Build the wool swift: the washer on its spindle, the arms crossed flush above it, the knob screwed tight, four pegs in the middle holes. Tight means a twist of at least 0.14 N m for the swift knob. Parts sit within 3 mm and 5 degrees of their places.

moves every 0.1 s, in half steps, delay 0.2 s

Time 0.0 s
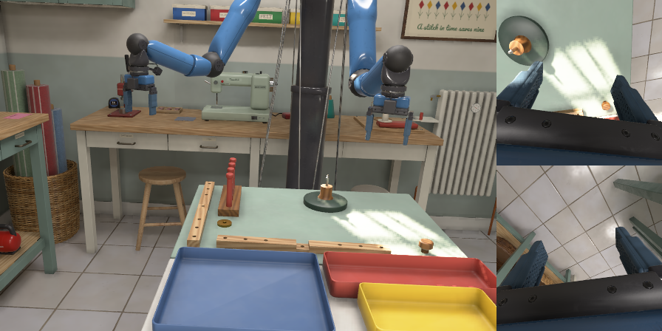C517 R407567618500600500592500461094e464526670 L605567549500600500592500461094e602533625

hold
B501500500
B504500500
L500500500 B508499500
B513499500
B517499500
B520499499
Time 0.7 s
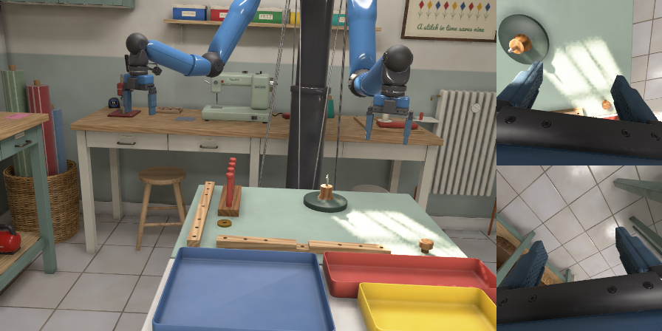C517 R406566617500600500592500461094e464526669 L604566548500600500592500461094e601533623

B523499499
B527499500
B529498500
B531498499
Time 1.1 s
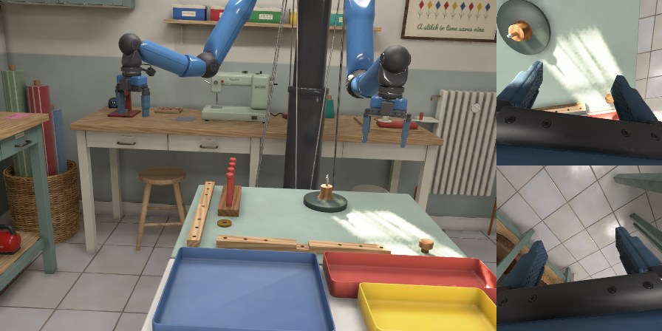C517 R402567607500600500592500461094e458526658 L599567538500600500592500461094e596533613

B533498499
B534498499
B534498500
B534498500
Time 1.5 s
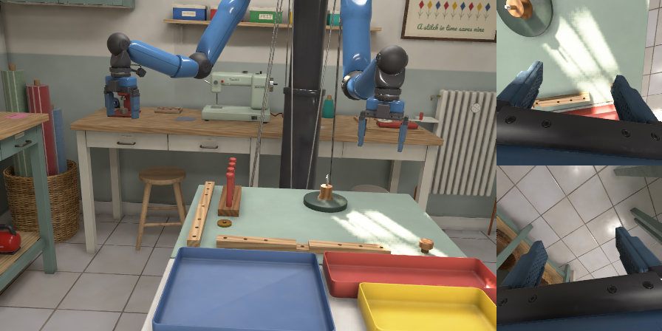C517 R396567597500600500592500460094e454526649 L594567528500600500592500461094e591533603

B534498499
B533498499
B531498499
B529498500
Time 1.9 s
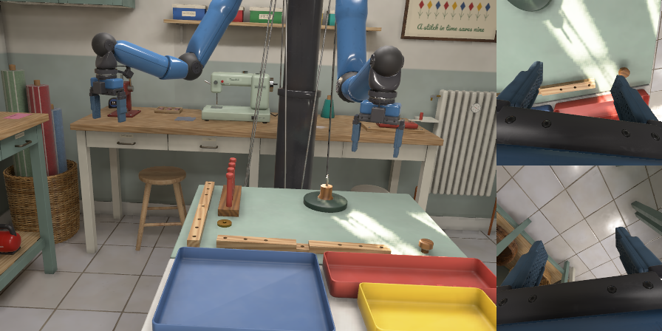C517 R389567584500600500592500460094e447526636 L586567514500600500592500460094e584533590

B527498500
B524498500
B521499499
B517499499
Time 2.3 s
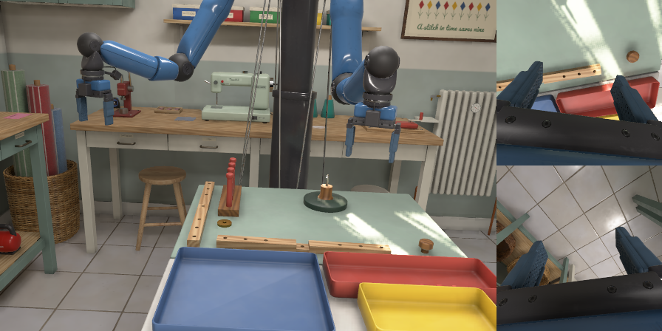C517 R383567572500600500592500460094e441526624 L580567502500600500592500460094e578533578

B513499500
B509500500
B505500500
hold
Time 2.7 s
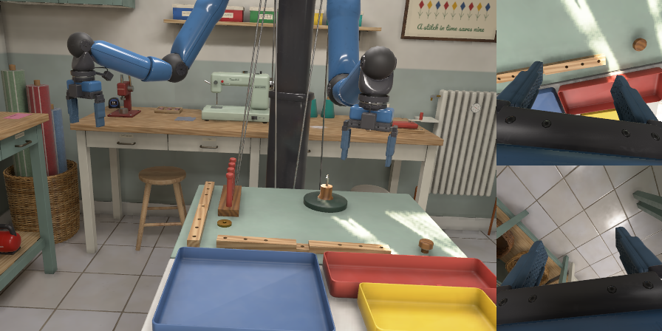C517 R379567565500600500592500460094e437526618 L576567495500600500592500460094e575533571

hold
hold
hold
hold
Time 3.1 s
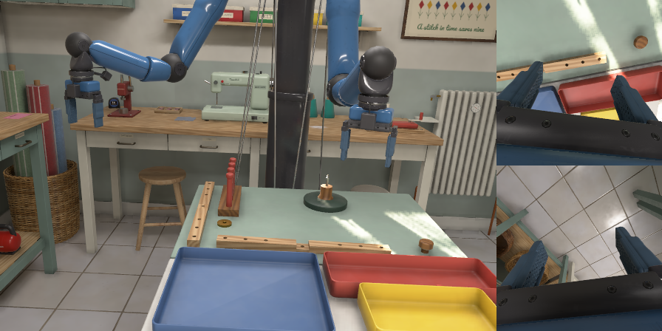C517 R379567564500600500592500460094e437526616 L576567494500600500592500460094e574533570

hold
R500504500 L500504500
R500516500e500516500 L500516500e500516500
R501532502e500534500 L501532502e500534500
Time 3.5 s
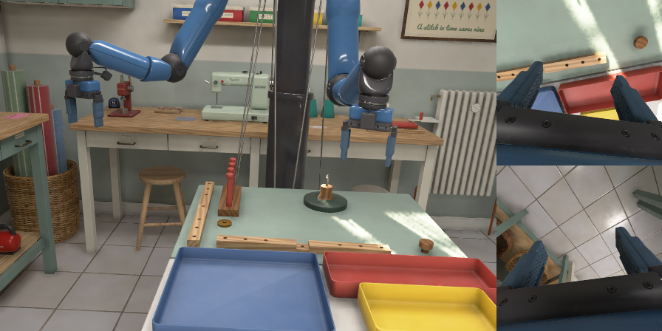C517 R379567564500600500592500460094e437526616 L576567494500600500592500460094e574533570

R502542501e500544500 L499542502e500544500
R500546500e500542500 L500546500e499544502
R498544499e500542500 L501544498e500542500
R500532500e498540499 L500534500e501540498
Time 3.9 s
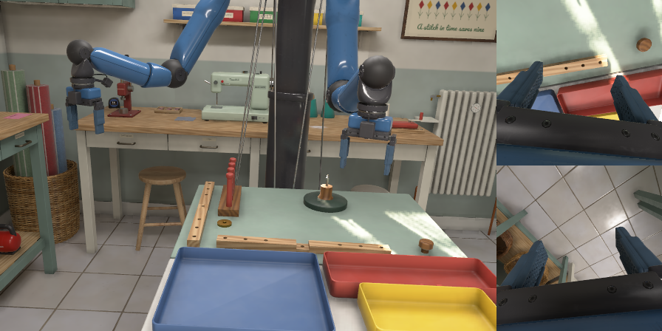C517 R379573565500600500592500460094e437532617 L576573494500600500592500460094e574539570

R500514500e498524499 L500516500e501524498
hold
hold
hold
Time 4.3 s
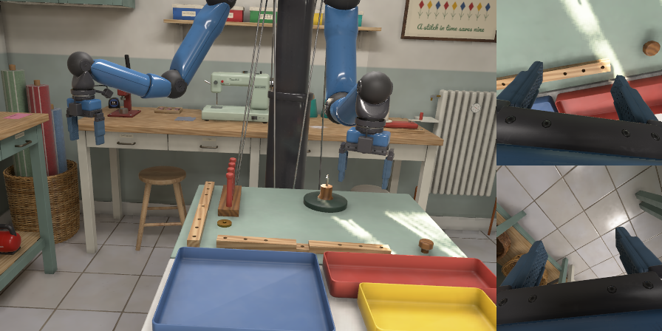C517 R379580564500600500592500460094e437540616 L576581494500600500592500460094e574547570

hold
L482506505500504500464
L460514510500508500500
L434524515500514500500
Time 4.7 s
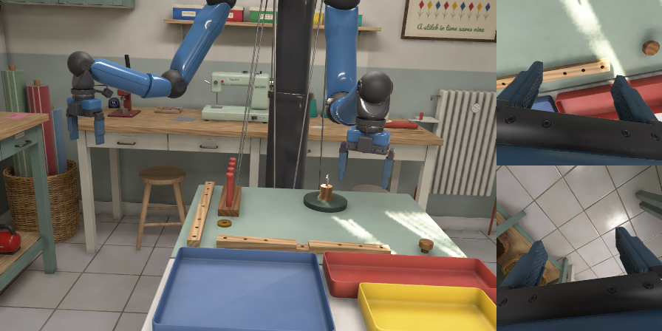C517 R379580564500600500592500460094e437539616 L576580494500600500592500460094e574547570

L414530520500520500500
L403534521500522500500
L401536523500520500500
L401536523499520502500
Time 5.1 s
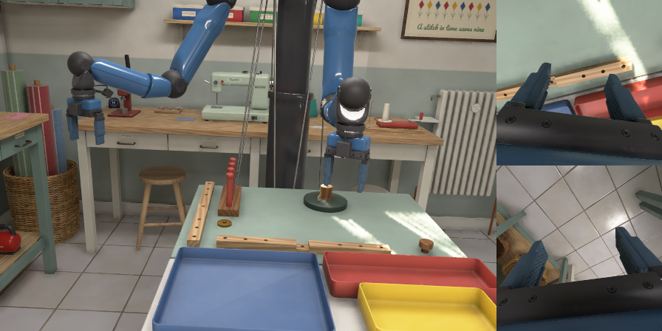C517 R379580564500600500592500460094e437540616 L563585497500600500587500451067e570548574

L401534523499522502500
L401534523499522502500
L401536523500522500500
L401536523500522500500
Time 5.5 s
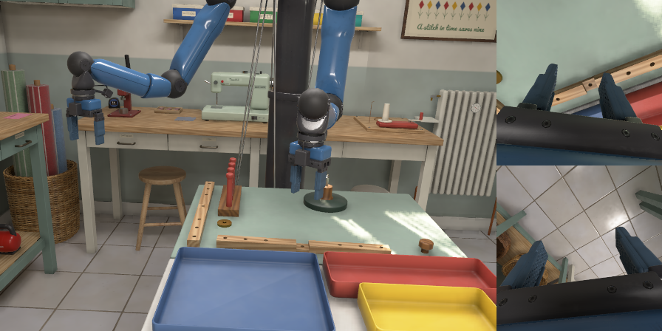C517 R379580564500600500592500460094e437540616 L541593502500600500578500437058e564549577

L399534522499522502500
L399534520499522502500
L401534521499520502500
L403532521499520502500
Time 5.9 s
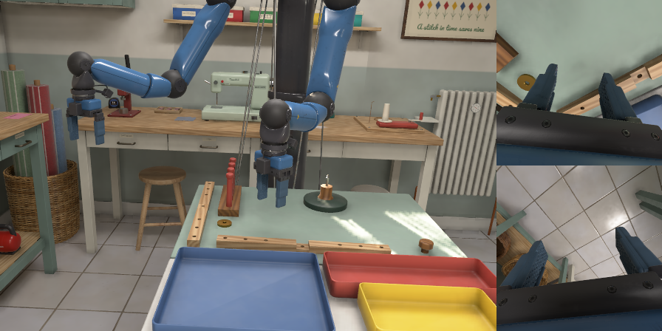C517 R379580564500600500592500460094e437540616 L518601507501600500566500425058e556548577

L407532521499520502500
L427526516499516502500
L451516512500512500500
L476506506
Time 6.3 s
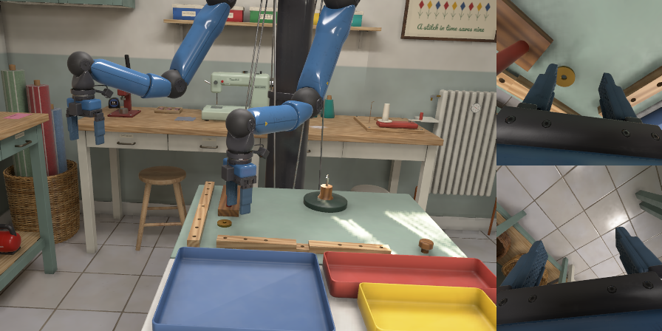C517 R379580564500600500592500460094e437540616 L497609511501600500554500416058e546544574

R502500501
hold
hold
L500500500
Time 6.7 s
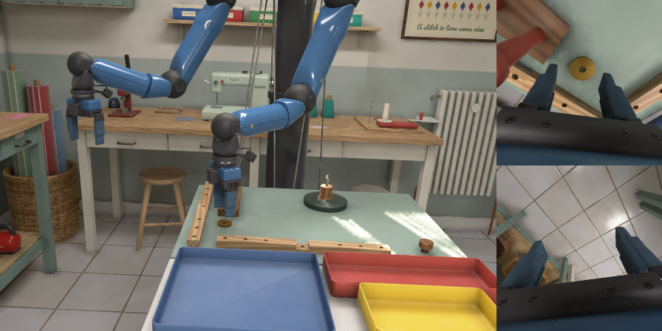C517 R379580564500600500592500460094e437540616 L490611513501600500549499413058e542542573

hold
L499510498
L500526492501500502500
L500538492
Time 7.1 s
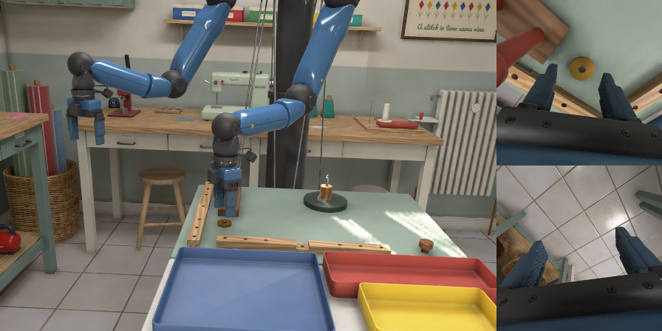C517 R379580564500600500592500460094e437540616 L490612513500600500549500413058e542542573

L501538496
L501528498
hold
hold
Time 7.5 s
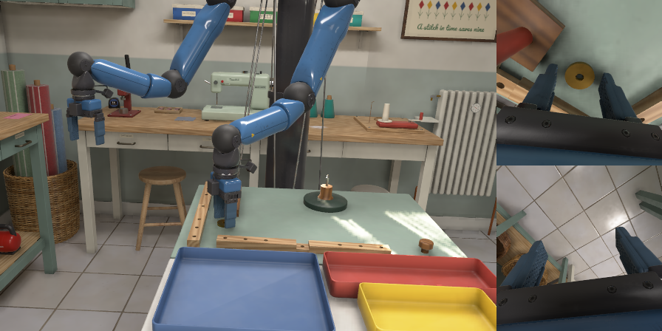C517 R379580564500600500592500460094e437540616 L490619511500600501549501413058e541541570

L501500502498500499460
L500500500500500500460
L500500500500500500460
hold
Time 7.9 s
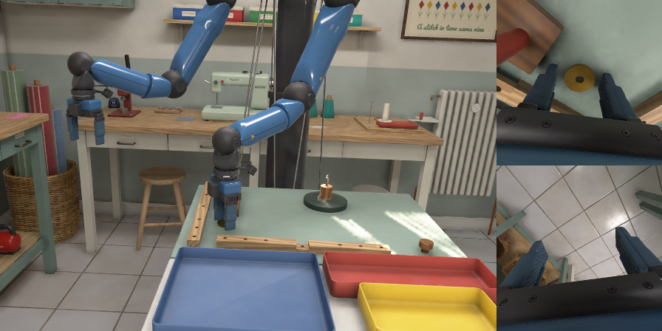C517 R379580564500600500592500460094e437540616 L491620512500600500549500413058e541540570

L499500502500500500460
L499500502500500500490
L500500500500500500490
L500500500500500500490
hold
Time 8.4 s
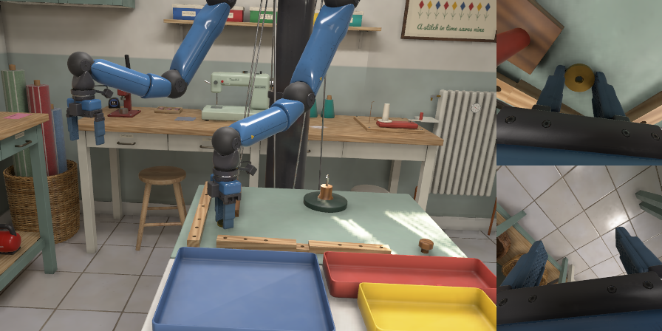C517 R379580564500600500592500460094e437540616 L490620511500600500549500413039e541540570

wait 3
L500486500
L504472501
L518460511
L535454522
L559458535
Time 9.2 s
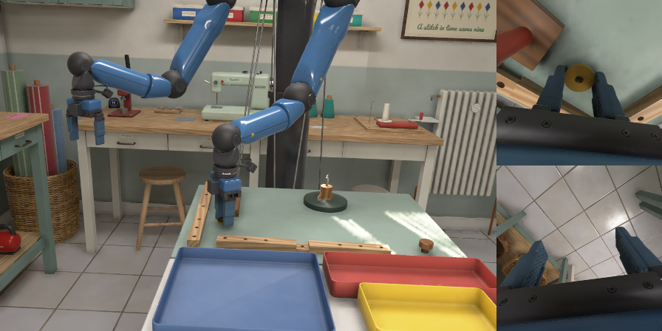C517 R379581564500600500592500460094e437540616 L491617511500600500549500413039e542541571

L581462547
L589468553
L591472554
L591474554
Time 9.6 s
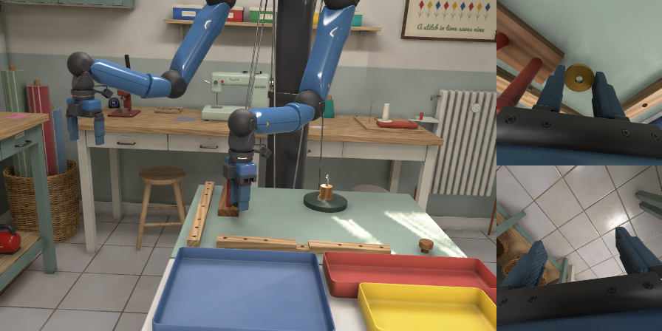C517 R379581564500600500592500460094e437540616 L502608519499600500549500413039e553549582

L591474554
L589474553
L589474553
L591474554
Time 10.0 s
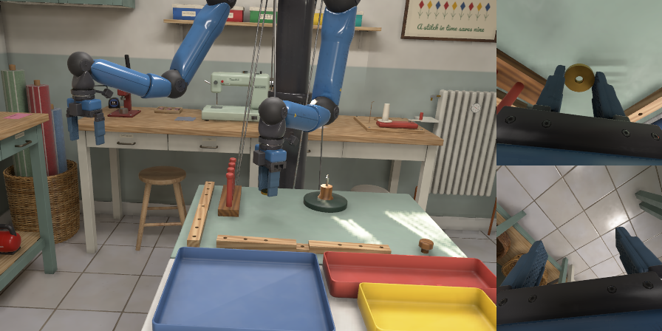C517 R379580564500600500592500460094e437540616 L522602530499600500549500413039e566554597

L591474554
L591474554
L591474554
L589478553
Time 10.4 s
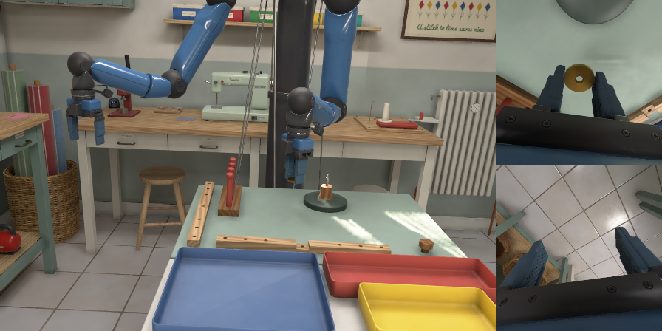C517 R379580564500600500592500460094e437540616 L544595543499600500549500413039e577554617

L584484550
L560494537
L537506523
L520508510
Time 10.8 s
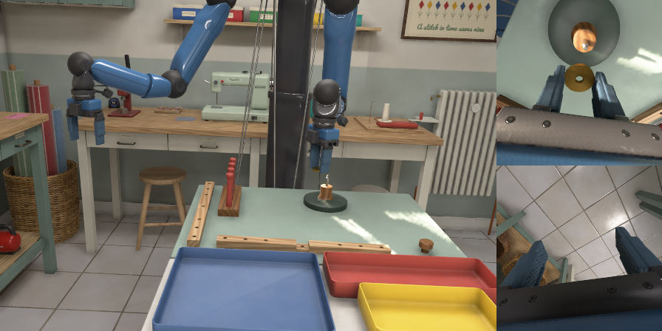C517 R379580564500600500592500460094e437540616 L560591553499600500549500413039e578552629

L509506505
L504502501
L504500501
hold
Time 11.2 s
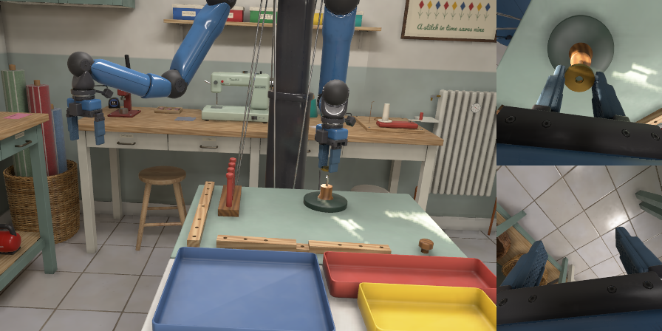C517 R379580564500600500592500460094e437540616 L566592557500600500549500413039e577551634

hold
hold
L499508498
L499518496
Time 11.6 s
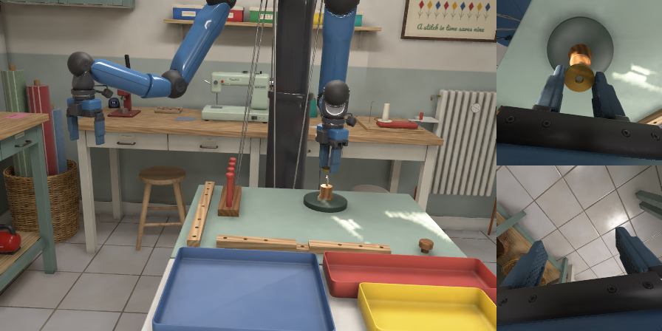C517 R379580564500600500592500460094e437540616 L566593557500600500549500413039e577551634

L499520496
L501520498
L500520500
L499520502
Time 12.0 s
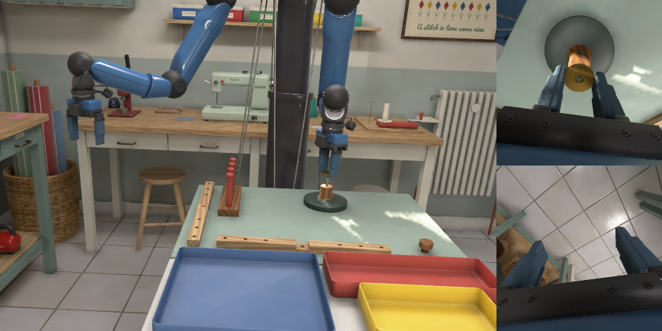C517 R379580564500600500592500460094e437540616 L566596556500600500549500413039e577551634

L499522502
L500526500
L500526500
L500522500
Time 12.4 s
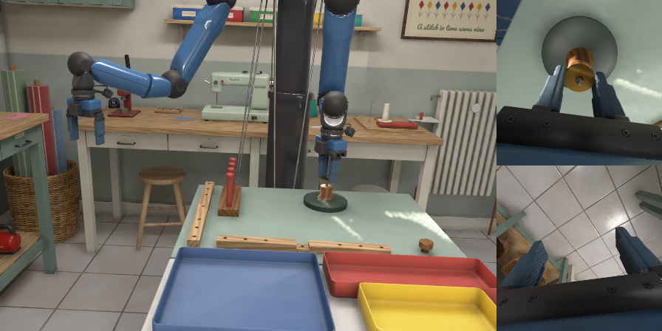C517 R379580564500600500592500460094e437540616 L566601556500600500549500413039e577551635

L500512500
hold
hold
L500498500500500500519
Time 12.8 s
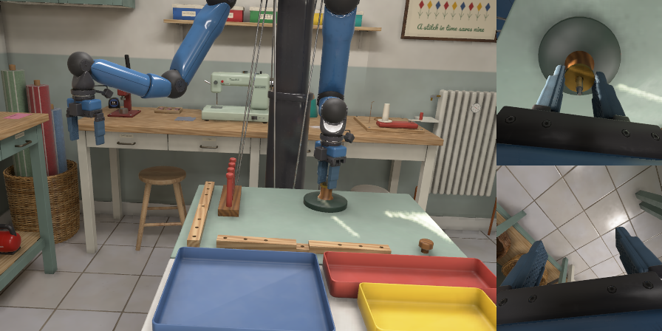C517 R379580564500600500592500460094e437540616 L566605556500600500549500413039e577551635

hold
hold
hold
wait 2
L500498500
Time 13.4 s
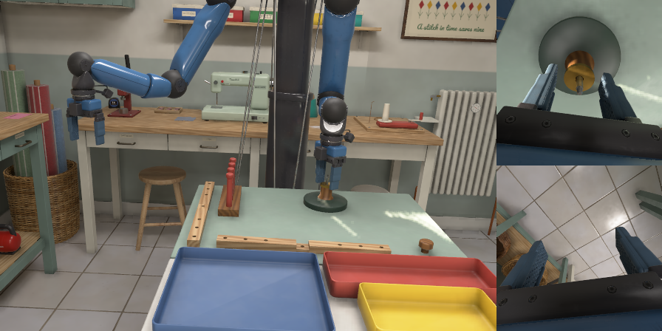C517 R379580564500600500592500460094e437540616 L566605556500600500549500413058e577551635

L500486500
L496474499500500500490
L476472487500506500500
L454476471500512500500
L445484444500518500500
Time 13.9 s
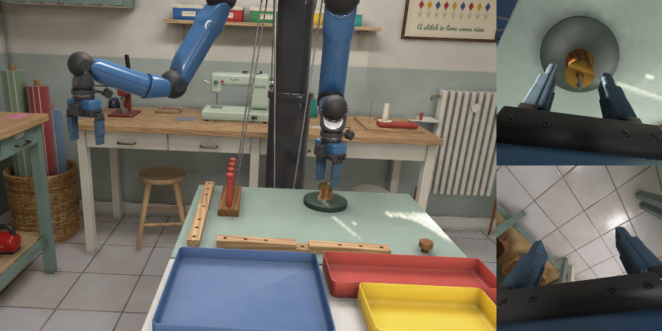C517 R379580564500600500592500460094e437540616 L566602556500600500549500413058e577551635

L445492421500520500500
L455500405502522501500
L465508399502522501500
L474512398499520502500
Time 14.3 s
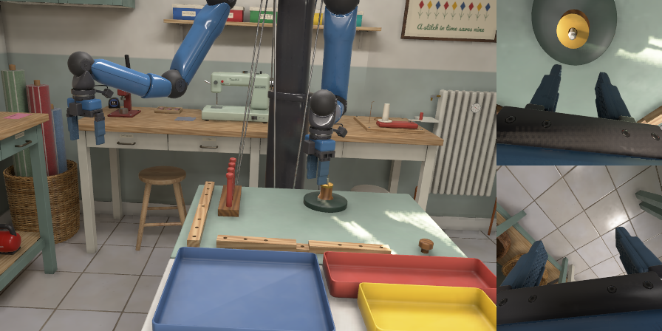C517 R379580565500600500592500460094e437540616 L555599545500600500539500408048e577554620

L478514397498520501500
L480514397498520499500
L478516397498520499500
L479516395498520499500
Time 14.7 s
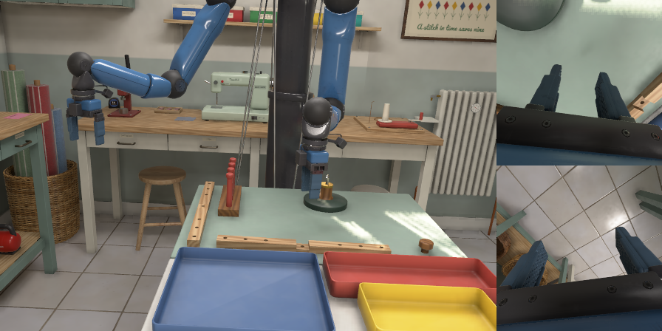C517 R379580564500600500592500460094e437540616 L548601522500600501523501403048e570554598

L479516395500520500500
L480514399499520502500
L480514404498518501500
L485510424498514499500
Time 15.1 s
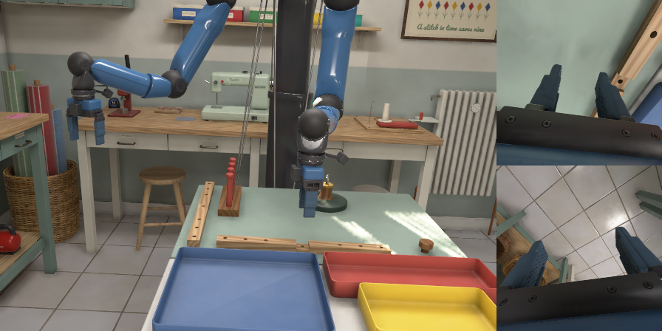C517 R379580564500600500592500460094e437540616 L544605499500600501508501400048e564549575

L491506450498510499500
L496504476
hold
hold
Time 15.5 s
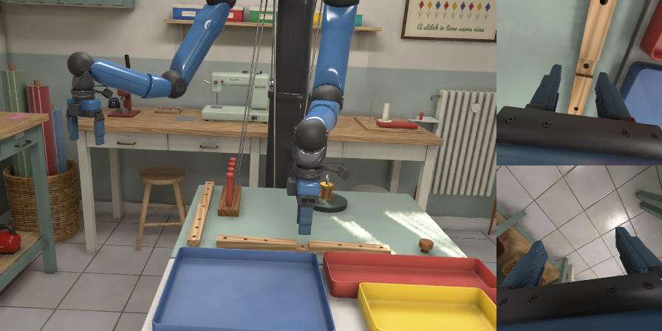C517 R379581564500600500592500460094e437540616 L540608482500600501497501400048e560540559

hold
L501512498
L500526494
L499540496
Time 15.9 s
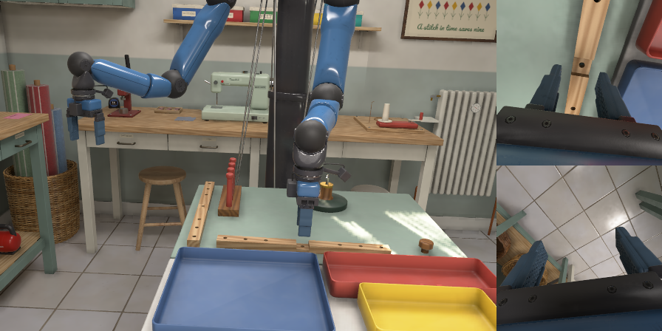C517 R379580564500600500592500460094e437540616 L540608481500600500496500400048e560539558

L501548498
L500540500
L500526500
L501514502
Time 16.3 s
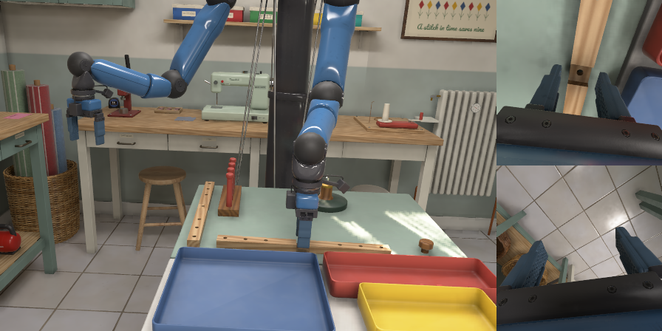C517 R379581564500600500592500460094e437540616 L540617480500600500496500400048e559537554

hold
hold
L500498500500500500460
L500500500500500500460
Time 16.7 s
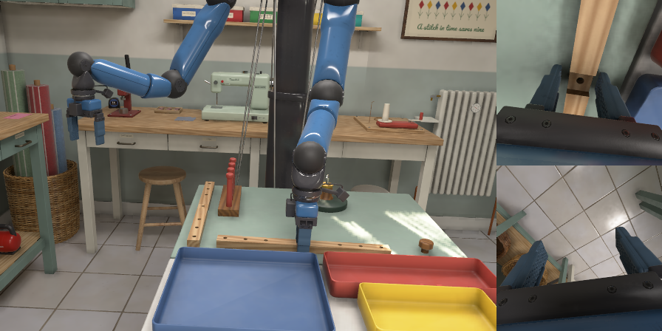C517 R379580564500600500592500460094e437540616 L540620481500600500496500400048e559536554

L500500500500500500460
hold
L500498500500500500460
L500498500500500500470
hold
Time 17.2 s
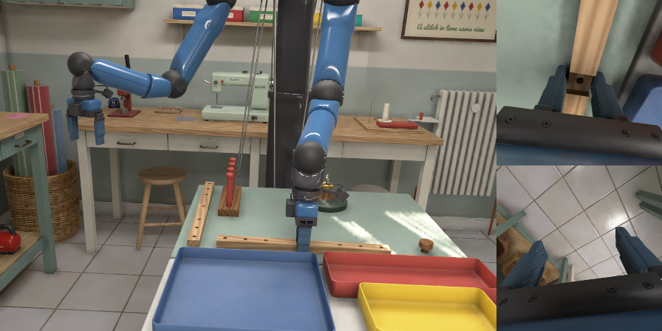C517 R379580564500600500592500460094e437540616 L540620481500600500496500400030e559536554

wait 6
L500498500
hold
hold
L500484500
L501468502
L507458521500496500500
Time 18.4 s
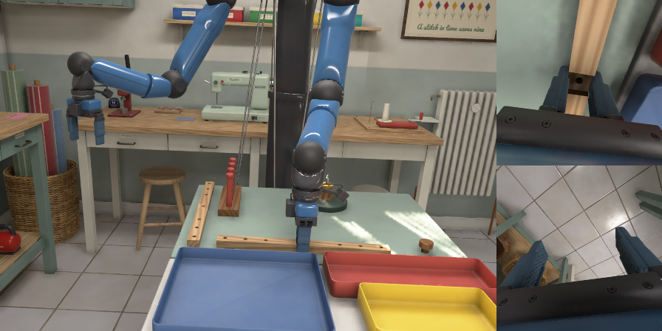C517 R379580564500600500592500460094e437540616 L540620480500600500496500400030e559536554

L515454543500490500500
L525454569500488500500
L531458591500486500500
L534464603500484500500
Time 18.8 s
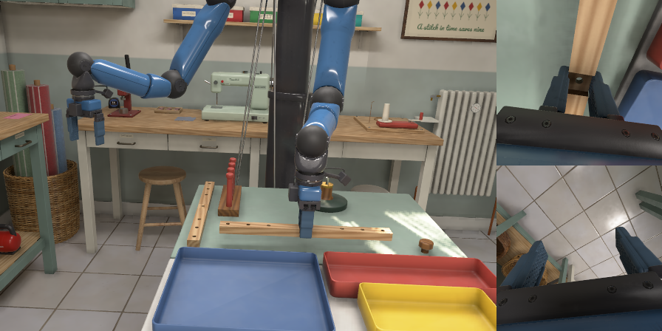C517 R379581564500600500592500460094e437540616 L543609489500600500502500400030e563545567

L536468603502486501500
L536470603502486501500
L534470603502484501500
L534470603502486499500
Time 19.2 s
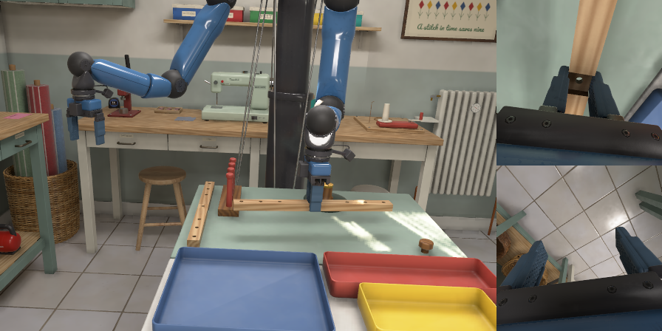C517 R379580564500600500592500460094e437540616 L550602508500600499512499401030e567552583

L536470603502486499500
L536470603502486501500
L536470603500486500500
L534474603501484498500
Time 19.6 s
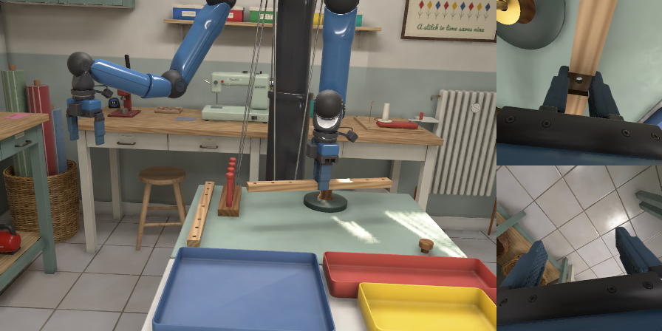C517 R379580564500600500592500460094e437540616 L557595530500600499523499403030e572555604

L532480598502484499500
L524492571502488501500
L516504542500490500500
L509508521
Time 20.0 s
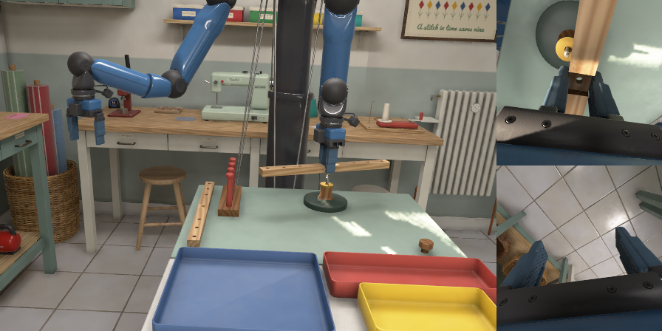C517 R379580564500600500592500460094e437540616 L564590552500600500534500406030e576553626

L504504509
L501502504
hold
hold
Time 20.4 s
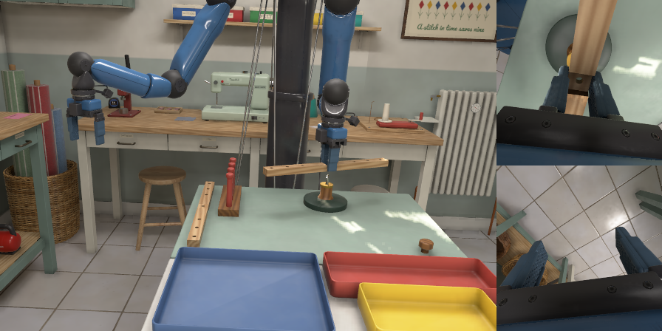C517 R379580564500600500592500460094e437540616 L566592556500600499537499407030e577551633

hold
L502508501
L502518501
L499518502
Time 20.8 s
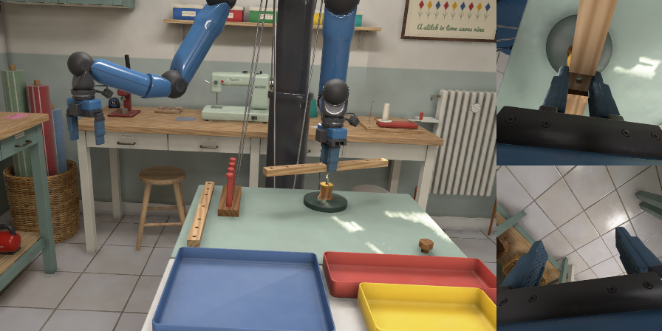C517 R379580564500600500592500460094e437540616 L566593556500600499537499407030e577551634

L499514502
L500514500
L500514500
L500512500
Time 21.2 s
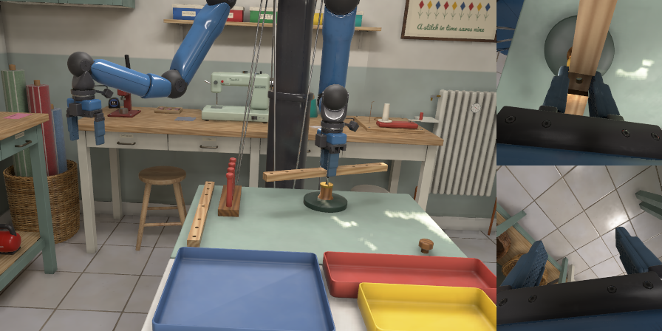C517 R379580564500600500592500460094e437540616 L566596556500600500537499407030e577551634

L499510502
L500506500
hold
hold
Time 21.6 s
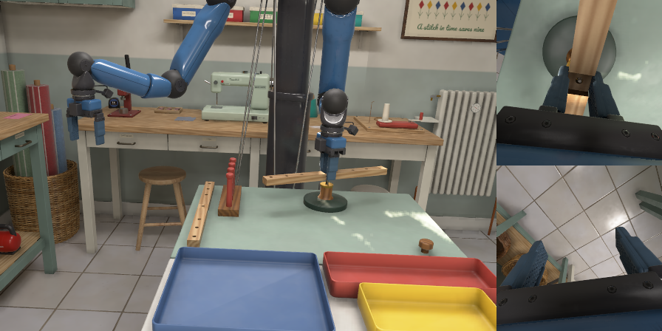C517 R379580564500600500592500460094e437540616 L566599556500600499537499407030e577551635

hold
L500506500
L500514500
L501518502
L500516500500500500518
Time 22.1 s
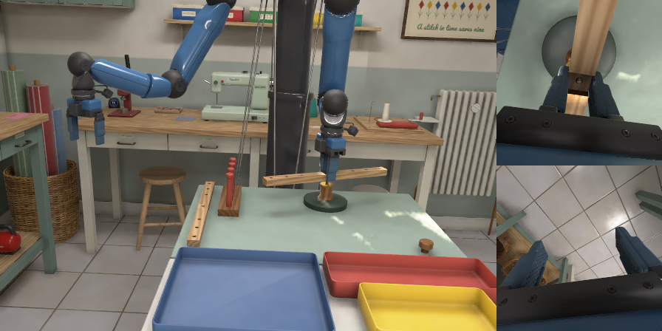C517 R379580564500600500592500460094e437540616 L566600556500600499537499407030e577551635

L500510500
hold
hold
L500496500
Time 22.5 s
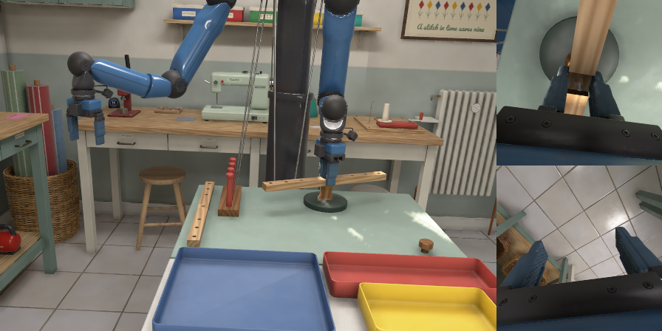C517 R379580564500600500592500460094e437540616 L566603556500600500537500407038e577551635

L500486500
L496474499500498500500
L473472491500492500500
L446474479500484500500
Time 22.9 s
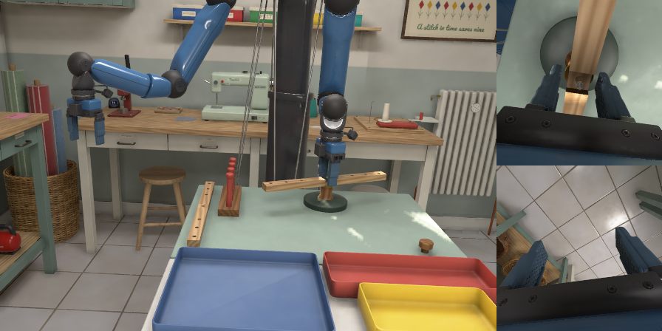C517 R379580564500600500592500460094e437540616 L566602556500600499537499407048e577551635

L423474471502476501500
L408474465502472501500
L398476462500470500500
L396480464499470502500
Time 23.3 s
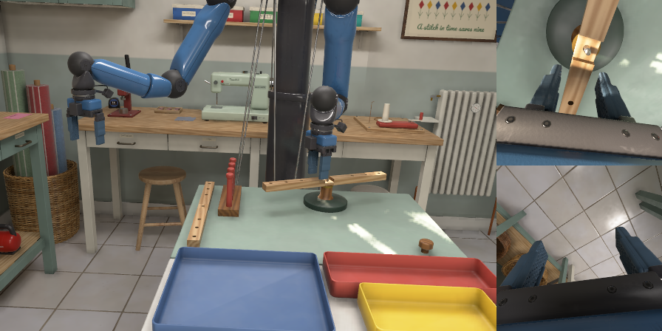C517 R379580565500600500592500460094e437540616 L556596552500600500547499412048e579553627

L395482466501470502500
L397482466501470502500
L398480464499470502500
L396482464499470502500
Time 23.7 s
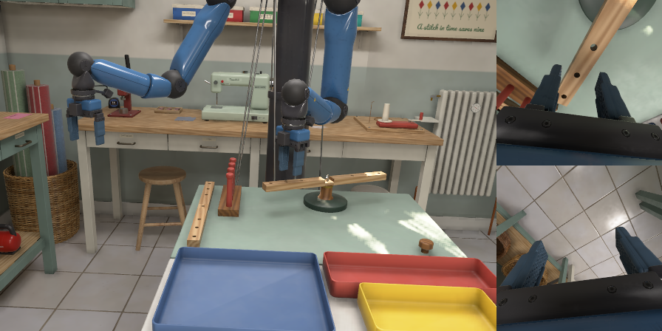C517 R379580564500600500592500460094e437540616 L533591544501600500566499425048e574555609

L396482464499470502500
L398482464500470500500
L398482464500470500500
L396482464499470502500
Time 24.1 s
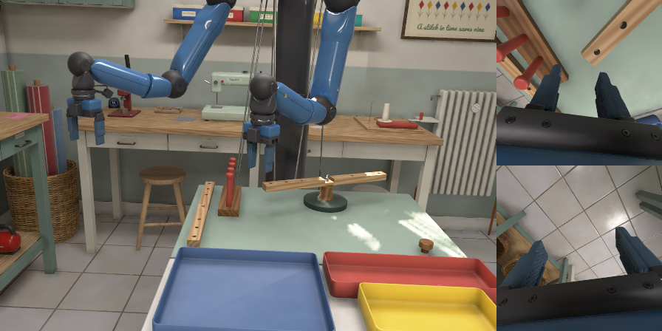C517 R379580564500600500592500460094e437540616 L508587535500600500583499444048e557552590

L396486464499468502500
L400496465499466502500
L415522471499464502500
L436552476499464502500
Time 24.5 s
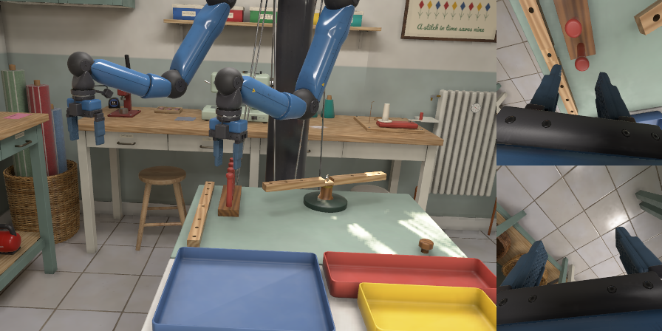C517 R379580564500600500592500460094e437540616 L488584528501600500593499462048e544546581

L464580486499466502500
L489594495499470502500
L502582501499478502500
L504556501499486502500
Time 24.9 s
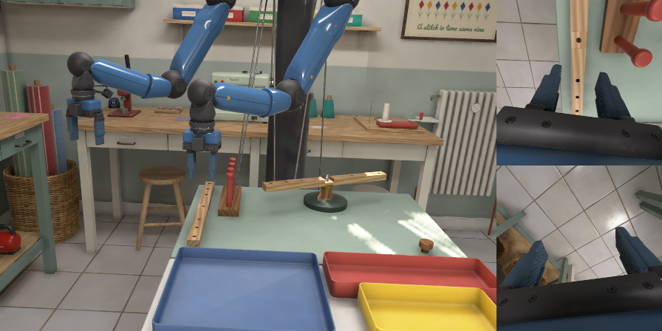C517 R379581564500600500592500460094e437540616 L473597523501600500600499491048e534539574

L502528501498492501500
hold
L502502501
hold
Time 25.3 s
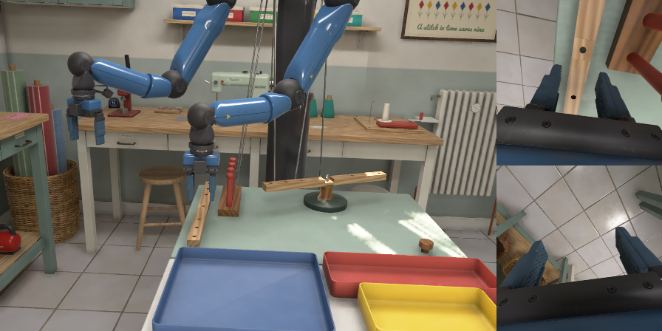C517 R379580564500600500592500460094e437540616 L473607523501600500600499500048e534539574

hold
hold
L500510494
L501524490
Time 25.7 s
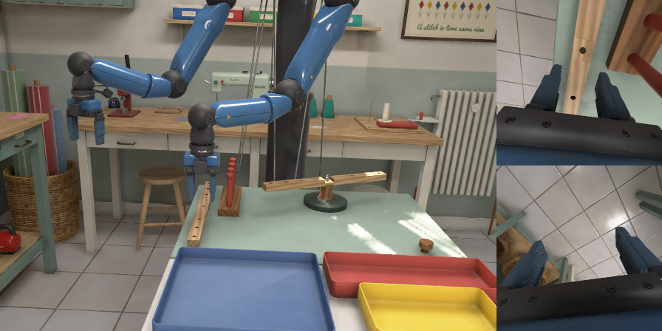C517 R379580564500600500592500460094e437540616 L474608523500600500600500501048e534539575

L502540492502500501500
L501550496
L501542498
L500528500
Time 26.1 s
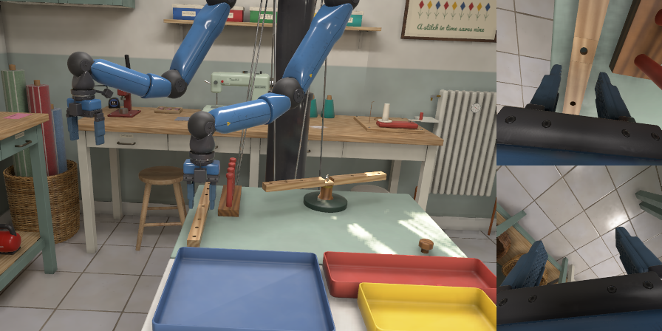C517 R379580564500600500592500460094e437540616 L474614521500600500600500501048e533538573

hold
L499502502
hold
L502500501500500500460
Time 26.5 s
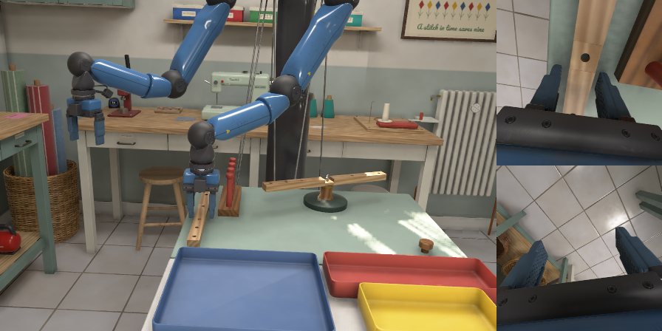C517 R379580564500600500592500460094e437540616 L474619521500600500600500501048e531536571

L500498500500500500460
L500498500500500500460
L500500500500500500460
L500500500500500500470
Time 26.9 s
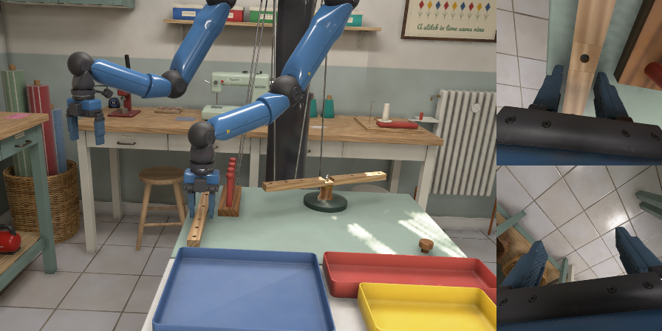C517 R379580564500600500592500460094e437540616 L474620521500600500600500500037e531536571

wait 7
L500502500
hold
hold
L500488500
L500472500
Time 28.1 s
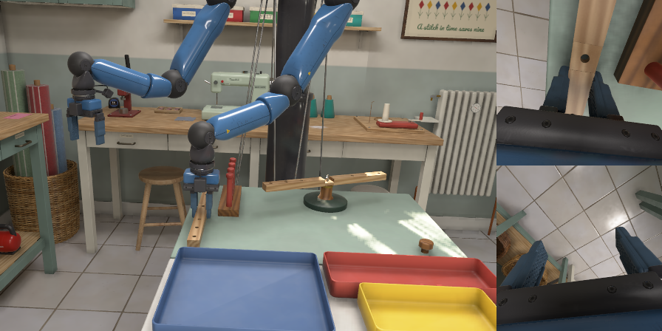C517 R379580564500600500592500460094e437540616 L474620521500600500600500501029e531536571

L498450499
L500432500
L502410501500500500500
L504398499
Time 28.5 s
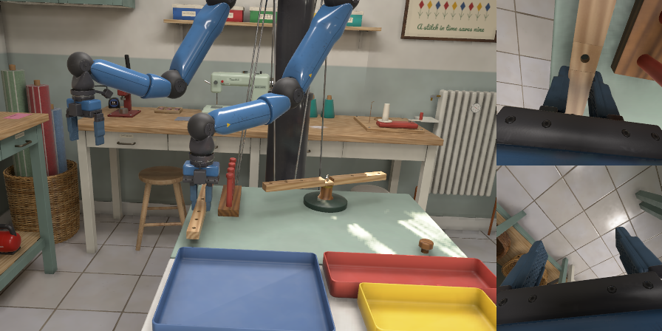C517 R379581564500600500592500460094e437540616 L473610521500600500600500500029e533538573

L518400495
L539412486500498500500
L567440473500494500500
L590472464501490498500
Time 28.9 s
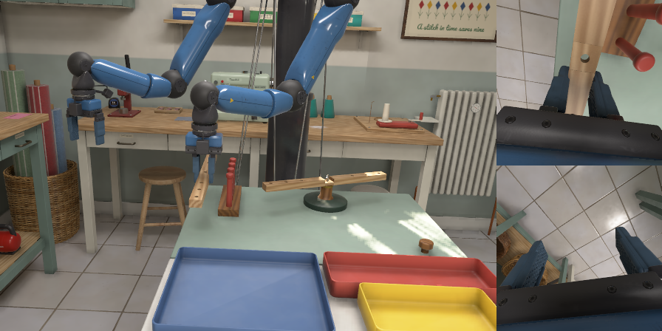C517 R379581564500600500592500460094e437540616 L476591520499600500600501500029e535540574

L600492461502488499500
L602502459501490498500
L602506459500490500500
L603506464500490500500
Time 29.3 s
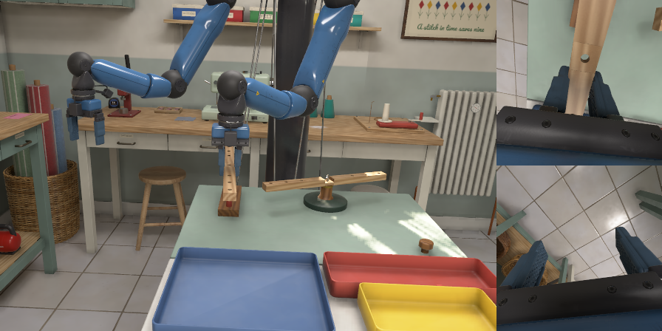C517 R379580564500600500592500460094e437540616 L495585513499600500600501508029e544543573

L606506475501490498500
L607506487501490498500
L606508506500488500500
L603508526500488500500
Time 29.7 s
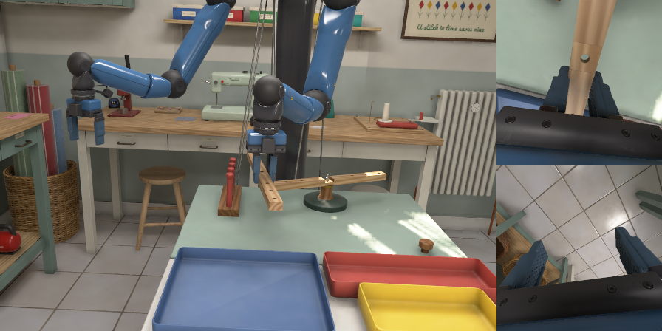C517 R379581564500600500592500460094e437540616 L519587506500600500599500515029e554546574

L597508547501488498500
L589506561501488498500
L577506575501490498500
L571506583501490498500
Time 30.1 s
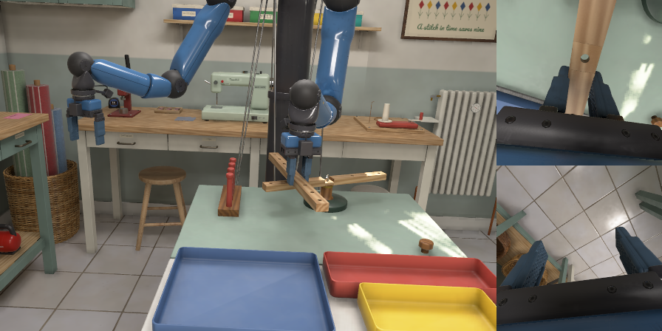C517 R379580564500600500592500460094e437540616 L543589515499600500597501525029e567553588

L568506587501490498500
L566506586500492500500
L564508586502492501500
L561506581502490499500
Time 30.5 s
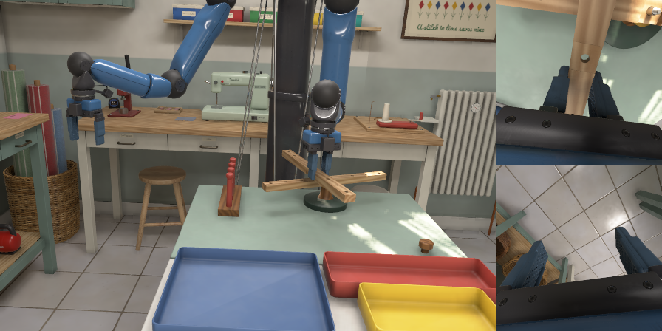C517 R379580564500600500592500460094e437540616 L558590533500600499595501531029e573555609

L545504562501492498500
L529502539
L516502519502498501500
L508502508
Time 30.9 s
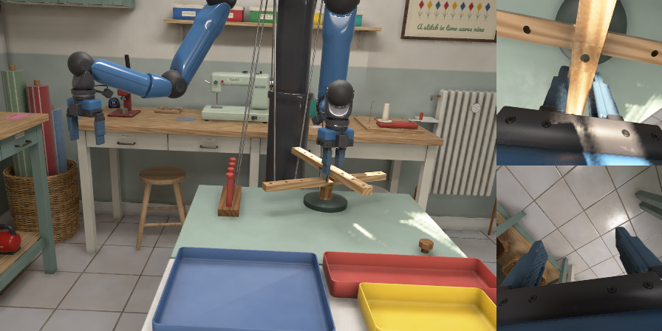C517 R379580565500600500592500460094e437540616 L567591546500600499593500536029e575554622

L503500505
L501498502
hold
hold
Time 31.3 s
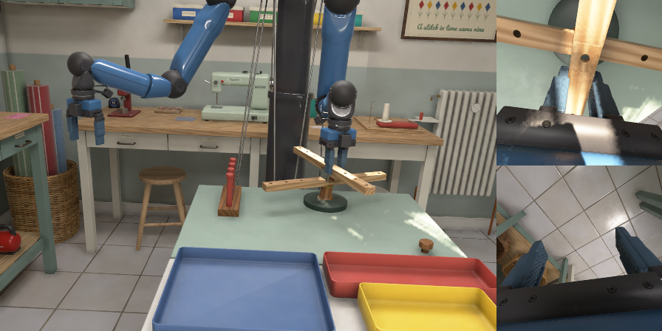C517 R379581564500600500592500460094e437540616 L569592548500600500593500537029e574553625

hold
hold
L500508500
L500518500
L500520500
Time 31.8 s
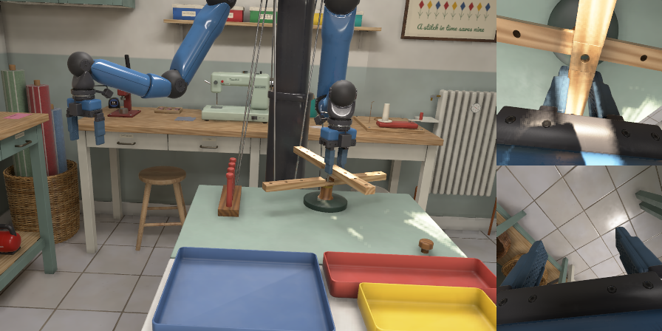C517 R379580564500600500592500460094e437540616 L569592548500600500593500537029e574553625

L500518500
L499516502
L499516502
L500516500
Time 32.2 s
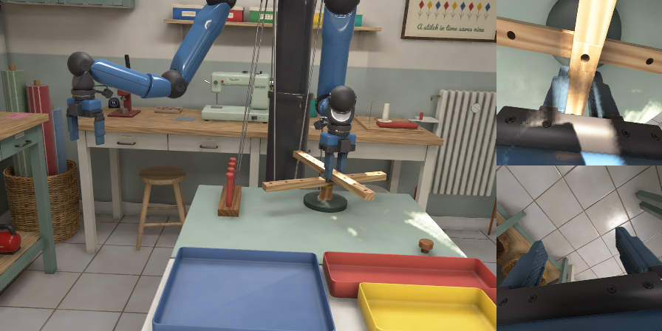C517 R379580564500600500592500460094e437540616 L569596548500600500593500537029e574553626

L500514500
L500514500
L500514500
hold
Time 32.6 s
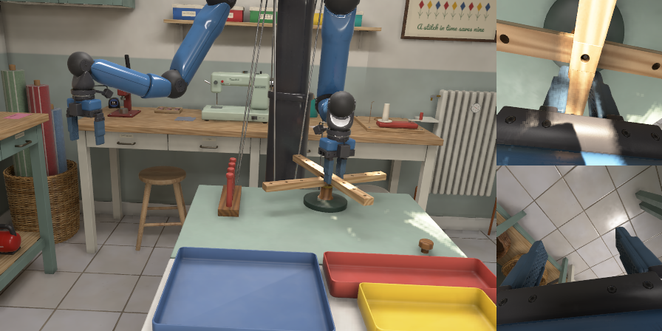C517 R379580564500600500592500460094e437540616 L569600548500600500593500537029e574553627

L500508500
hold
hold
L500504500
L500500500
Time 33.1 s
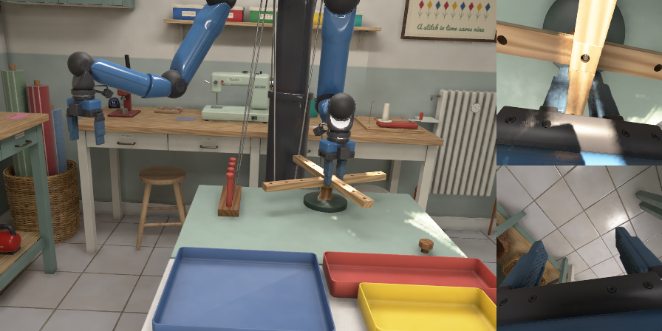C517 R379581565500600500592500460094e437540616 L569600548499600501593500537029e574553626

L499500502
hold
L501502504
hold
hold
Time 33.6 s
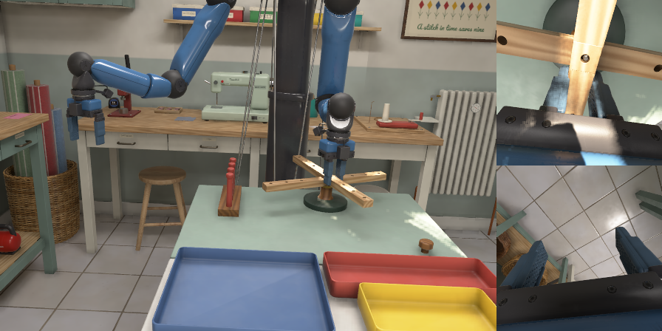C517 R379580564500600500592500460094e437540616 L569600548500600500593500537029e574553627

L499502502
L500502500
L500504500
hold
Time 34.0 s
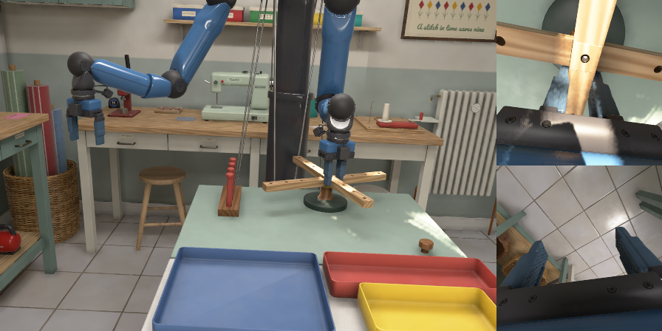C517 R379580564500600500592500460094e437540616 L569601548500600500593500537029e574553628

hold
hold
L500502500
L500508500500500500519
hold
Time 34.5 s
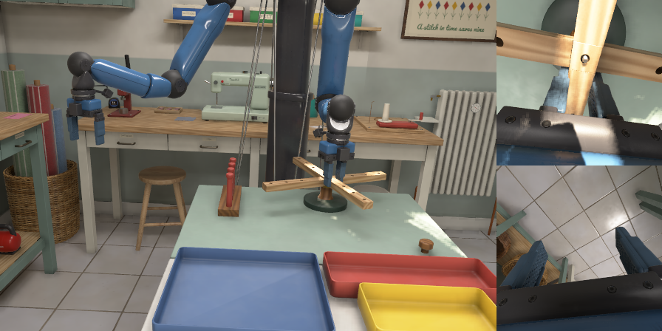C517 R379580564500600500592500460094e437540616 L569602548500600500593500537029e574553627

hold
hold
L501498498
L501486498
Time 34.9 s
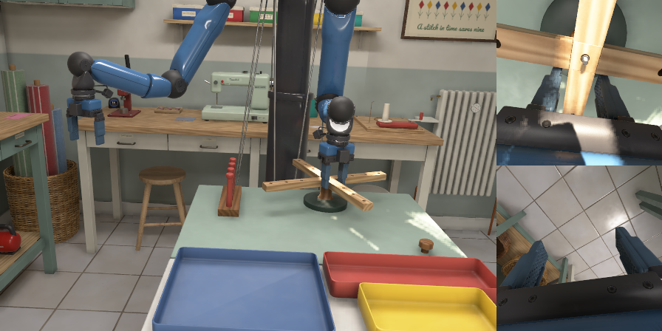C517 R379580564500600500592500460094e437540616 L569603548500600500593500537048e574553628

L501474496500500500504
L509470475
L520470449500498500500
L532470426500496500500
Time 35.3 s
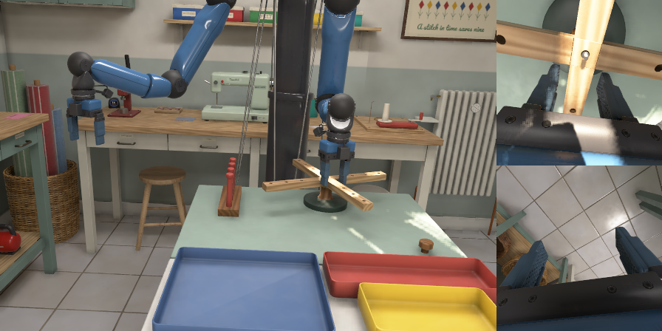C517 R379580564500600500592500460094e437540616 L569600548500600500593500537052e574553627

L542470412500494500500
L552478408501494498500
L559490410501494498500
L565502414500494500500
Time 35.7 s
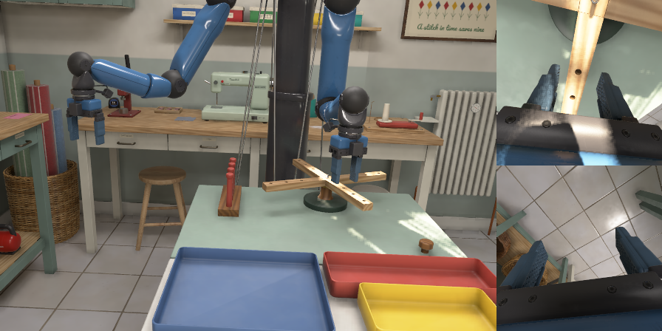C517 R379580564500600500592500460094e437540616 L577593530499600500592501540052e573555605

L569510419498496499500
L573518422498496499500
L573522422501494498500
L573522422499494498500
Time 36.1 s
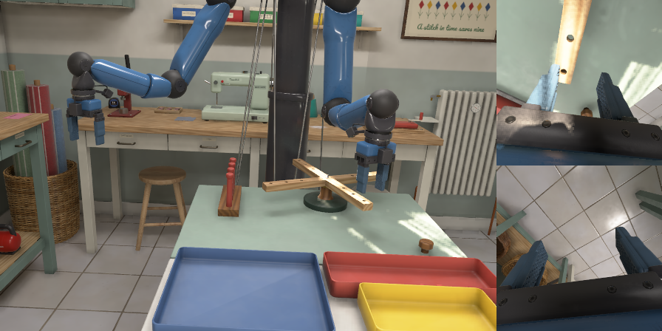C517 R379580564500600500592500460094e437540616 L590593514499600500590500543052e576553590

L573522422498496499500
L570526424498496499500
L564528430498494499500
L547530448
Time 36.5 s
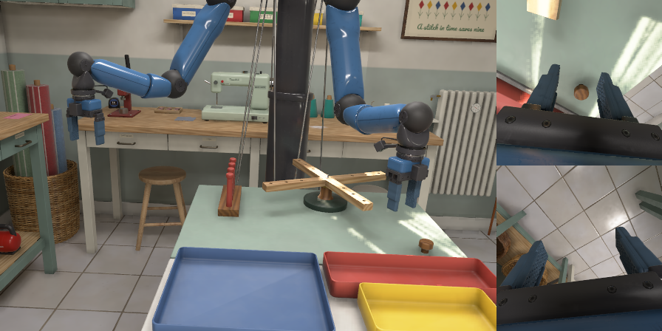C517 R379580564500600500592500460094e437540616 L606598497499600500589500546052e583548573

L529528470499498498500
L512518487
hold
hold
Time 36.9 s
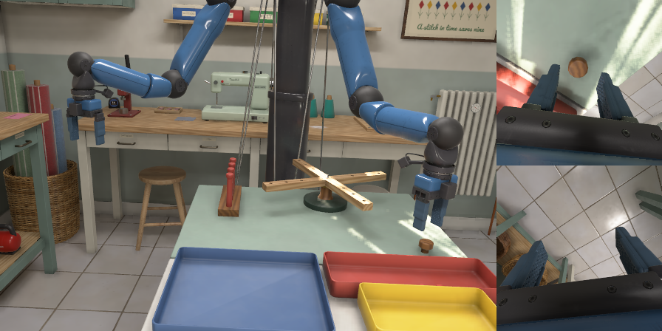C517 R379580564500600500592500460094e437540616 L617605485500600500587500549052e590540560

L499500502
hold
hold
hold
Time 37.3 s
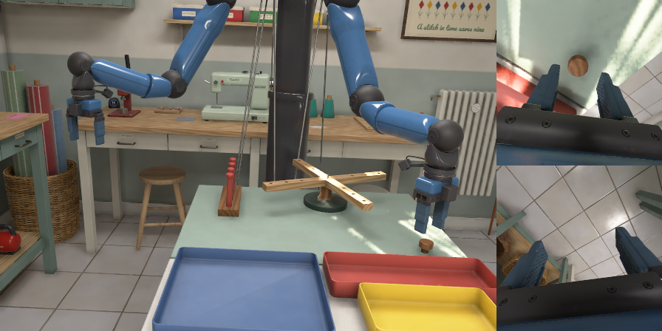C517 R379580564500600500592500460094e437540616 L617605485500600500587500549052e590540560

L500500500
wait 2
L501514498
L499530496
L499544496
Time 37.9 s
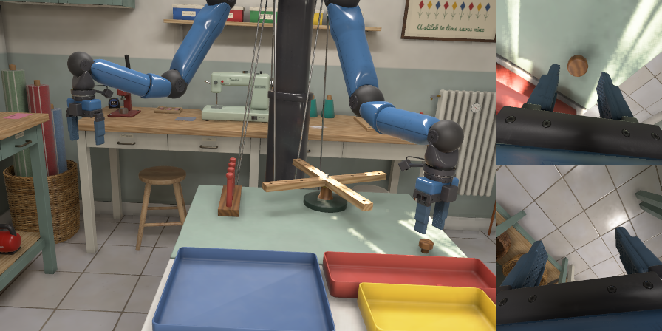C517 R379580564500600500592500460094e437540616 L617605485500600500587500549052e590540560

L499552498
L499546502499498502500
L499530502
L500514500
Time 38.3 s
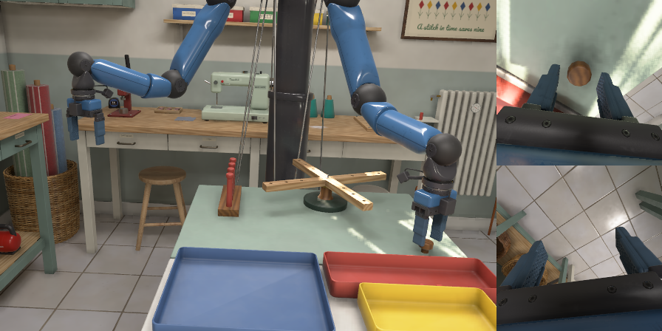C517 R379580564500600500592500460094e437540616 L617615484500600500587500549052e591538558

hold
hold
L500500500500500500460
L500500500500500500460
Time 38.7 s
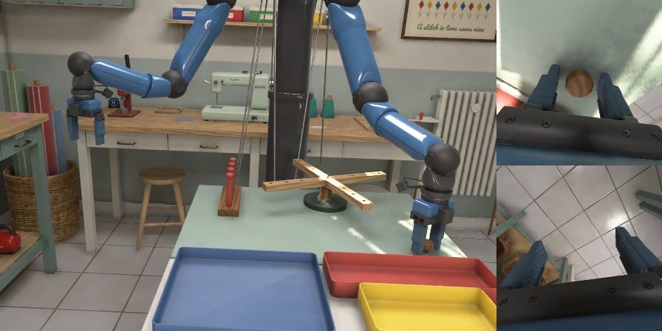C517 R379580564500600500592500460094e437540616 L617619484500600500587501550052e591537557

L500498500500500500460
hold
hold
L499500502500500500460
hold
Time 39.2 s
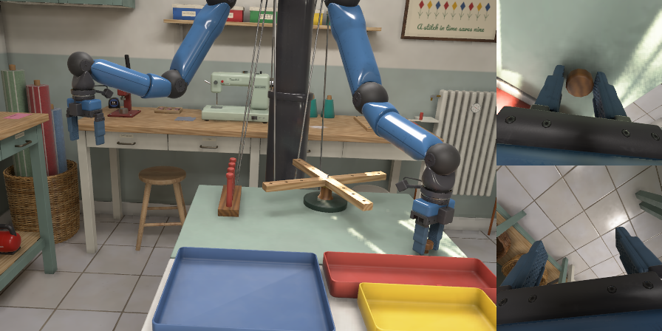C517 R379580564500600500592500460094e437540616 L617619484500600500587500550034e591537556

hold
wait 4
L502486501
L502470501
L500452500500492500500
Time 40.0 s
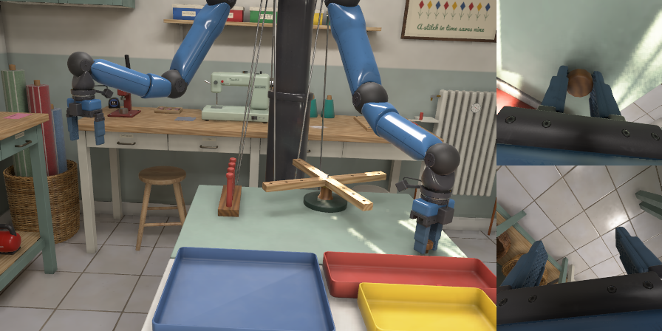C517 R379580564500600500592500460094e437540616 L617619484500600500587500550032e591537557

L497440503500480500500
L487434517500472500500
L477438533500466500500
L463452552502464501500
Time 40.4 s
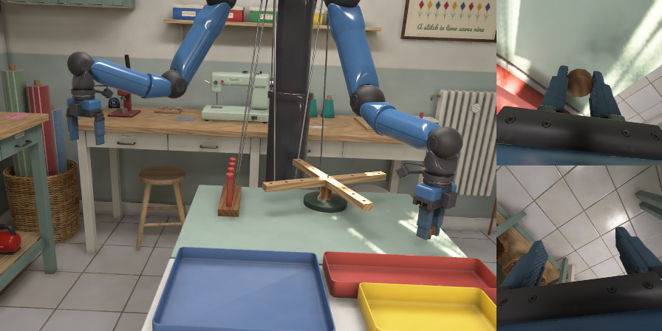C517 R379580564500600500592500460094e437540616 L617607485500600499581501558032e590539560

L453466566502464501500
L446480579502464501500
L442488586502464501500
L439490587502464501500
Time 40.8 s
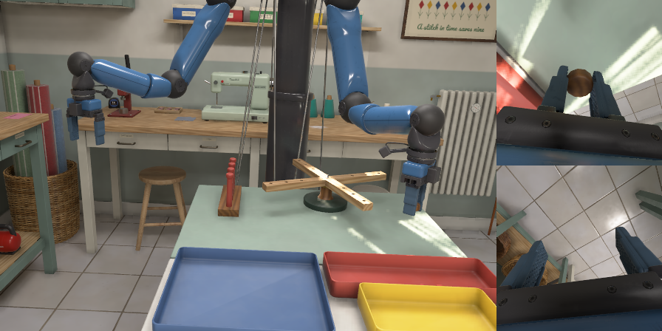C517 R379580564500600500592500460094e437540616 L608598497500600499563501578032e585547571

L439492587500464500500
L439492587500464500500
L440492585501464502500
L440492585501464502500
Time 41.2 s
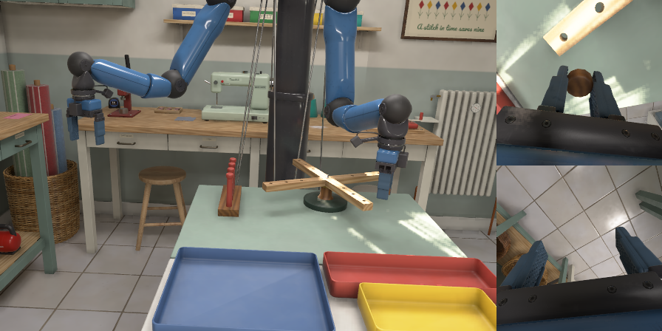C517 R379580564500600500592500460094e437540616 L595595516501600499540500592032e577553590

L439492587502464501500
L439490587502464501500
L439490587500464500500
L442492586500466500500
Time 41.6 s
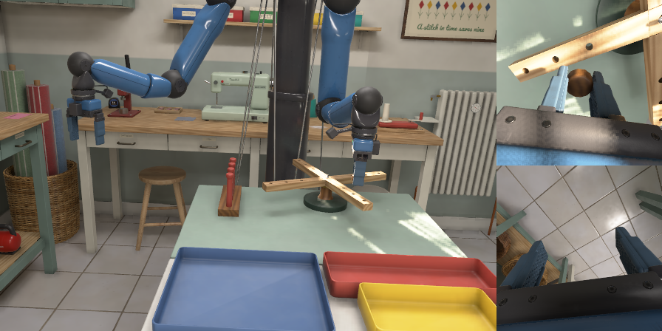C517 R379580564500600500592500460094e437540616 L581593534501600500514500599032e573555609

L446492579499468502500
L460494557501474502500
L474498536501482502500
L487500519
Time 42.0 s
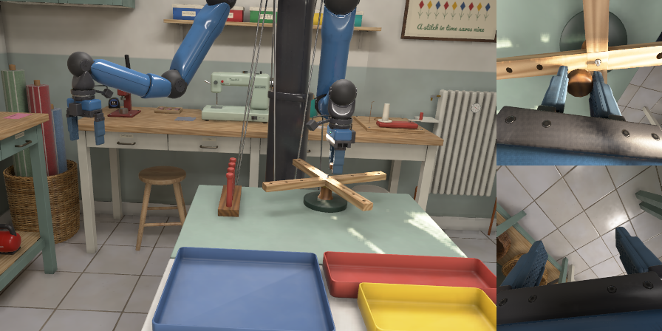C517 R379580564500600500592500460094e437540616 L569591552501600499489501599032e574553628

L493500511500498500500
hold
L498500501
hold
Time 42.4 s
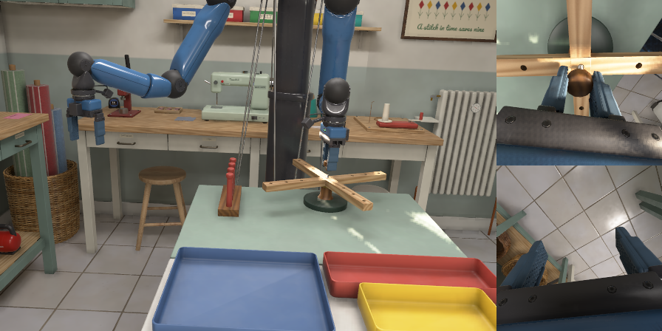C517 R379580564500600500592500460094e437540616 L566591556500600500483500599032e577551633

hold
hold
L502510501
L502518501
L502516501
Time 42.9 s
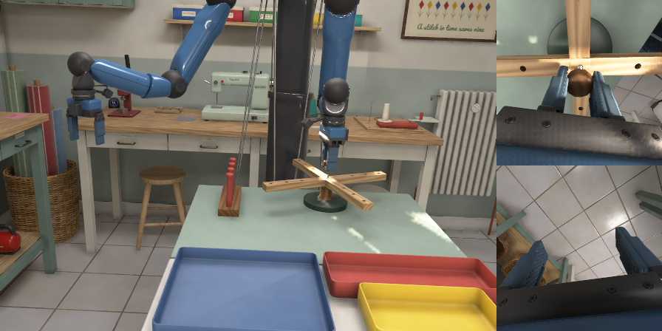C517 R379580564500600500592500460094e437540616 L566591556500600500483500599032e577551633

L500512500
L500512500
L499510502
hold
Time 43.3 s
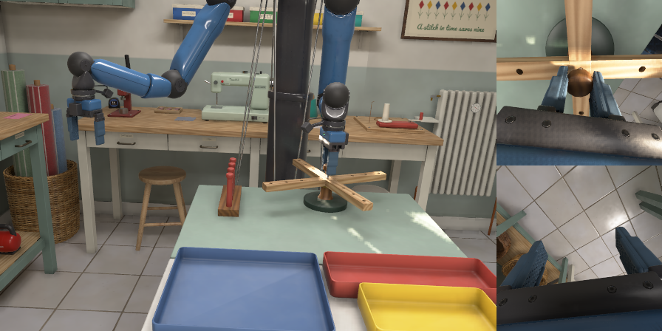C517 R379580564500600500592500460094e437540616 L566594556500600500483500599032e577551634

hold
hold
L500500500500544500500
L500500500500588500500
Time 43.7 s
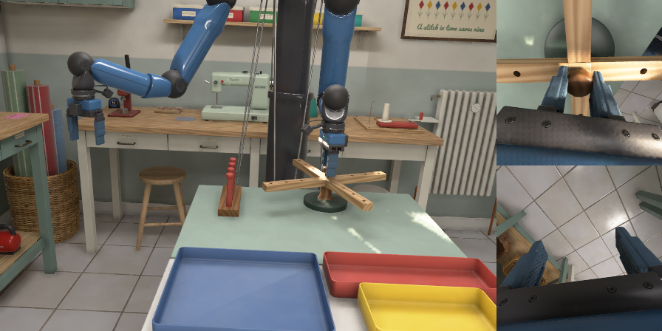C517 R379580564500600500592500460094e437540616 L566596556500600500483500599032e577551634

L500502500500604500500
L500502500500604500500
L500502500500604500500
L500502500500606500500
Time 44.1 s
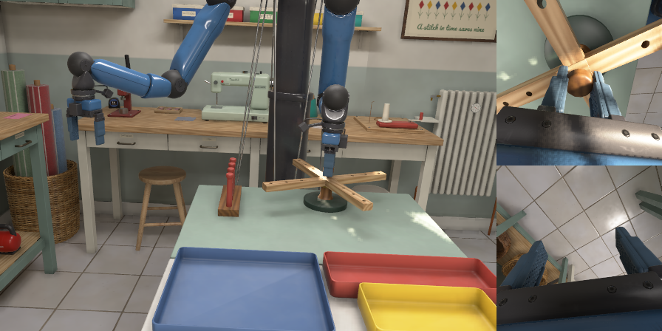C517 R379580564500600500592500460094e437540616 L566596556500600500544500590032e577551634

L500502500500606500500
L500502500500604500500
L502502501501604498500
L502502501501606498500
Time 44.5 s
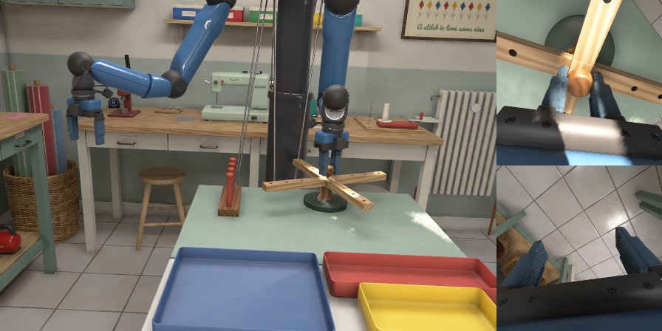C517 R379580564500600500592500460094e437540616 L566596556500600500592500540032e577551634

L502502501500606500500
L502502501500604500500
L502502501501604498500
L502502501501606498500
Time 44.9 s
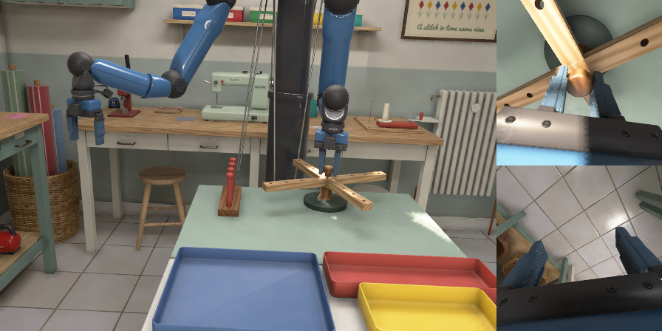C517 R379581564500600500592500460094e437540616 L566596556500600500589500454032e577551634

L502502501500606500500
L504502501500604500500
L504502501499604498500
L504502499499606498500
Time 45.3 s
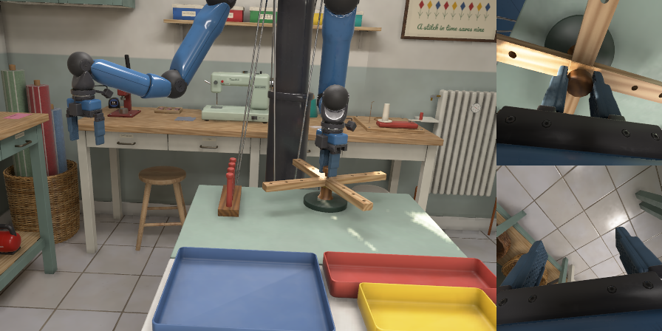C517 R379580564500600500592500460094e437540616 L566596556500600500538500408032e577551634

L502502499500606500500
L502502499500604500500
L502502499498604499500
L502502499498604499500
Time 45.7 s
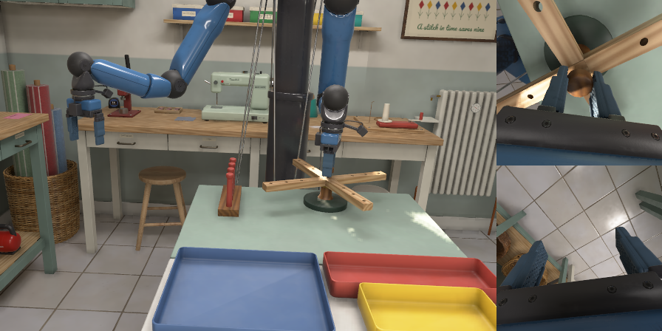C517 R379580565500600500592500460094e437540616 L566596556500600500452500413032e577551634

L502502499500606500500
L502502499500598500514
L502502499498560499509
L502502499498522499500
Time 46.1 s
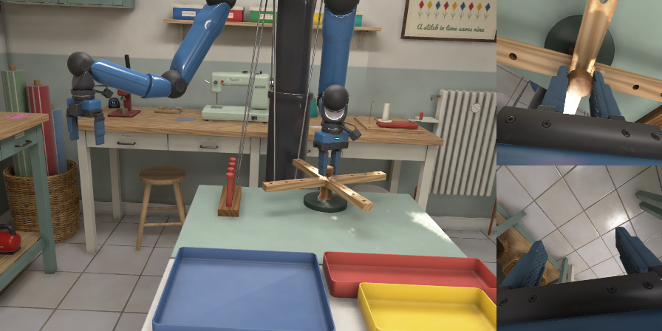C517 R379580564500600500592500460094e437540616 L566596556500600500407500464032e577551634

L502502499500504500500
hold
hold
L500498500500492500500
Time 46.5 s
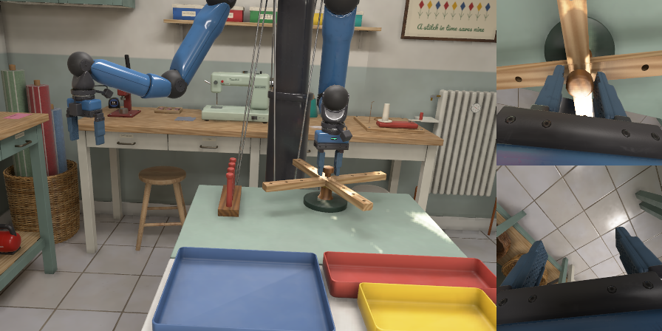C517 R379580564500600500592500460094e437540616 L566596556500600500400500491041e577551634

L500498500500454500500
L500500500500412500500
L500500500500394500500
L500500500500390500500
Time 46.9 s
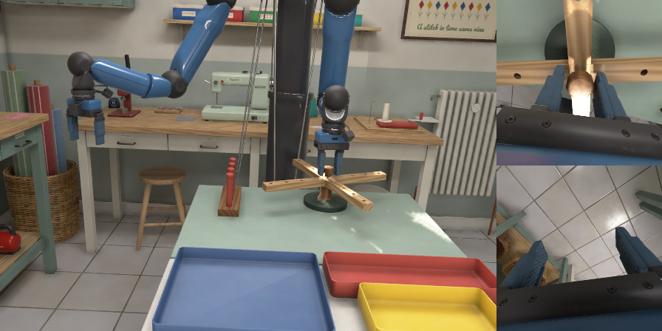C517 R379580564500600500592500460094e437540616 L566596556500600500403500476041e577551634

L500500500500390500500
L500500500500390500500
L500500500500390500500
L500500500500390500500
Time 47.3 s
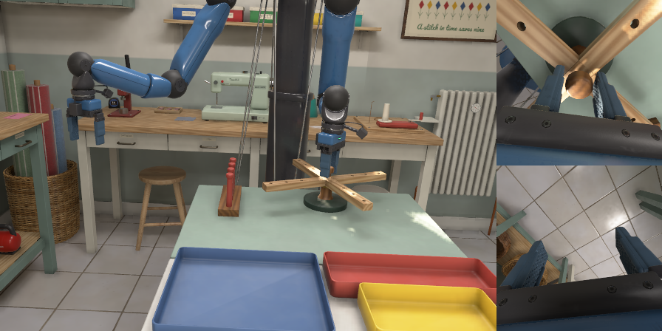C517 R379580564500600500592500460094e437540616 L566596556500600500451500413041e577551634

L500500500500390500500
L500500500500392500500
L500498500500392500500
L500498500500390500500
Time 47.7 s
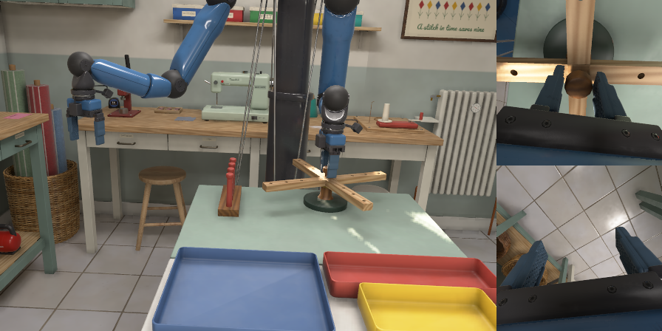C517 R379580564500600500592500460094e437540616 L566596556500600500532500405041e577551634

L500500500500390500500
L500500500500390500500
L500500500500390500500
L500500500500390500500
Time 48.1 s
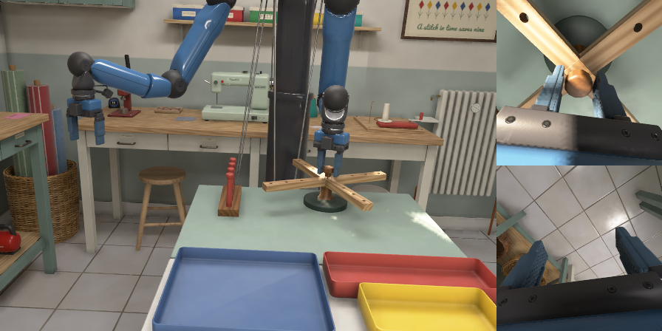C517 R379580564500600500592500460094e437540616 L566596556500600500592500460041e577551634

L500500500500390500500
L500500500500390500500
L501500502498392501500
L501498502498392501500
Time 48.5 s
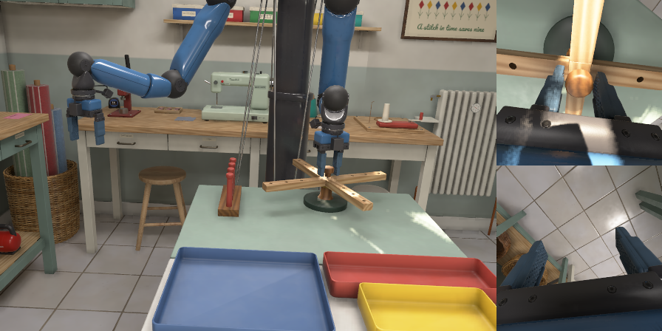C517 R379580564500600500592500460094e437540616 L566596556500600500591499541041e577551634

L500498500500390500500
L500500500500390500500
L500500500500390500500
L500500500500390500500
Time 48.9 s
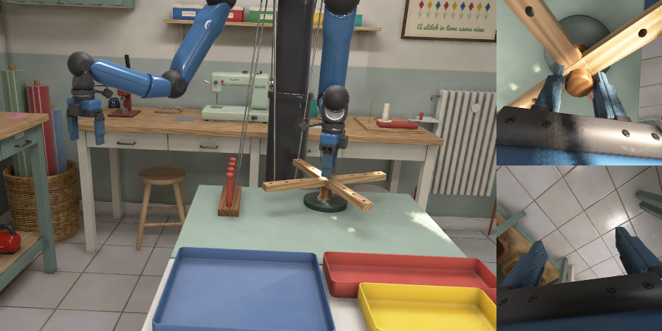C517 R379580564500600500592500460094e437540616 L566596556500600500521500598041e577551634

L500500500500390500500
L500500500500390500500
L500500500499390502500
L500500500498398499500
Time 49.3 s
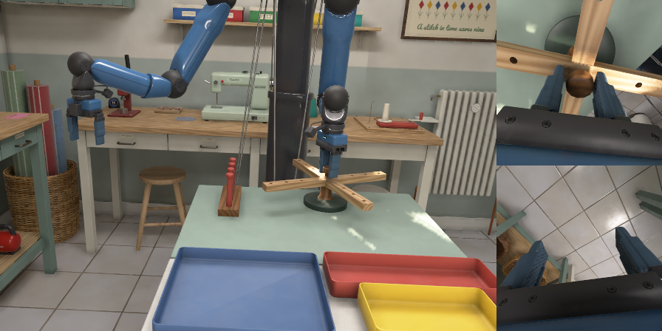C517 R379580564500600500592500460094e437540616 L566596556500600500451500587041e577551634

L500498500500438500500
L500498500500478500500
hold
L500500500500500500460
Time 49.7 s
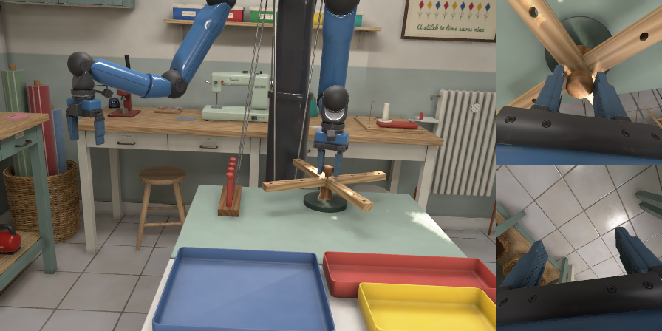C517 R379580564500600500592500460094e437540616 L566596556500600500407500536041e577551634

hold
hold
hold
L502500501
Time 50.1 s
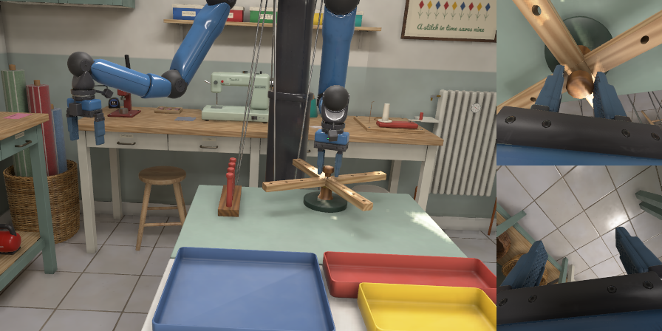C517 R379580564500600500592500460094e437540616 L566596556500600500406500535033e577551634

hold
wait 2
L502500501500546500500
L502500501500594500500
L502500501500610500500
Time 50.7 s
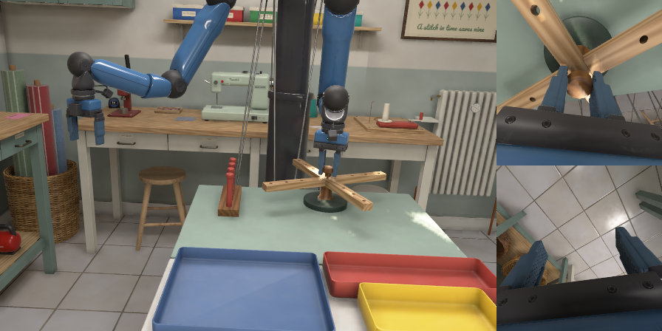C517 R379581564500600500592500460094e437540616 L566596556500600500406500535032e577551634

L502500501500610500500
L502500501500612500500
L502500501500612500500
L502500499500610500500
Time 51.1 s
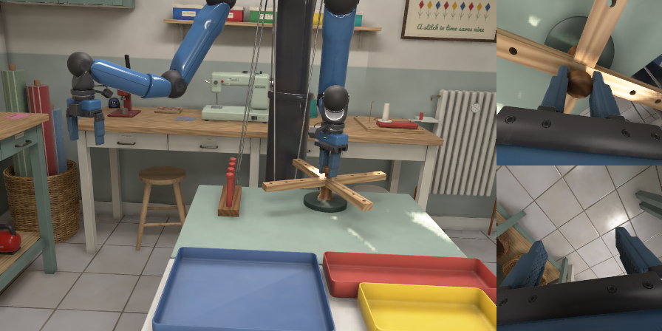C517 R379581564500600500592500460094e437540616 L566596556500600500455500589032e577551634

L502500499500610500500
L502500499498612499500
L502500499498612499500
L502500499500610500500
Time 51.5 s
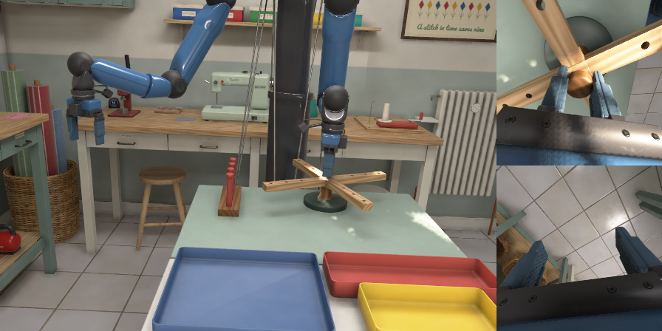C517 R379581564500600500592500460094e437540616 L566596556500600500536500593032e577551634

L502500499500610500500
L502500499498612499500
L502500499498612499500
L502500499500612500500
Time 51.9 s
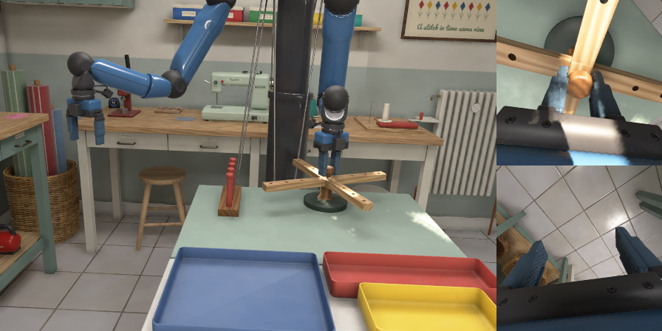C517 R379580564500600500592500460094e437540616 L566596556500600500593500536032e577551634

L502500499500610500500
L501500498500610500500
L501500498500610500500
L501500498500612500500
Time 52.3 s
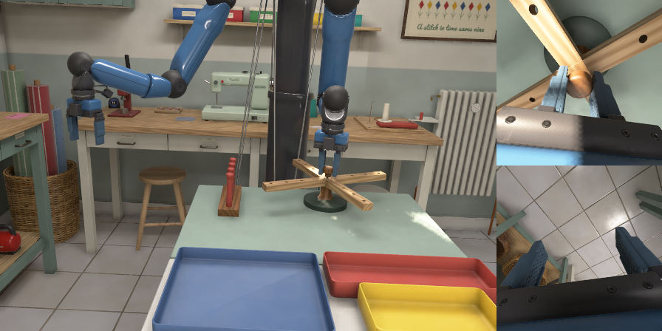C517 R379581564500600500592500460094e437540616 L566596556500600500589500455032e577551634

L501500498500610500500
L501500498500610500500
L501500498500610500500
L500500500500610500500
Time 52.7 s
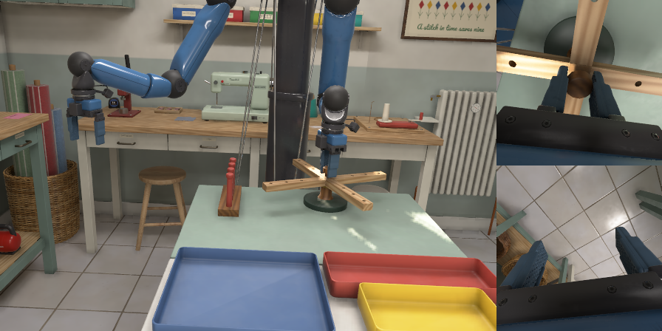C517 R379580564500600500592500460094e437540616 L566596556500600500527500404032e577551634

L500500500500610500500
L500500500500610500500
L500500500500610500500
L502500501500610500500
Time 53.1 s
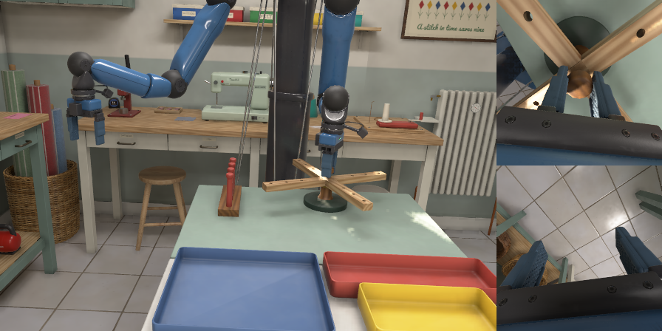C517 R379580564500600500592500460094e437540616 L566596556500600500446500416032e577551634

L502500501500602500514
L502500501500564500509
hold
hold
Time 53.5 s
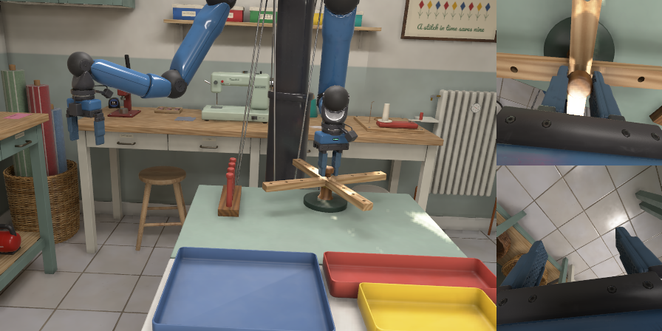C517 R379581564500600500592500460094e437540616 L566596556500600500402500481032e577551634

hold
L500500500500500500500
L500500500500492500500
L500500500500454500500
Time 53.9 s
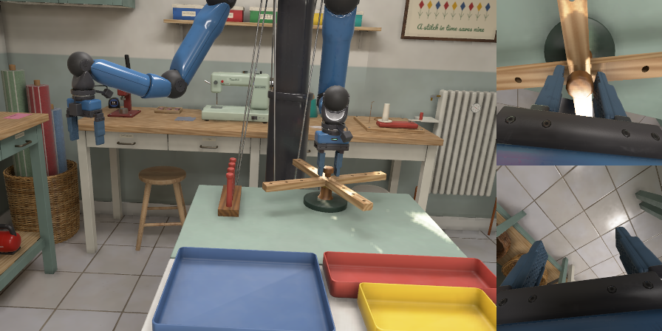C517 R379580564500600500592500460094e437540616 L566596556500600500400500490041e576551634

L500500500500412500500
L500500500500394500500
L500500500500392500500
L500500500500390500500
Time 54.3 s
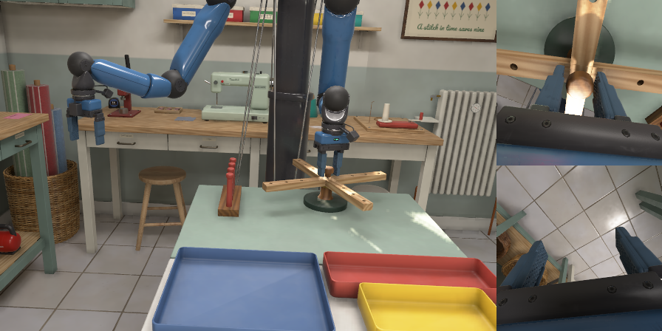C517 R379580564500600500592500460094e437540616 L566597556500600500410500457041e576551634

L499500502500390500500
L499500502500390500500
L500498500500390500500
L500498500500390500500
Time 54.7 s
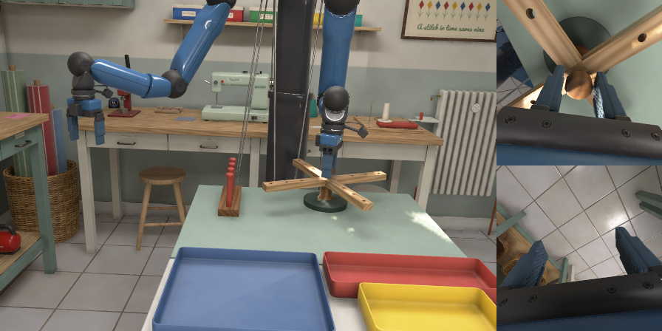C517 R379580564500600500592500460094e437540616 L566597556500600500471500404041e577551634

L500500500500392500500
L500500500500392500500
L500500500500390500500
L500500500500390500500
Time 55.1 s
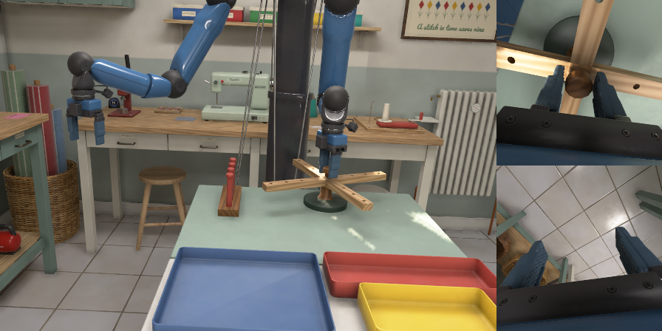C517 R379580564500600500592500460094e437540616 L566597556500600500551500414041e577551634

L500500500500390500500
L502498501500390500500
L502498501500390500500
L500500500499390502500
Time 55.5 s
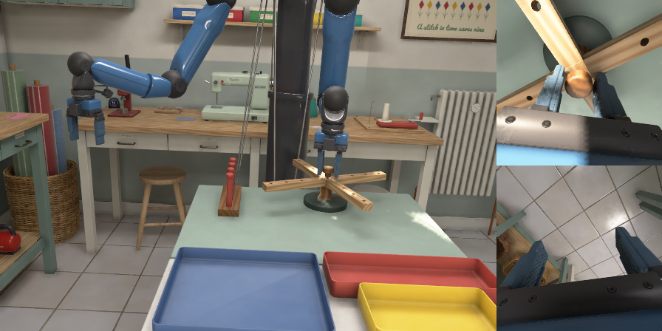C517 R379580564500600500592500460094e437540616 L566597556500600500598500480041e577551634

L500500500499390502500
L500500500500392500500
L500500500500392500500
L500500500500390500500
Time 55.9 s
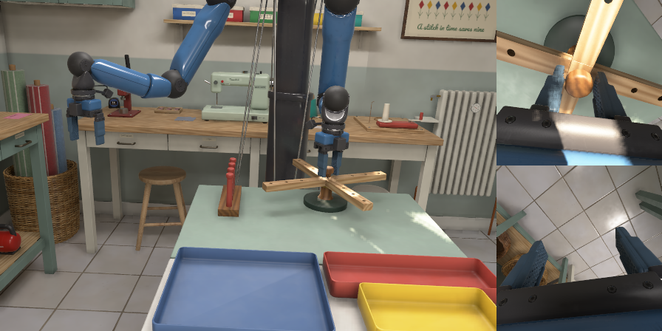C517 R379580564500600500592500460094e437540616 L566597556500600500581500559041e576551634

L500500500500390500500
L500500500500390500500
L500498500500390500500
L500498500498390499500
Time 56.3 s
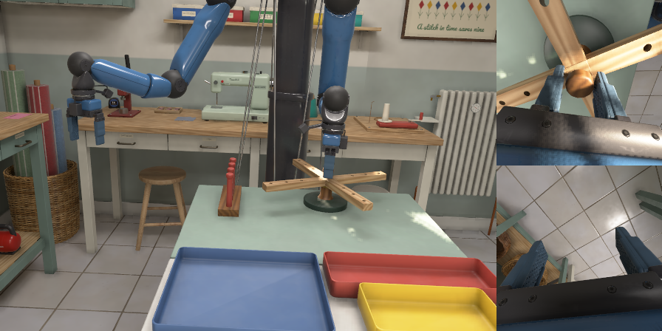C517 R379580564500600500592500460094e437540616 L566597556500600500511500599041e577551634

L500500500498390499500
L499500502500392500500
L499500502500398500500
L500500500500436500500
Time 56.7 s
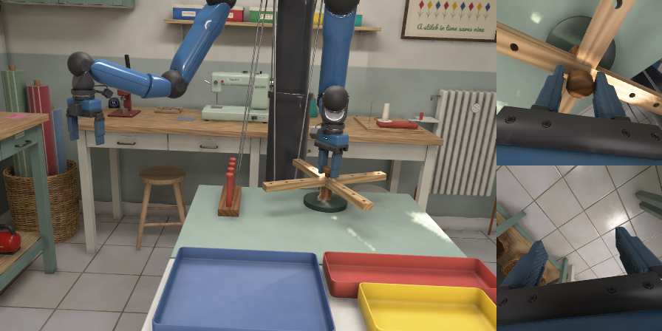C517 R379580564500600500592500460094e437540616 L566597556500600500434501575041e577551634

L500500500500478500500
hold
L500498500500500500460
hold
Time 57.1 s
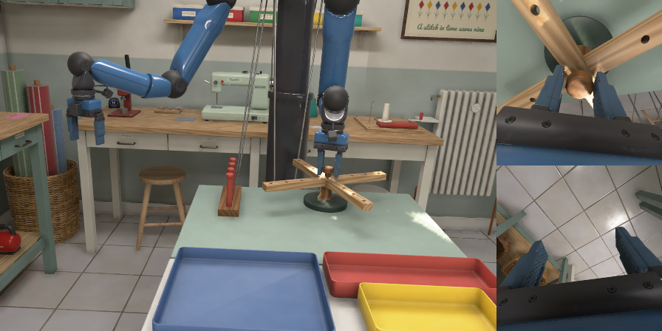C517 R379580564500600500592500460094e437540616 L566597556500600500406500535041e577551634

hold
hold
hold
hold
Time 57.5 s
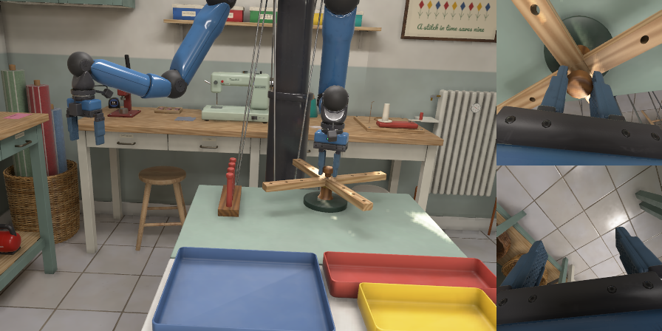C517 R379580564500600500592500460094e437540616 L566596556500600500406500535032e577551634

L502500501500546500500
L502500501500594500500
L502500501500610500500
L502500501500610500500
L502500501500608500500
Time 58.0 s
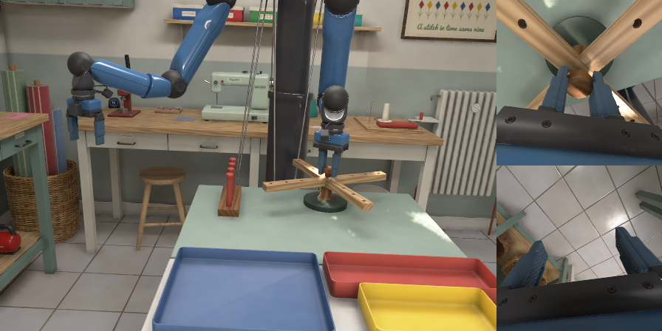C517 R379581564500600500592500460094e437540616 L566596556500600500431500572031e577551634

L502500501500610500500
L502500501500610500500
L502500501500610500500
L502500499500610500500
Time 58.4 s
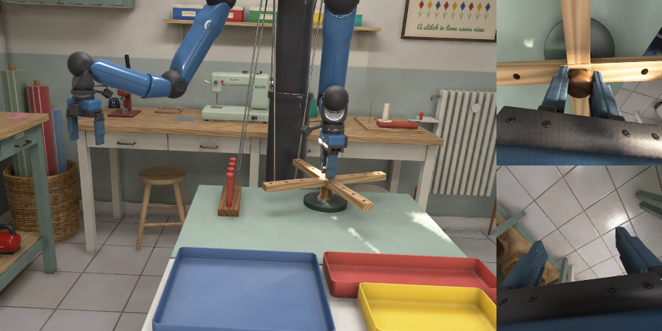C517 R379581564500600500592500460094e437540616 L566596556500600500496500600031e577551634

L502502499501610498500
L502502499501610498500
L502502499500610500500
L502502499500610500500
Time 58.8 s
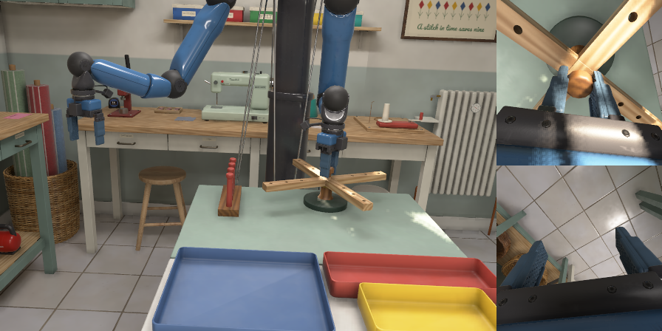C517 R379581564500600500592500460094e437540616 L566596556500600500571500570031e577551634

L502502499501610498500
L502502499501610498500
L502502499500610500500
L502502499501610498500
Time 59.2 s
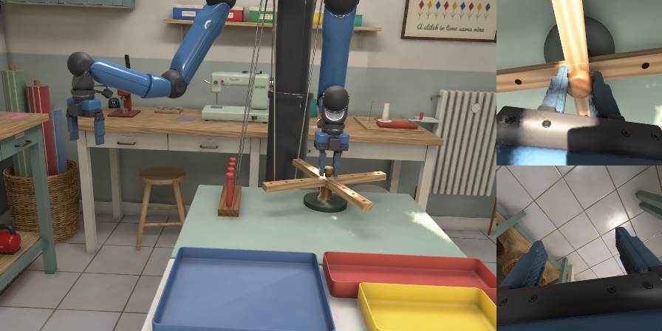C517 R379581564500600500592500460094e437540616 L566597556500600500600500494031e577551634

L502502499499610498500
L502502499500610500500
L502502499500608500500
L502502499498610499500
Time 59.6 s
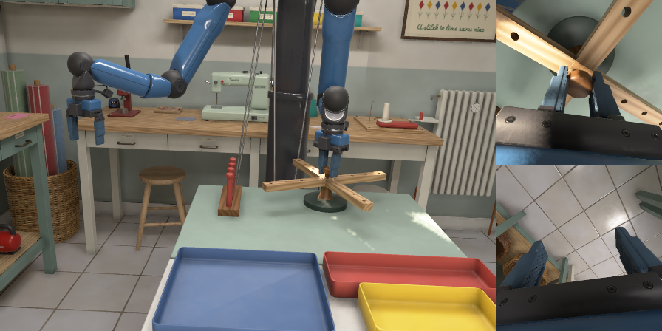C517 R379581564500600500592500460094e437540616 L566597556500600500563500422031e577551634

L501502498498610499500
L502502501498610499500
L502502501498610499500
L502502501498610499500
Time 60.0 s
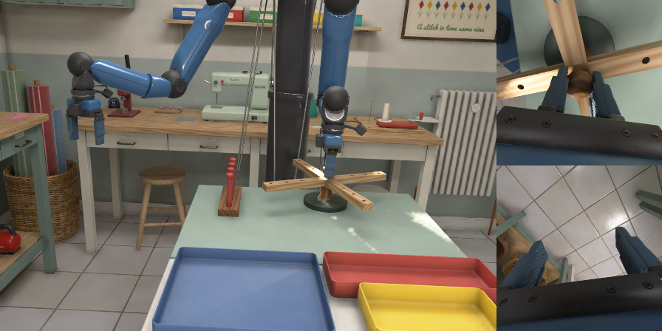C517 R379581564500600500592500460094e437540616 L566597556500600500485500401031e577551634

L502502501500610500500
L502502501500610500500
L502502501500602500514
L502502501500564500510
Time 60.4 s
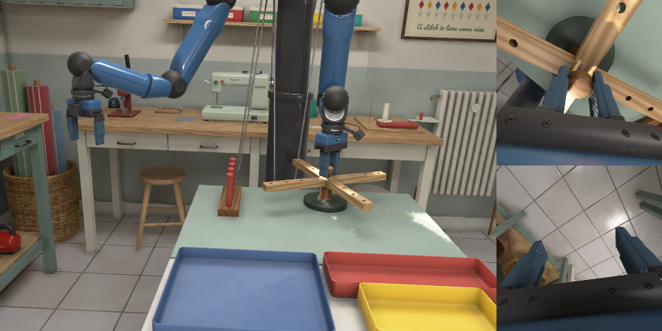C517 R379581564500600500592500460094e437540616 L566597556500600500412500453031e577551634

hold
hold
L500500500500500500500
hold
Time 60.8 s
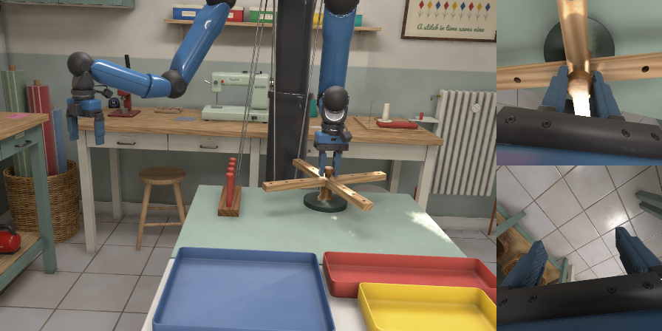C517 R379581564500600500592500460094e437540616 L566597556500600500400500490041e577551634

L500500500500492500500
L500500500500454500500
L500500500500412500500
L500498500500394500500
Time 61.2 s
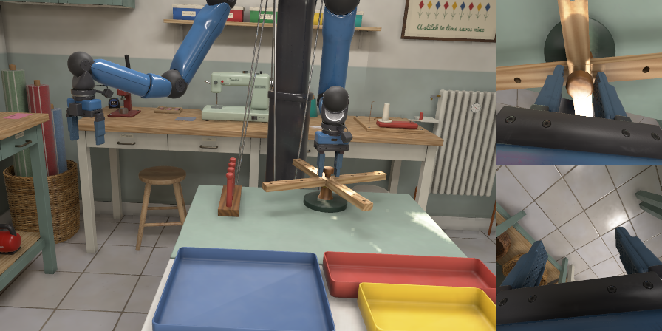C517 R379580564500600500592500460094e437540616 L566597556500600500401500488041e577551634

L500500500500392500500
L500500500500390500500
L500500500500390500500
L500498500500390500500
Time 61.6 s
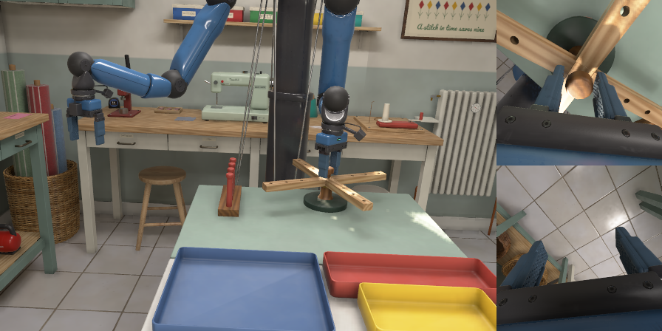C517 R379580564500600500592500460094e437540616 L566597556500600500434500425041e577551634

L500500500500390500500
L500500500500390500500
L500500500500390500500
L502500501500390500500
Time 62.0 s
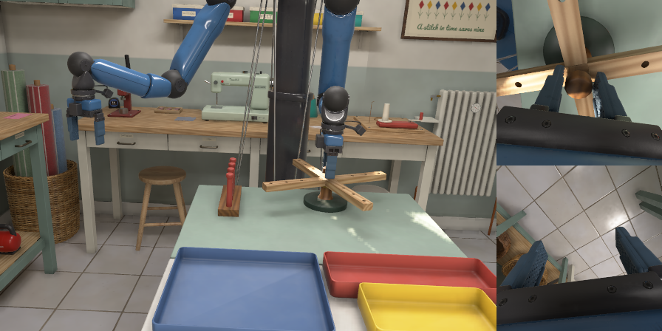C517 R379580564500600500592500460094e437540616 L566597556500600500512500401041e577551634

L502500501500392500500
L499500502500390500500
L499498502500390500500
L500498500500390500500
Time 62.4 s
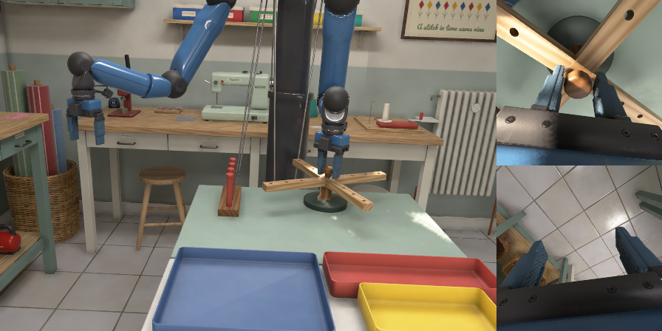C517 R379580564500600500592500460094e437540616 L566597556500600500587500450041e577551634

L500500500500390500500
L500500500500390500500
L500500500500390500500
L500500500499392502500
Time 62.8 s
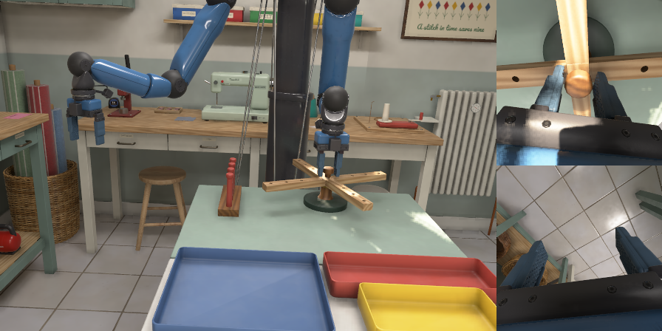C517 R379580564500600500592500460094e437540616 L566597556500600500598500521041e577551634

L500500500498392501500
L500500500500390500500
L500500500500390500500
L500498500500390500500
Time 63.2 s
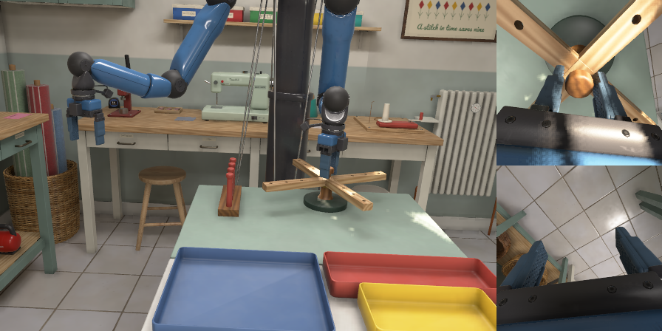C517 R379580564500600500592500460094e437540616 L566597556500600500550500586041e577551634

L500498500500390500500
L500500500500390500500
L500500500500390500500
L500500500500392500500
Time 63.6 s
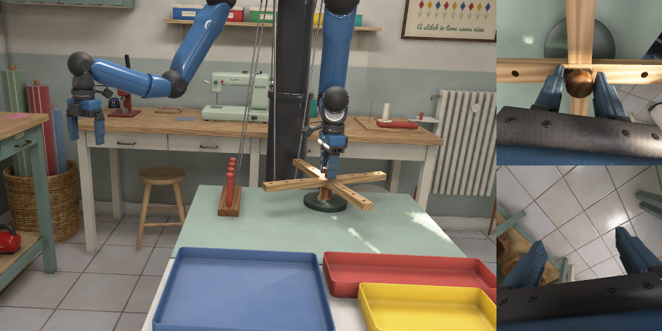C517 R379580564500600500592500460094e437540616 L566597556500600500470500595041e577551634

L500500500498398499500
L500500500498436499500
L500498500500478500500
hold
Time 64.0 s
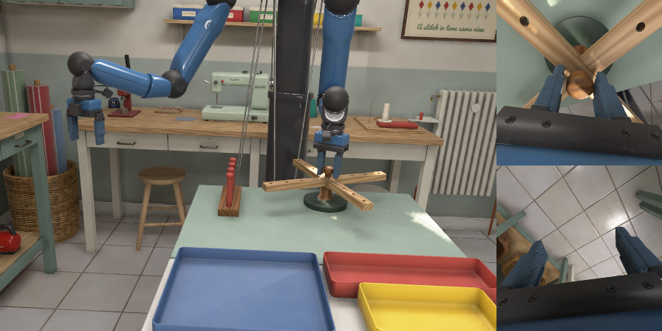C517 R379580564500600500592500460094e437540616 L566597556500600500408500538041e577551634

L500500500500500500460
hold
hold
hold
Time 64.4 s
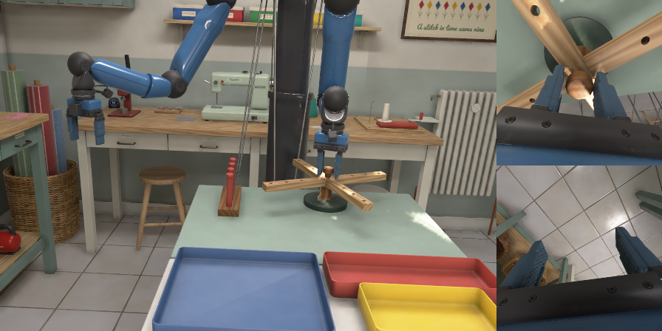C517 R379580564500600500592500460094e437540616 L566597556500600500406500535041e577551634

hold
hold
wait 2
L502500501500546500500
L502500501500594500500
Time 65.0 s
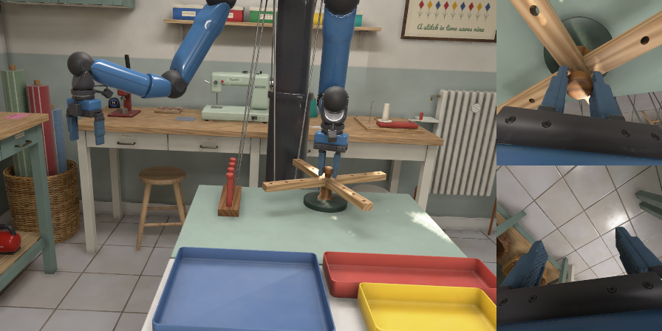C517 R379580564500600500592500460094e437540616 L566597556500600500406500535032e577551634

L502500501500610500500
L502500501500610500500
L502500501500610500500
L502500501500610500500
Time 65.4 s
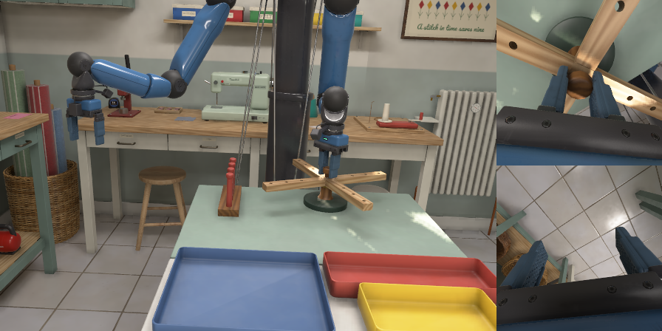C517 R379581564500600500592500460094e437540616 L566597556500600500455500589032e577551634

L502500501501612498500
L502500499501612498500
L502500499500610500500
L502500499500610500500
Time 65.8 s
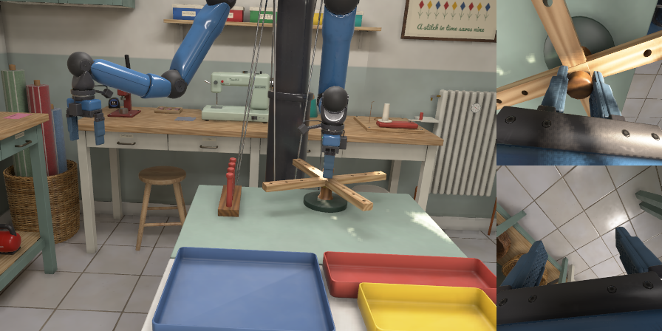C517 R379581564500600500592500460094e437540616 L566597556500600500527500596032e577551634

L502500499501610498500
L502500499501610498500
L502500499500610500500
L502500499500610500500
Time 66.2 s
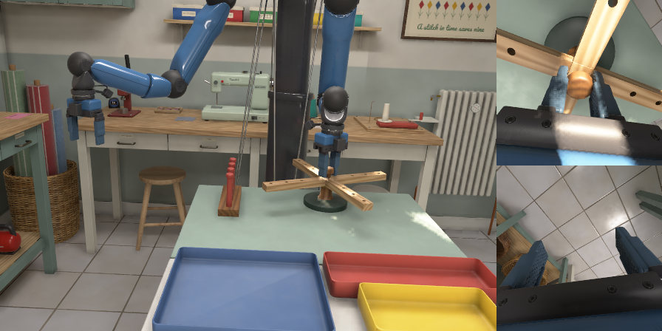C517 R379580564500600500592500460094e437540616 L566597556500600500593500536032e577551634

L502500499501610498500
L502500499501610498500
L501500498500610500500
L501500498498610499500
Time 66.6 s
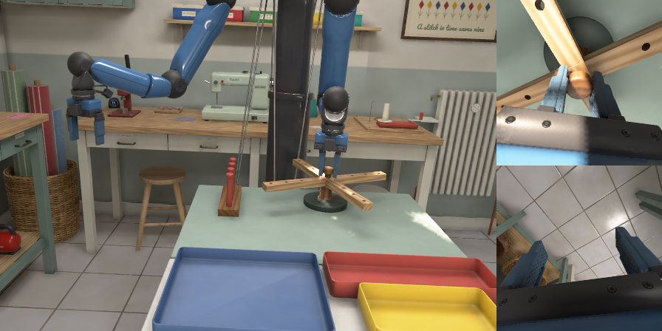C517 R379580564500600500592500460094e437540616 L566597556500600500593500464032e577551634

L501500498498610499500
L501500498500610500500
L501500498498610499500
L501500498498610499500
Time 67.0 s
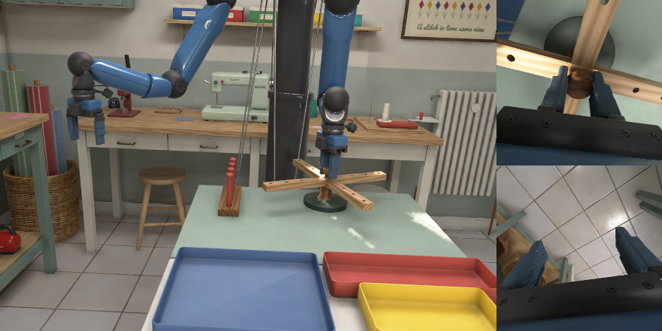C517 R379580564500600500592500460094e437540616 L566597556500600500536500407032e577551634

L500500500500610500500
L500500500498610499500
L500500500498610499500
L500500500500610500500
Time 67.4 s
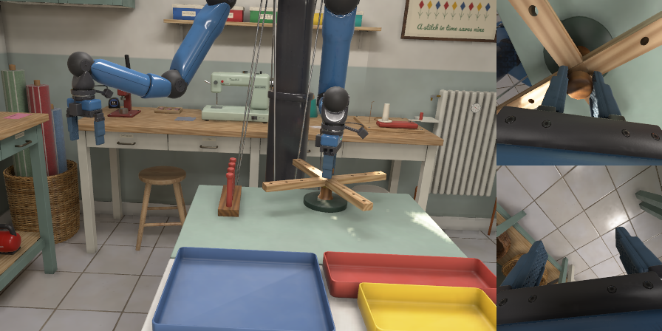C517 R379580564500600500592500460094e437540616 L566597556500600500446500416032e577551634

L500500500500610500500
L500500500500602500514
L502500501500564500509
hold
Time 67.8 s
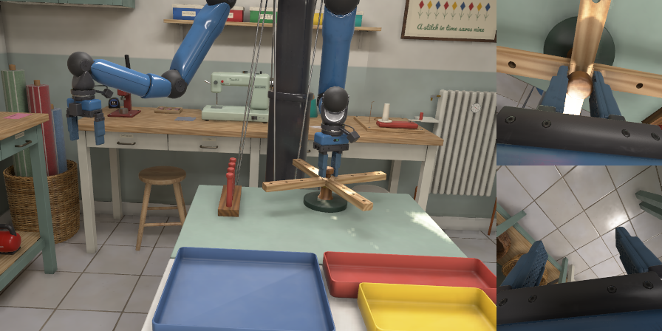C517 R379580564500600500592500460094e437540616 L566597556500600500404500472032e577551634

hold
L500500500500500500500
L500500500
L500500500500492500500
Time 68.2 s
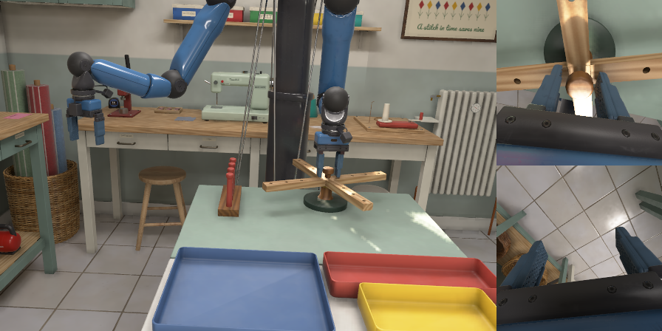C517 R379580564500600500592500460094e437540616 L566597556500600500400500490041e577551634

L500500500500454500500
L499500502500412500500
L500500500500394500500
L500498500500390500500
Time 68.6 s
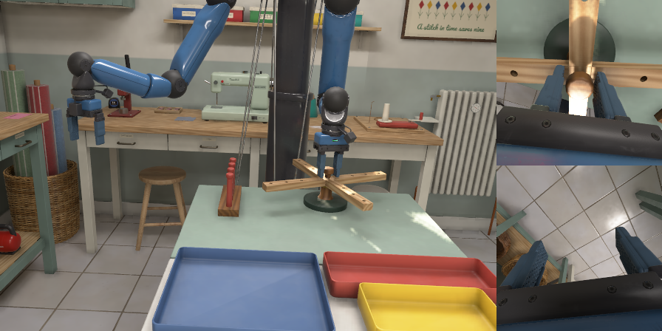C517 R379580564500600500592500460094e437540616 L566597556500600500406500467041e577551634

L500498500500390500500
L500500500500392500500
L500500500500390500500
L500500500500390500500
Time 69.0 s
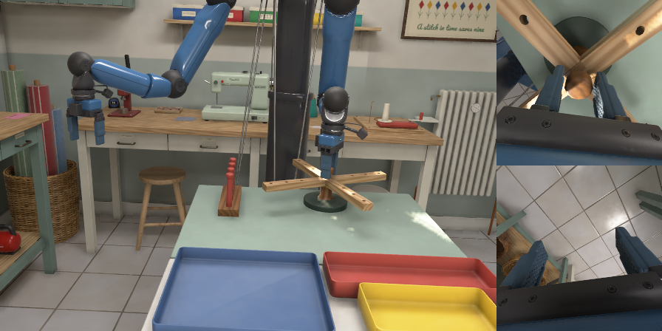C517 R379580564500600500592500460094e437540616 L566597556500600500461500408041e577551634

L500500500500390500500
L502500501500390500500
L502498501500390500500
L499498502500390500500
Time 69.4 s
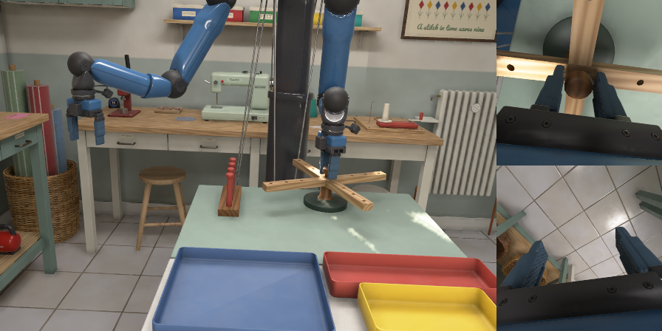C517 R379580564500600500592500460094e437540616 L566597556500600500542500409041e577551634

L499500502500390500500
L500500500500390500500
L500500500500390500500
L500500500500392500500
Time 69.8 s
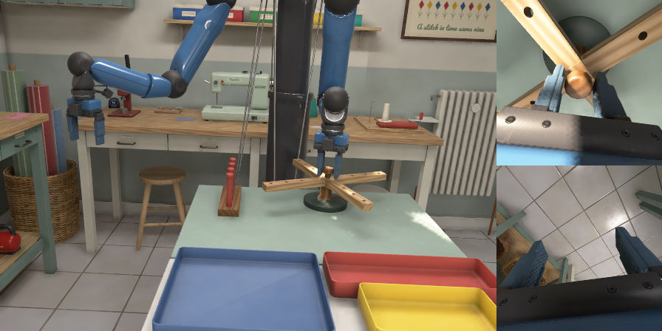C517 R379580564500600500592500460094e437540616 L566597556500600500595500470041e577551634

L500500500500392500500
L500500500500390500500
L500500500500390500500
L500498500498390499500
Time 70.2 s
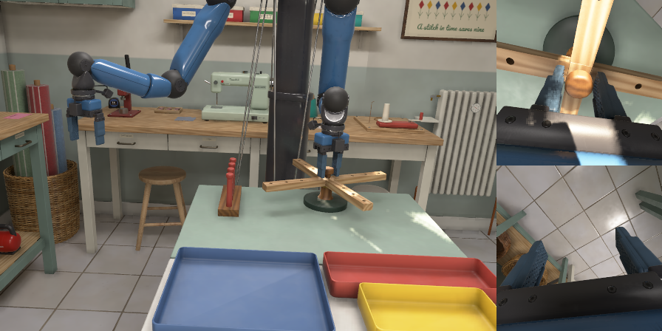C517 R379580564500600500592500460094e437540616 L566597556500600500587500550041e577551634

L500498500498390499500
L500500500499392502500
L500500500499390502500
L500500500500390500500
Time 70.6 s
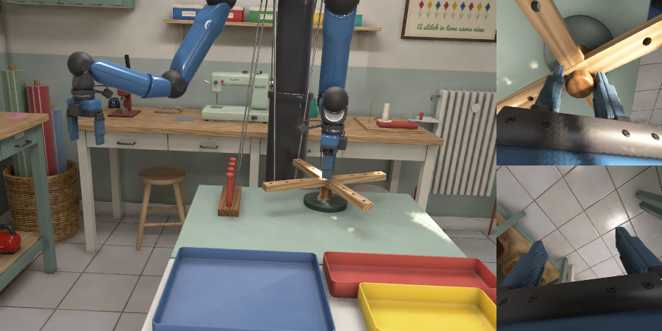C517 R379580564500600500592500460094e437540616 L566597556500600500521500598041e577551634

L500500500500390500500
L500500500500390500500
L500500500500390500500
L500500500500398500500
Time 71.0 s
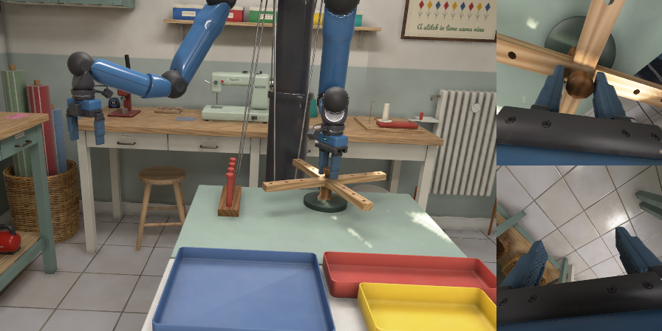C517 R379580564500600500592500460094e437540616 L566597556500600500434500575041e577551634

L500498500500438500500
L500498500500478500500
hold
L502500501500500500460
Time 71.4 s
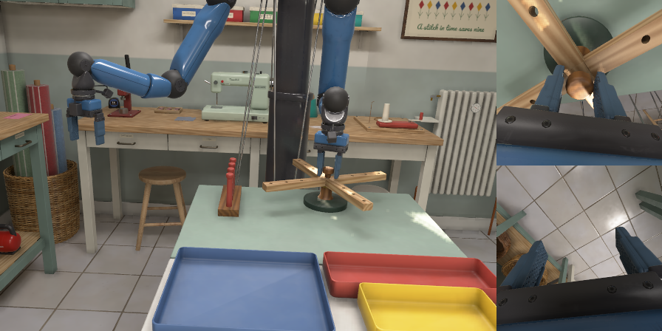C517 R379580564500600500592500460094e437540616 L566597556500600500406500535041e577551634

hold
L499500502
hold
hold
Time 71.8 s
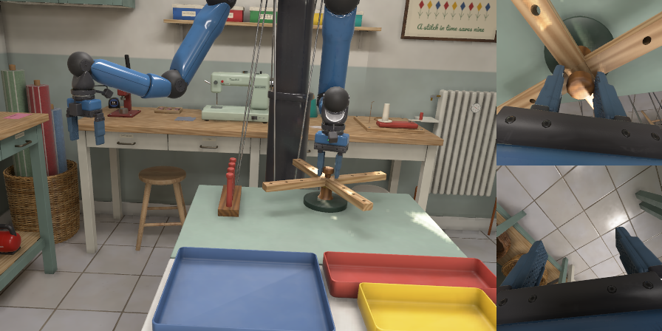C517 R379580564500600500592500460094e437540616 L566597556500600500406500535033e577551634

hold
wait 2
L502500501498546499500
L502500501500594500500
L502500501500610500500
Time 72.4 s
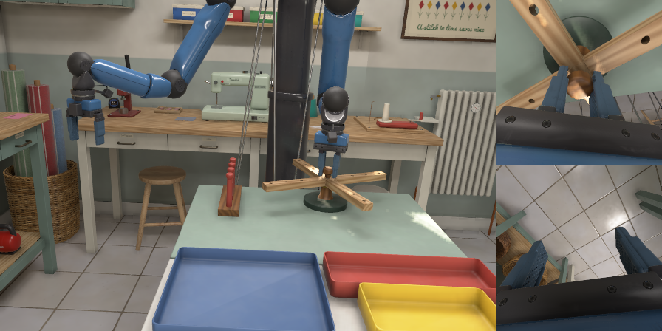C517 R379580564500600500592500460094e437540616 L566597556500600500406500535032e577551634

L502500501500610500500
L502500501501610498500
L502500501501610498500
L502500501500612500500
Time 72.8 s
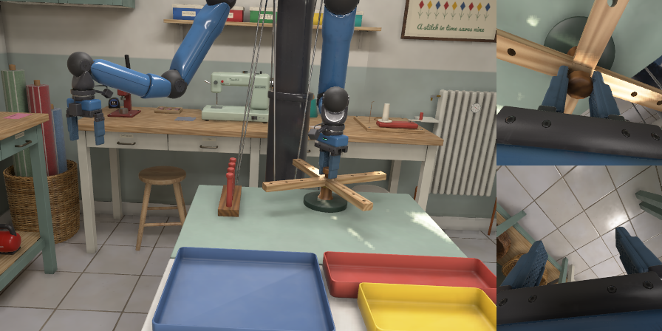C517 R379581564500600500592500460094e437540616 L566597556500600500455500590031e577551634

L502500499500610500500
L502500499500610500500
L502500499500610500500
L502500499500610500500
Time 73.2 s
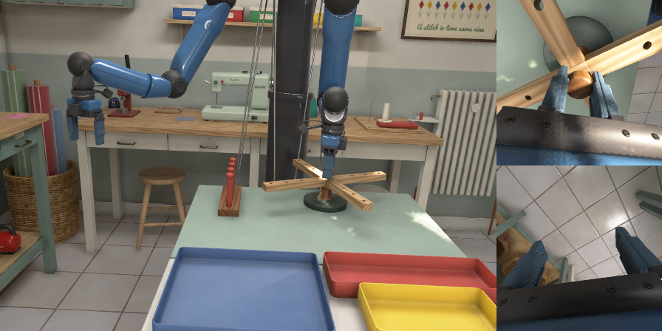C517 R379581564500600500592500460094e437540616 L566597556500600500537500593031e577551634

L502500499500610500500
L502500499500610500500
L502500499500610500500
L502500499500610500500
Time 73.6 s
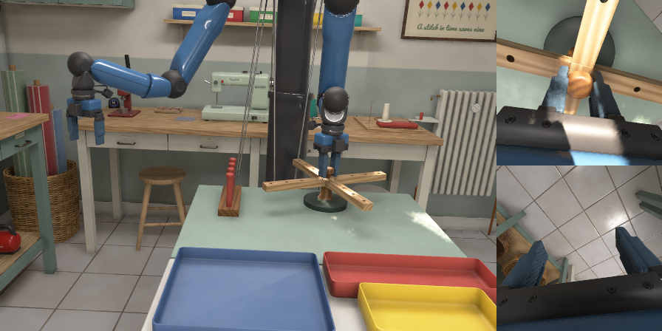C517 R379581564500600500592500460094e437540616 L566597556500600500597500525031e577551634

L502500499500610500500
L502500499500610500500
L501500498500610500500
L501500498500610500500
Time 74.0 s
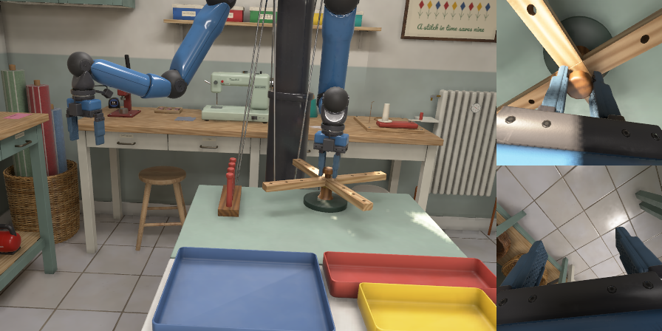C517 R379581564500600500592500460094e437540616 L566597556500600500589500454031e577551634

L501500498500610500500
L502500499500608500500
L502500501500610500500
L502500501500610500500
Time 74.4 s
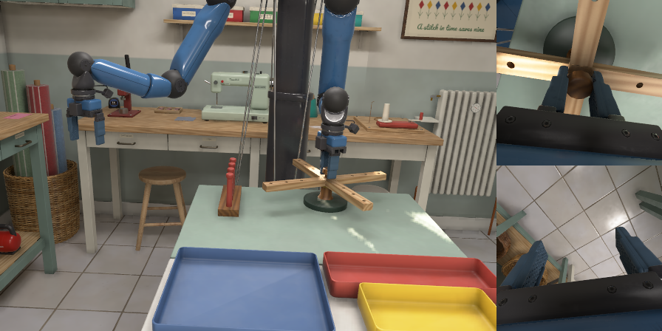C517 R379580564500600500592500460094e437540616 L566597556500600500526500404031e577551634

L500500500500610500500
L500500500500610500500
L502500501500610500500
L502500501500608500500
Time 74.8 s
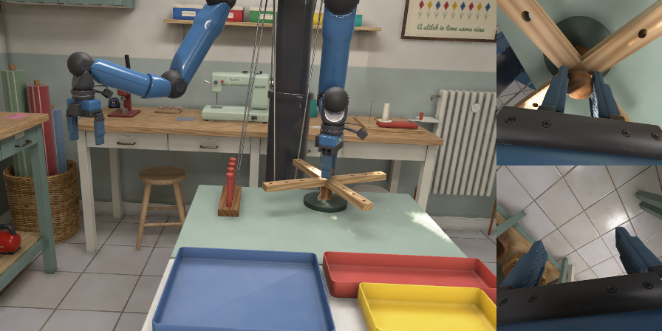C517 R379580564500600500592500460094e437540616 L566597556500600500438500422031e577551634

L502500501500602500514
L502500501500564500510
hold
L502500501500504500500
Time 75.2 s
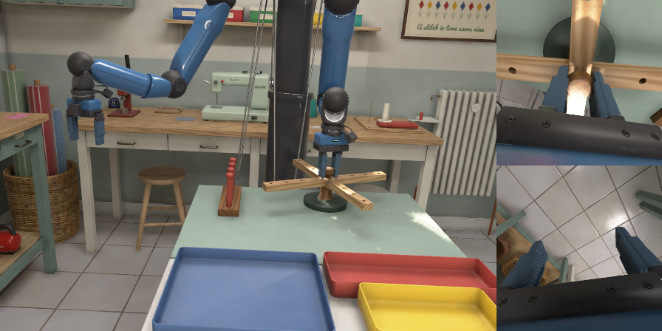C517 R379581564500600500592500460094e437540616 L566597556500600500402500480031e577551634

hold
L500500500
L498500499500490500500
L498500499500452500500
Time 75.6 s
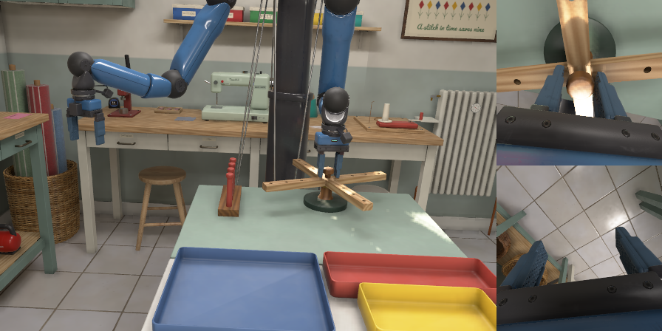C517 R379580564500600500592500460094e437540616 L567598556500600500400500491041e577551634

L500500500500412500500
L502500501500394500500
L502500501500390500500
L500498500500390500500
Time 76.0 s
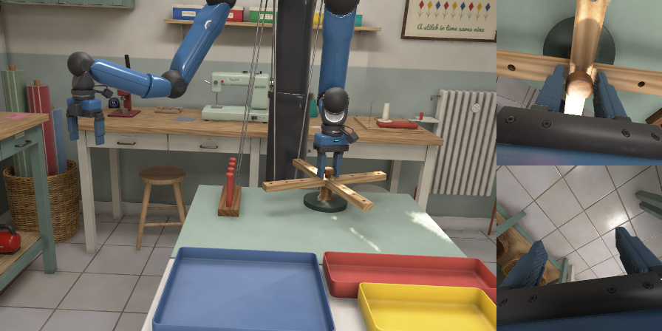C517 R379580564500600500592500460094e437540616 L566598556500600500410500457041e577551634

L500498500500390500500
L500500500500390500500
L500500500500390500500
L500500500500390500500
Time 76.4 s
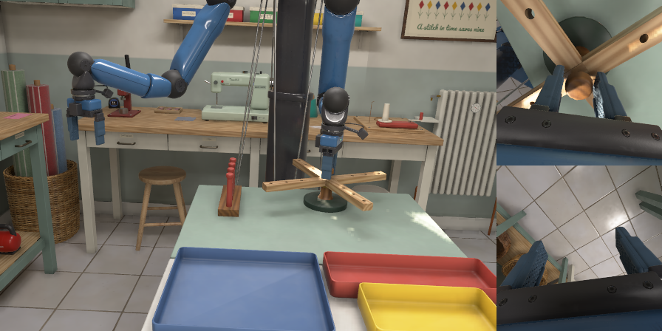C517 R379580564500600500592500460094e437540616 L566597556500600500471500404041e577551634

L500500500500390500500
L500500500500390500500
L500498500500390500500
L500498500500390500500
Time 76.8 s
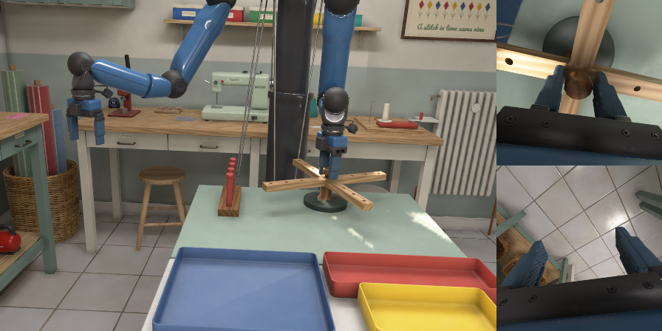C517 R379580564500600500592500460094e437540616 L566598556500600500551500414041e577551634

L500500500500392500500
L500500500500392500500
L500500500500390500500
L500500500499390502500
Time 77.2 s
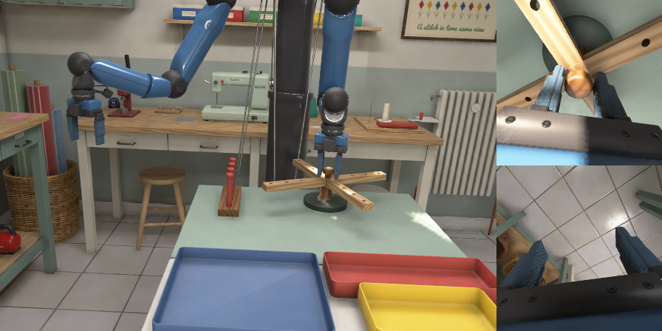C517 R379580564500600500592500460094e437540616 L566598556500600500599500490041e577551634

L499500502499390502500
L499498502500390500500
L500498500500398500500
L500500500500436500500
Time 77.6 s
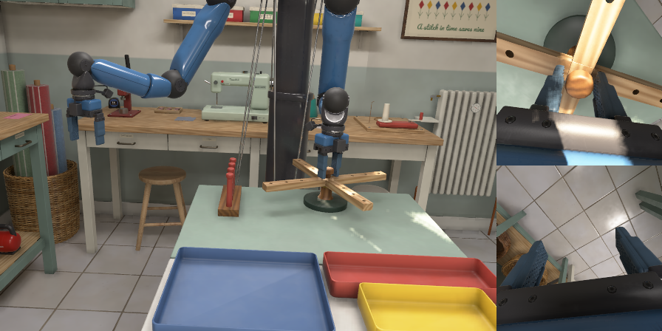C517 R379580564500600500592500460094e437540616 L566598556500600500581500559041e577551634

L500500500500478500500
hold
L502500501500500500493
hold
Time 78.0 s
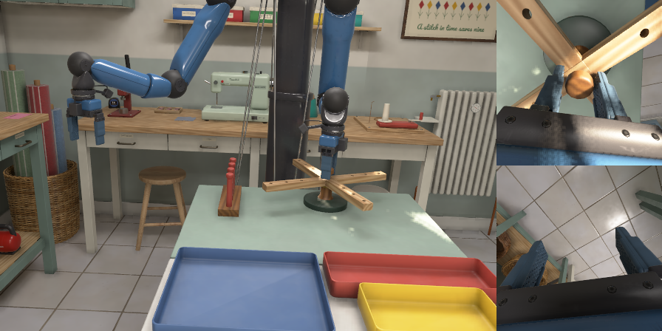C517 R379580564500600500592500460094e437540616 L566598556500600500543500590041e577551634

L500500500500500500493
L500500500500500500493
hold
hold
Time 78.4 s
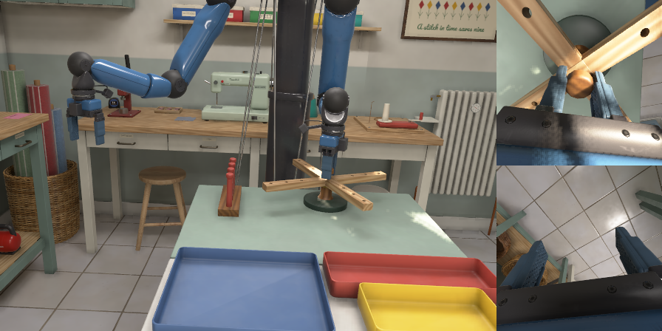C517 R379580564500600500592500460094e437540616 L566598556500600500543500590034e577551634

L500498500500500500493
hold
L500498500500500500493
hold
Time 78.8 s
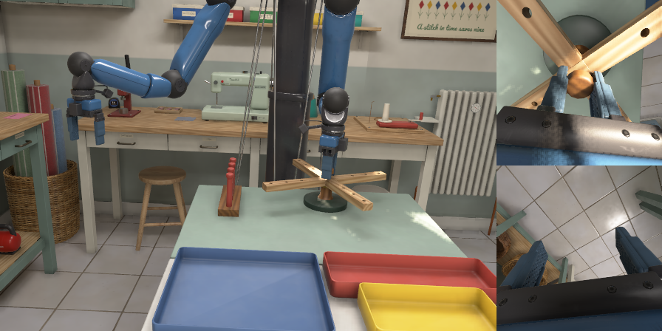C517 R379580564500600500592500460094e437540616 L566598556500600500543500590032e577551634

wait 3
L500496500
hold
hold
L498496501500546500500
L498496501500590500500
L499496502500604500500
L499496502500606500500
L499496502500606500500
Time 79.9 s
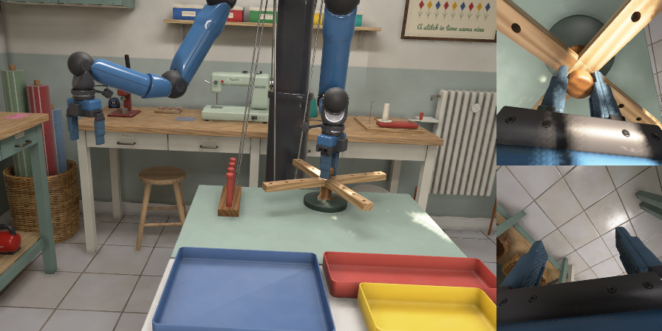C517 R379580564500600500592500460094e437540616 L566598556500600500570500572032e577551634

L499496502500606500500
L499496502500606500500
L501496502500606500500
L501496502501606498500
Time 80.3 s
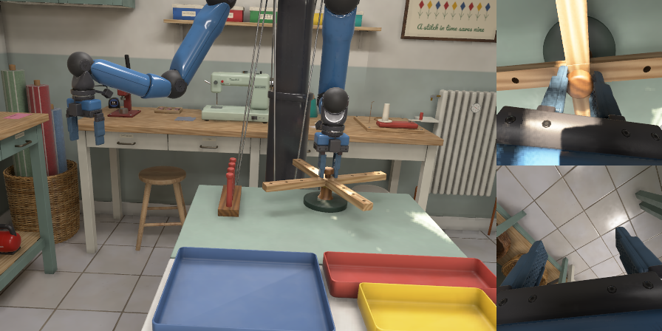C517 R379581564500600500592500460094e437540616 L566598556500600500600500500032e577551634

L501496502501606498500
L502496501500606500500
L502496501500606500500
L502496501501606498500
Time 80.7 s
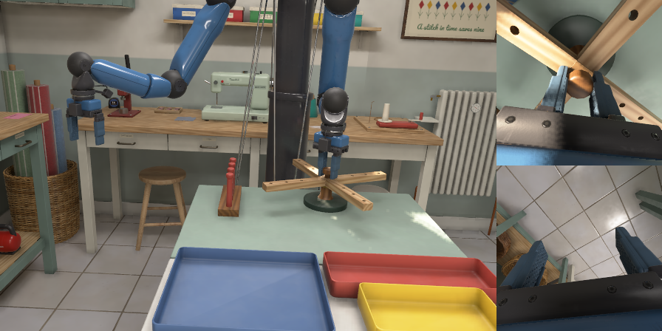C517 R379581564500600500592500460094e437540616 L566598556500600500569500428032e577551634

L502496501501606498500
L502496501500604500500
L502496501500606500500
L502496499500606500500
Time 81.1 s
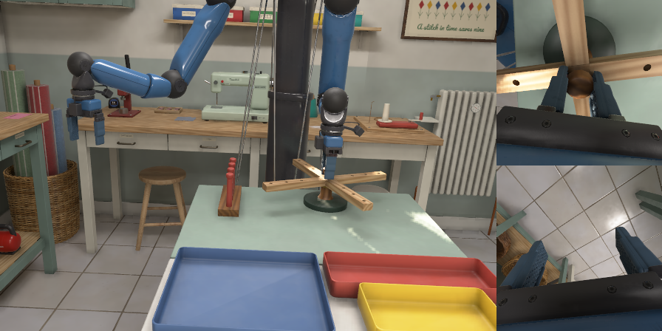C517 R379581564500600500592500460094e437540616 L566598556500600500496500400032e577551634

L502496499500600500500
L502496499498564499500
hold
L500498500500506500500
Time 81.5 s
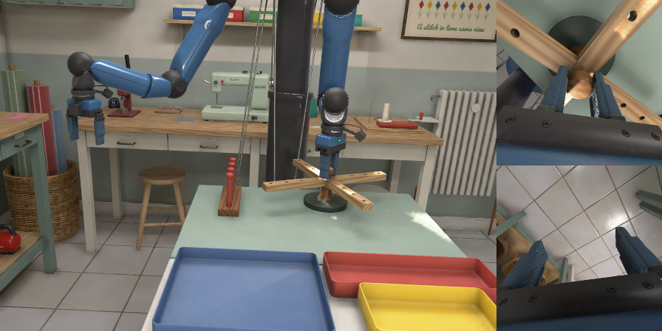C517 R379580564500600500592500460094e437540616 L566598556500600500424500435033e577551634

hold
L499498502500502500516
hold
hold
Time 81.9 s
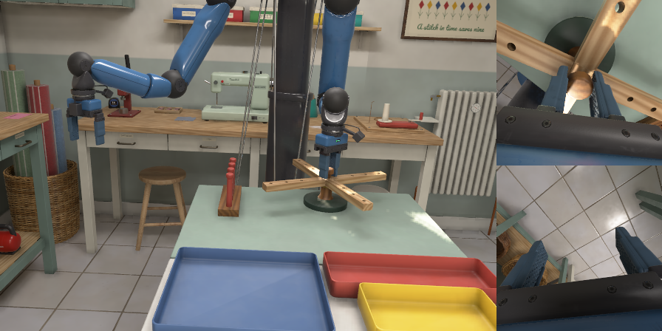C517 R379580564500600500592500460094e437540616 L566598556500600500421500438032e577551634

hold
hold
hold
hold
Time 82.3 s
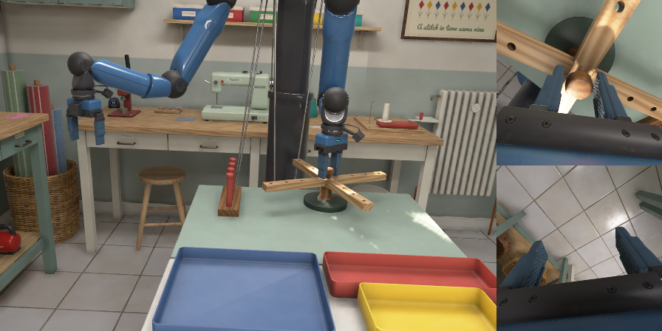C517 R379580564500600500592500460094e437540616 L566597556500600500421500439048e577551634

hold
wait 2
L500502500
hold
hold
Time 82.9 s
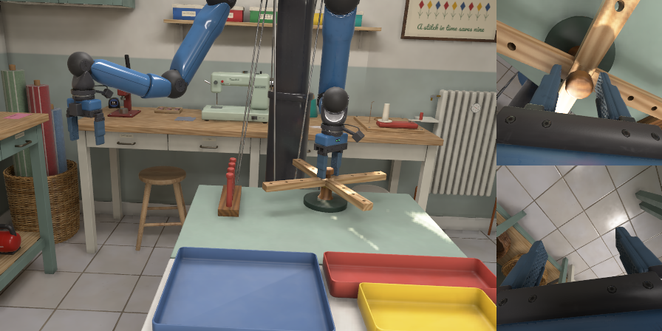C517 R379580564500600500592500460094e437540616 L566598556500600500421500439048e577551634

hold
R500494500 L502494501
R500482500e500482500 L502482501e500482500
R500466500e500464500 L500466500e500464500
R500454500e500456500 L500454500e501456498
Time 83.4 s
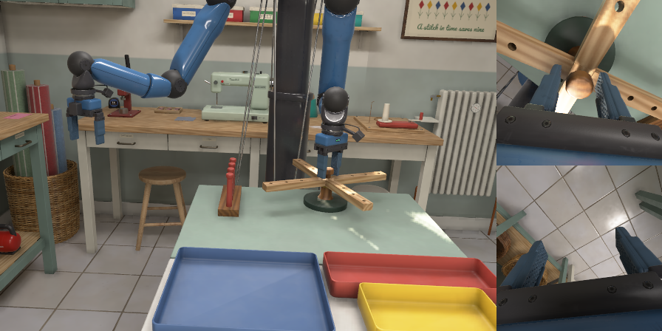C517 R379580564500600500592500460094e437540616 L566597556500600500421500439048e577551634

R501450502e498458499 L500450500e501458498
R500452500e498458499 L500452500e501460498
R500462500e500460500 L500462500e500460500
R500478500e501468502 L500478500e499466502
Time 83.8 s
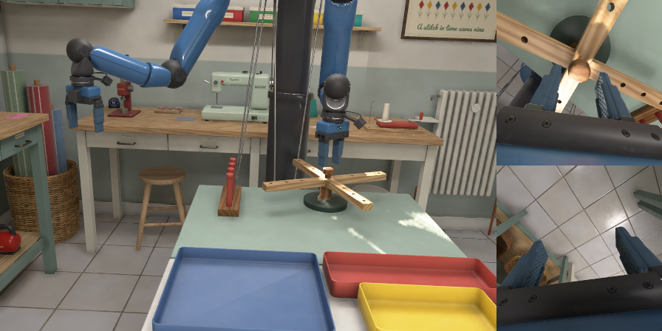C517 R379569564500600500592500460094e437531616 L566587556500600500421500439048e577542634

hold
hold
hold
hold
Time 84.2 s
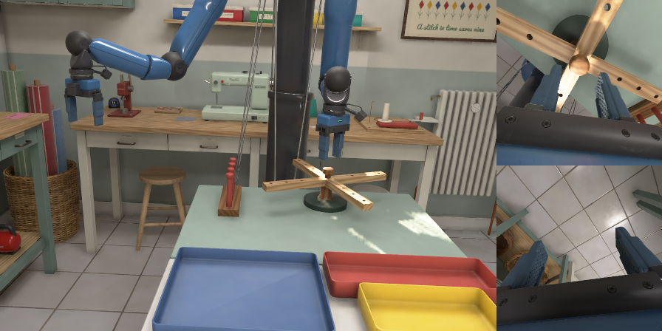C517 R379566564500600500592500460094e437525617 L566583556500600500421500439048e577536634

hold
B498500505
B492500519
B485500536
B479500549
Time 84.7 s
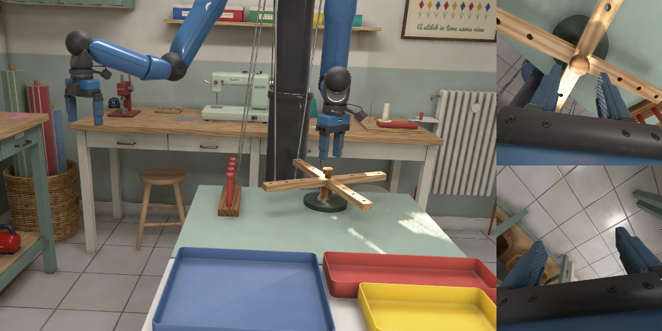C517 R379566564500600500592500460094e437525616 L567583556500600500421500438048e577536635

B477500553
B479499548
B486499535
B494500518
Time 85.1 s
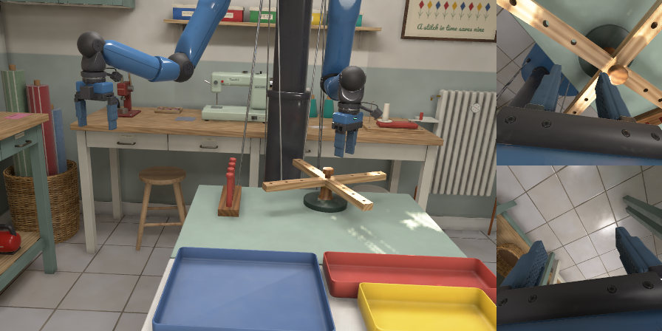C517 R395566552500600500596500473094e445525611 L582583569500600500430500428048e581536649

hold
hold
hold
hold
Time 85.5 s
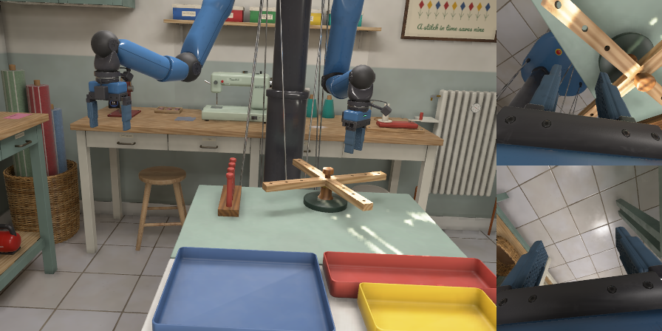C517 R403565547500600500598500480094e449525609 L588583577500600499435500424048e582536656

hold
hold
hold
hold
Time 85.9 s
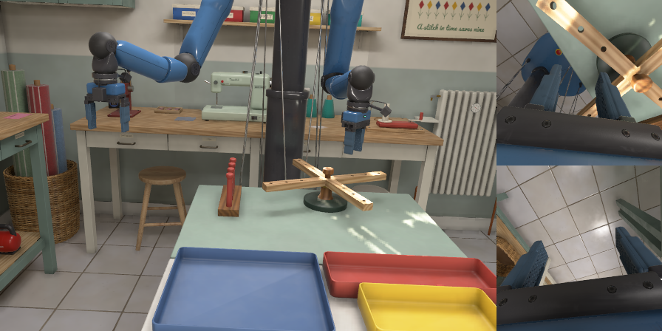C517 R403566546500600500598500480094e449525609 L588583576500600500435500424048e582536655

hold
L482500491500500500492
L461500483500502500500
L435502472500504500500
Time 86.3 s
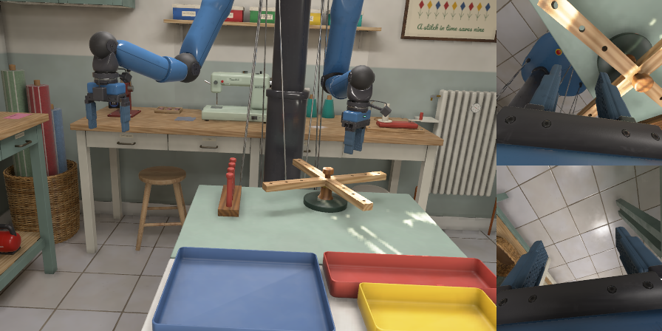C517 R403566546500600500598500479094e449525609 L588583576500600500435500424048e582536655

L413502460500504500500
L403502453499506502500
L399502452499506502500
L399502452499504502500
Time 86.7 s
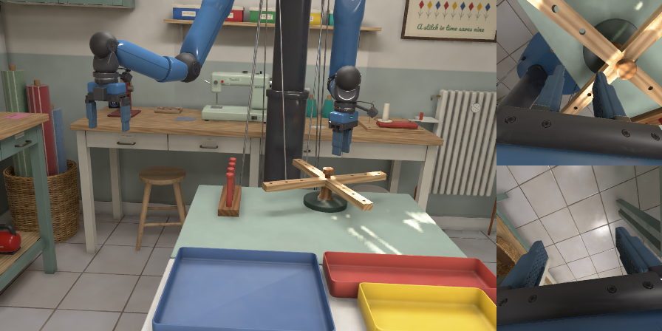C517 R403565547500600500598500479094e449525609 L575583570501600500433501426040e588538648

L398502454501504502500
L398502454501506502500
L398502454499506502500
L398502454499506502500
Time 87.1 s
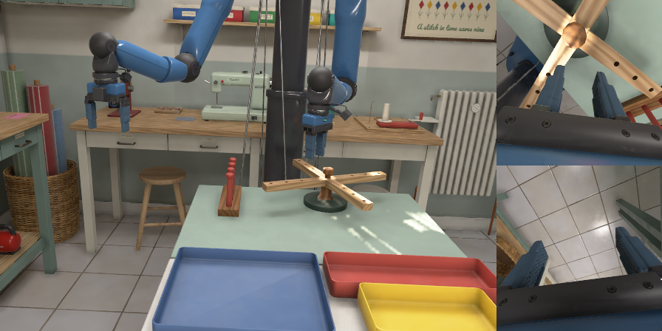C517 R403566546500600500598500479094e449525609 L553584560501600500430501428040e586540631

L401502453
L399502452499504502500
L399502452499506502500
L401500453500506500500
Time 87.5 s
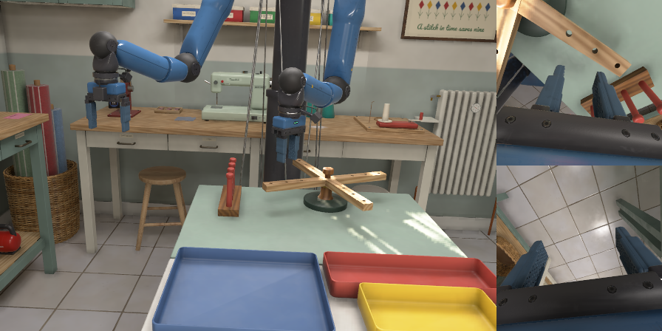C517 R403565546500600500598500479094e449525609 L531585550501600500428501431040e575539615

L401500453499506502500
L400502454499504502500
L406502456499504502500
L427500464498504501500
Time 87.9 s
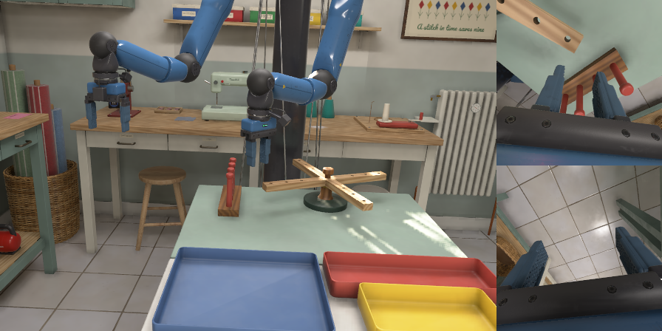C517 R403566546500600500598500479094e449525609 L509585539501600501425501434040e560532600

L450498476
L476498487499502502500
hold
L502500501
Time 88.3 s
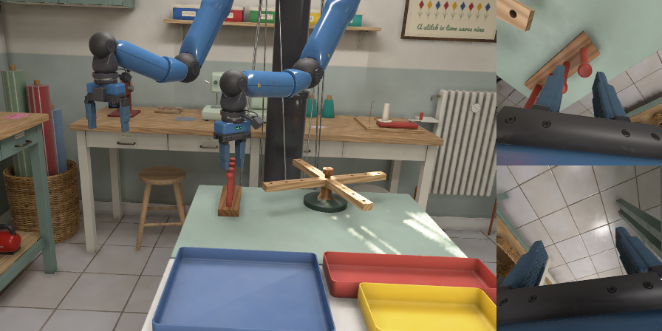C517 R403566546500600500598500479094e449525609 L493586532501600500423501436040e548523590

hold
L500504500
L501520496
L503540495500498500500
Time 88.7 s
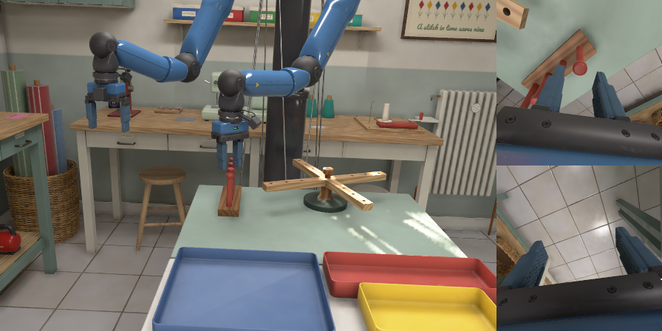C517 R403565546500600500598500479094e449525609 L492586531500600500423500437040e547522589

L503560497
L502572501
L500562500
L500542500
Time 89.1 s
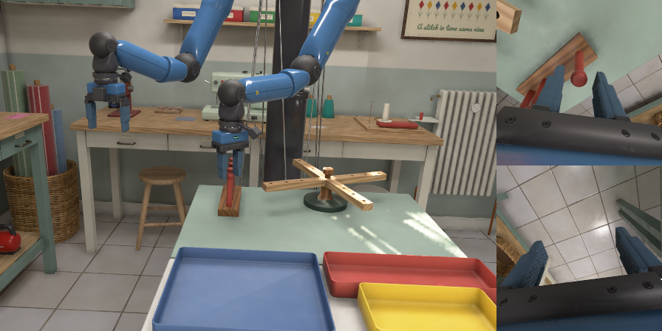C517 R403566546500600500598500479094e449525609 L492596531500600500423500436040e545520587

L500520500
hold
hold
L502498501500500500460
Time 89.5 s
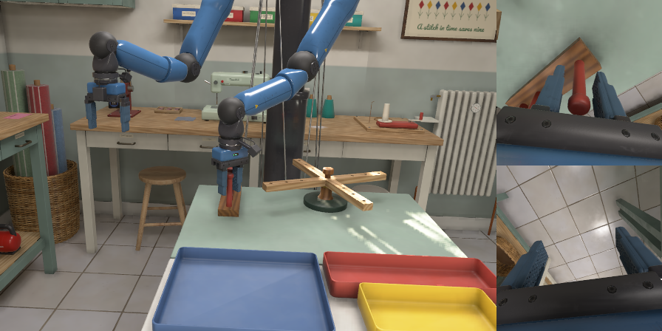C517 R403566546500600500598500479094e449525609 L492604531500600500423500436040e544518585

hold
L500500500
hold
hold
hold
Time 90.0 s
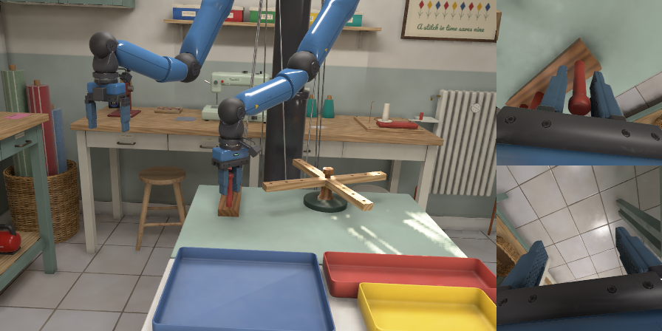C517 R403566546500600500598500479094e449525609 L492604531500600500423500436026e544519585

hold
hold
L500490500
L500480500
L499470502
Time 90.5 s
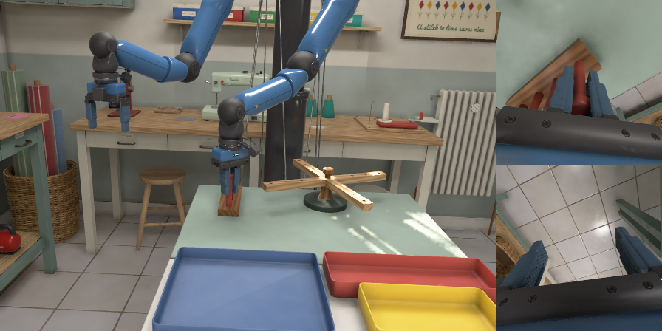C517 R403566546500600500598500479094e449525609 L492604531500600500423500436021e544518585

L503460503500498500500
L515444512500488500500
L533436523500478500500
L557446542501474498500
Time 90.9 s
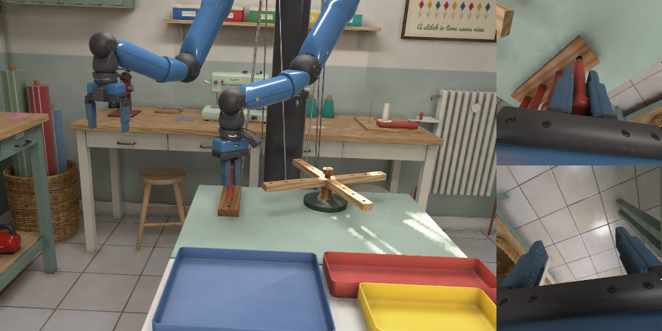C517 R403566546500600500598500479094e449525609 L493595532500600500426500433021e548523589

L578464558501472498500
L588478565501472498500
L590486566502474499500
L590492564502474501500
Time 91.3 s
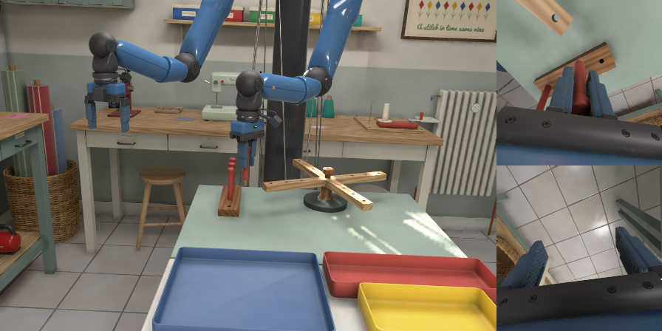C517 R403566546500600500598500479094e449525609 L508586543500600499441499420021e562533603

L591492562500474500500
L594492559501474498500
L597490553502474499500
L602490546502474499500
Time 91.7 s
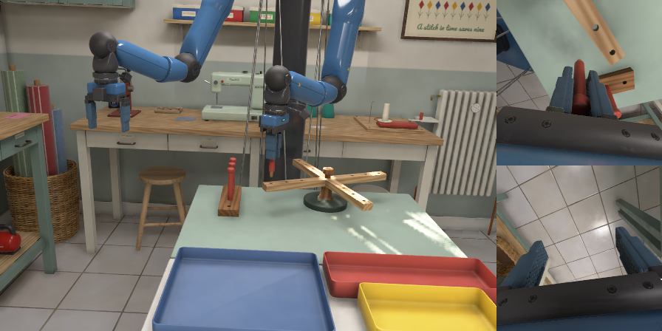C517 R403566546500600500598500479094e449525609 L526583555499600499455499411021e573538615

L604492538501474498500
L606492531501474498500
L610490523501474498500
L610490515501474498500
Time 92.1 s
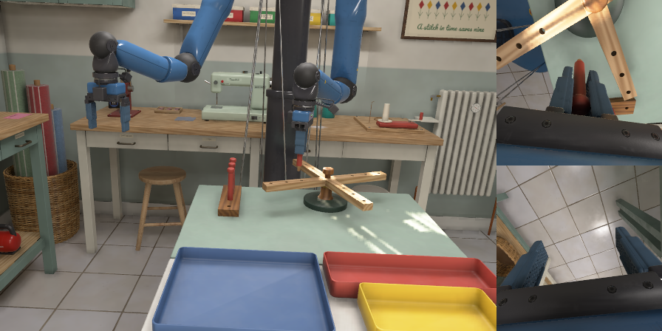C517 R403565546500600500598500479094e449525609 L550581565499600500475500403021e587540634

L609492509501474498500
L611492505501474498500
L611492503499474498500
L611494505499474498500
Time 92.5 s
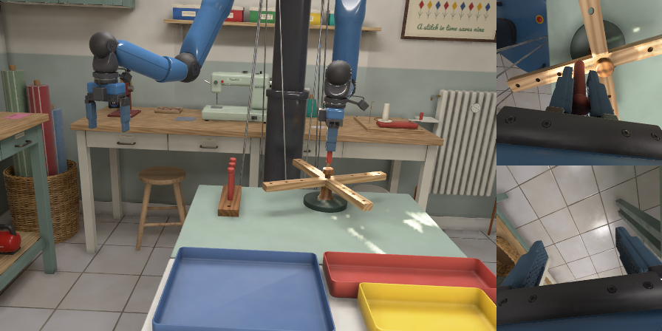C517 R403566546500600500598500479094e449525609 L571579568499600500492500400021e588539642

L604498505501474498500
L576508502501478498500
L546514500501484498500
L523512500501492498500
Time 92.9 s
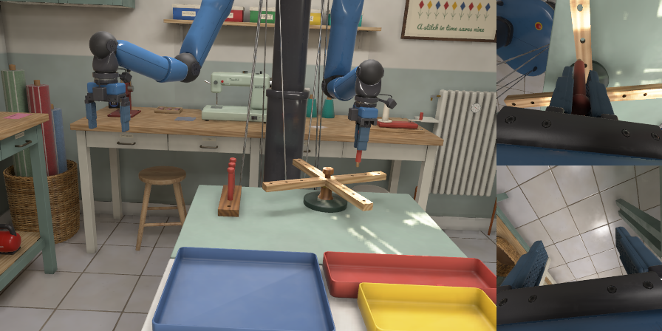C517 R403566546500600500598500479094e449525609 L594578569499600500511500401021e582538646

L513506499
hold
L502502501
hold
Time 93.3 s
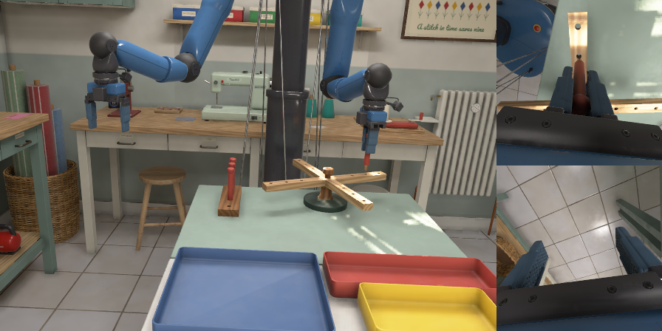C517 R403566546500600500598500479094e449525609 L598580569500600500517500401021e580539645

hold
hold
L501508502
L503516503
L503516503
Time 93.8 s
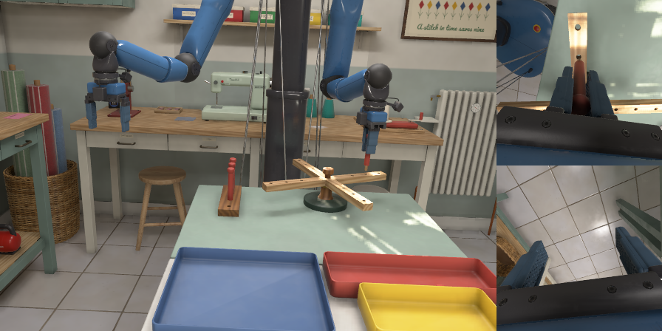C517 R403566546500600500598500479094e449525609 L598580569500600500517500401021e580538645

L502514501
L500516500
L500518500
L500516500
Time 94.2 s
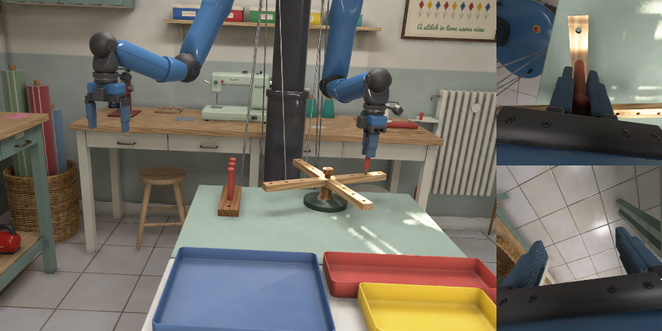C517 R403566546500600500598500479094e449525609 L599584569500600500517500401021e580538645

L499514502
L499508502
hold
L500500500
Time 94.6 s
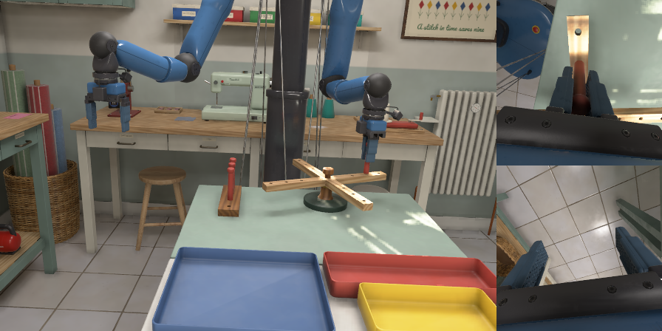C517 R403566546500600500598500479094e449525609 L599588569500600500517500401021e580538646

hold
L500500500500500500524
hold
hold
hold
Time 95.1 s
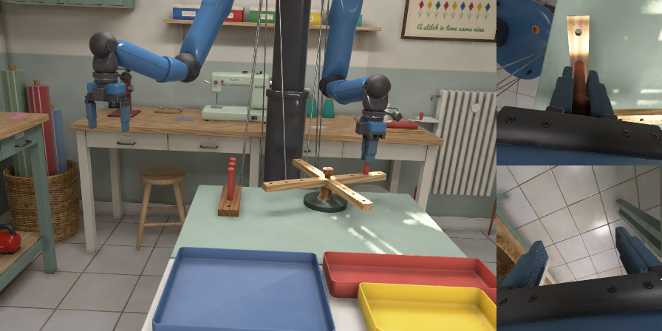C517 R403566546500600500598500479094e449525609 L599588569500600500517500401021e580538646

hold
hold
L498500499500498500496
L480500497500496500500
L458498493500492500500
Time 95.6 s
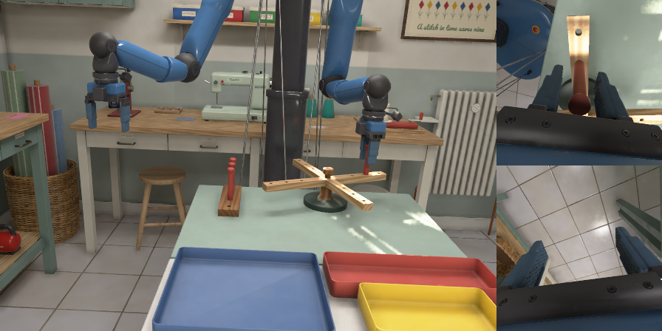C517 R403566546500600500598500479094e449525609 L599588569500600500517500401045e580538646

L430498491500486500500
L405498493500482500500
L393498496500480500500
L391498497499480502500
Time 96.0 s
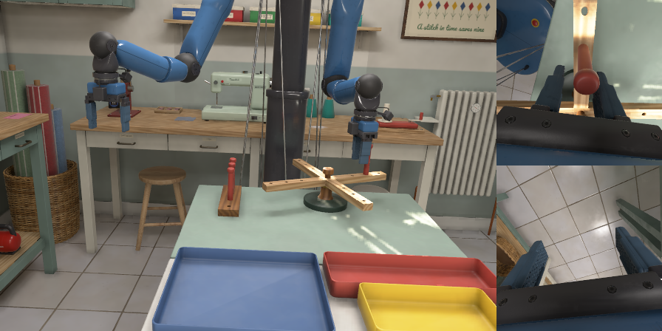C517 R403565546500600500598500479094e449525609 L590588568500600500523500403041e583538647

L390498499499478502500
L390496501499478502500
L389496503499480502500
L389496503501480502500
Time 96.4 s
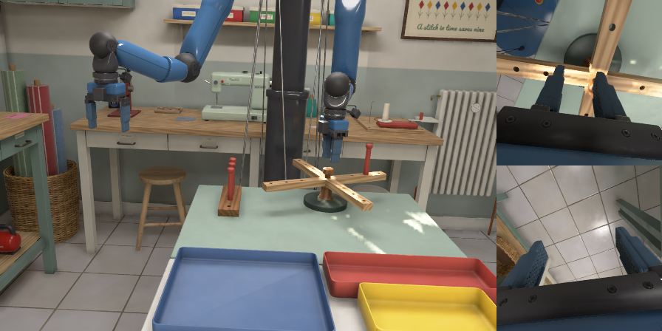C517 R403566546500600500598500479094e449525609 L566588567501600500538499407041e589539643

L388496501501478502500
L388496501499478502500
L387496503499480502500
L389496503501480502500
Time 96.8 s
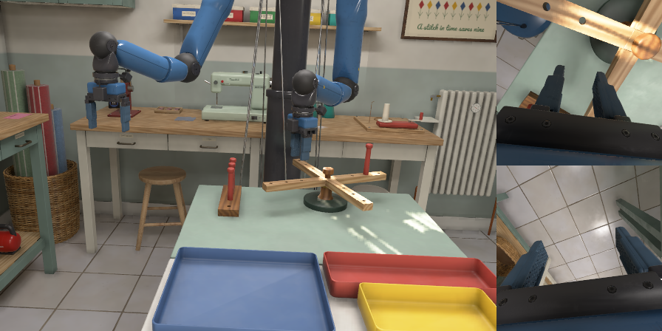C517 R403565546500600500598500479094e449525609 L539587568501600500554499416041e585540629

L390496501501478502500
L390496501499478502500
L390496501500480500500
L396496501502480501500
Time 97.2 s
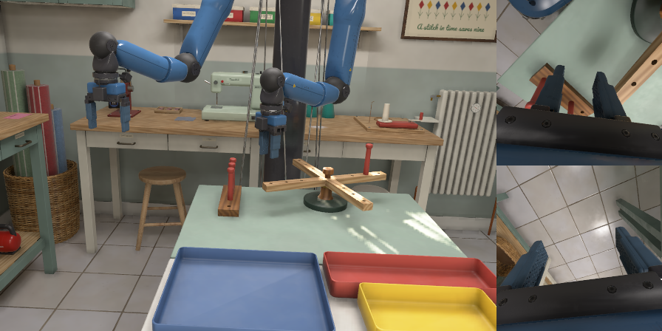C517 R403566546500600500598500479094e449525609 L518587568501600500565500424041e576539621

L417496500501484502500
L442496499499490502500
L473498499
L494498500499498502500
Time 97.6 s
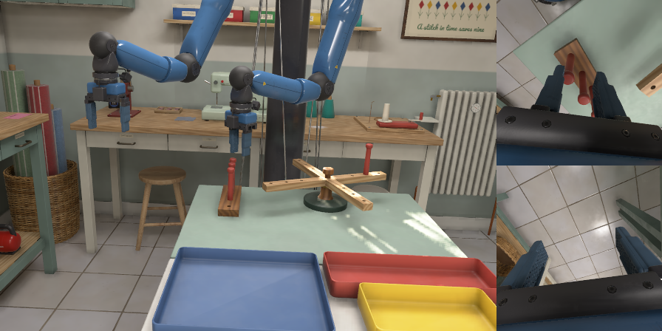C517 R403566546500600500598500479094e449525609 L496586568501600500575500434041e562536613

hold
hold
L499520498
L499542496
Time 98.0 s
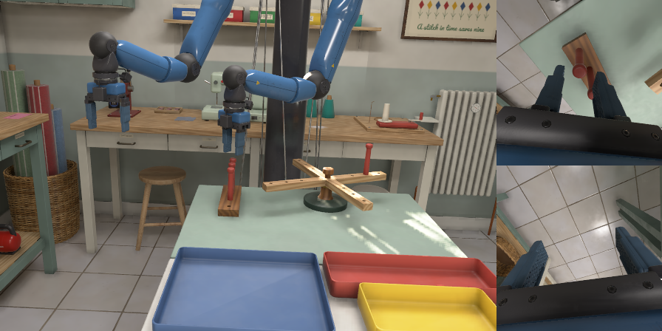C517 R403566546500600500598500479094e449525609 L493586568500600500577500436041e559535612

L501562498
L500572500
L502562501
L502542501
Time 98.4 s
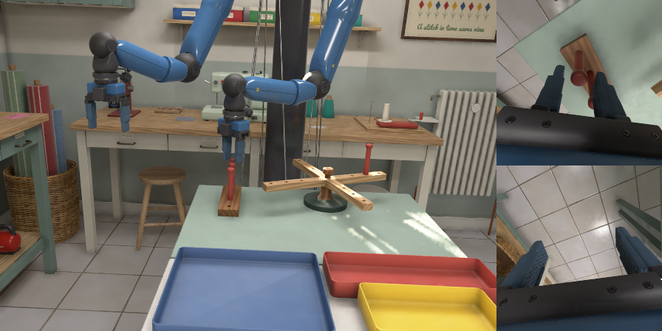C517 R403566546500600500598500479094e449525609 L492594568500600500577500436041e559535612

L500520500
hold
L500500500
L500500500500500500460
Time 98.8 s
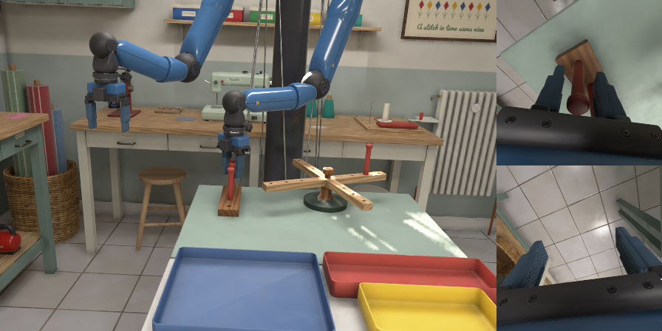C517 R403566546500600500598500479094e449525609 L492604568500600500577500436041e559535611

hold
hold
hold
hold
hold
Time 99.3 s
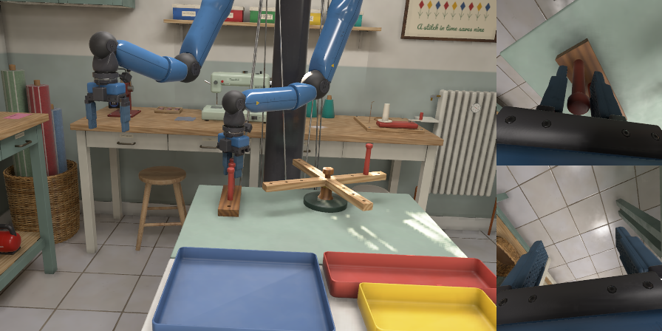C517 R403566546500600500598500479094e449525609 L492604568500600500577500436026e559535611

hold
hold
L501490502
L501480502
L500470500
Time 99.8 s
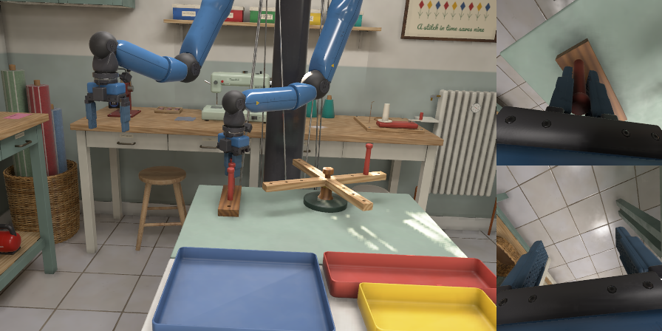C517 R403566546500600500598500479094e449525609 L492604568500600500577500436021e559535611

L500460500
L502440499
L512422495
L539426479
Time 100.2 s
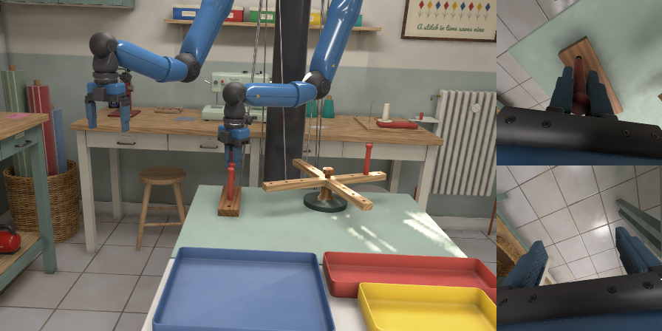C517 R403566546500600500598500479094e449525609 L493596568500600500576500436021e559535612

L565440466
L584462456
L594480451
L598492450
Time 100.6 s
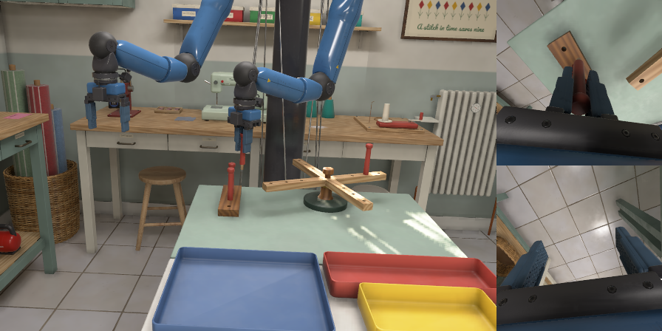C517 R403566546500600500598500479094e449525609 L505581561500600500576500436021e565537612

L598496450
L598496450
L599496448
L599494448
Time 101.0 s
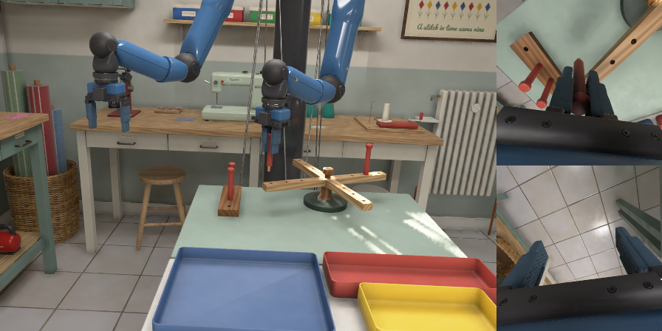C517 R403566546500600500598500479094e449525609 L526579551499600500576501436021e573538613

L598496450
L598496450
L599494448
L599494448
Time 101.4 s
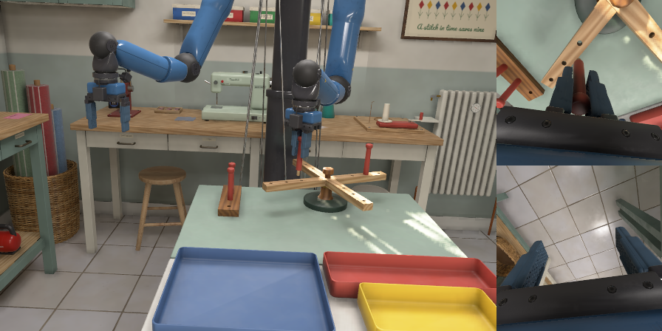C517 R403566546500600500598500479094e449525609 L545578541499600500576501436021e576538612

L597496449
L597500449
L592504452
L565510466
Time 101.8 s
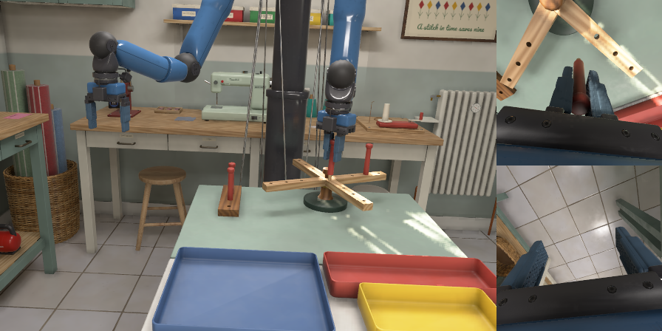C517 R403566546500600500598500479094e449525609 L566577530499600500576501436021e580538607

L538514481
L519512491
L509506496
L504502499
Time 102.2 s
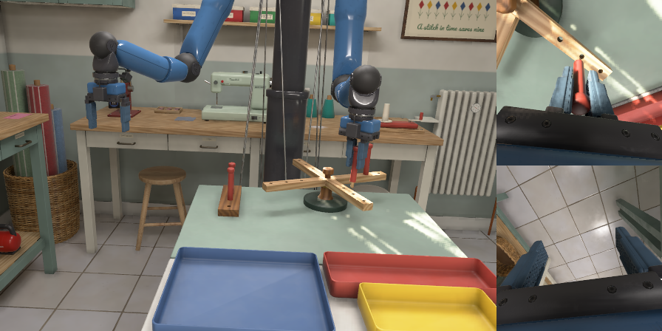C517 R403566546500600500598500479094e449525609 L579580524500600500576500436021e583536602

hold
hold
L502510501
L502518501
L502518501
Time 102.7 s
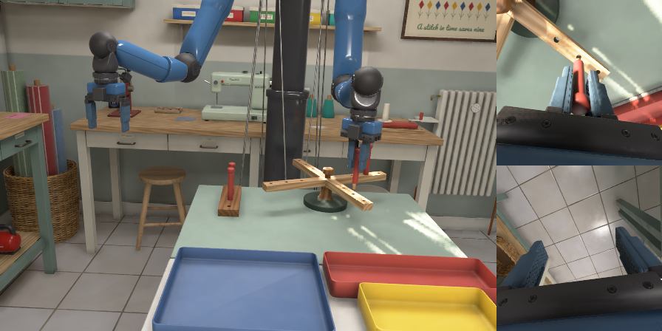C517 R403566546500600500598500479094e449525609 L579580523500600500576500436021e583536602

L500514500
L500514500
L500516500
L500518500
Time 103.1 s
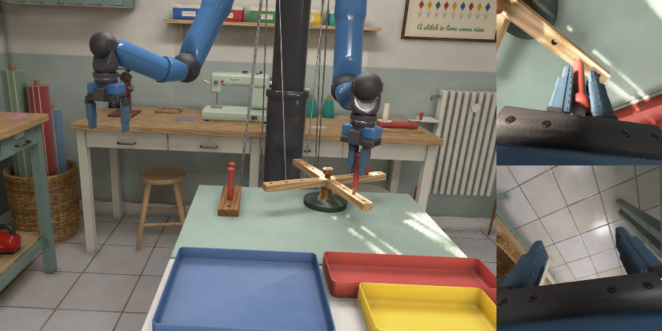C517 R403566546500600500598500479094e449525609 L579584523500600500577500436021e583536602

L500516500
L500508500
hold
hold
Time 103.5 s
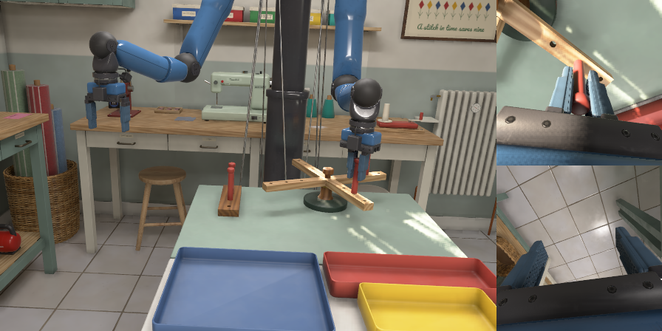C517 R403566546500600500598500479094e449525609 L579588523500600500577500436021e583536603

L500500500500500500523
hold
L500498500
hold
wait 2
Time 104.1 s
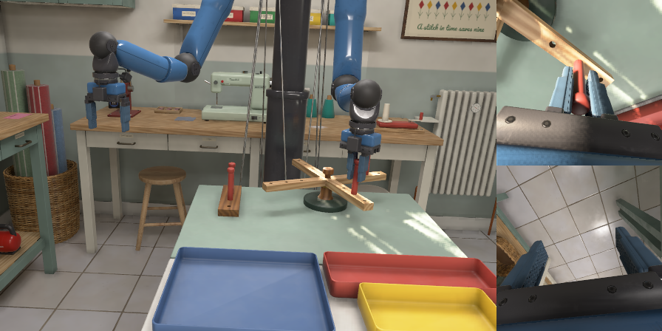C517 R403566546500600500598500479094e449525609 L579588523500600500577500436023e583537603

L498500499500500500497
L489500487
L474500474
L448498469
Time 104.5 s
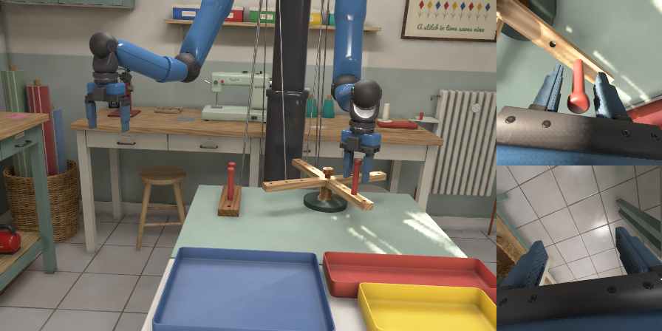C517 R403566546500600500598500479094e449525609 L579588523500600500577500436044e583536603

L424498475
L409498500
L403498528
L406496543
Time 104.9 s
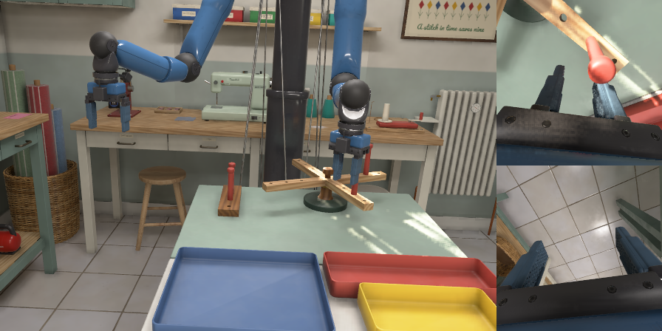C517 R403565546500600500598500479094e449525609 L569588517500600500576500436041e580534596

L410496550
L411496553
L412498551
L410498550
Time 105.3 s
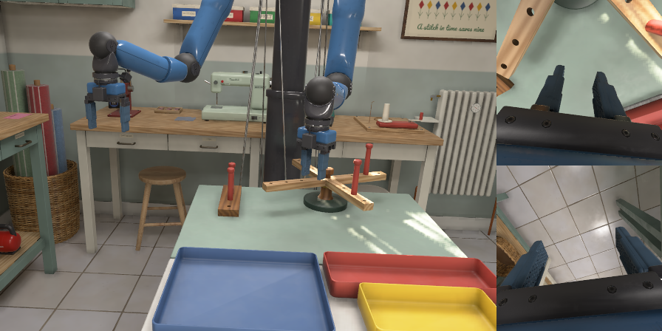C517 R403566547500600500598500479094e449525609 L545587527501600500577499436041e573535602

L410498550
L410496550
L410496550
L409496552
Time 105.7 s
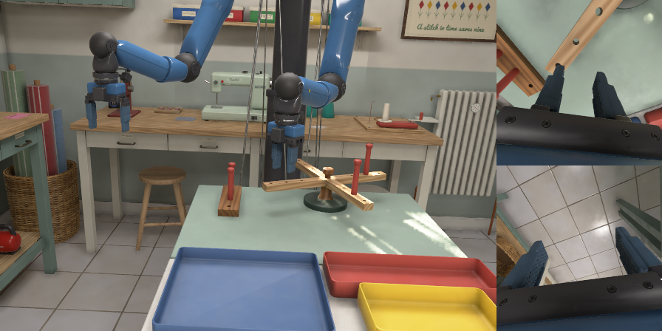C517 R403566546500600500598500479094e449525609 L525587538501600500577499436041e568535604

L410496550
L410496548
L417498546
L436498537
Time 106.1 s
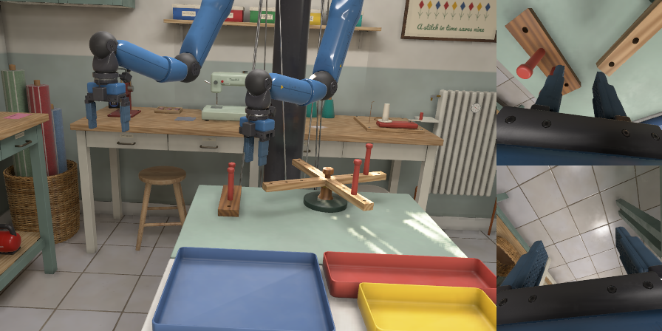C517 R403565546500600500598500479094e449525609 L508586547501600500577499436041e562534605

L458498524
L478498511
hold
hold
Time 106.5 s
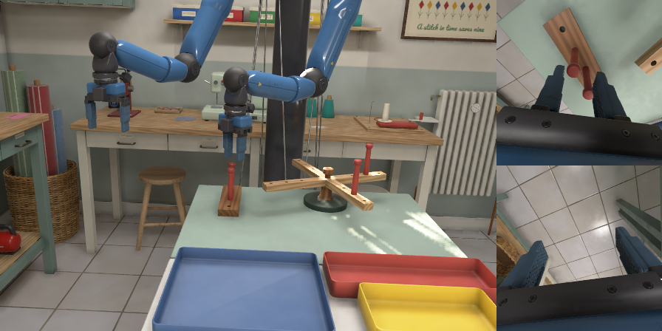C517 R403566546500600500598500479094e449525609 L493586555501600500577499436041e555532605

hold
L500520500
L500542500
L502562501
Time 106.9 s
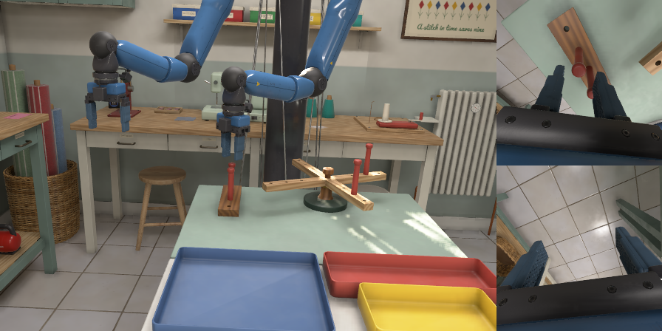C517 R403566546500600500598500479094e449525609 L492586555500600500577500436041e555532605

L502572501
L500562500
L500542500499500502500
L500520500
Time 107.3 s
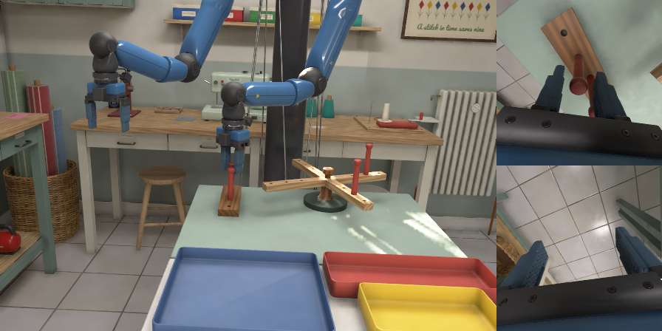C517 R403566546500600500598500479094e449525609 L493599556501600500577500436041e555532605

hold
hold
L499498502500500500460
hold
L500500500
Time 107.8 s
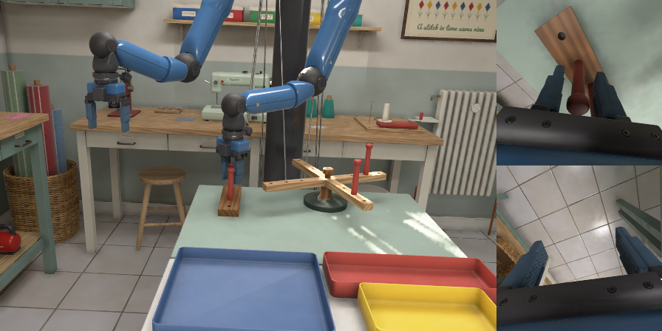C517 R403566546500600500598500479094e449525609 L493604555500600500577500436041e554532604

hold
hold
hold
hold
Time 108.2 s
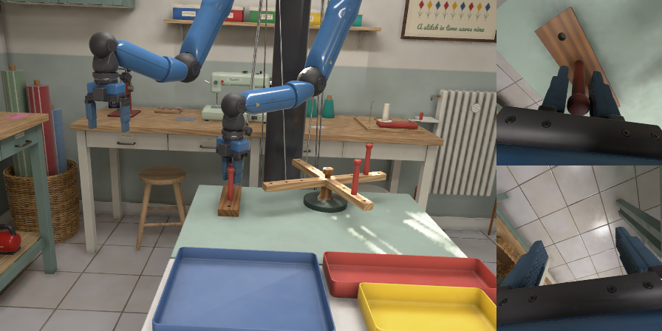C517 R403566546500600500598500479094e449525609 L492604556500600500577500436024e554532604

hold
L500490500
L500480500
L502470501
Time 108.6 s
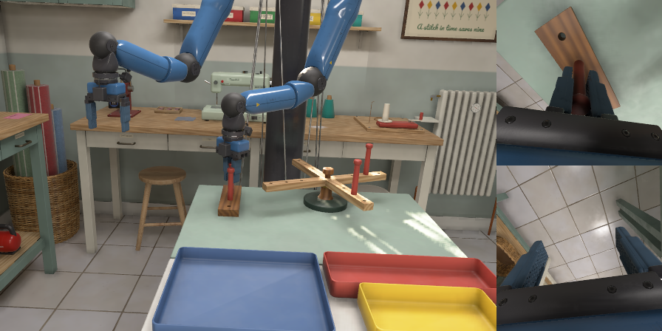C517 R403566546500600500598500479094e449525609 L492604555500600500577500436021e554532604

L505462503
L525454515
L548450528
L573456538
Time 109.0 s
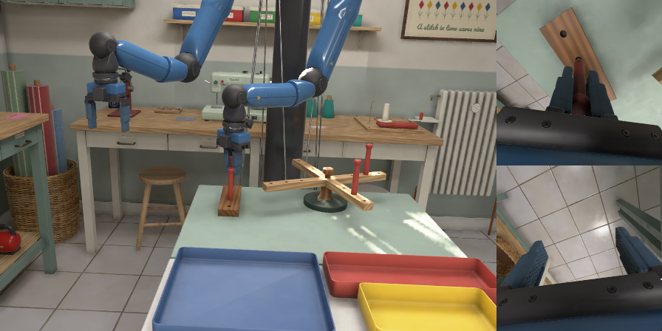C517 R403566546500600500598500479094e449525609 L493597556500600500577500436021e555532605

L587466546
L594472550
L594474550
L594476552
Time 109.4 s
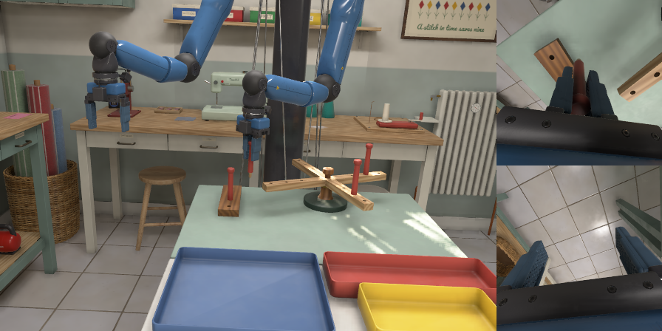C517 R403566546500600500598500479094e449525609 L509588565499600500577501436021e568538615

L594476552
L594476550
L594478550
L594480552
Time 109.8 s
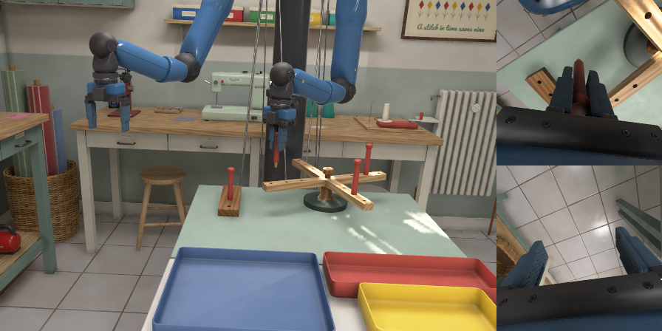C517 R403566546500600500598500479094e449525609 L530582576499600500576501436021e585540628

L588486549
L565498534
L536506520
L518508509
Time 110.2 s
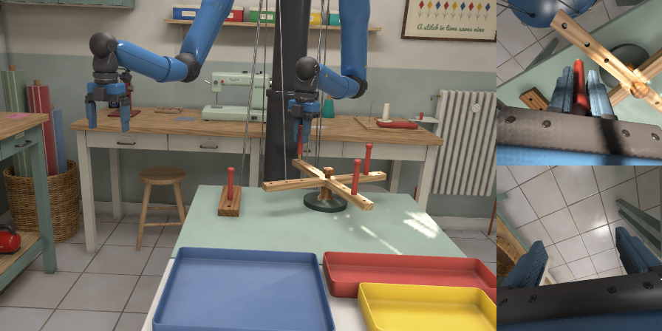C517 R403565546500600500598500479094e449525609 L549578586499600500577501436021e598538644

L509506505
hold
hold
L502500501
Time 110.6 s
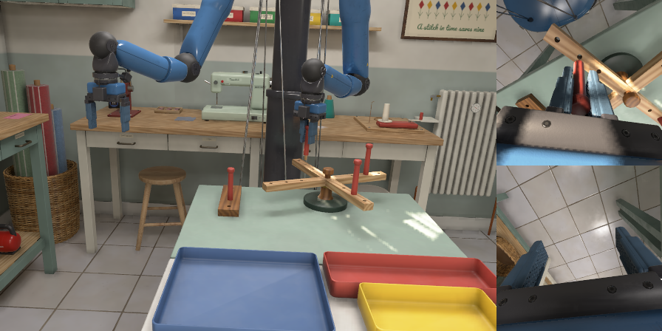C517 R403566546500600500598500479094e449525609 L553580588500600500577500436021e602536650

hold
hold
hold
L500508500
L502518501
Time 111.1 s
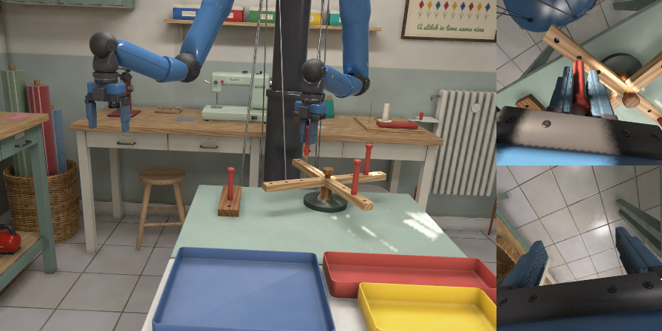C517 R403565546500600500598500479094e449525609 L553580588500600500577500436021e602536650

L502518501
L502514501
L500516500
L500518500
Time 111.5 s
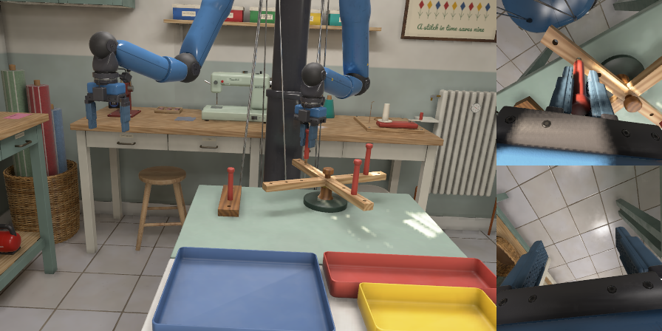C517 R403566546500600500598500479094e449525609 L553583588500600500577500436021e602535651

L500516500
L500516500
hold
hold
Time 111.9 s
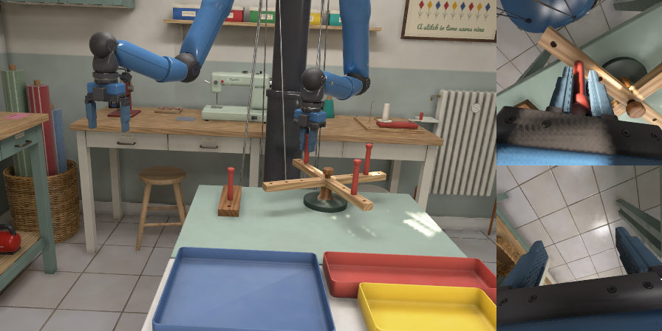C517 R403566546500600500598500479094e449525609 L553587588500600500577500436021e602535651

hold
L500500500500500500524
hold
hold
hold
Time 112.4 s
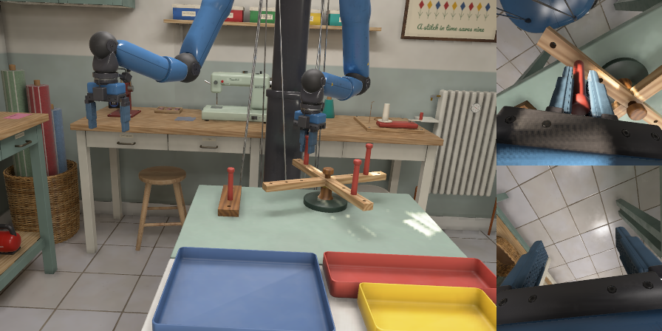C517 R403566546500600500598500479094e449525609 L553588588500600500577500436026e602535651

hold
hold
L493500494500500500496
L482500481
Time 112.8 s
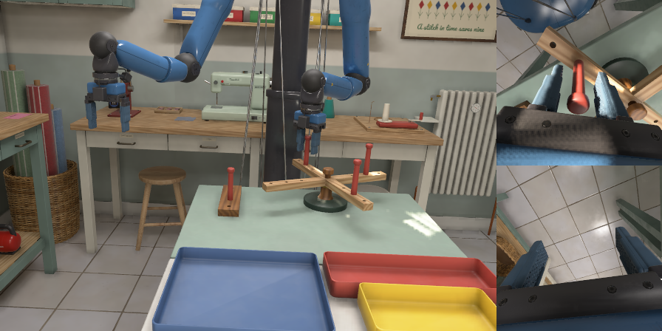C517 R403566546500600500598500479094e449525609 L553588588500600500577500436045e602535651

L465498461
L447498444
L430498436
L420496437
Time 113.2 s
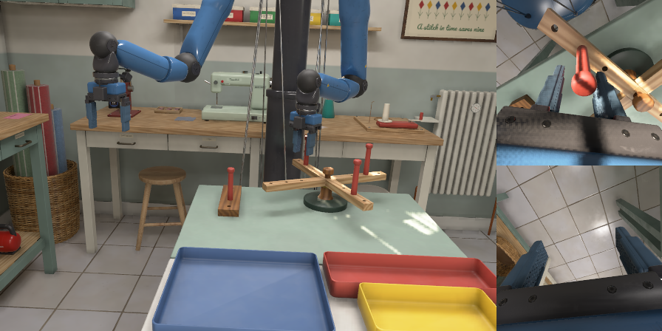C517 R403565547500600500598500479094e449525609 L548588582500600500577500436041e599537646

L417496440
L416496442
L416494444
L414494444
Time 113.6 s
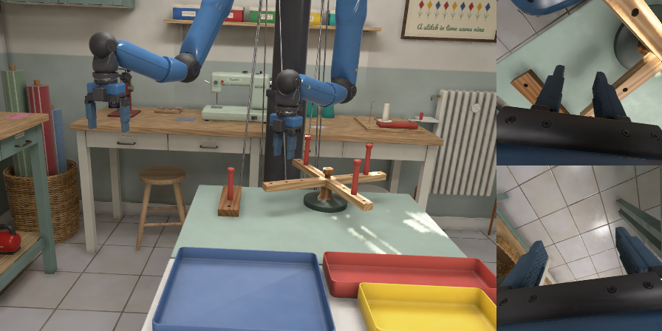C517 R403566546500600500598500479094e449525609 L530587568500600500577500436041e585540629

L414496444
L414496444
L414494444
L418494445
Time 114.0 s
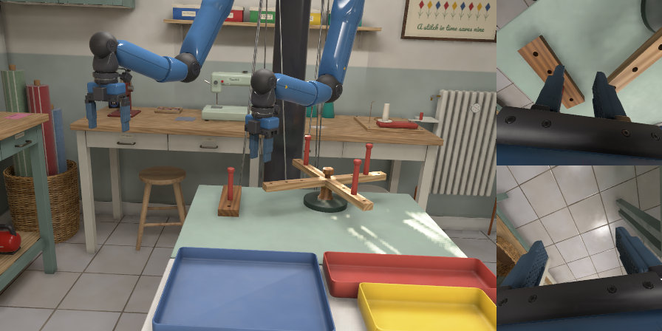C517 R403565546500600500598500479094e449525609 L511587556500600500577500436041e570538613

L430496454498502501500
L449496466
L470496480
L489498493
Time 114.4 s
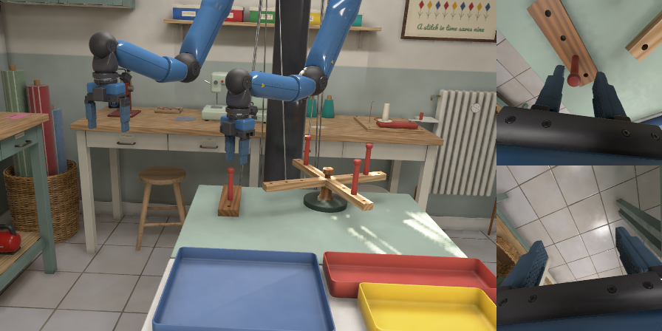C517 R403566546500600500598500479094e449525609 L494586544500600500576500435041e552529598

hold
hold
hold
L500520500
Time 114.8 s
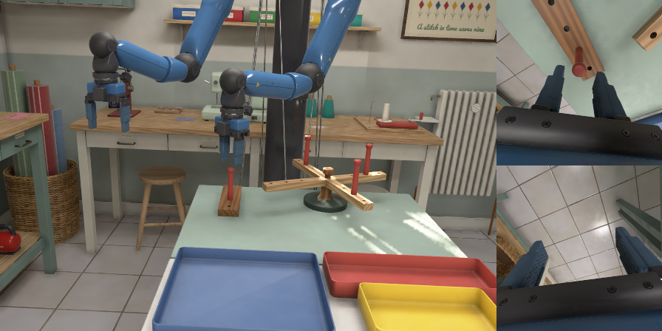C517 R403566546500600500598500479094e449525609 L492586543500600500576500435041e551528597

L500542500
L502562501
L502572501
L500562500
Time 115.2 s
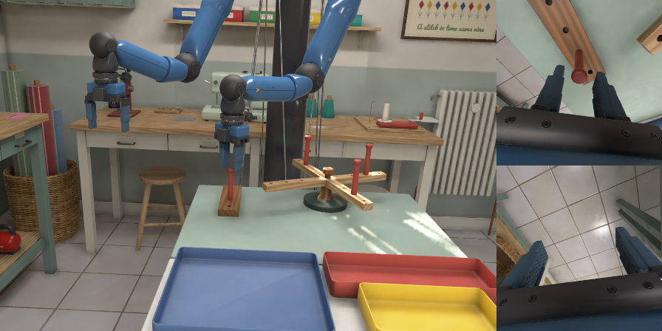C517 R403566546500600500598500479094e449525609 L492592543500600500576500435041e551528597

L500542500
L500520500
L501506502
hold
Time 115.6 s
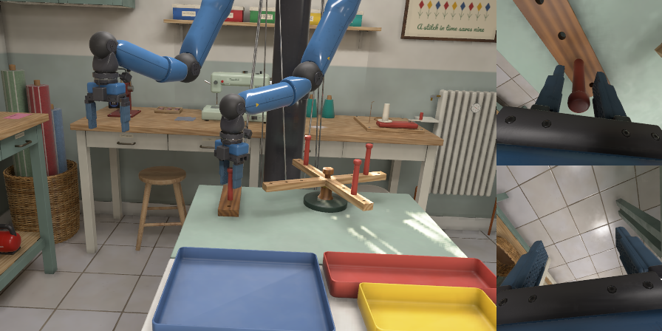C517 R403566546500600500598500479094e449525609 L492604543500600500576500435041e550527596

L500500500502498501460
L500498500
L500498500500500500500
hold
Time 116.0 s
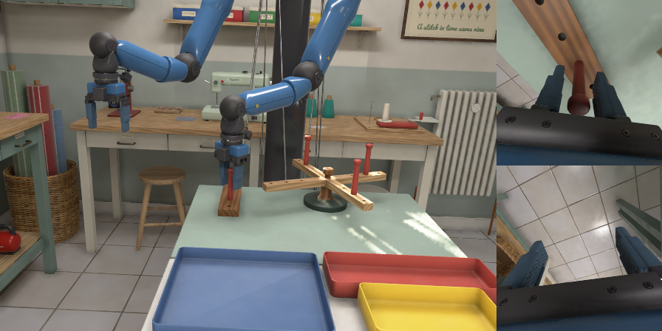C517 R403566546500600500598500479094e449525609 L492604543500600500577500436041e550527596

hold
hold
hold
hold
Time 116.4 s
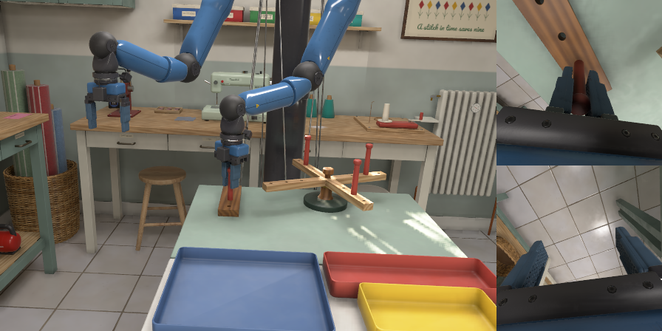C517 R403566546500600500598500479094e449525609 L492604543500600500576500435021e550527596

L500492500
L500482500
L502470501
L505460505
L520454524
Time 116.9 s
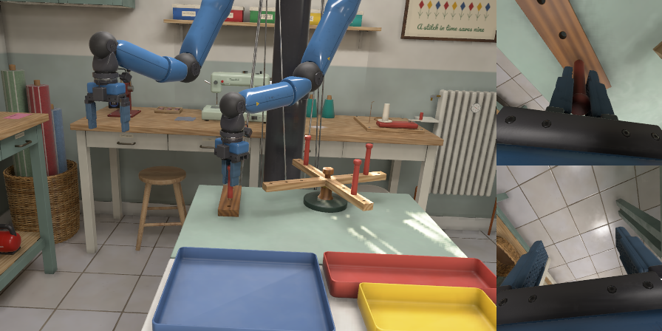C517 R403566546500600500598500479094e449525609 L492602543500600500576500435021e550527596

L543450541
L569448537
L585446521
L595452501
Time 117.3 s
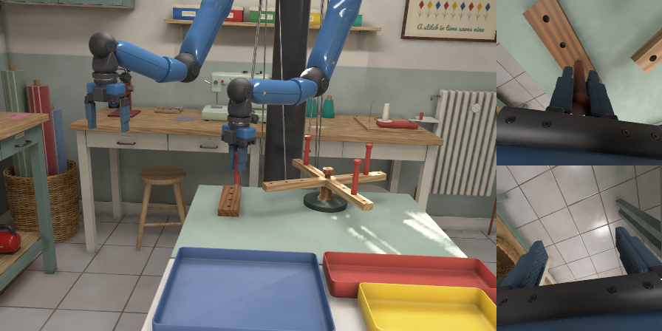C517 R403566546500600500598500479094e449525609 L499591549499600500576500435021e556532602

L600460483
L599468471
L593476469
L570490478
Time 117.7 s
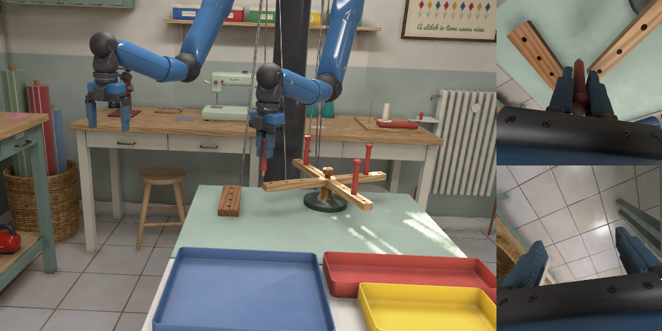C517 R403565547500600500598500479094e449525609 L519581548499600500576501435021e568537609

L543504487
L522506494
L511504497
L504502499
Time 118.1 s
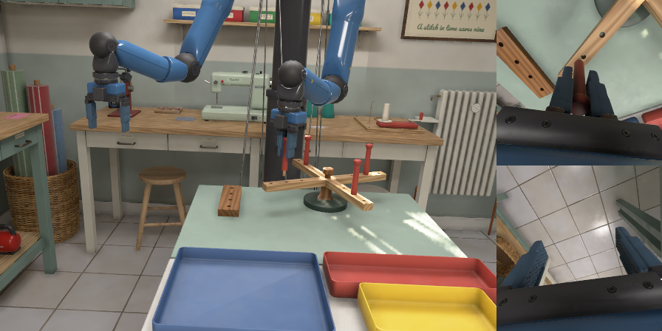C517 R403565546500600500598500479094e449525609 L532580544500600500576501435021e573538610

hold
L502500499
hold
hold
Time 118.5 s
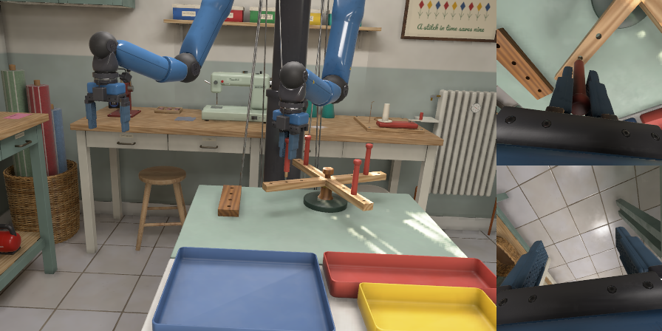C517 R403566546500600500598500479094e449525609 L533580543500600500576500435021e574538611

hold
L500508500
L501516498
L502518499
L502516501
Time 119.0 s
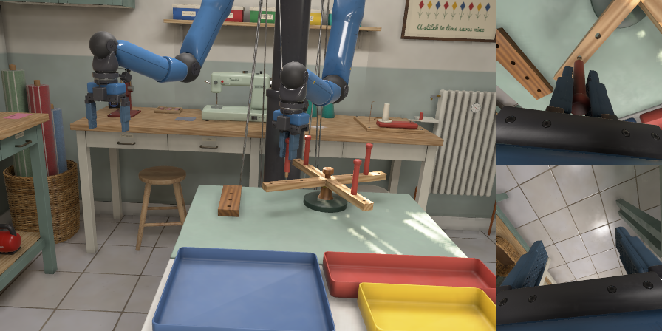C517 R403566546500600500598500479094e449525609 L534581543500600500576500435021e574538611

L500516500
L500516500
L499516502
L500514500
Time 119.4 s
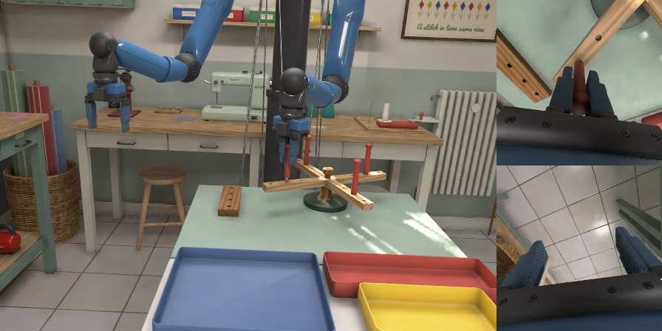C517 R403566546500600500598500479094e449525609 L534585543500600500576500435021e574538611

L500508500
hold
hold
hold
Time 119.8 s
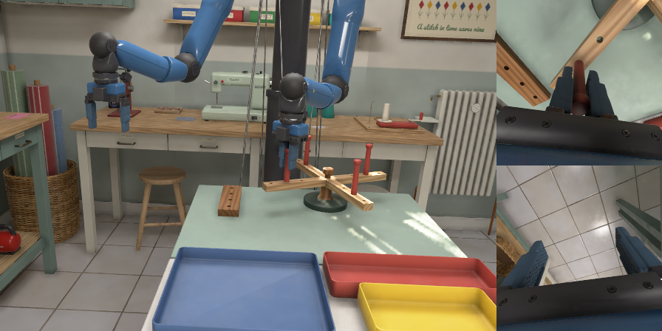C517 R403566546500600500598500479094e449525609 L534588543500600500576500435021e574538611

hold
L500500500500500500523
hold
hold
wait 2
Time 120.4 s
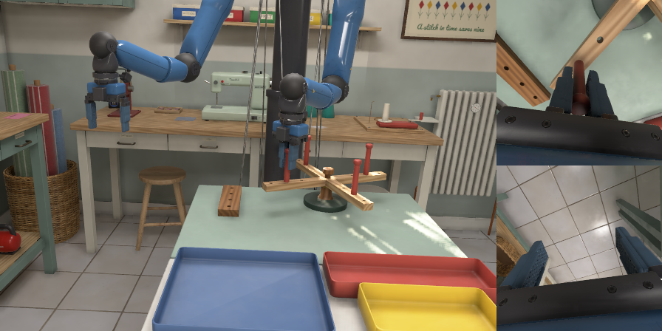C517 R403566546500600500598500479094e449525609 L534588543500600500576500435021e574538611

hold
hold
hold
L506500508500500500540
L517500521500500500540
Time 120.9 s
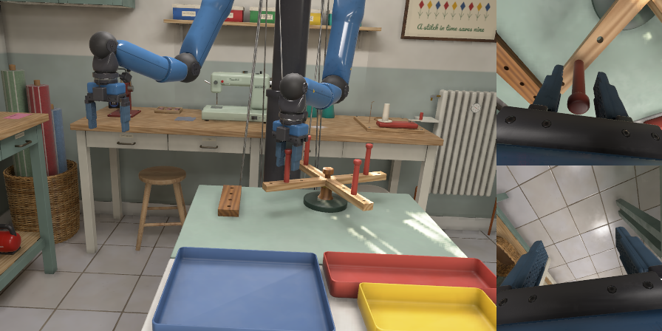C517 R403566546500600500598500479094e449525609 L534588543500600500576500435044e574538611

L520498543500500500540
L510492569500500500540
L486488583500500500540
L453486581500500500533
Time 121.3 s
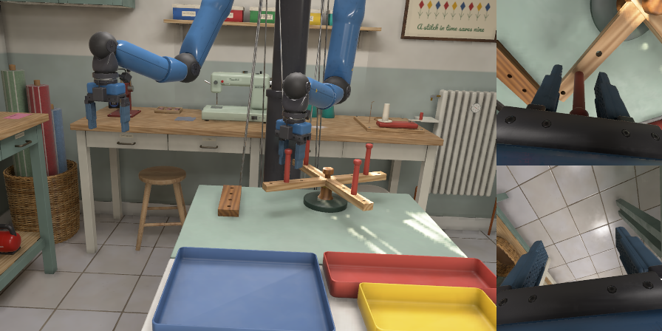C517 R403566546500600500598500479094e449525609 L537587552500600500576500436061e579540619

L427484571
L416484566
L413482561
L415482562
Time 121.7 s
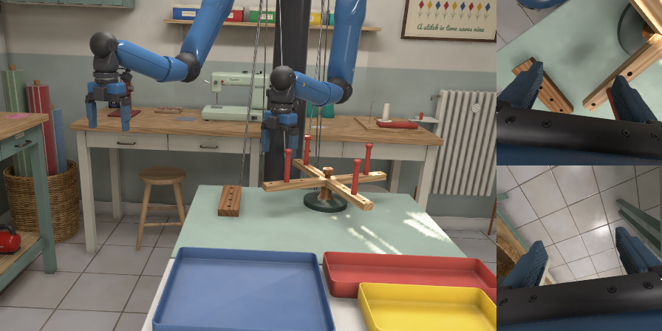C517 R403565547500600500598500479094e449525609 L525584567500600499576500436094e580540624

L425484554
L445488541
L466492526
L484498512
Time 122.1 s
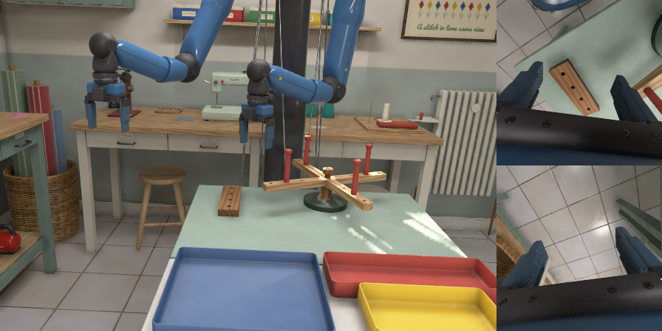C517 R403566546500600500598500479094e449525609 L508581579500600500576500436094e575539622

hold
hold
hold
L500498500
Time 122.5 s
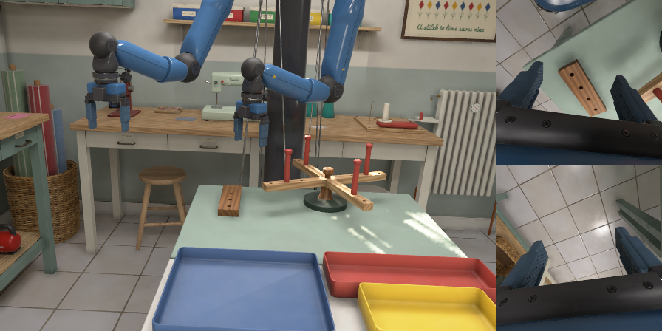C517 R403566546500600500598500479094e449525609 L505580581500600500576500436094e573539621

hold
hold
hold
hold
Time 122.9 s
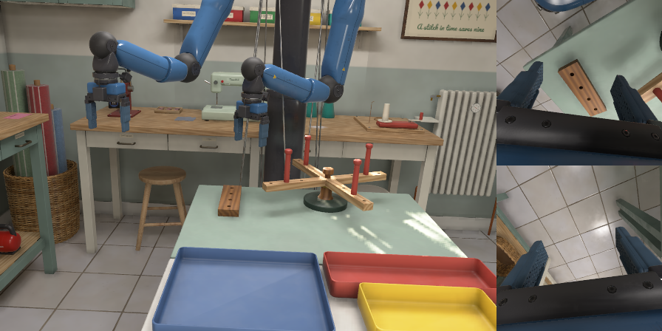C517 R403566546500600500598500479094e449525609 L505580581500600500576500436094e573539621

hold
hold
hold
hold
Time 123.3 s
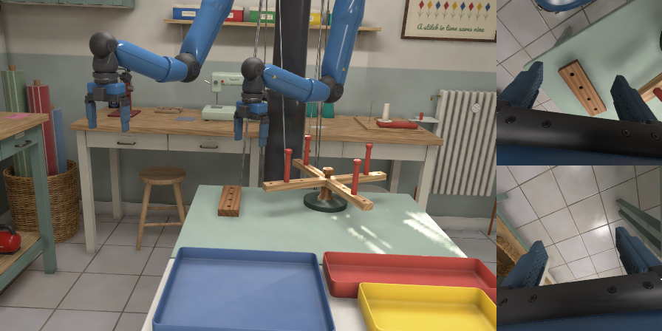C517 R403566546500600500598500479094e449525609 L505580581500600500576500436094e573539621

done
